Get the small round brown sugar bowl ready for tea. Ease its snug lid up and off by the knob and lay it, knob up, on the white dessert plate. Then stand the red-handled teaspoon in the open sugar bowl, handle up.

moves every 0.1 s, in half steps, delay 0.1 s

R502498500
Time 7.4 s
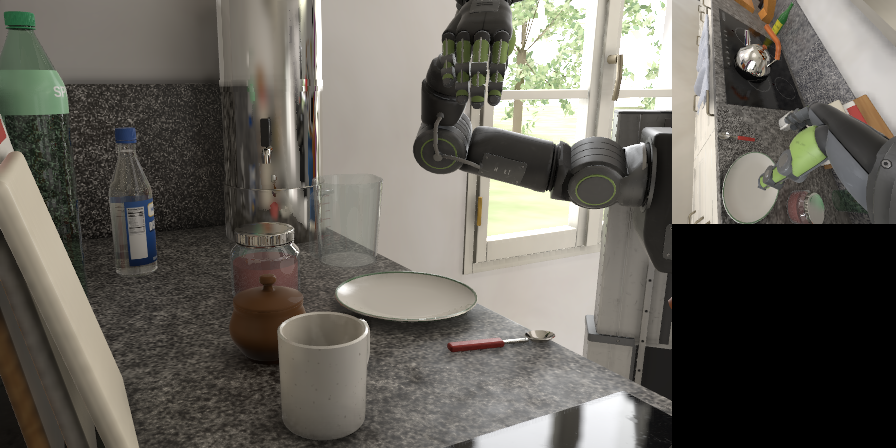C513 R548502436500600500466500406083t516498613i525600610m507602614r489602610l471598591e546521501

Ri499500500m500499500
Ri497500500m499483499r499492502l500498501
Ri495500500m499459487r498467499l501481506
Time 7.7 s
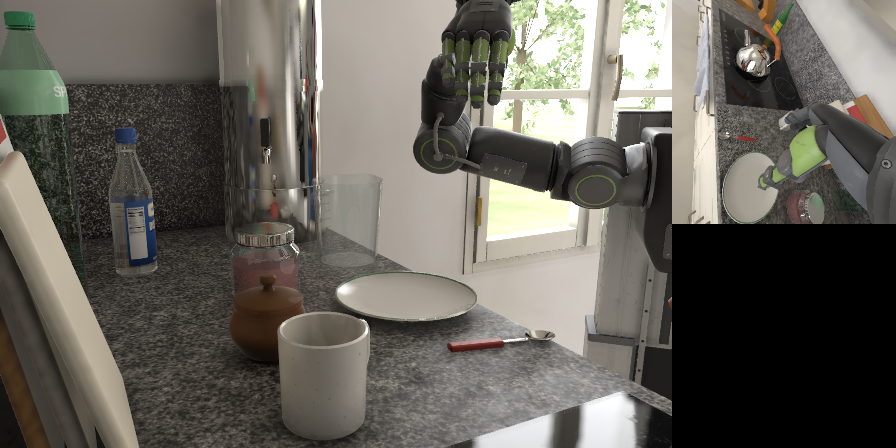C513 R548502436500600500466500406083t516498613i524600610m506598615r488600611l471597591e546521501

Ri494500499m500452466r499447479l502457498
Ri495500499m500468462r500455457l503450477
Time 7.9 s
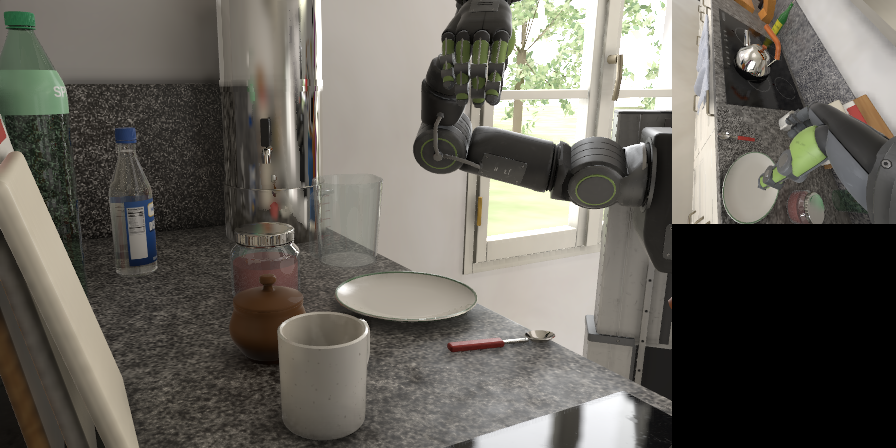C513 R548502436500600500466500406067t516498613i520600609m505563602r487568608l471577597e546521501

Rm501487470r501478456l503467463
Rm501497489l501488469
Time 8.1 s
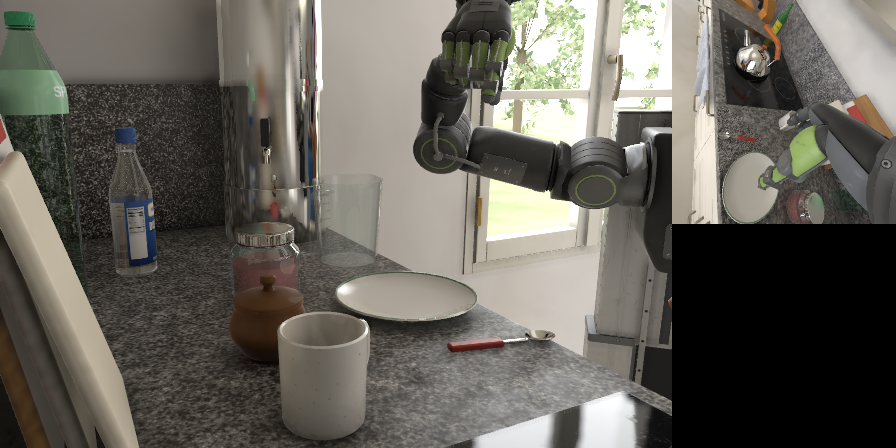C513 R548502436500600500466500406061t516498613i518600609m506551577r487545574l474544574e546521501

Rm500499495
Rm500500497r500500497
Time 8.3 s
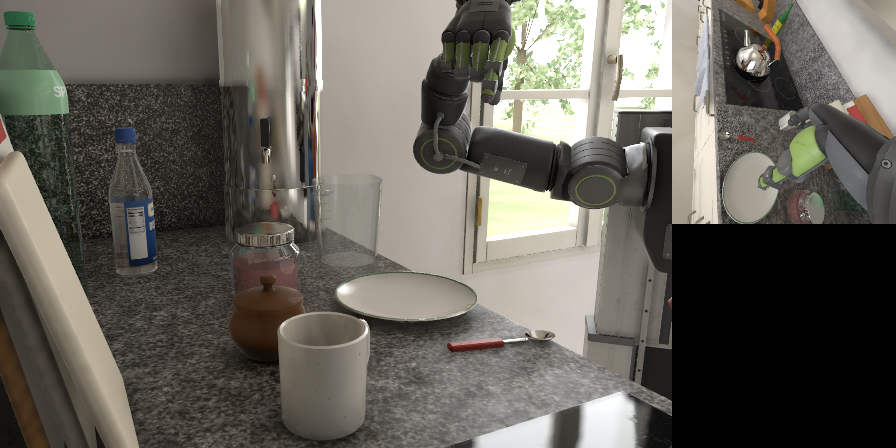C513 R548502436500600500466500406061t516498613i517600609m506550573r488546565l474544560e546521501

R501500498t500502500i499496501
R485506491500504500500t500508500i500488496r500500499
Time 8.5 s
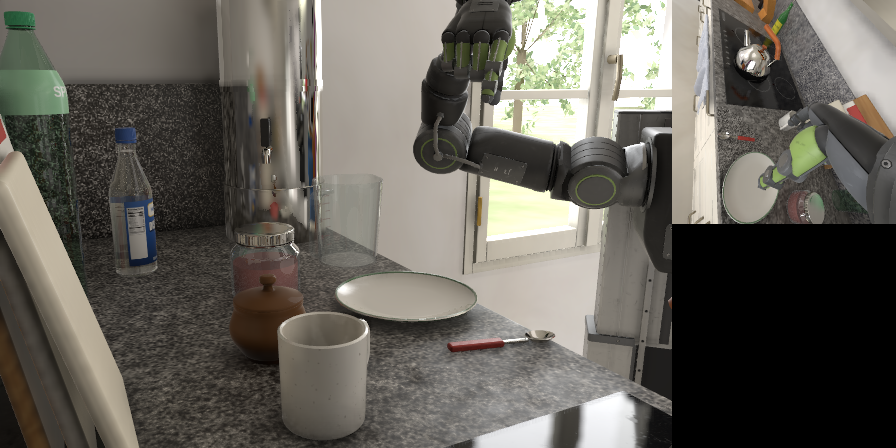C513 R548502436500600500466500406060t516498613i517599609m506550571r488546564l474544559e546521501

R465514484500510500500t500511496i502482488
R439524472500516500500t500511492i502486488
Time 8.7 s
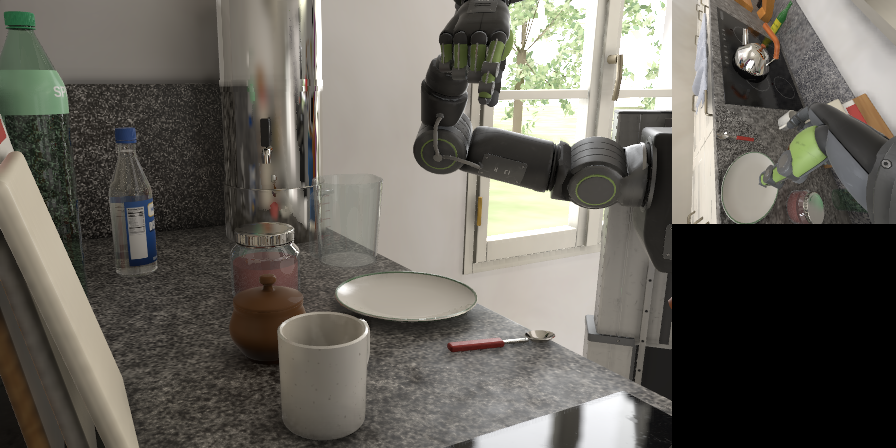C513 R545503435500600500464500407047t516505613i518587605m506550571r488546564l474544559e546522501

R421532464500522500500t502512486i502492492
R409536458500524502500t502511487i500498498
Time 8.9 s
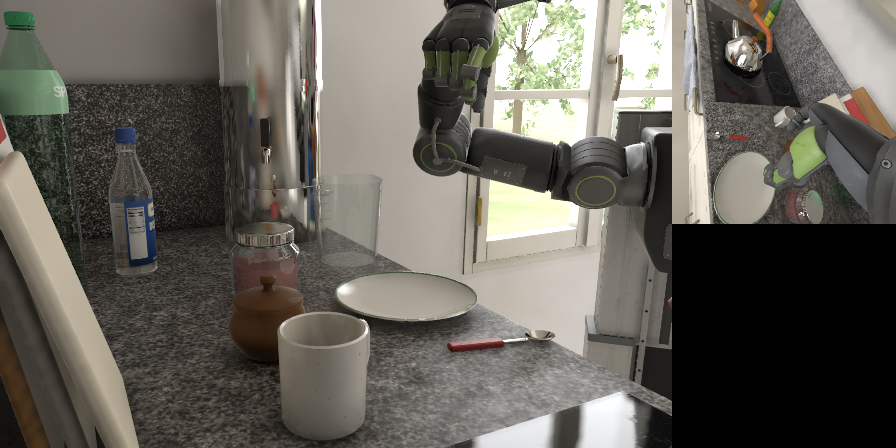C513 R538506431500600500458500409036t517513606i519580598m506550571r488546564l474544559e546523500

R405538457500526502500t501509494i500498499
R405536456500526502500t500508501i501490498m500500498r500500498l501500498
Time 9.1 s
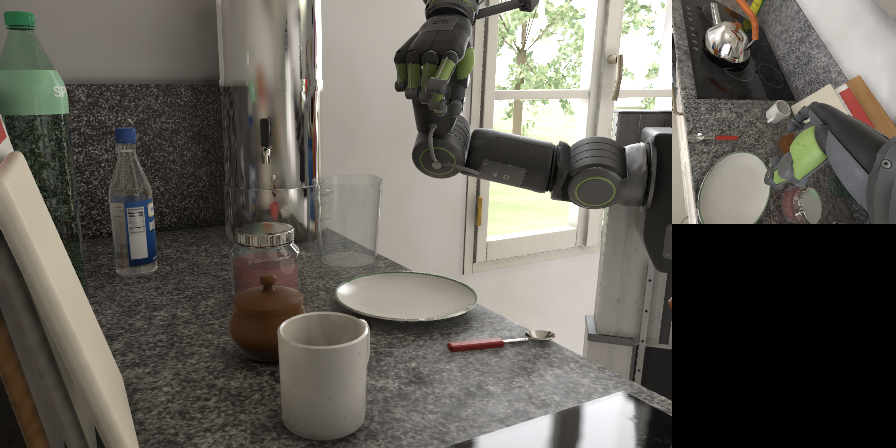C513 R528510428500600500450501413029t518519599i519579597m506550571r488546564l474544559e546523499

R405536456498526500500t500501498i500499500m501500500r501500500l500500499
R405536456499526502500m500500501r500500501
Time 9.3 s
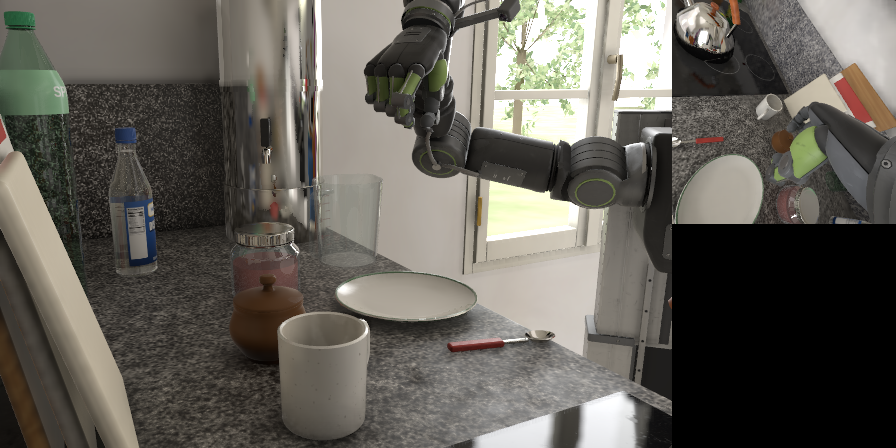C513 R519513423501600500443501418023t518522601i520574597m506550570r488546563l474544557e546522498

R403538458499526502500m500500501r500500501
R405540457500526502500t501500499i500500501
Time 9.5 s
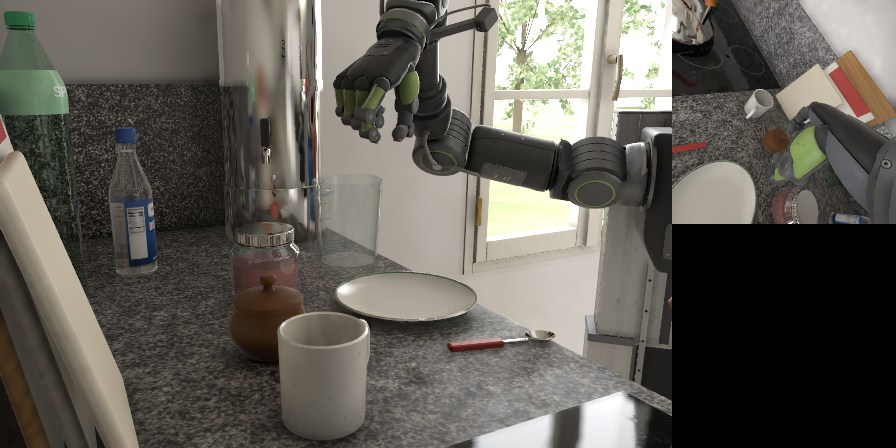C513 R510517419500600500436501423027t518521598i519578597m506550571r488546564l474544558e545521495

R407544457499526502500i500501500
R411552458499524502500t500501500
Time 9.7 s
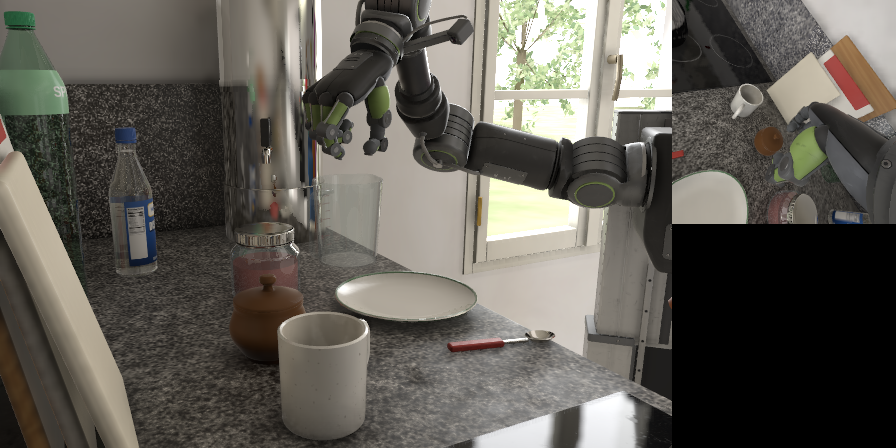C513 R500522415501600501430501429026t519521598i519577598m506550571r488546564l474544558e545519492

R417560463499522502500i500501500
R426570467499520502500
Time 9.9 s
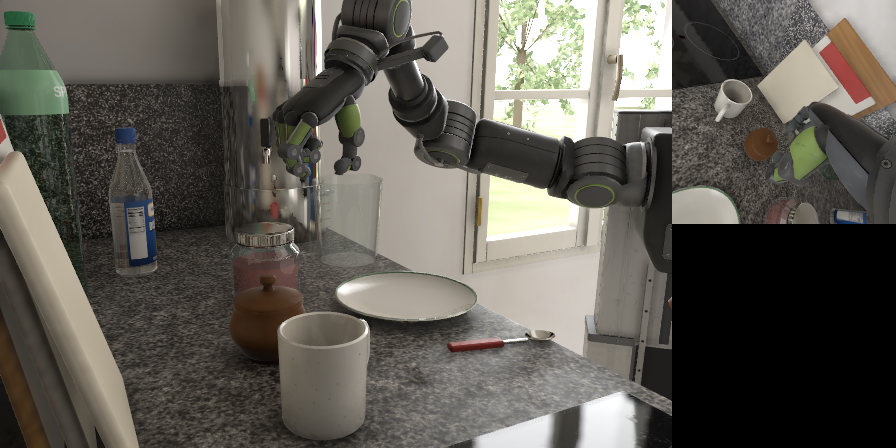C513 R492527412501600501425501434026t518522598i519578597m506550571r488546564l474544558e545518488

R433576469499518502500
R449570476499514502500
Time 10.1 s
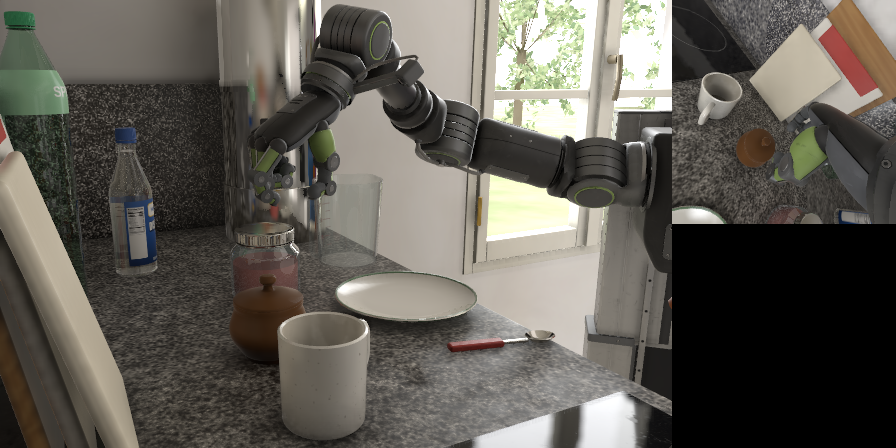C513 R485535409500600501421501439026t518522598i519579598m506550571r488546564l474544558e545518485

R465556484498508500500
R484534492498504500500
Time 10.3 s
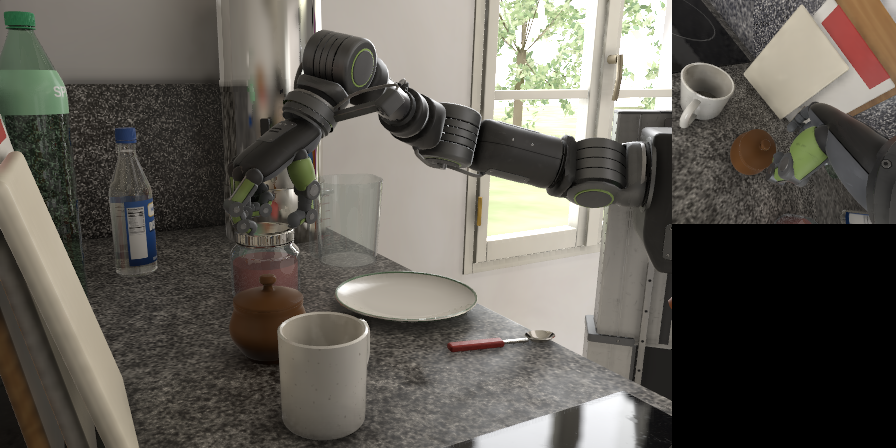C513 R481541407500600501419501441026t518522598i519579598m506550571r488546564l474544558e545518482

R495514497
R501502498
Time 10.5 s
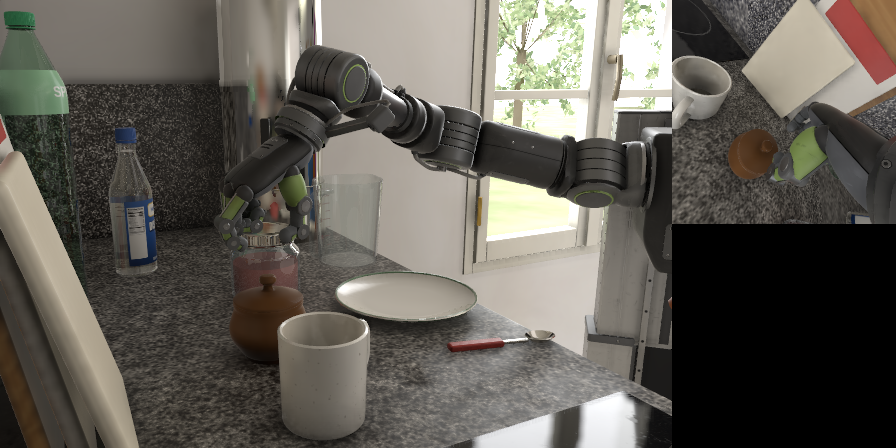C513 R480543406500600500418501442026t518522598i519579598m506550571r488546564l474544558e545519482

hold
hold
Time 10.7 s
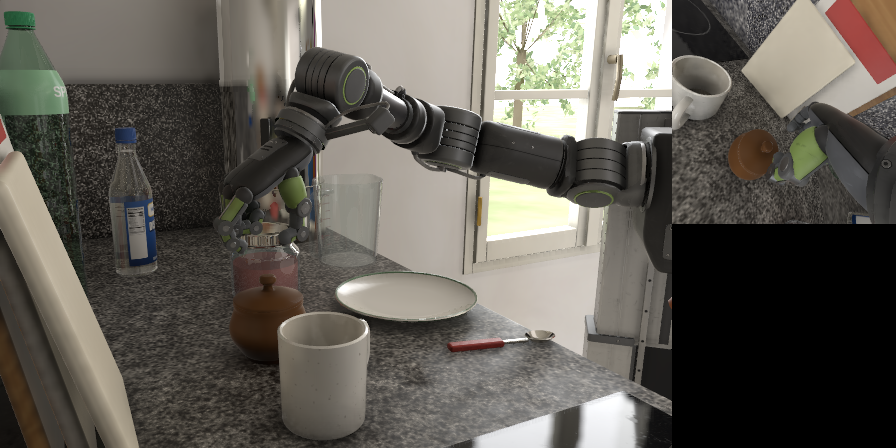C513 R480543406500600500419500442026t518522598i519579598m506550571r488546564l474544558e545519482

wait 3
R504496501
R507494502
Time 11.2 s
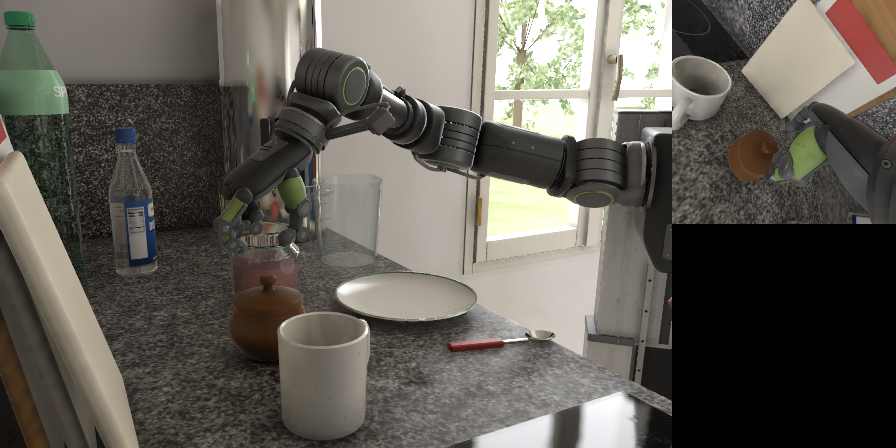C513 R480543406500600500419500442026t518522598i519579598m506550571r488546564l474544558e545519482

hold
hold
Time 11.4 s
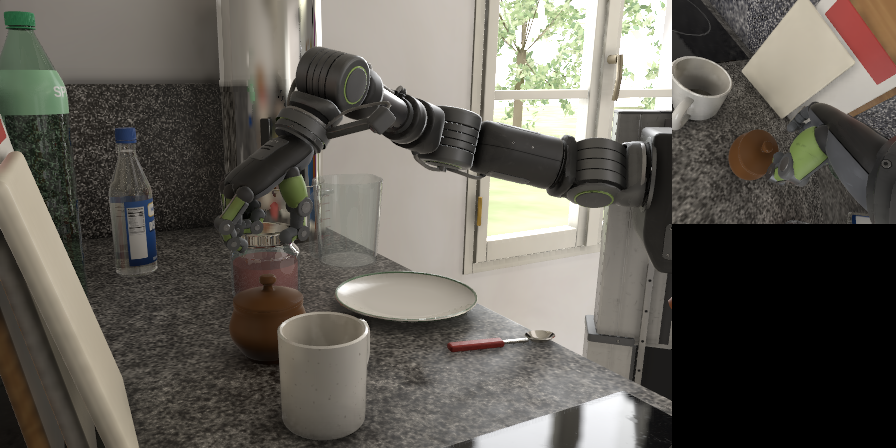C513 R480543406500600500419500442026t518522598i519579598m506550571r488546564l474544558e545519482

hold
R503514497t500502500i500498500
R505530495t500502499
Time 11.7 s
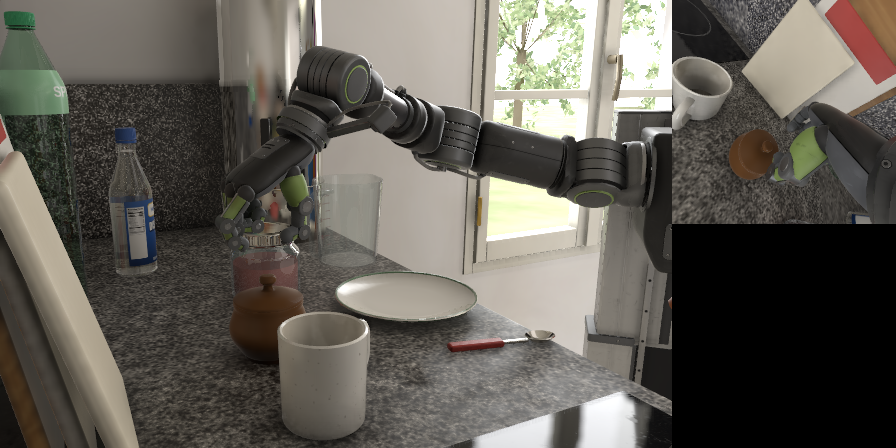C513 R480543406500600500419500442026t518522598i519578598m506550571r488546564l474544558e545519482

R505542495t501511497i501490498m500500498r500500498l501500499
R505540497t500504500i500496500m499500500r500501500l501500500
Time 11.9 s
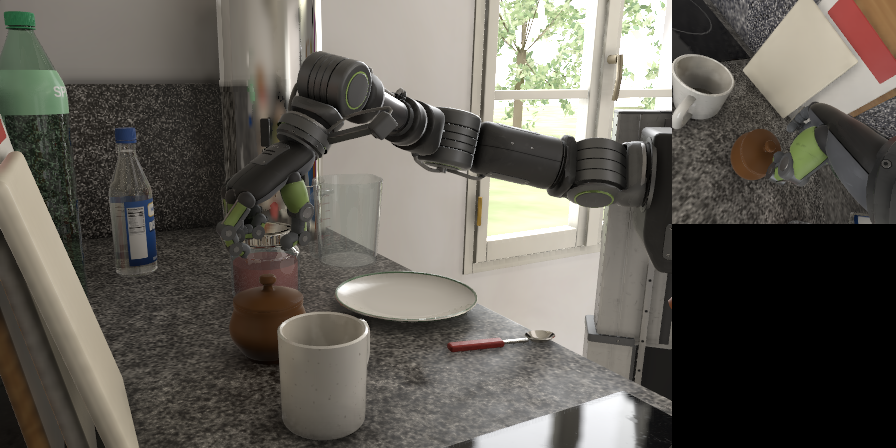C513 R480546406500600500418500442024t518523597i519577598m506550571r488546564l474544558e545520483

R504532499t501507498i501493498m500500499r500500499
R504524501t500497501i500502501m500500501r500500501l500500501
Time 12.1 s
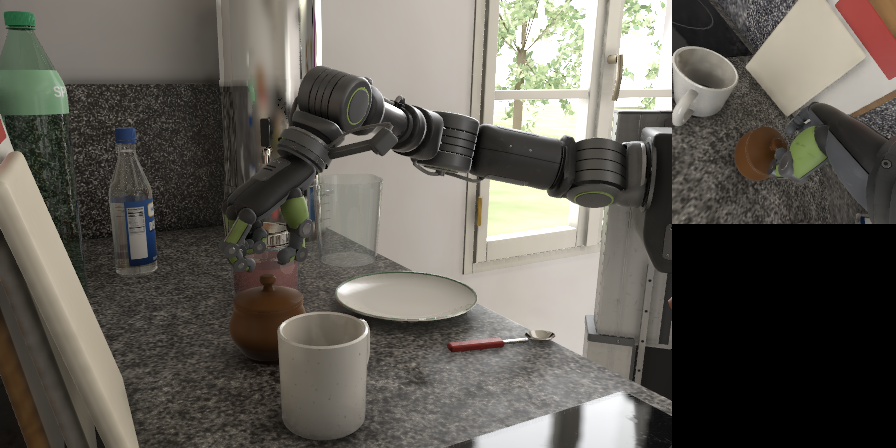C513 R481551405500600500419500442016t519528596i520572597m506550570r488546563l474544557e544522484

R502512500t500499500i500498500
R504506499t499497501i499503501
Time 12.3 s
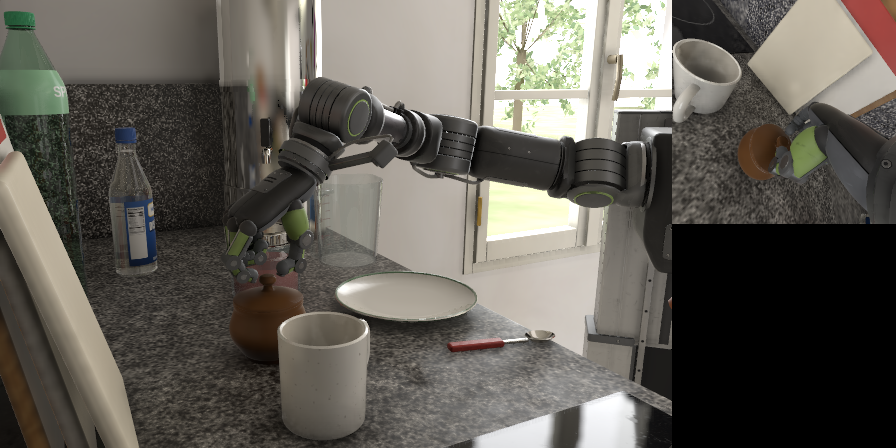C513 R481553405500600500419500442016t519529596i520571597m506550570r488546563l474543558e544522485

R504502499
hold
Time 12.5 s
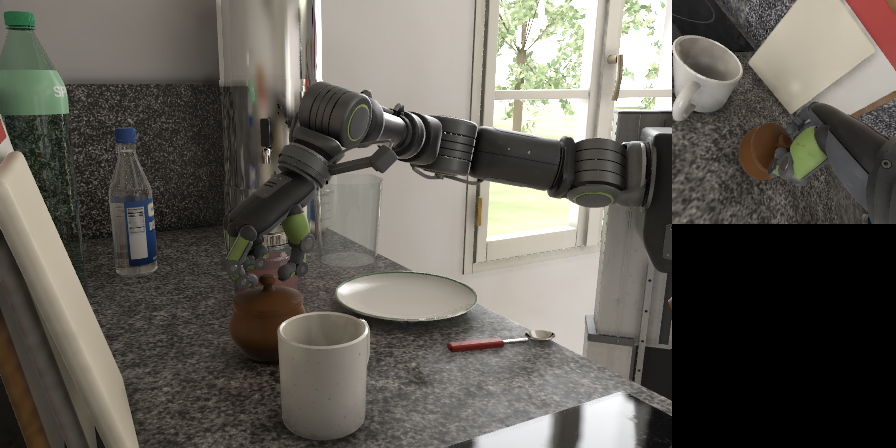C513 R481553405500600500419500442017t519527597i520572597m506550571r488546564l474544558e544522484

Ri500501500
hold
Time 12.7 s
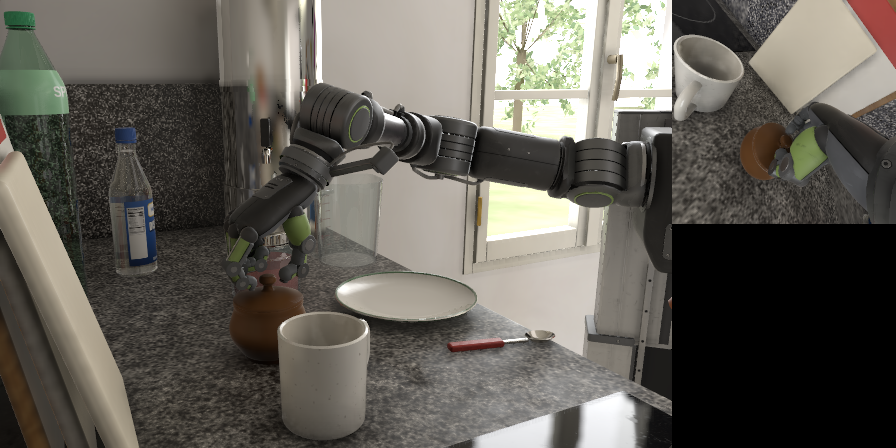C513 R481554405500600500419500442019t518527597i520574598m506550571r488546564l474544558e544522485

hold
Rt500504501i500495500
hold
Rt500504500
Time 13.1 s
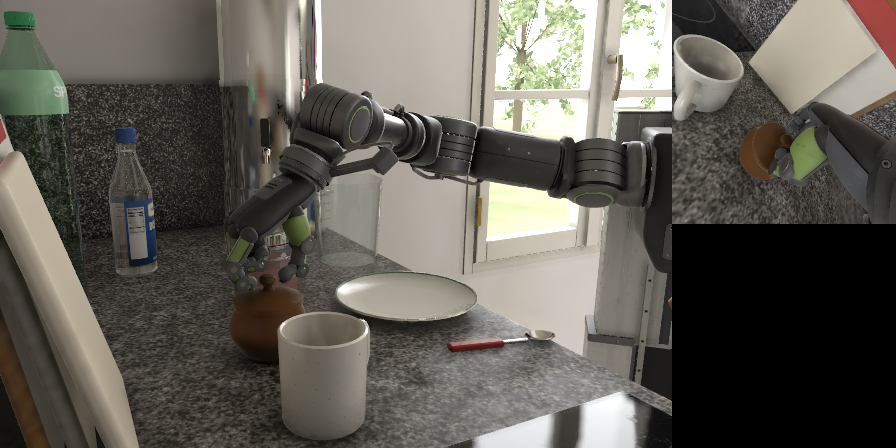C513 R481554405500600500419500442015t518529598i520570598m506550571r488546564l474544558e544522485

Rt500503500i501495499
Ri501495499
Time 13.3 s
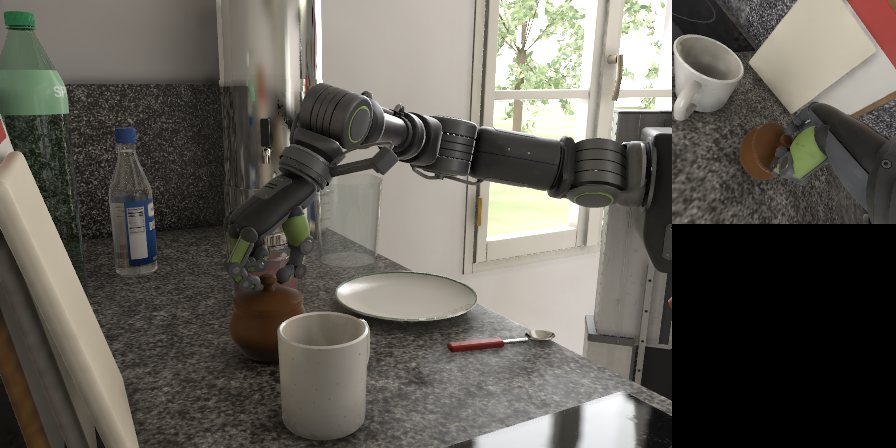C513 R481554405500600500419500442012t518531597i521568598m506550571r488546564l474544558e544522485

Rt500502500i501495499
Rt500503500i500495499
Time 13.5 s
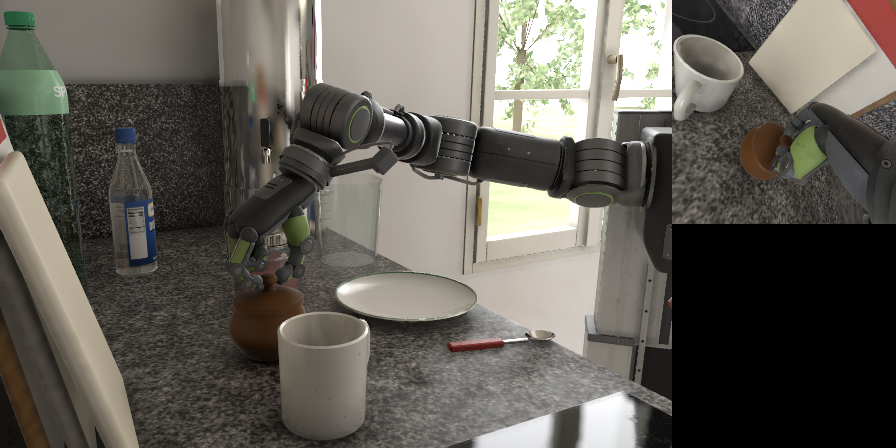C513 R481554405500600500419500442009t518532598i521565597m506550571r488546564l474544558e544522485

Rt500500499i500499500
R502498501t501502498i501497499m500500499r500500499l500500499
Rt501505496i501495497m500500497r500500497l500500498
Rt501506497l501500498
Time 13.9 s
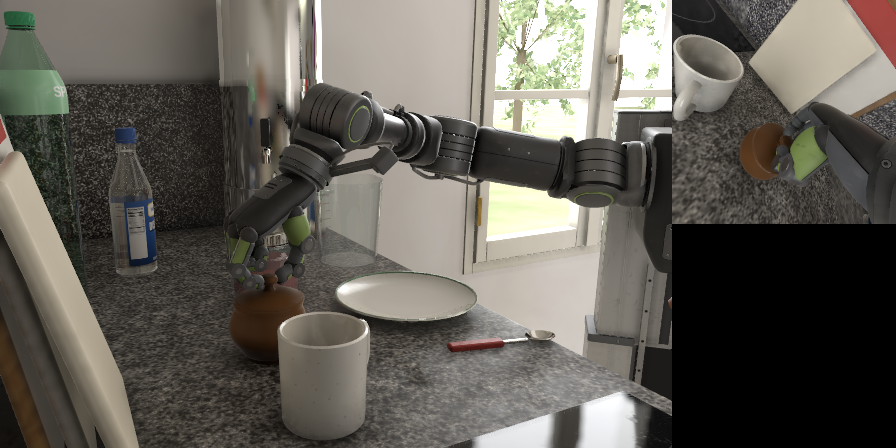C513 R481554405500600500419500442008t519533597i522564597m506550570r488546563l474544557e544522485

R502494501t501507497i501493497m500500497l501500498
Rm500500497r500500498l501500498
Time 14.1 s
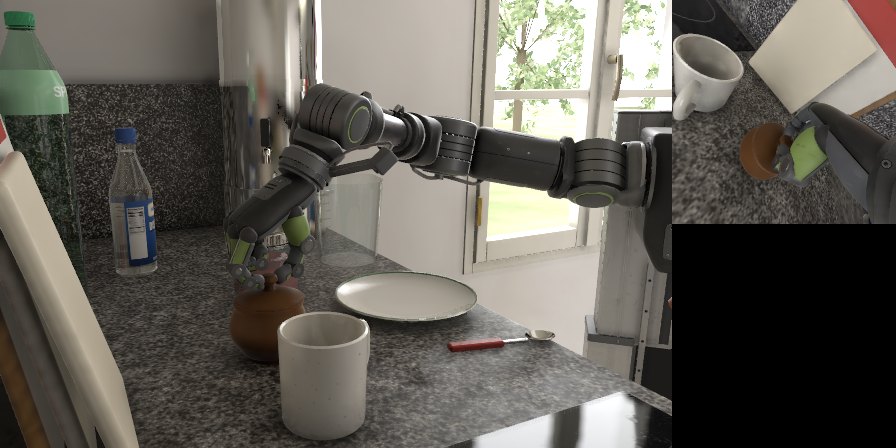C513 R481554405500600500419500442008t519533597i521564596m506550568r488546561l475544556e544522485

R504490499r500500498l500500498
R504490499t501507497m500500497r500500498l500500498
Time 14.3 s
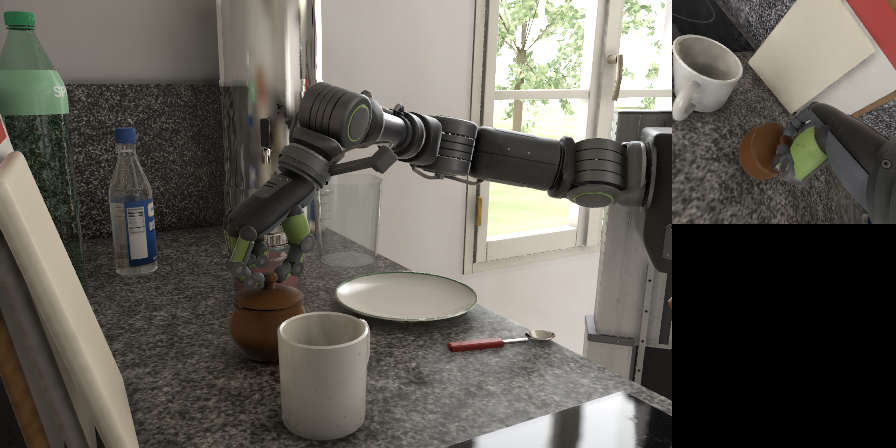C513 R481553405500600500419500442007t519533597i522564596m506550566r488546560l475544555e544522484

R504488499
R502486501m500500498r500500498l500500498
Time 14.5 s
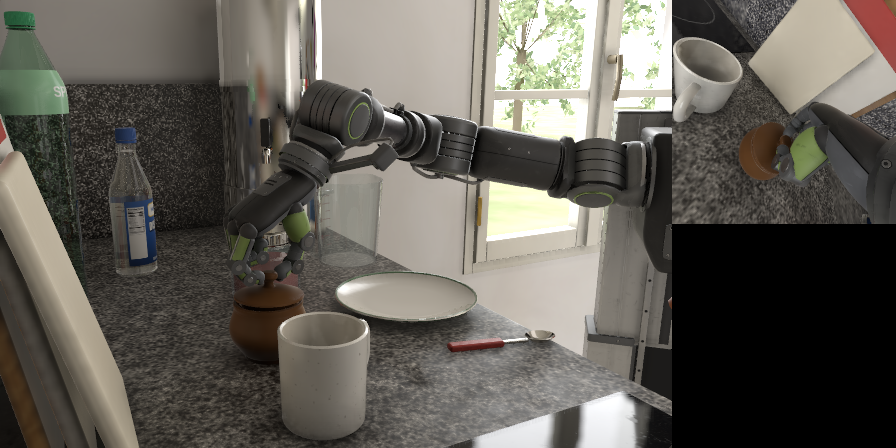C513 R481552405500600500418500442007t518533597i522564597m506550564r488546559l475544554e544522484

R502484501m500500498r500500498e499506494
R502484501e499506494
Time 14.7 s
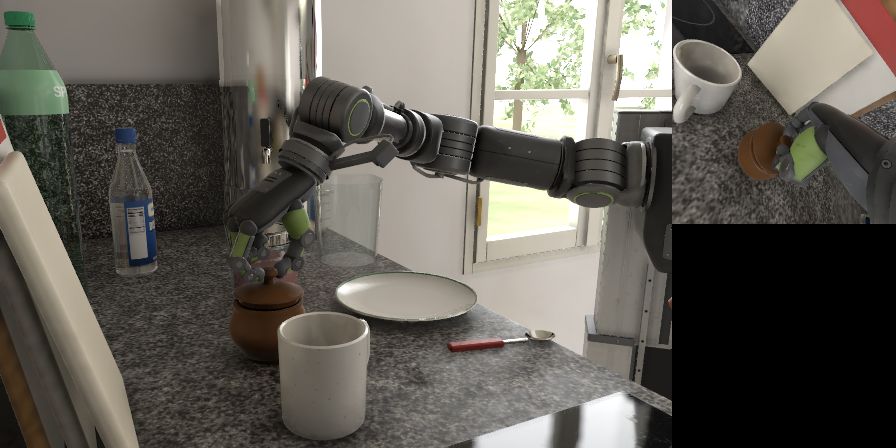C513 R481551405500600500419500442007t518533597i522564596m506550563r488546558l475544553e544522484

Re499502496
Rm500500498r500501498l500501499
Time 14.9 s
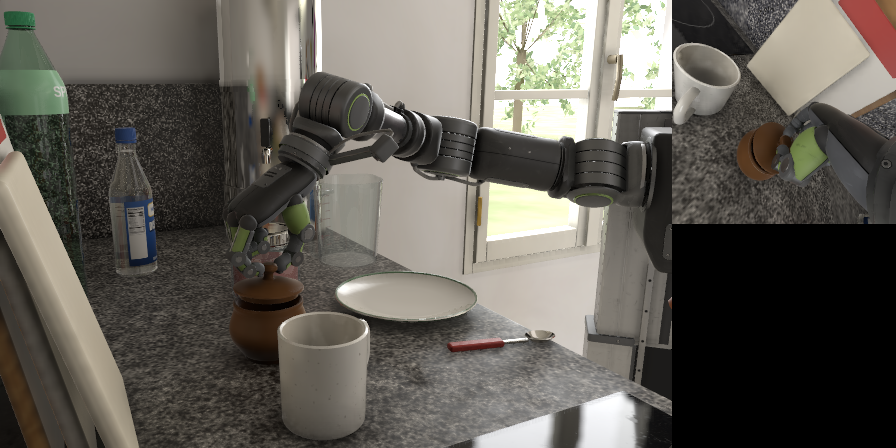C513 R481550405500600500419500442007t518533597i522564597m506550562r488546557l475544552e544522484

hold
hold
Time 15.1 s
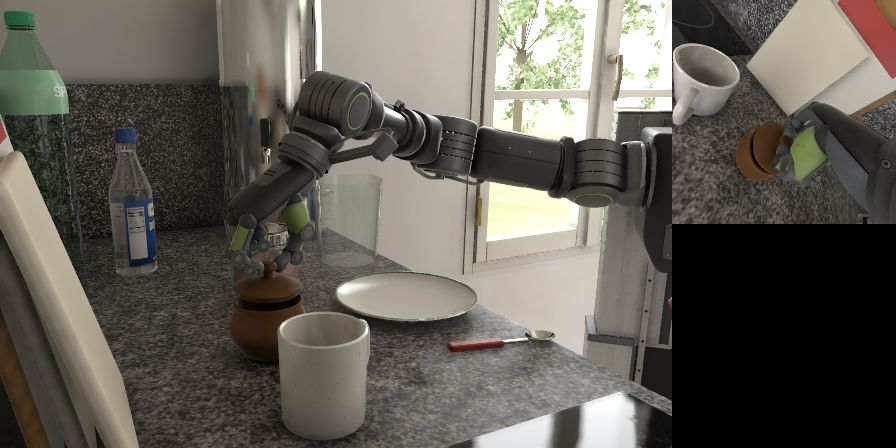C513 R481550405500600500419500442007t518533597i522564597m506550561r488547556l475544551e544522484

R512480507500496500500
R525466519500492500500
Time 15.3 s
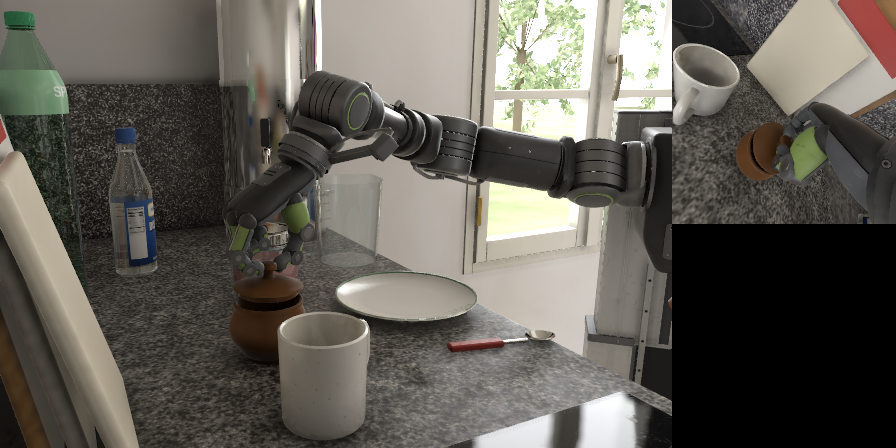C513 R481549405500600500419500441007t518533597i522564597m506550561r488547555l475545551e544522484

R549472539500488500500
R570492559500486500500
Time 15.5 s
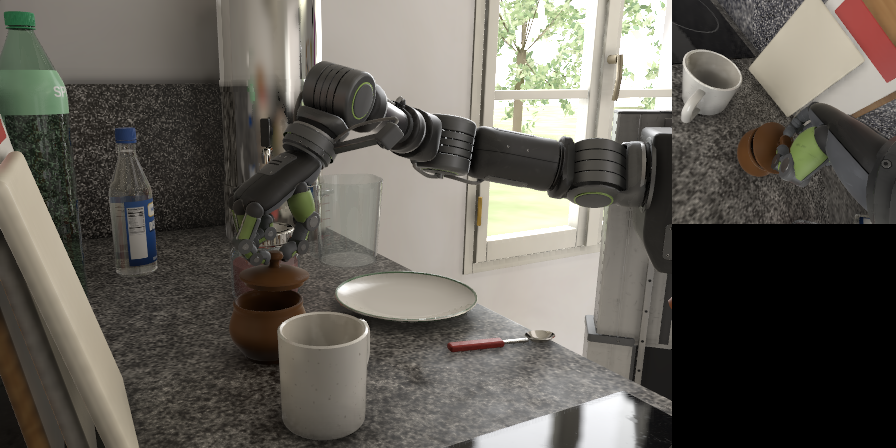C513 R485546408500600500421500438007t518533597i522564596m506550561r488547555l475545551e544523488

R584506572500482500500
R588510575500482500500
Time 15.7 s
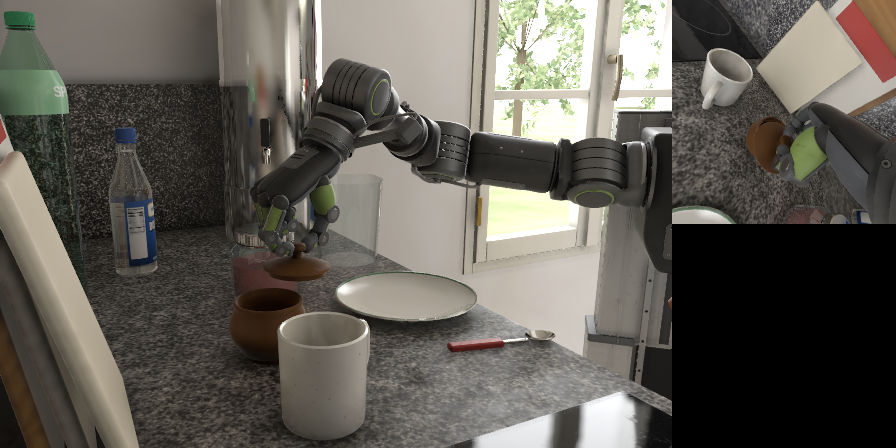C513 R492547415500600500425499434007t518533597i522564596m506550561r488547555l475545551e545528498

R590512575502480500500
R592514572501480498500
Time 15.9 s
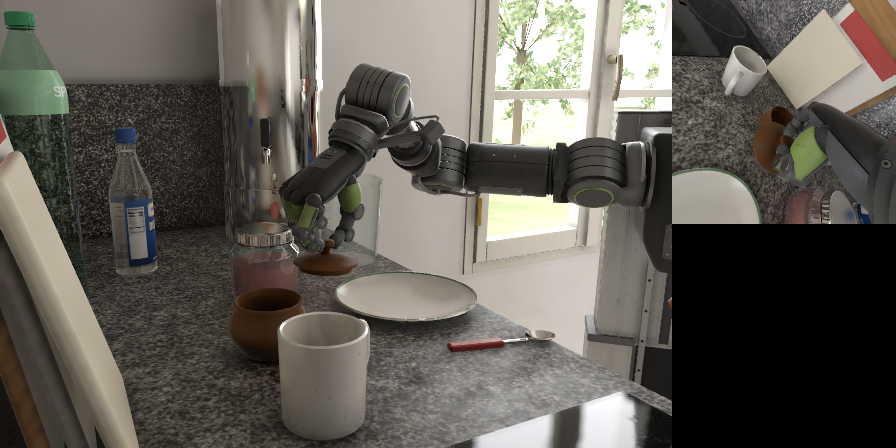C513 R500548422499600500429499430007t518533597i522564596m506550561r488547555l475545551e547535506

R592516572501480498500
R590522573501482498500
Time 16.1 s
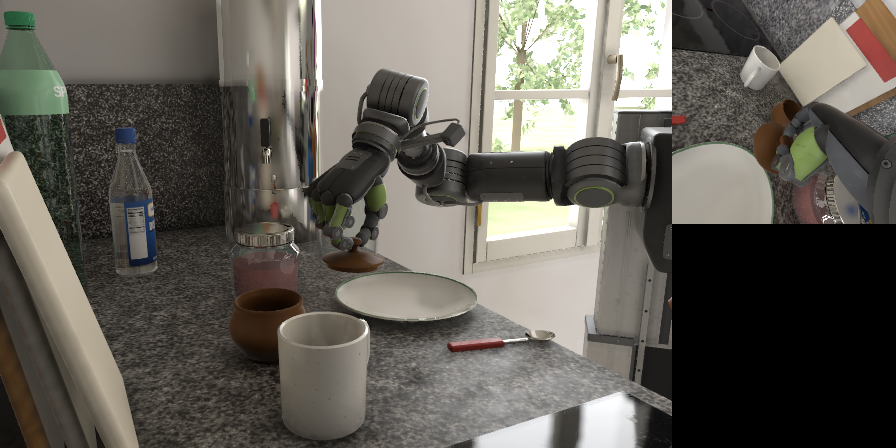C513 R509549429499600499433499425007t518533597i522564596m506550561r488547555l475545551e550542512

R580536567501482498500
R567552556501484498500
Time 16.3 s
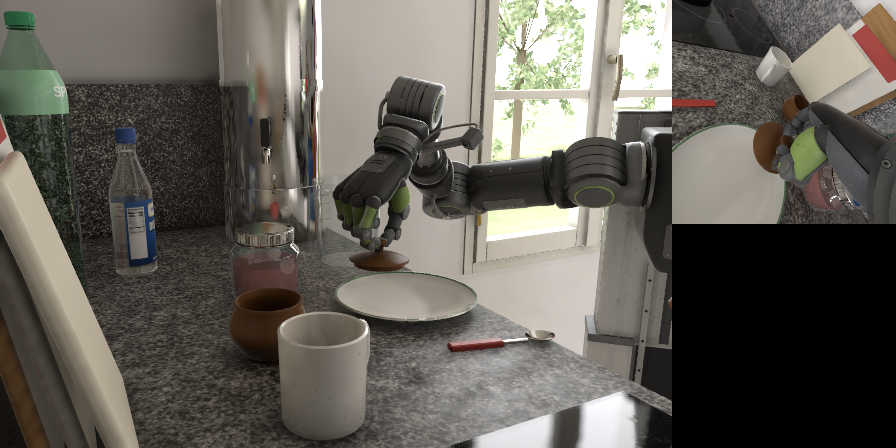C513 R517552436499600499438499422007t518533597i522564596m506550561r488547555l475545551e554549518

R549558539501488498500
R532552523502492500500
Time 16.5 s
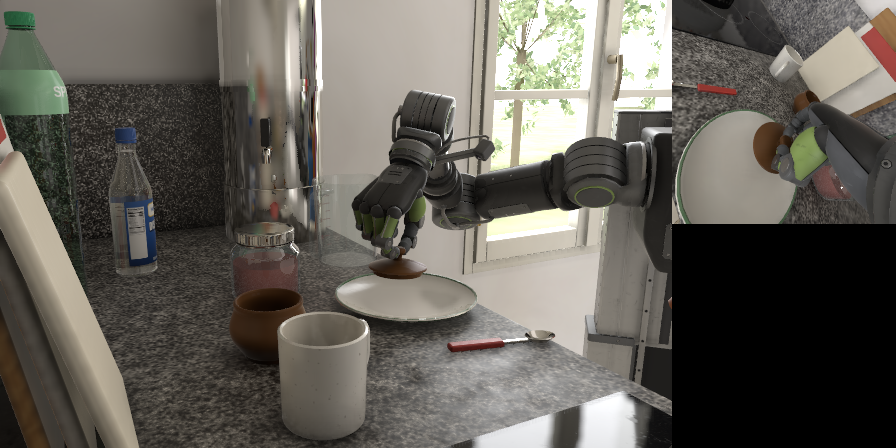C513 R522558441499600499441499419007t518533597i522564596m506550561r488547555l475545551e560554523

R516532508
hold
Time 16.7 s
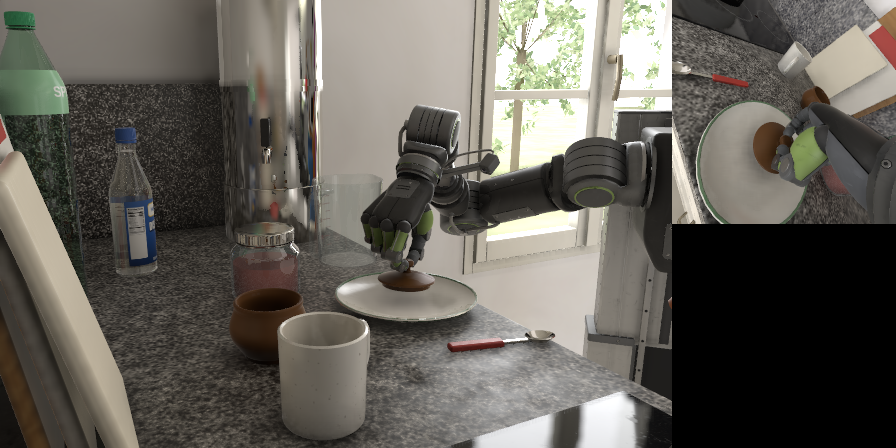C513 R524562442499600500443499418007t518533597i522564596m506550561r488547555l475545551e563557525

hold
hold
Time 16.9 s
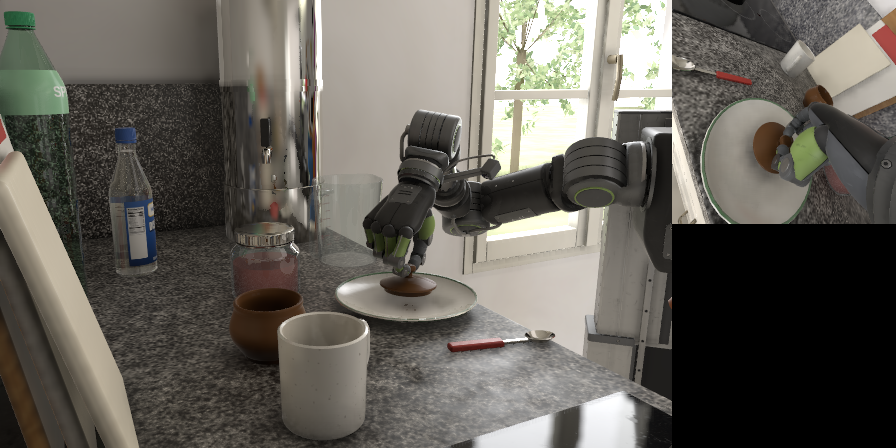C513 R524562442499600500443500418007t518533597i522564596m506550561r488547555l475545551e563557525

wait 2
R500500498
hold
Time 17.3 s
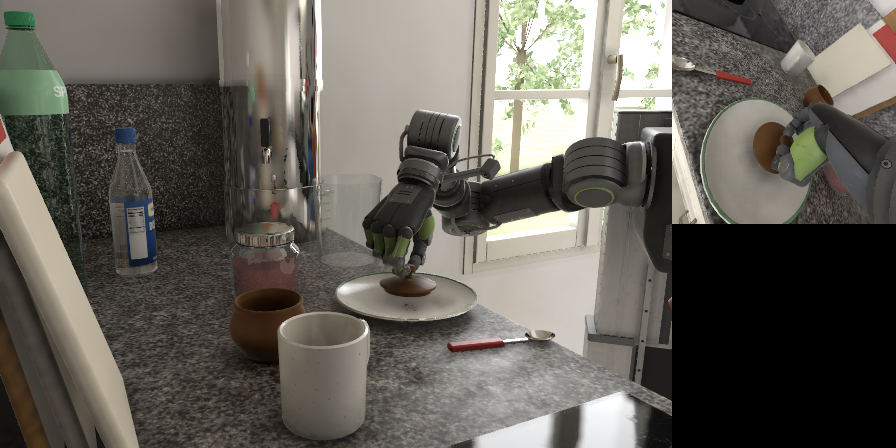C513 R524562442500600500443500418007t518533597i522564596m506550561r488547555l475545551e562556525

hold
hold
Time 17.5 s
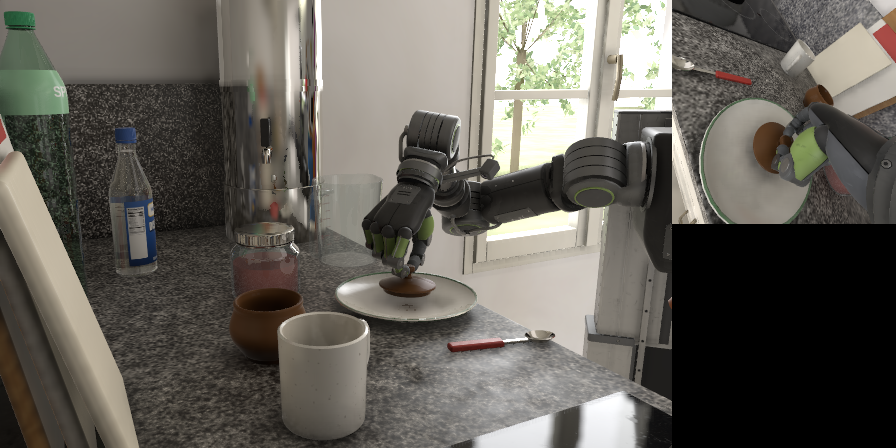C513 R524562442500600500443500418007t518533597i522564596m506550561r488547555l475545551e562556525

hold
R502504500
R502508500
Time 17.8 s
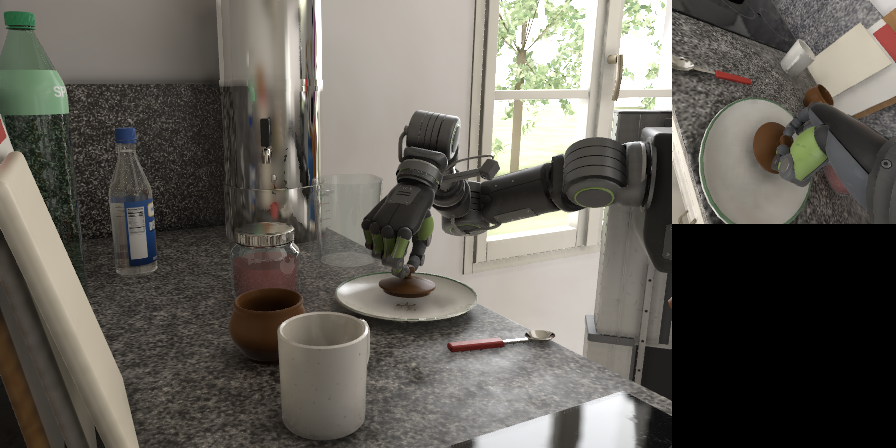C513 R524563442499600500443500418007t518533597i522564596m506550561r488547555l475545551e563556525

R502512500
R501510498
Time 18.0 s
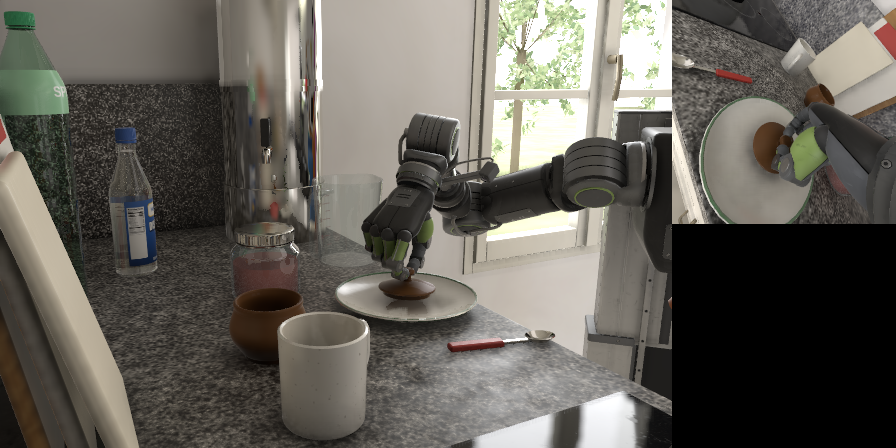C513 R524564442500600500443500418007t518533597i522564596m506550561r488547555l475545551e563557525

R503512497
R503512497
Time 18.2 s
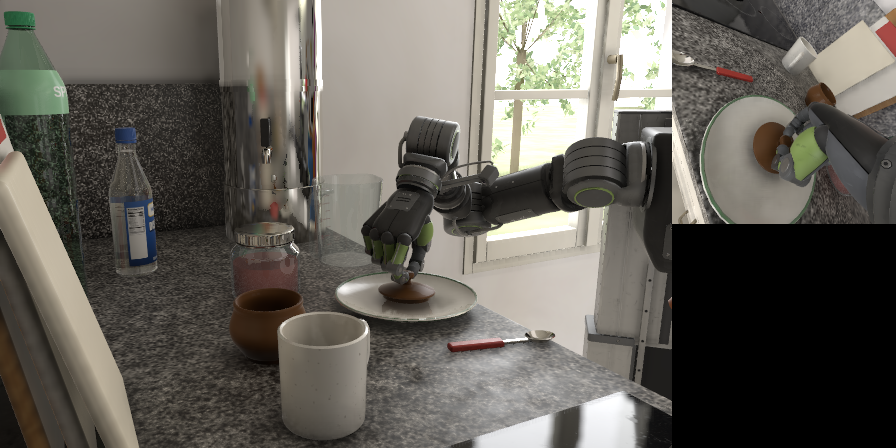C513 R524565442500600500443500418007t518533597i522564596m506550561r488547555l475545551e563557526

R502512500
R502510500
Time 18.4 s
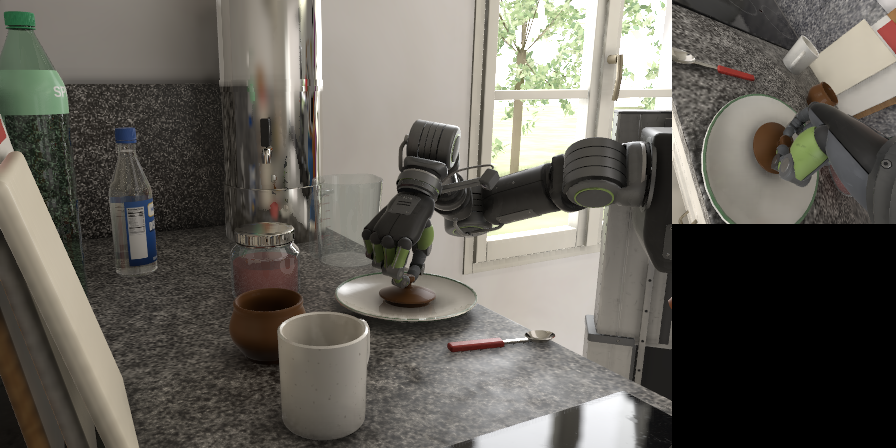C513 R524566441499600500443500418007t518533597i522564597m506550561r488547555l475545551e564557526

R502498500
hold
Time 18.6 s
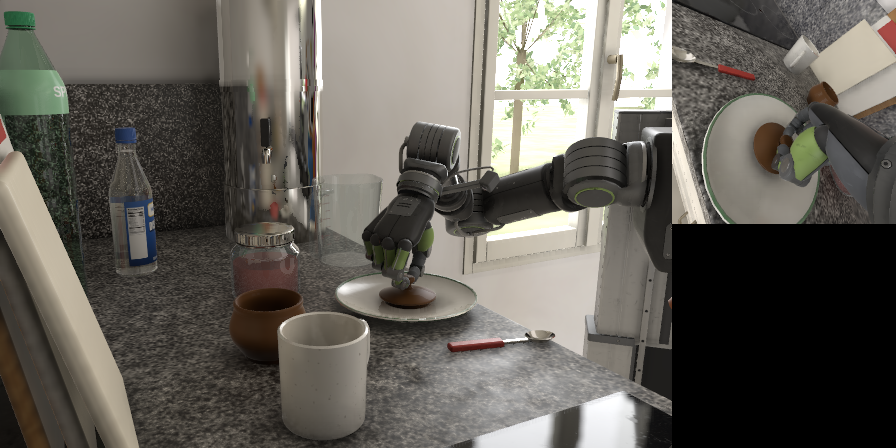C513 R524566442499600500443500418007t518534597i522564596m506550561r488547555l475545551e564557526

hold
hold
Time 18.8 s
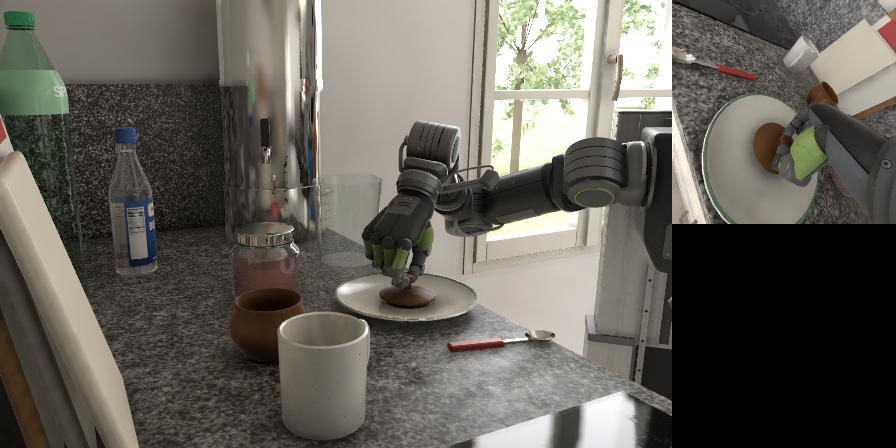C513 R524566442500600500443500418007t518534597i522564597m506550561r488547555l475545551e564557526

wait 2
Ri501495498r500501500l500501500
R502498500t501503499i500498499
R502496500t500499500i499500500r500499500l500499500
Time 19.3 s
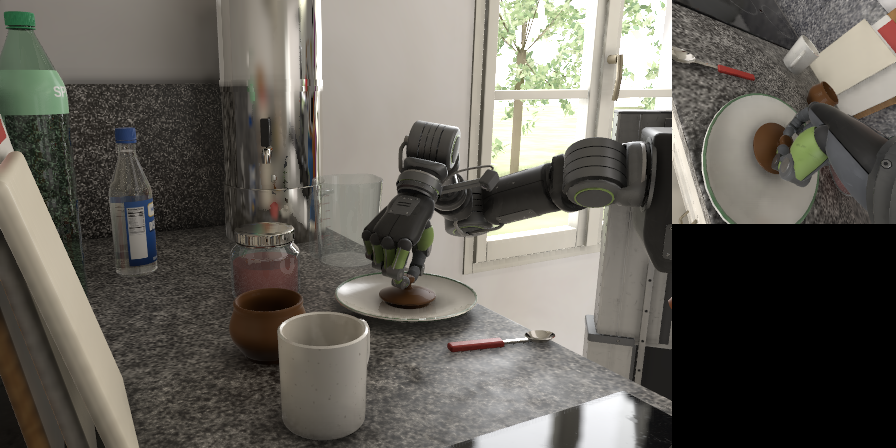C513 R524566442500600500443500418007t518534597i522564597m506550561r488548556l475545551e564557526

Ri500501500r500499500l500499500
R501496498t500498500i500501500
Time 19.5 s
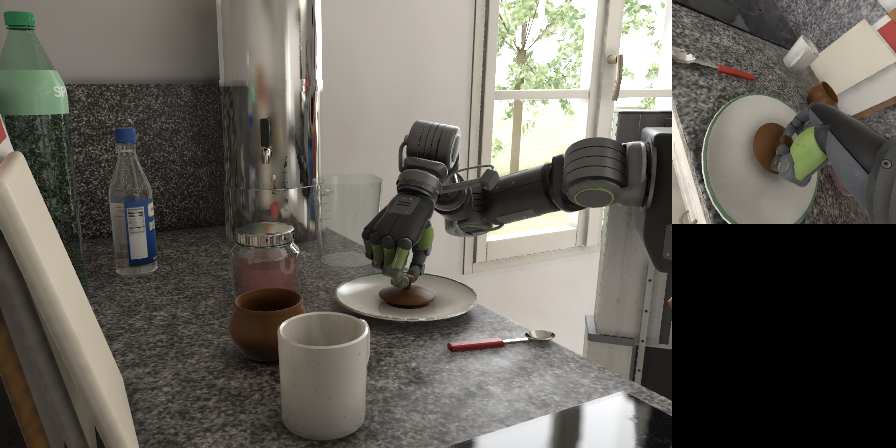C513 R524566442500600500443500418009t518532597i521565597m506550561r488547556l474544551e564557526

R501492498500498500500t500498500i500502500
R501474498500496500500t500496500i500503500
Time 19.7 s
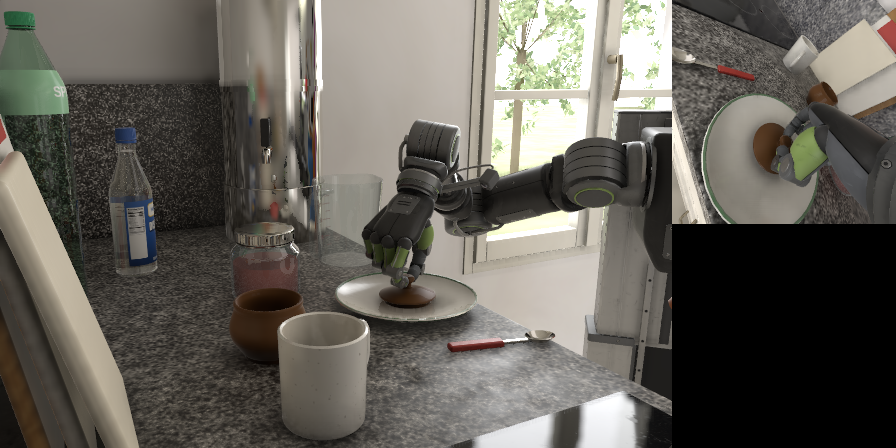C513 R524565442500600500443500418011t518531597i521566597m506550561r488547556l474544551e564557526

R504458493500490500500t500493501i499508501m500499504r500500503l500499502
R515450469502474500500t500495501m500500505l500500504
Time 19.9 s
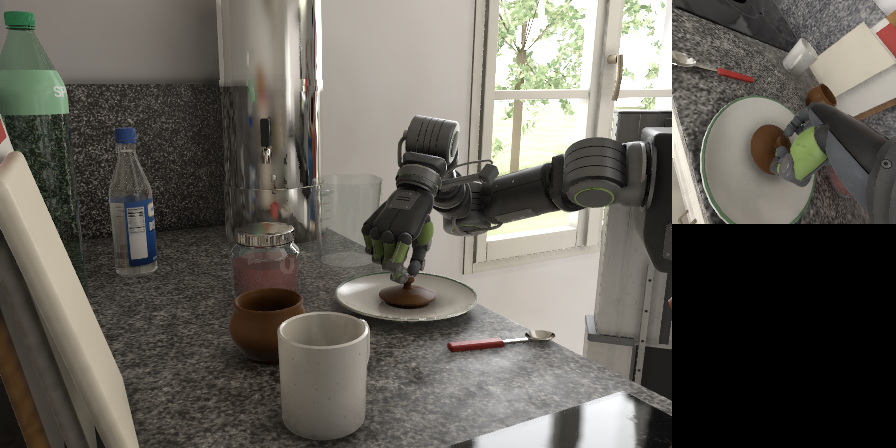C513 R524562441500600500445500416015t518528598i521569597m506550561r488547556l474544552e562556525

R527454442502458500500t500499500m500500505r500499506l500500503
R539472416502448500500m500500505l500500502
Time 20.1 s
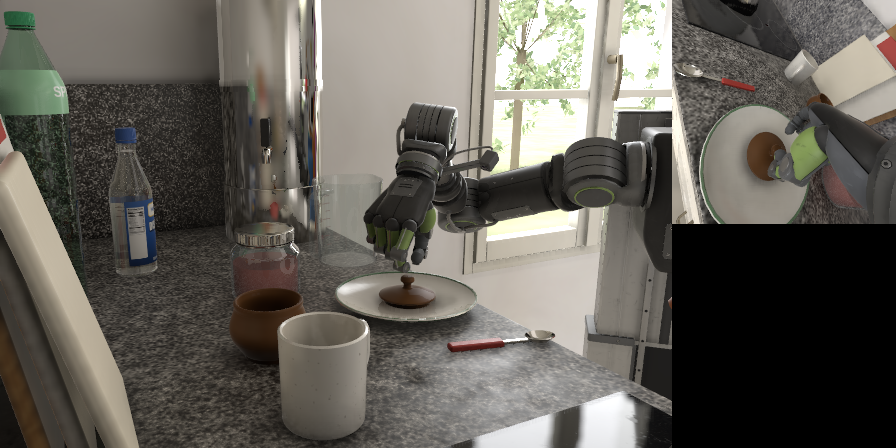C513 R526557437500600501456501410020t518526598i520573598m506550565r488546559l474544554e558552521

R546494402502444500500m500500505r500500504l500500504
R549506397502442500500
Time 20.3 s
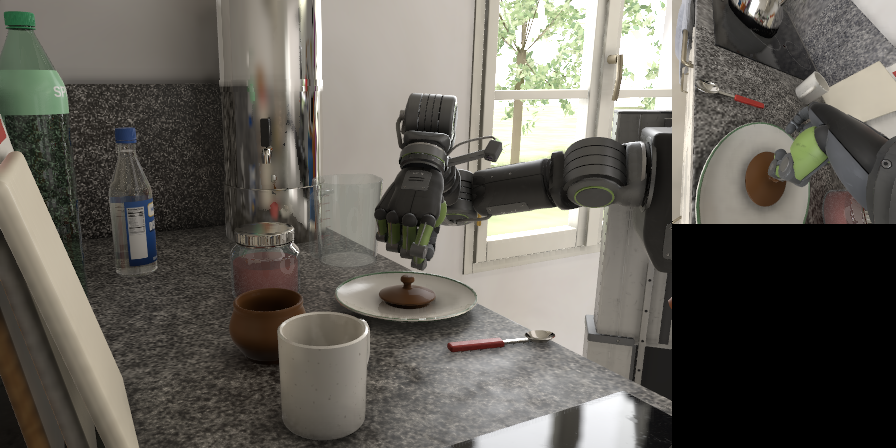C513 R530556428500600502474502404019t518527598i520574598m506550568r488546562l474544555e553547517

R549510397502442500500
R545526407502444500500r500500501
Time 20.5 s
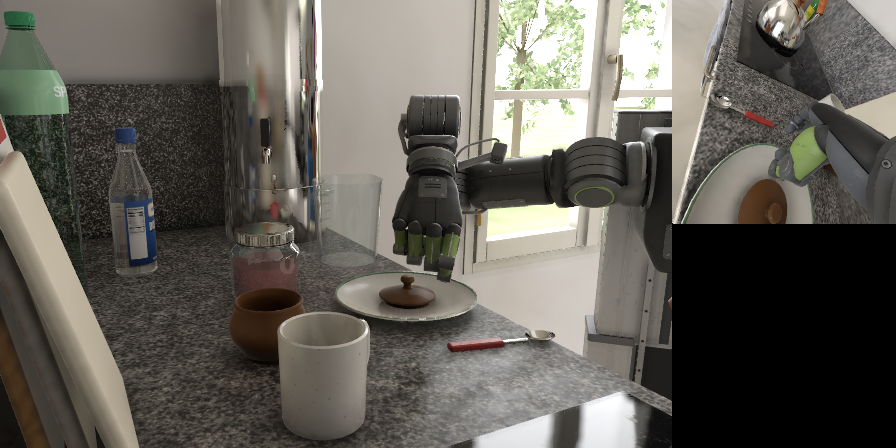C513 R535557418500600503493503400019t518527598i520574598m506550570r488546563l474544558e549541511

R540546418501448498500m500500501
R526558448500462498500
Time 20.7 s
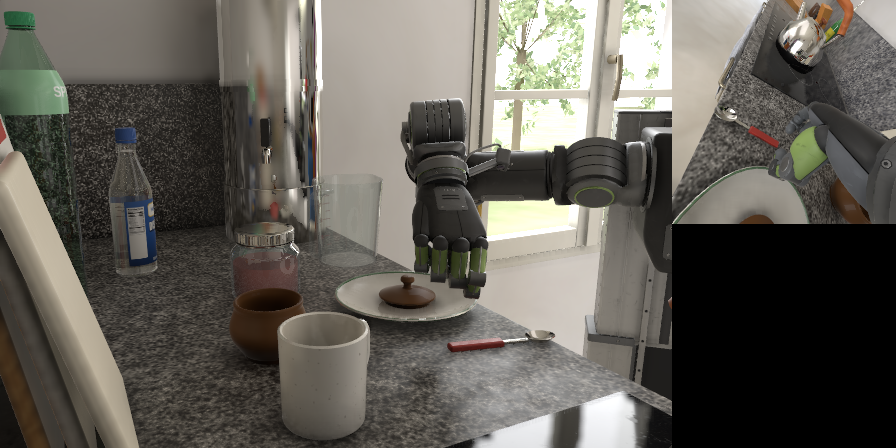C513 R539561409500600504512504401019t518527598i520574598m506550570r488546563l474544558e546536505

R511554477500478500500
R503536497498490500500
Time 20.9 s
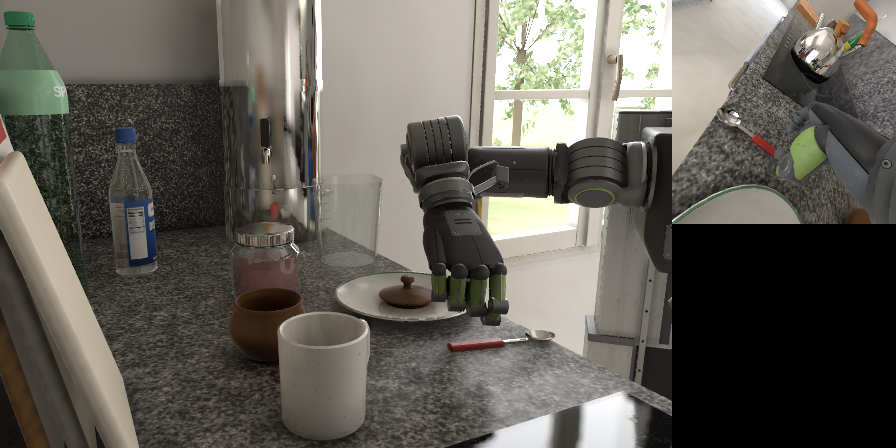C513 R540566406500600504520504402018t518527598i520574598m506550571r488546564l474544558e546535503

R502518501
hold
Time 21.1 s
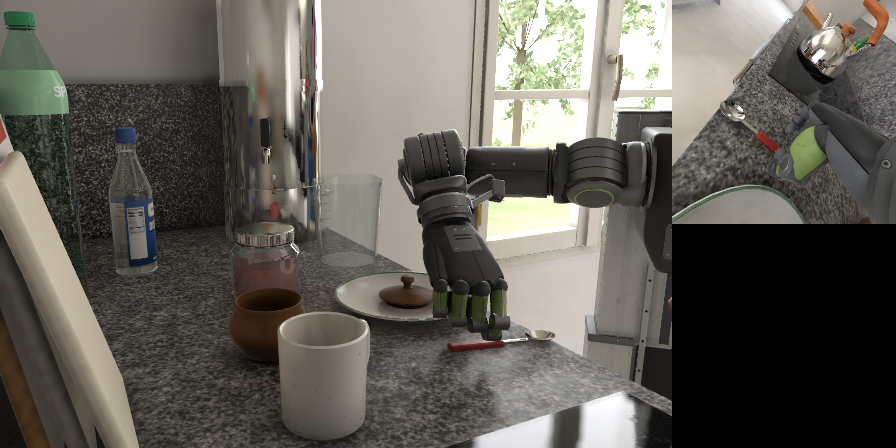C513 R540569407500600504522504403018t518527598i520574598m506550571r488546564l474544558e546535503

hold
hold
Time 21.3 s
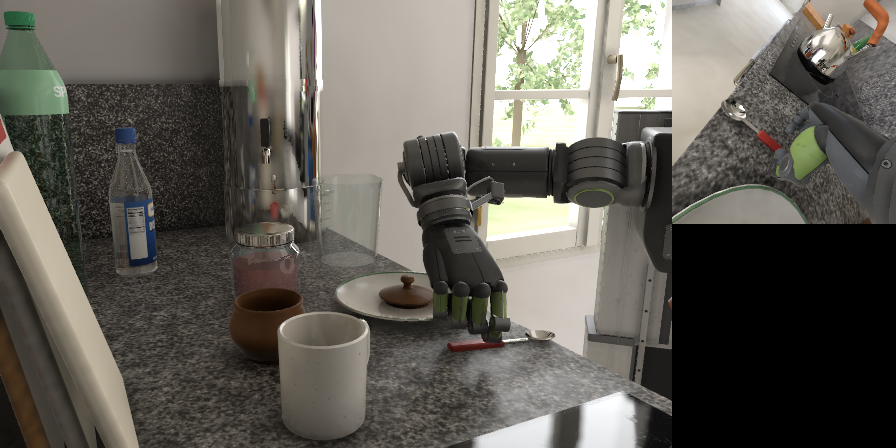C513 R540569406499600504522504403018t518527598i520574598m506550571r488546564l474544558e546535503

R502502500t500501499i500498499
R500506500t500504498i500496498m500500498r500500499l500500499
R500510502t500501499i500498499m500500499r499500500l500500499
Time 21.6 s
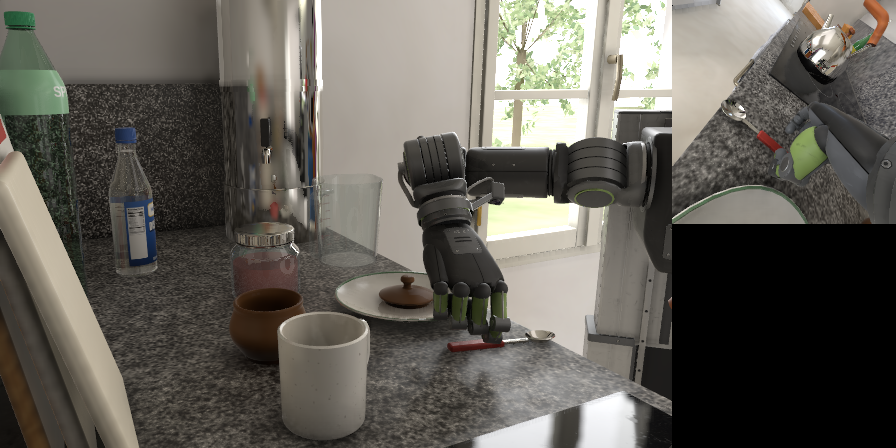C513 R540569406500600503522503402017t518528597i520573598m506550571r488546564l474544558e546535503

R499510502t500503499i500497499m500500499r500500499
R500512502t500499501i500501501m500500501r500500501l500500501
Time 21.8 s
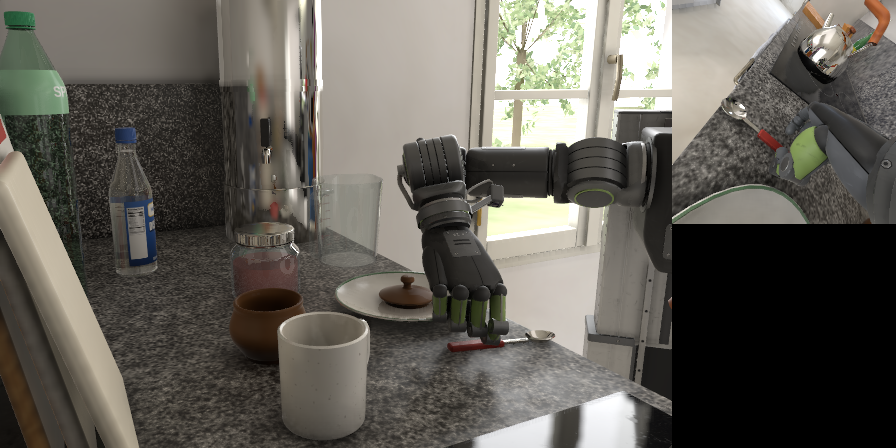C513 R540570407500600503522503402015t518529596i520571597m506550570r488546563l474544557e546535504

R500512502i500501501l500500501
R502512501
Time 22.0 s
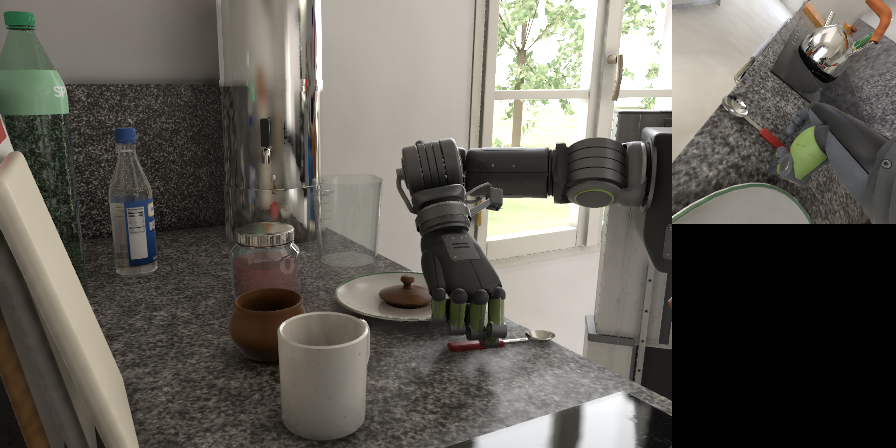C513 R539571407500600503522503402014t518530597i520571597m506550570r488546563l474544558e546536504

R502510500
R502510500
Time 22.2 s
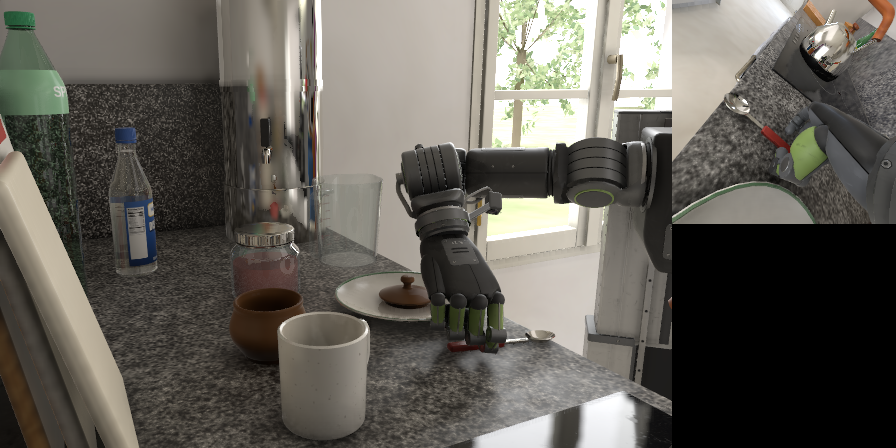C513 R539573407500600504522504402016t518529597i520572598m506550571r488546564l474544558e546536504

R502510500
R502510500
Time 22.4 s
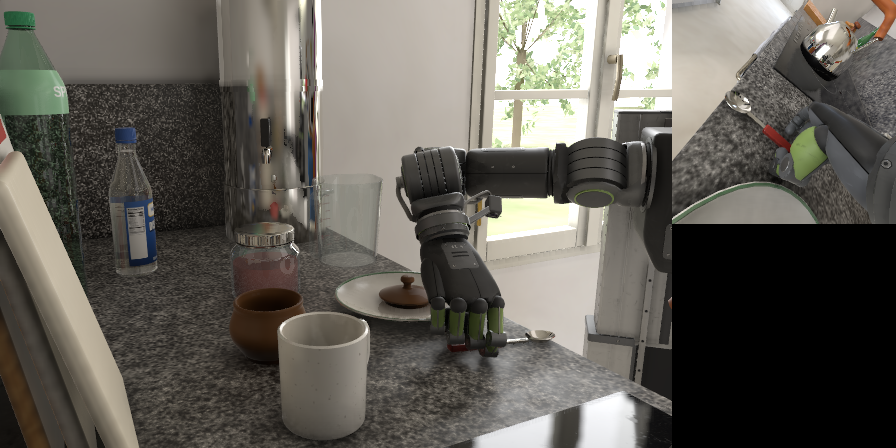C513 R539574407500600503522503402016t518529597i520572598m506550571r488546564l474544558e546536504

R502498500
hold
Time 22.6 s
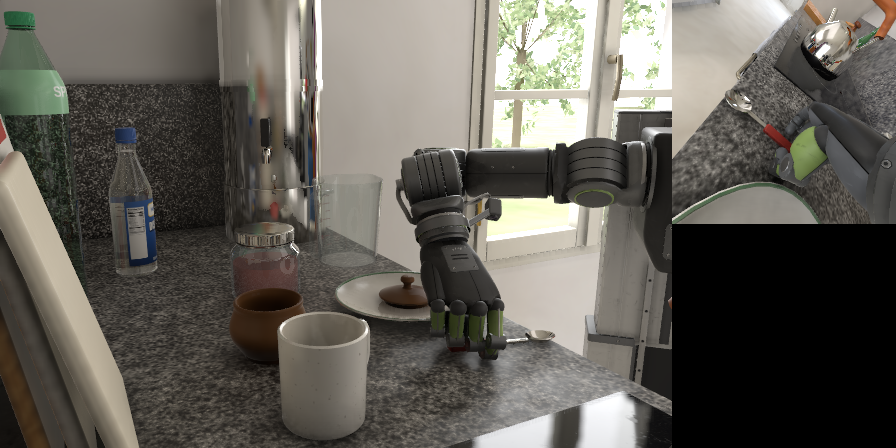C513 R539574407499600503522503402016t518529597i520571597m506550571r488546564l474544558e546536504

hold
hold
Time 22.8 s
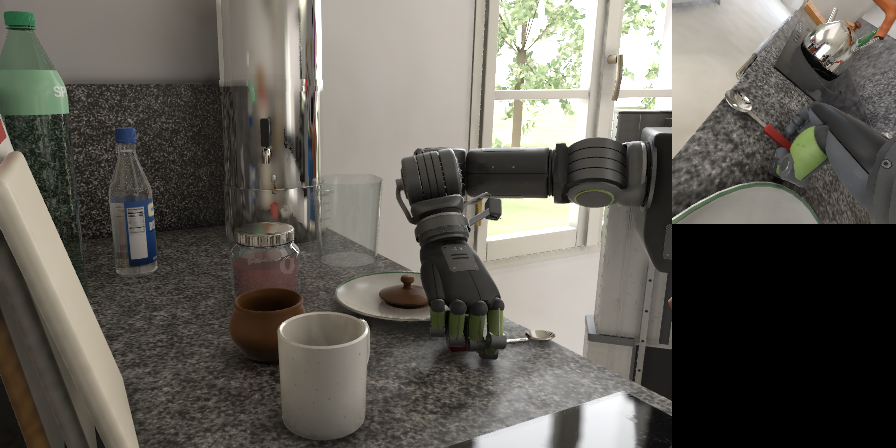C513 R539574407500600503522503402016t518529597i520572598m506550571r488546564l474544558e546536504

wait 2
Ri500499500
Rt500505500i500495499
hold
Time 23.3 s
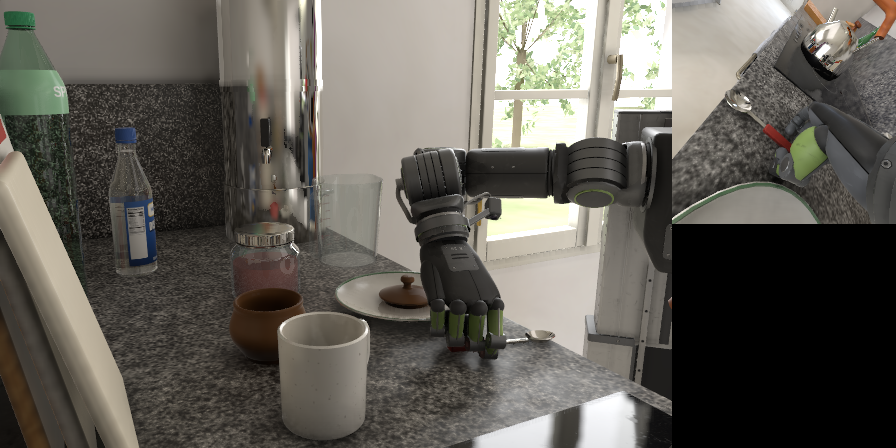C513 R539574407500600503522503402015t518529597i520571597m506550571r488546564l474544558e546536504

Ri500495499
Ri500496500
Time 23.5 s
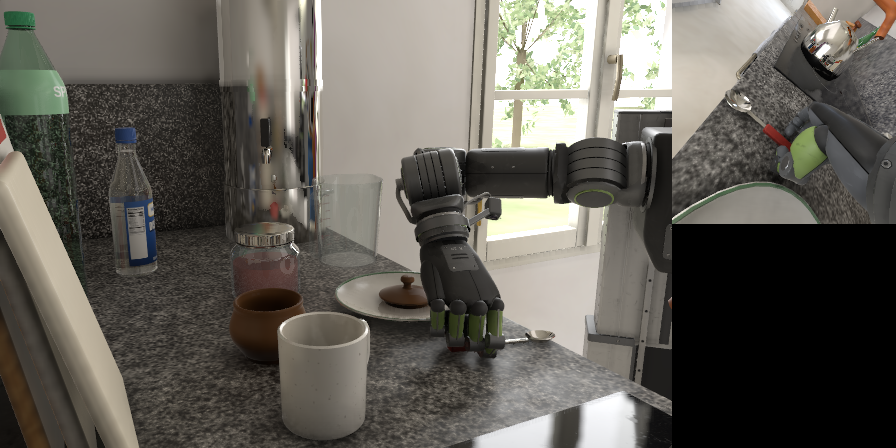C513 R539574407500600503522503402010t518533597i521567597m506550571r488546564l474544558e546536504

Ri500496500
Rt500502500i500496500
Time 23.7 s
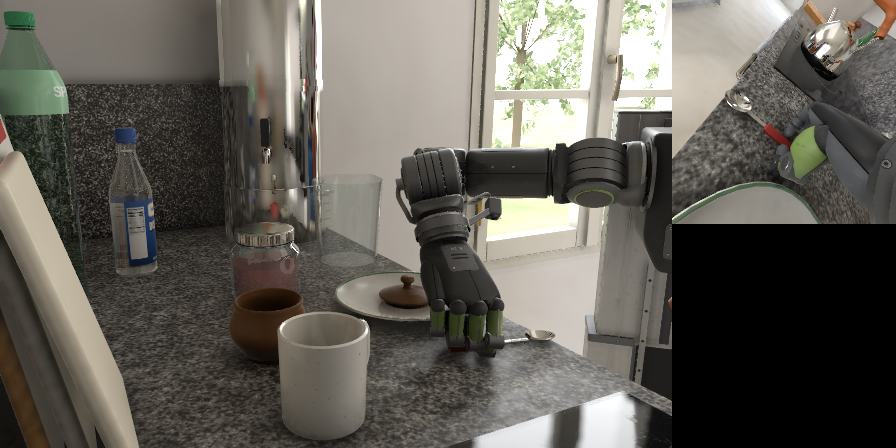C513 R539574407500600503522503402007t518534597i521565597m506550571r488546564l474544558e546536504

Rt500503500i501495499
Rt500503500i501495499
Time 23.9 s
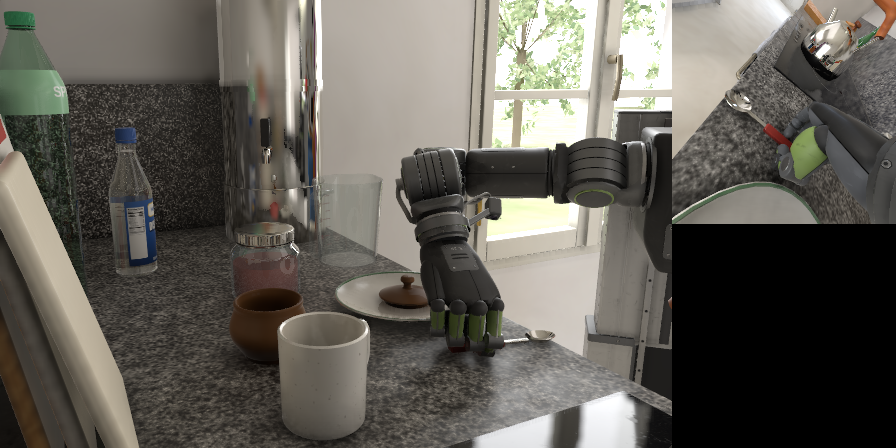C513 R539574407500600503522503402005t518535597i521563597m506550571r488546564l474544558e546536504

R502500500t500499500i500499500
R502502501t501502498i501498498m500500499r500500499l500500499
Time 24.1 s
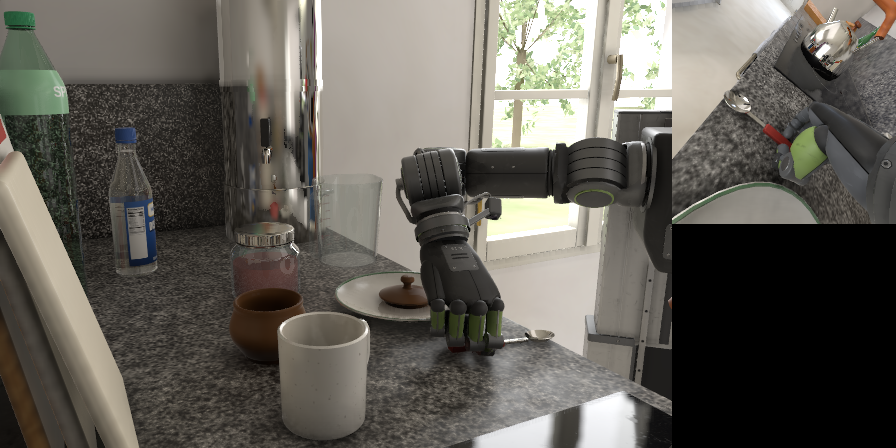C513 R539574407500600503522503402005t518535598i522562597m506550571r488546564l474544558e546536504

R502504501t501505496i501495497m500500497r500500497l500500498
R502506501t501507496i501494497
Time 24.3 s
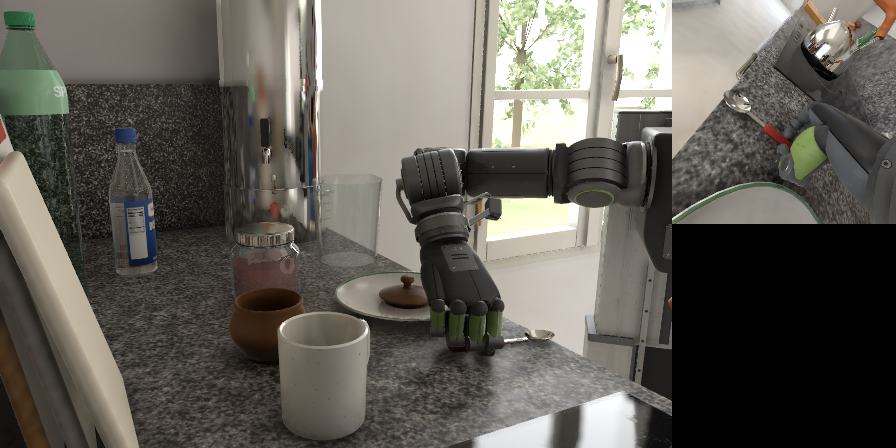C513 R539574407499600503522503402005t519535597i522562596m506550569r488546563l474544557e546536504

R502506500m500500497l501500498
Rt501508497i501493497m500500497r500500498l501500498
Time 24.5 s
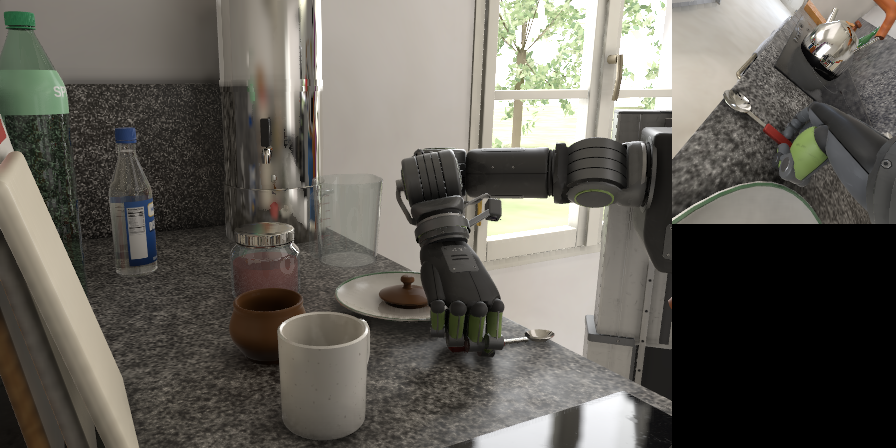C513 R539574407499600503522503402004t518535596i522562596m506550568r488546561l474544556e546536504

R502504500t501507497r500500498
Rm500500497r500500498l500500498
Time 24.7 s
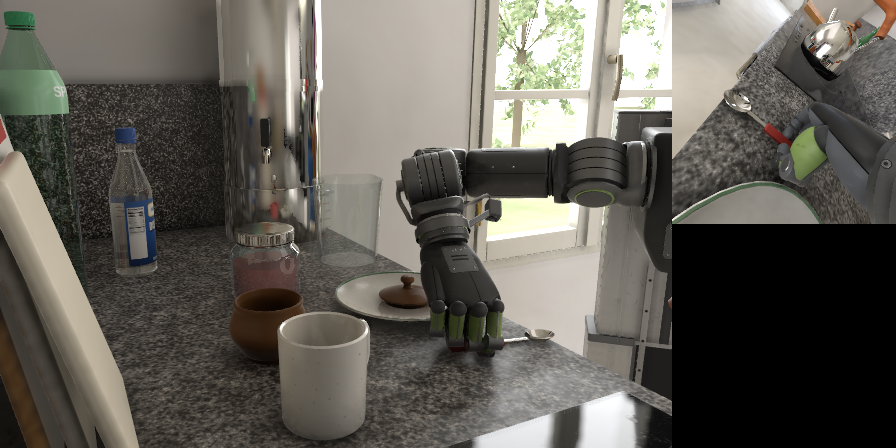C513 R539574407499600503522503402004t518535596i522562596m506550565r488546560l475544555e546536504

hold
Rm500500498r500500498l500500498
Rm500500498r500500498l500500498
hold
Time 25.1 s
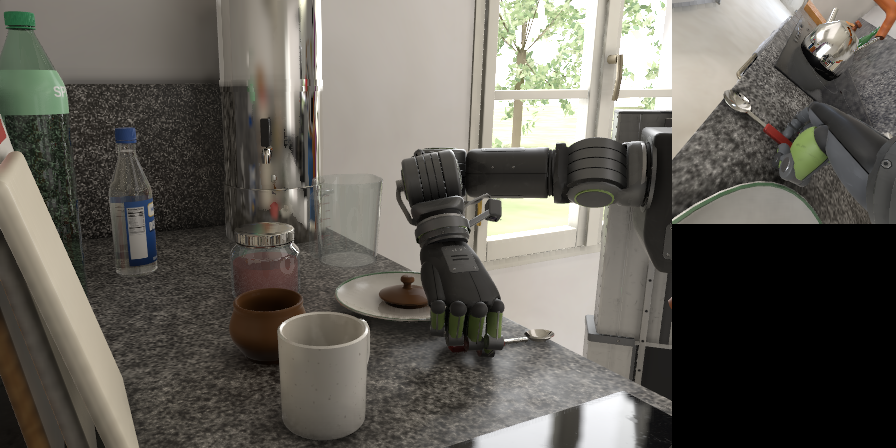C513 R539574407499600503522503402004t518535596i522562596m506550563r488546558l475544552e546536504

Rm500500498r500500498
hold
R502502500
R502500500
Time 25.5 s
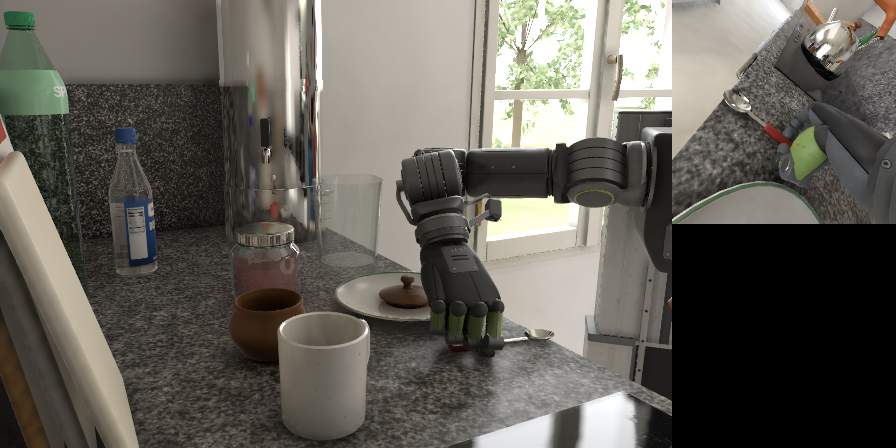C513 R539574407500600503522503402004t518535596i522562597m506550561r488546556l475544552e546536504

R502496500
R502490500
R502480500
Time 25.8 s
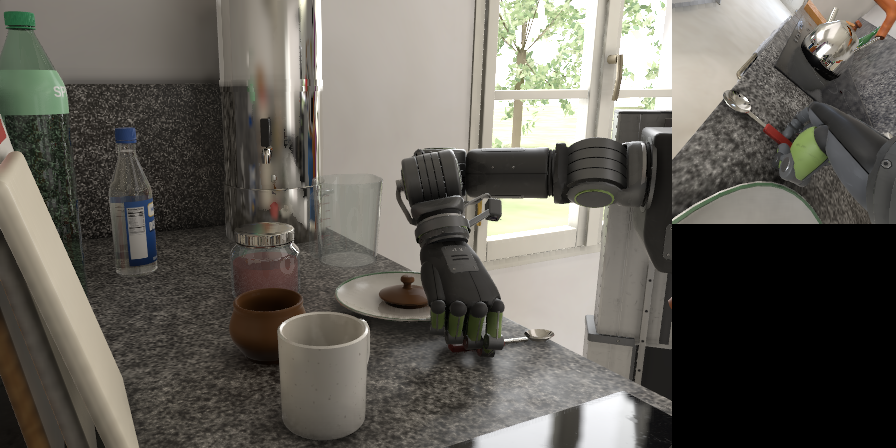C513 R539574407500600504522504402004t518535596i522562597m506550561r488546556l475544552e546536504

R498468500500504502500
R491450504502510508500
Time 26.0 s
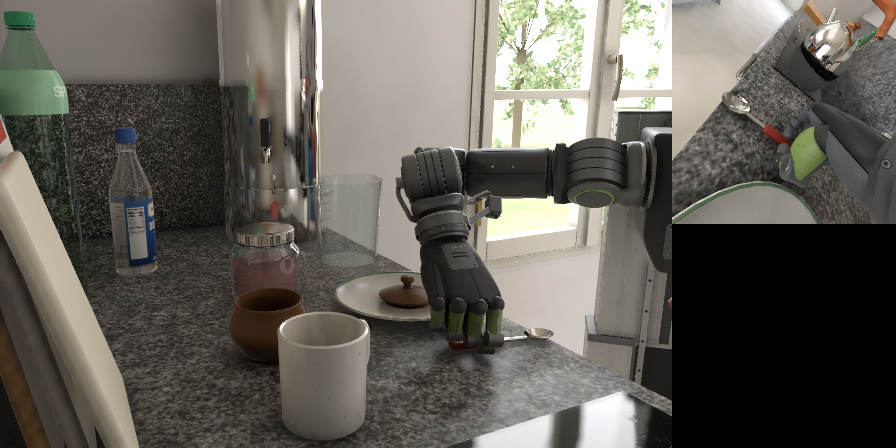C513 R539572407500600504522504402004t518535597i522562597m506550561r488546556l475544552e546536504

R483436508503516514500
R476418510507524519500
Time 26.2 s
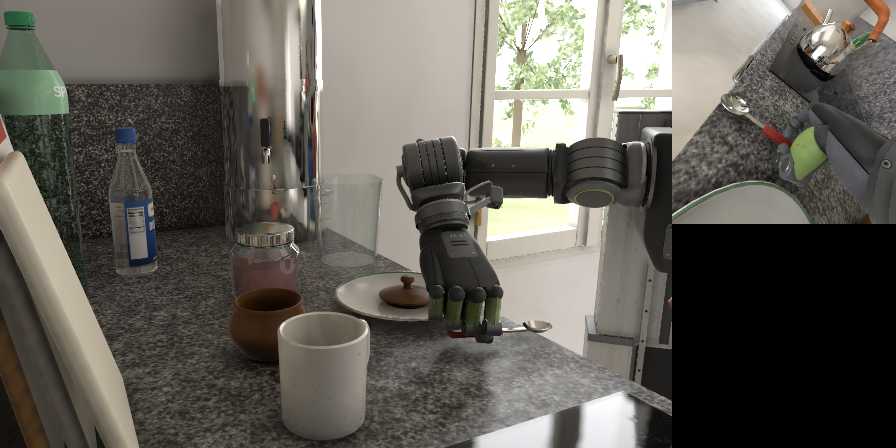C513 R538567407497600504518505402004t518535597i522562597m506550561r488546556l475544552e546535504

R468410512508530523500
R458414512508532525500
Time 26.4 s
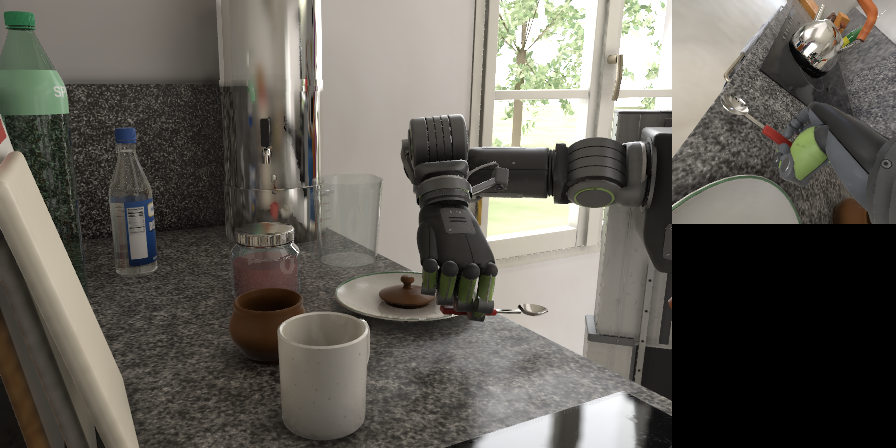C513 R535559409491599507509508401004t518535597i522562597m506550561r488546556l475544552e546533503

R446428513508530525500
R429444511508530523500
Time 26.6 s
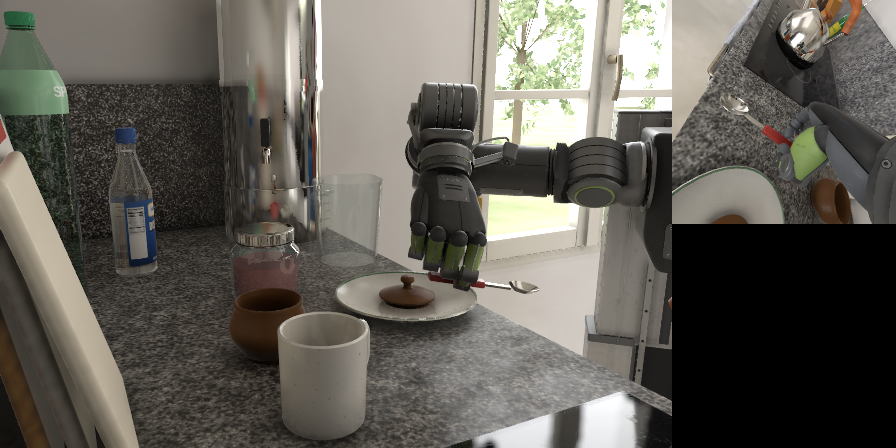C513 R530551410484598511497510401004t518535597i522562597m506550561r488546556l475544552e545531501

R418458512506530523500
R412470511506530523500
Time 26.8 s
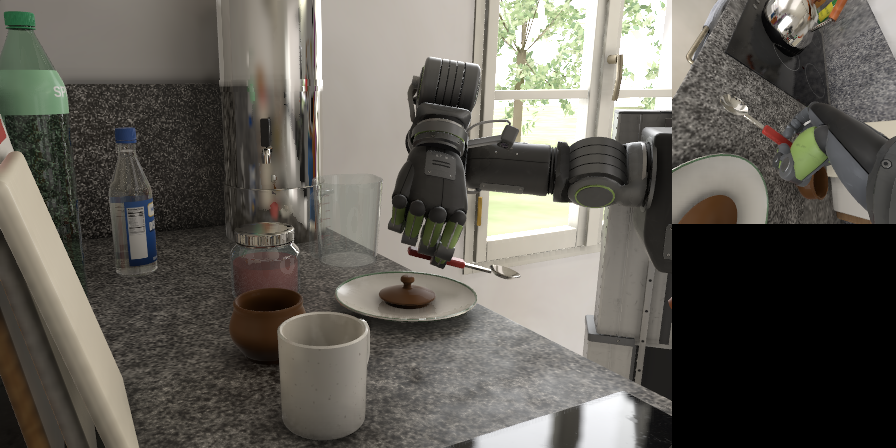C513 R523546411478596515487512402004t518535597i522562597m506550561r488546556l475544552e545529499

R410476512508528525500
R410480510508528523500
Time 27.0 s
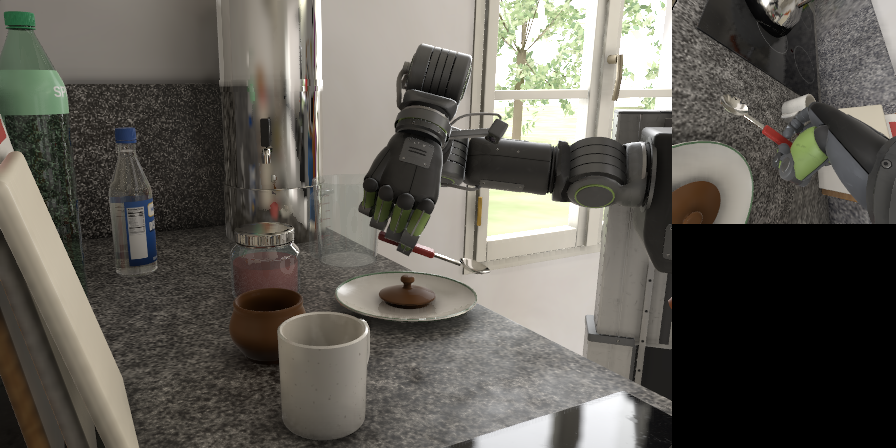C513 R514543413472594519476513404004t518535597i522562597m506550561r488546556l475544552e545527497

R410480510508528523500
R412482509506528523500
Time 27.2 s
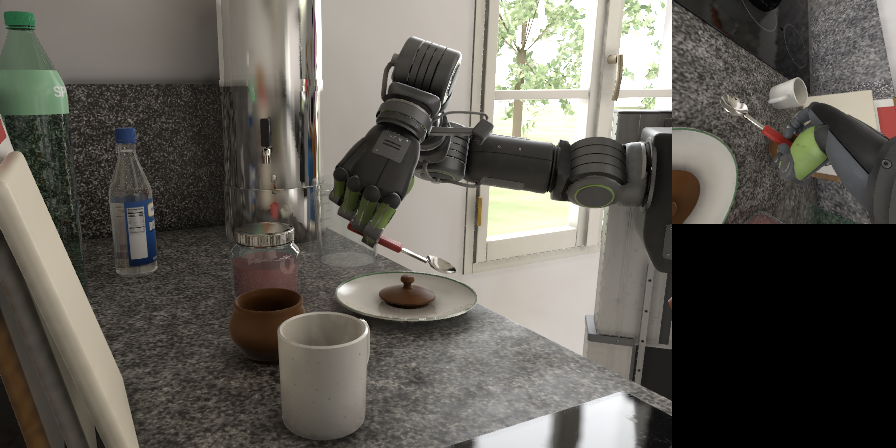C513 R505541414468591525466513407004t518535597i522562597m506550561r488546556l475544552e545524495

R412482509506528525500
R412482509506528525500
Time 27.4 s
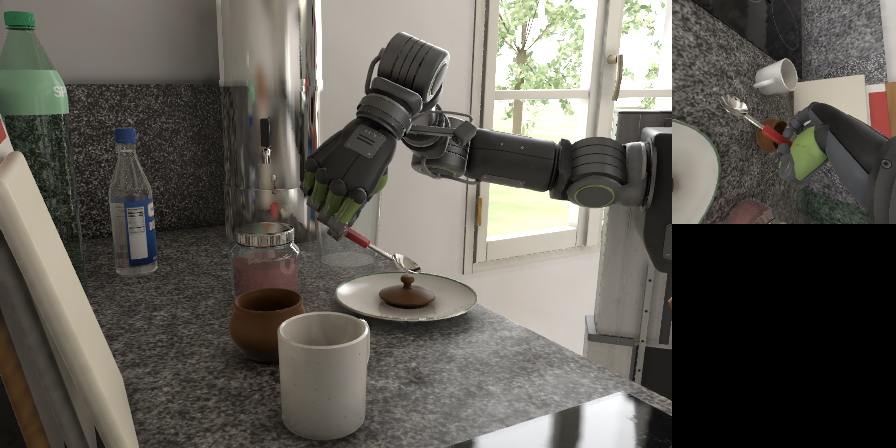C513 R496539415464588530456512411004t518535597i522562597m506550561r488546556l475544552e545522492

R414482509508528523500
R413482507508528523500
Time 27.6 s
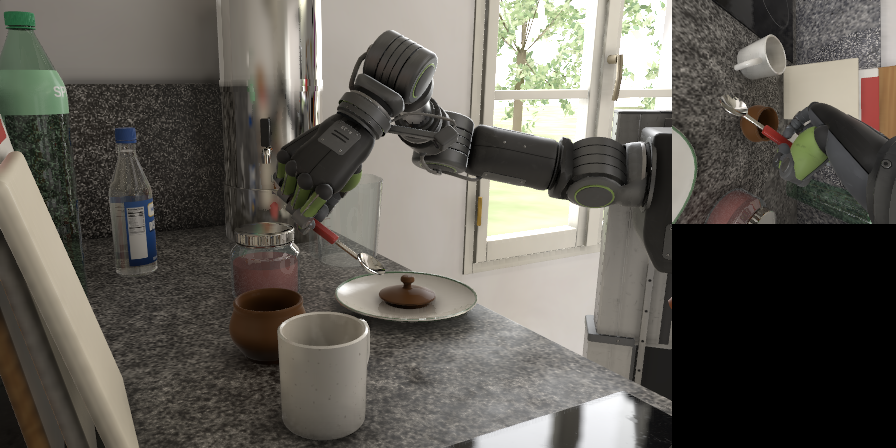C513 R487538416460585535447510416004t518535597i522562597m506550561r488546556l475544552e545520489

R417484506506528523500
R423486505506528525500
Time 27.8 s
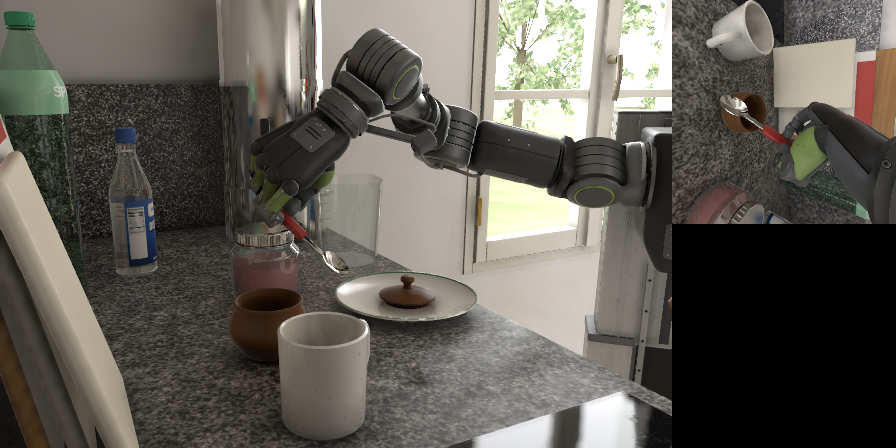C513 R479536417458581541439509422004t518535597i522562597m506550561r488546556l475544552e546517484

R437490505506526523500
R464496503505522521500
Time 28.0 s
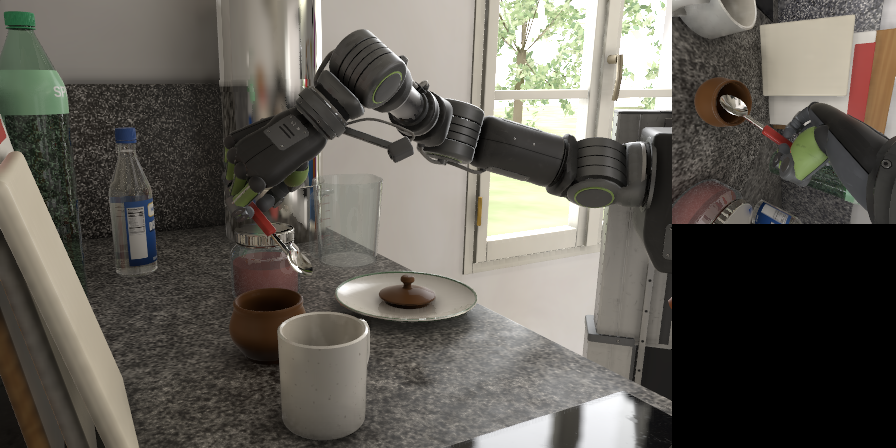C513 R471535418457577547431505428004t518535597i522562597m506550561r488546556l475544552e547515479

R486502501504518517500
R500504500
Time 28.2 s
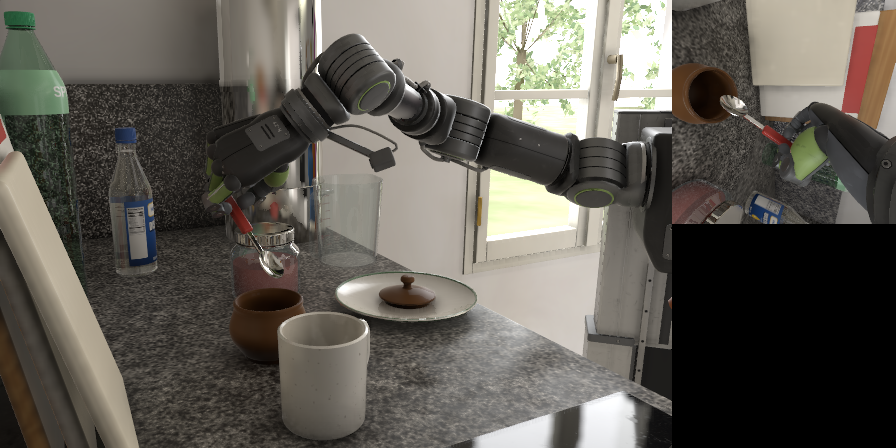C513 R468534418455573551425501433004t518535597i522562597m506550561r488546556l475544552e547515476

R502504501
R502502501
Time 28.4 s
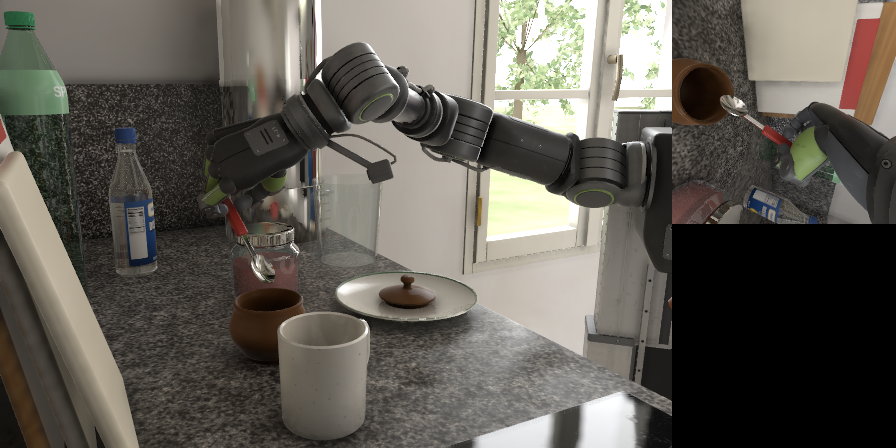C513 R468535418455572553423500436004t518535597i522562597m506550561r488546556l475544552e547515476

hold
hold
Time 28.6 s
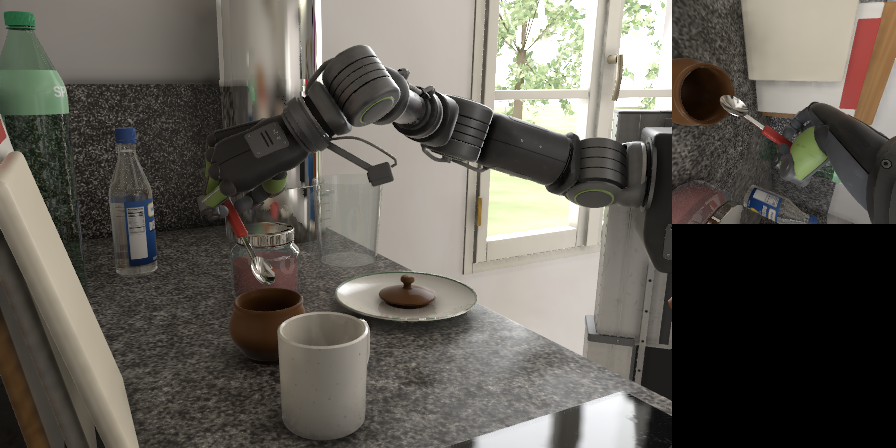C513 R468535418455572553424500436004t518535597i522562597m506550561r488546556l475544552e547515476

hold
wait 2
R505498503e496508501
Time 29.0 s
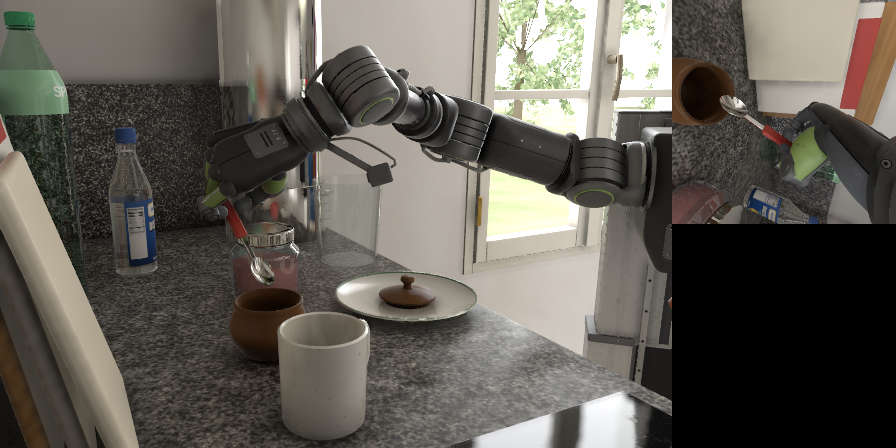C513 R467535418455572553424500435004t518535597i522562597m506550561r488546556l475544552e547515476

Rt502507498i501493496r500501499l500501499
hold
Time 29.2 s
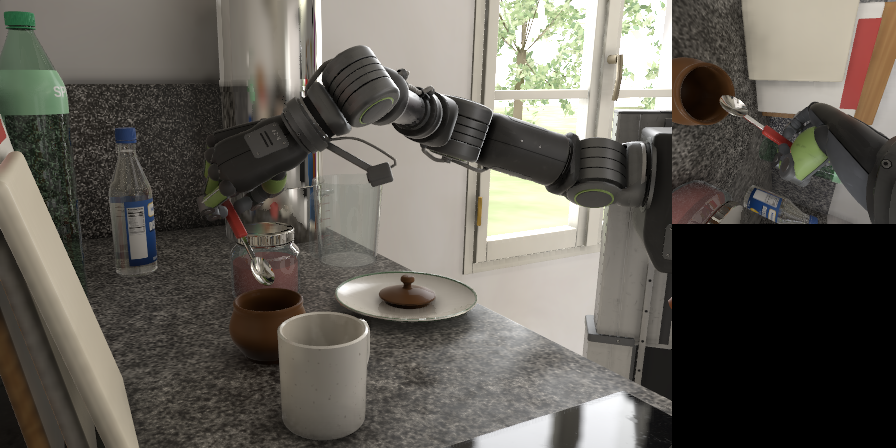C513 R468535418455572553424500435004t518535597i522562597m506550561r488546556l475544552e547516477

R502496501
hold
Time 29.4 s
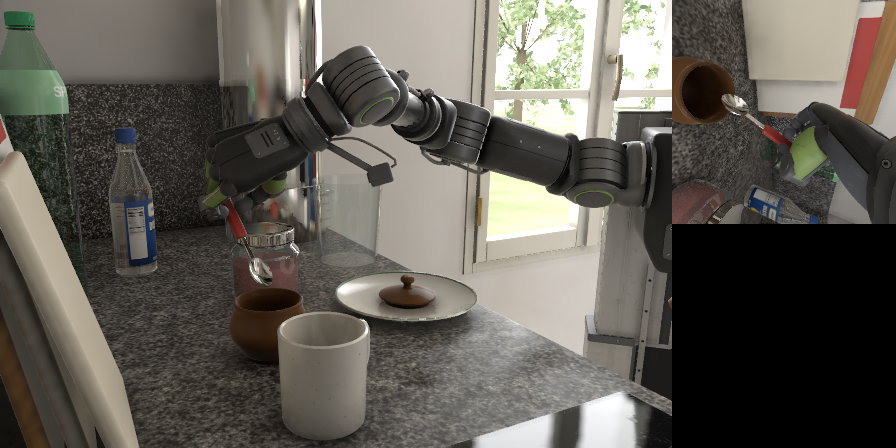C513 R468535418455572553424500436004t519535597i522562597m506550561r488547556l474545551e547516477

hold
R507516496
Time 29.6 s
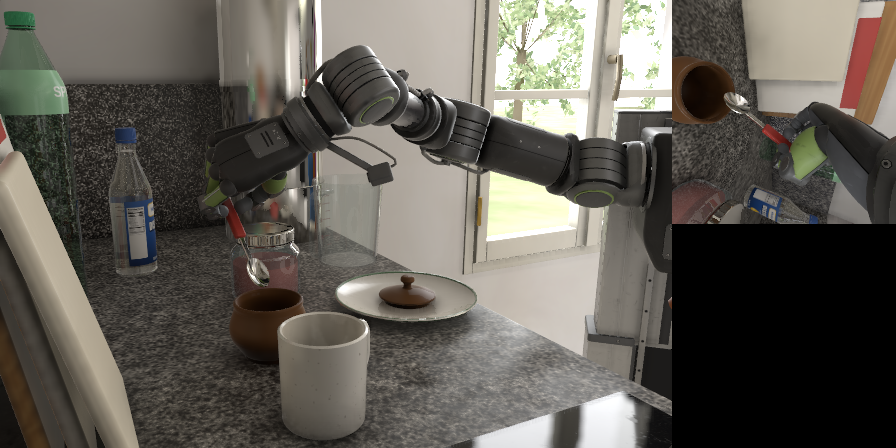C513 R468535418455572553424500435004t519535597i522562597m506550561r488547555l474545551e547516477

R510534491
R514550488
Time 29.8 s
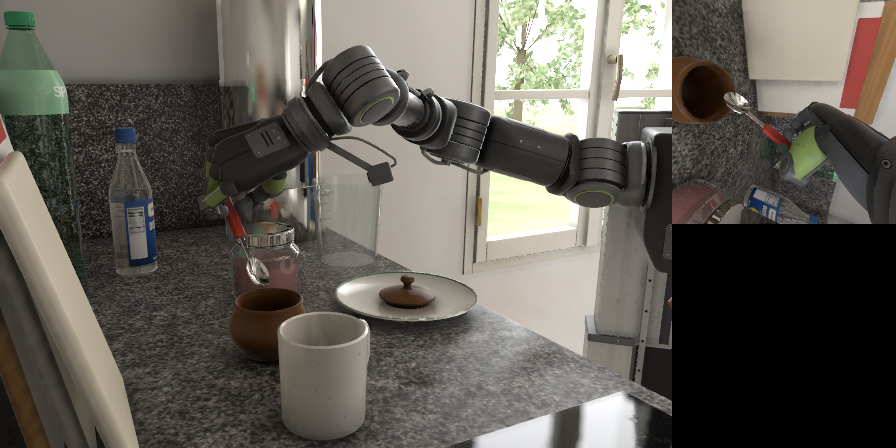C513 R468537418455572553424500435004t519535597i521562597m506550561r488547555l474545551e546517477

R514552488
R516550488
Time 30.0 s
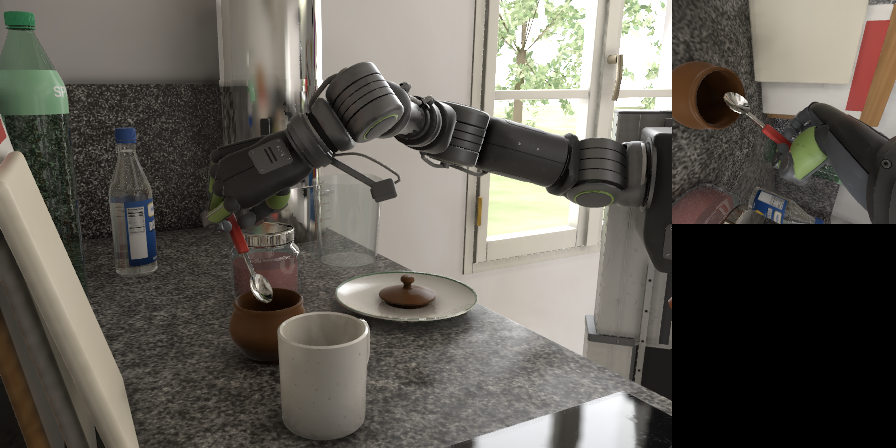C513 R469542417455572553424500435004t519535598i521562597m506550561r488547555l474545551e546518477

R514546490
R512534491
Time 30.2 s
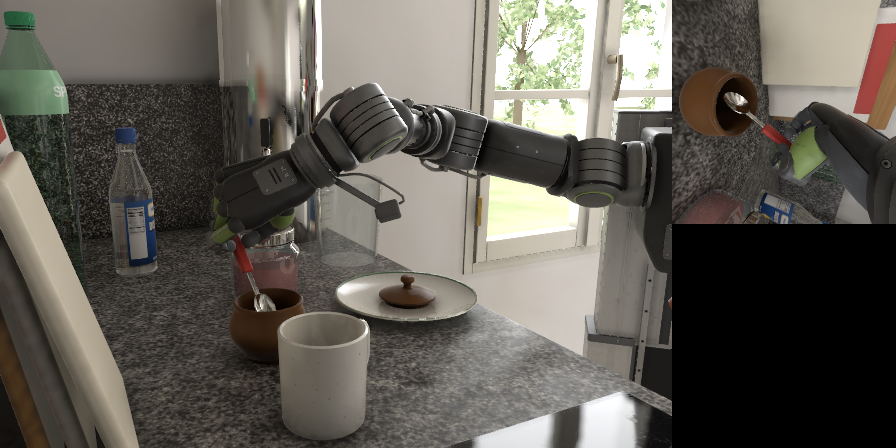C513 R470547416455572553424500435004t519535598i521562597m506550561r488547555l474545551e546519477

R511526493
R507512496
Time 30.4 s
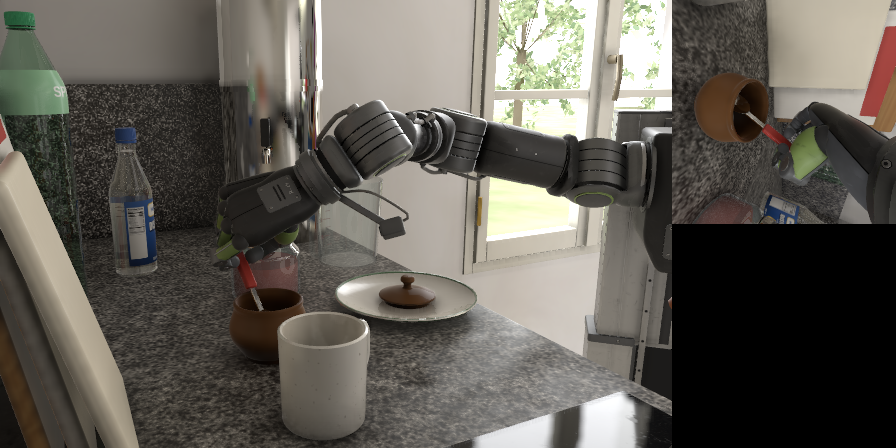C513 R471551415455572553424500436004t519535598i521562597m506550561r488547555l474545551e545520477

hold
hold
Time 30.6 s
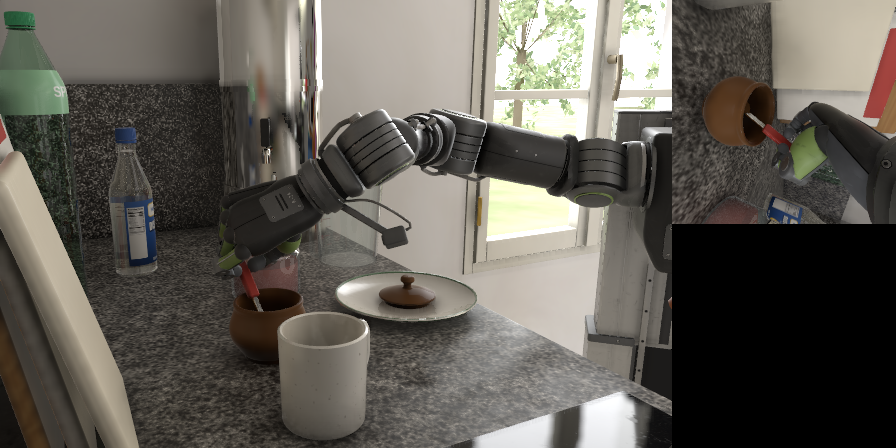C513 R472552414455572553424500435004t519535598i521562597m506550561r488547555l474545551e545520477

R502498501t501505497i501495497r500501500l500501500
Rt500502499i500498499r500501500l500501500
R502500501t500499500i500501500r500499500l500499500
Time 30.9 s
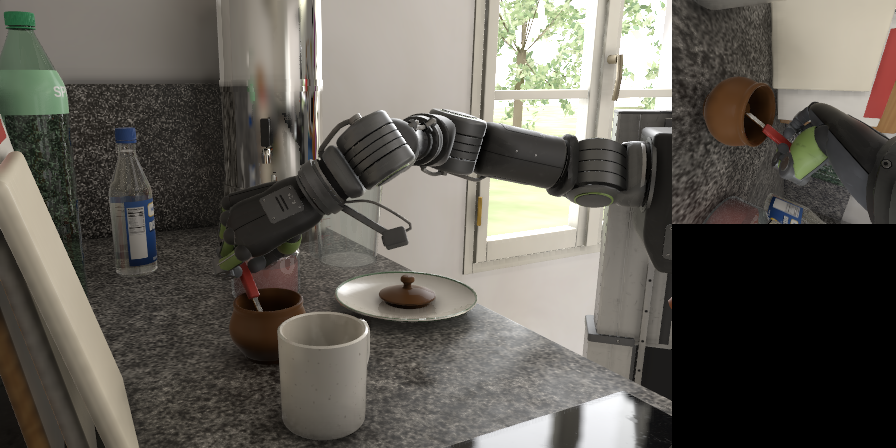C513 R472552414455572553424500435004t519535597i521562597m506550561r488548555l474545551e545520477

R502500501t500498500r500499500l500499500
R502502501t500498500i500502500
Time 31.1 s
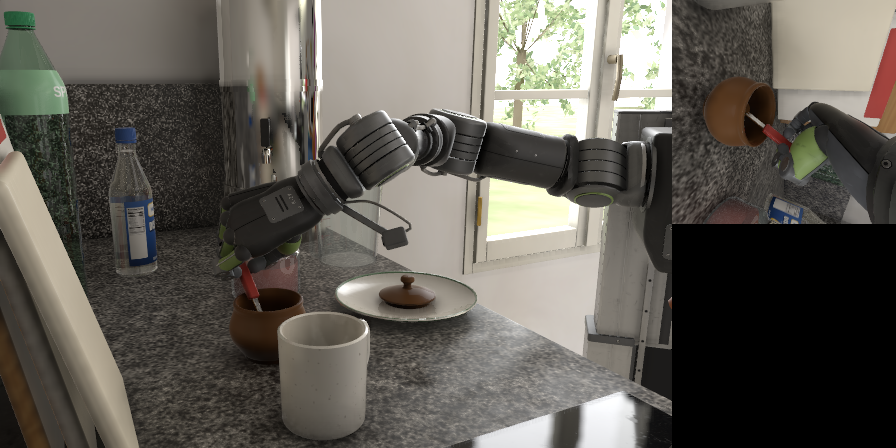C513 R471552414455572553424500435005t519534598i521562597m506550561r488547556l474545551e545520477

R504498499t500497500i499503500
R510484491t500495500i499507501m500500501r500500501l500500501
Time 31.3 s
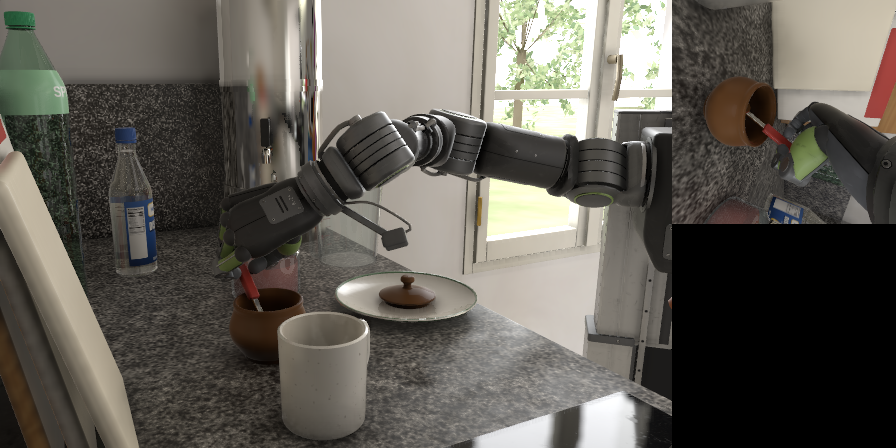C513 R471552414455572553424500435007t519533597i521563597m506550561r488547556l474545551e545520477

R518464483t500490501i499512501m500500505r500498502l500500503
R525436475t500487502i498515500m500499506r500499505l500499505
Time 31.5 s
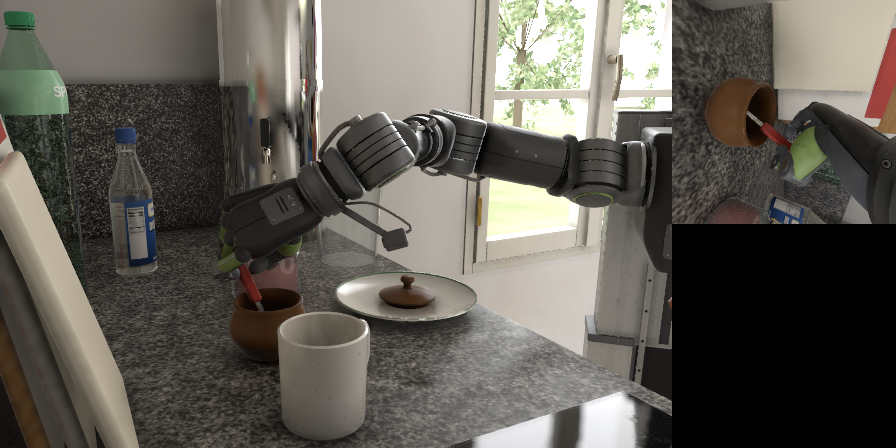C513 R472551413455572553424500435012t519530597i521567597m506550562r488547556l474545551e546519476

R528416472t499488504i498514501m500499506
R525400475t499492501m500500505r500500503l500500503e516470463
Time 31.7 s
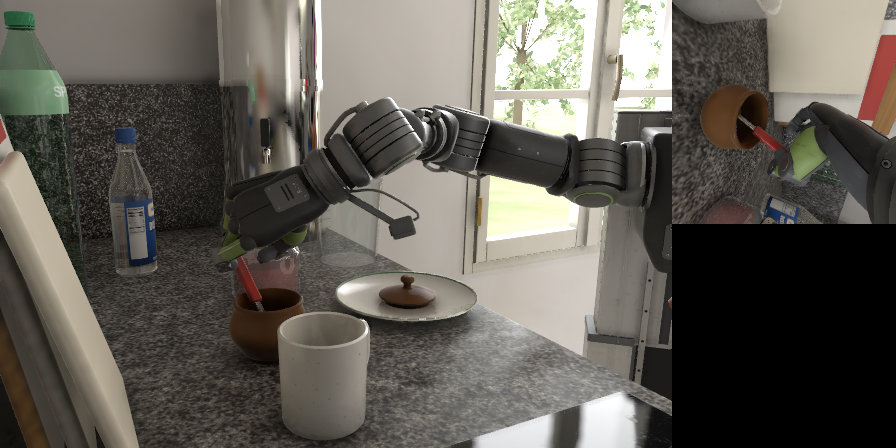C513 R474545411455572553424500435025t519522599i520577598m506549566r488545559l474544554e547516474

R518396481r500501504l500500503
R512408489m500501502
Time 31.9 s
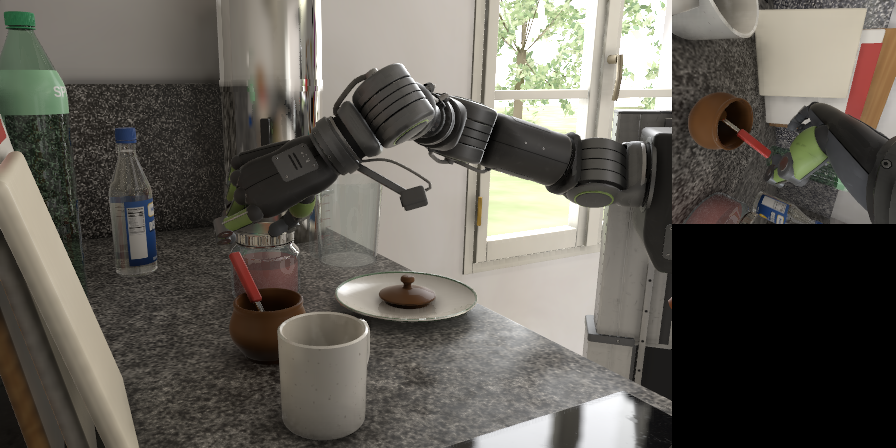C513 R477535408455572553424500435032t518517600i519583599m506549569r488546561l474544556e549513470

R511428493
R508458498
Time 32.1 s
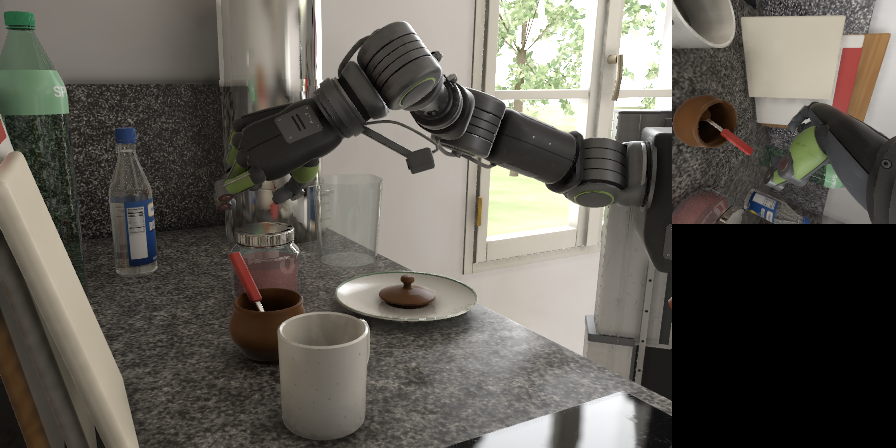C513 R477527407455572553424500435034t518517599i519583599m506550570r488546563l474544558e551510467

hold
hold
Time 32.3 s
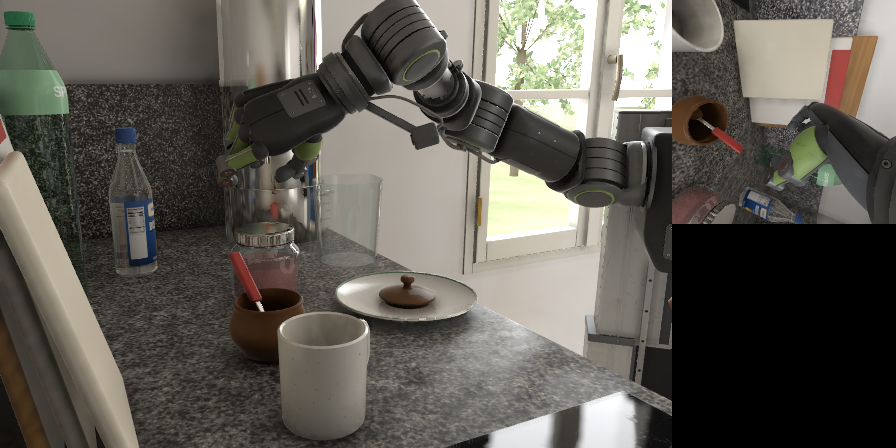C513 R478523407455572553424500435034t518517599i519583599m506550570r488546564l474544558e552509467

hold
hold
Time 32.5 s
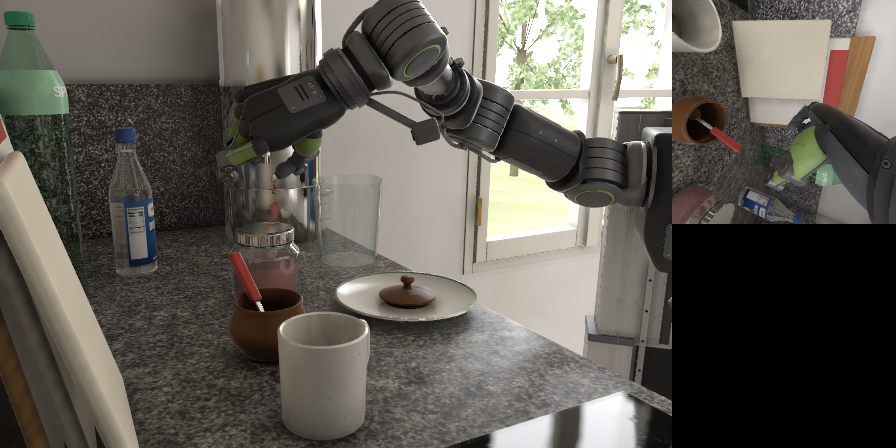C513 R478523407455572553424500435034t518517599i519583599m506550570r488547564l474544558e552509467

hold
hold
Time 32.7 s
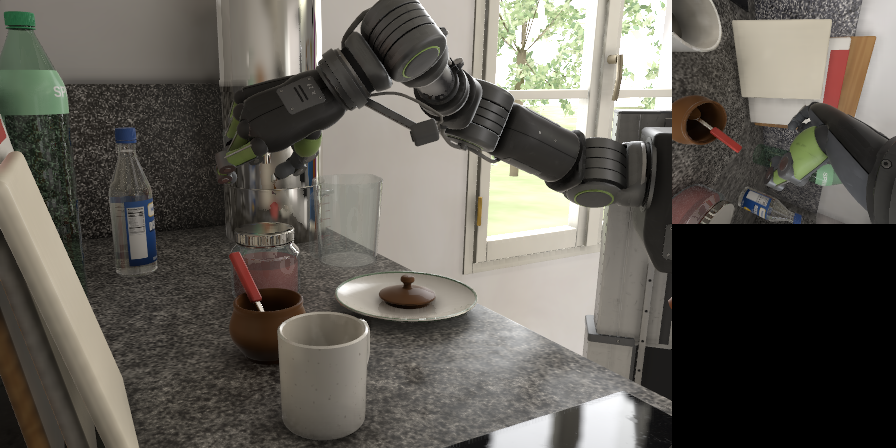C513 R478523407455572553424500435034t518517599i519583599m506550570r488547564l474544558e552509467

hold
hold
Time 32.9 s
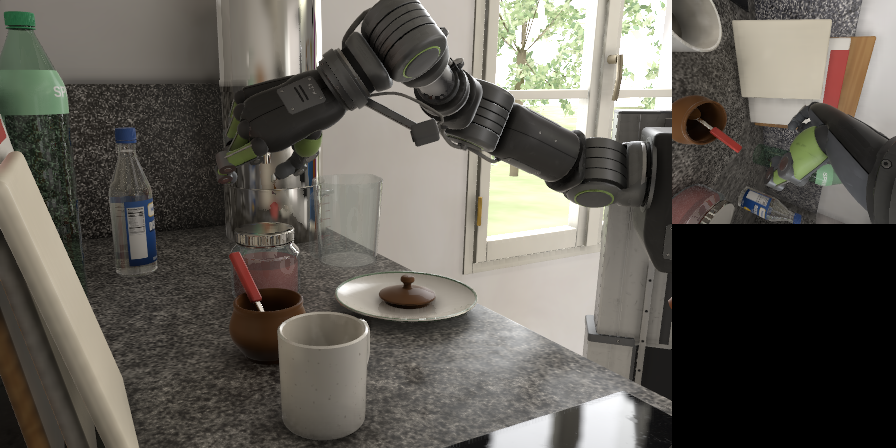C513 R478523407455572553424500435034t518517599i519583599m506550570r488547564l474544558e552509467

hold
hold
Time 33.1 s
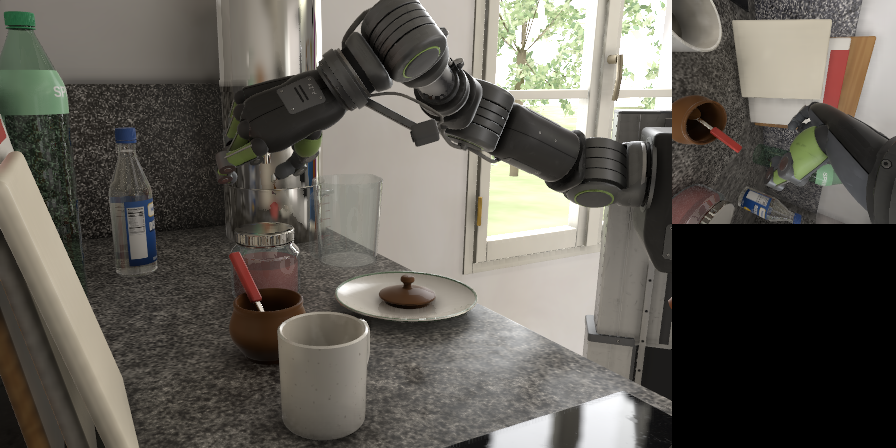C513 R478523407455572553424500435034t518517599i519583599m506550570r488547564l474544558e552509467

hold
hold
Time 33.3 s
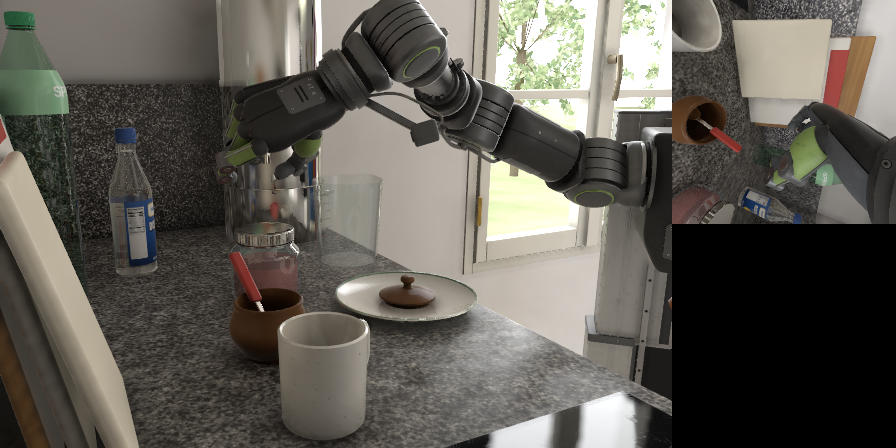C513 R478523407455572553424500435034t518517599i519583599m506550570r488547564l474544558e552509467

done
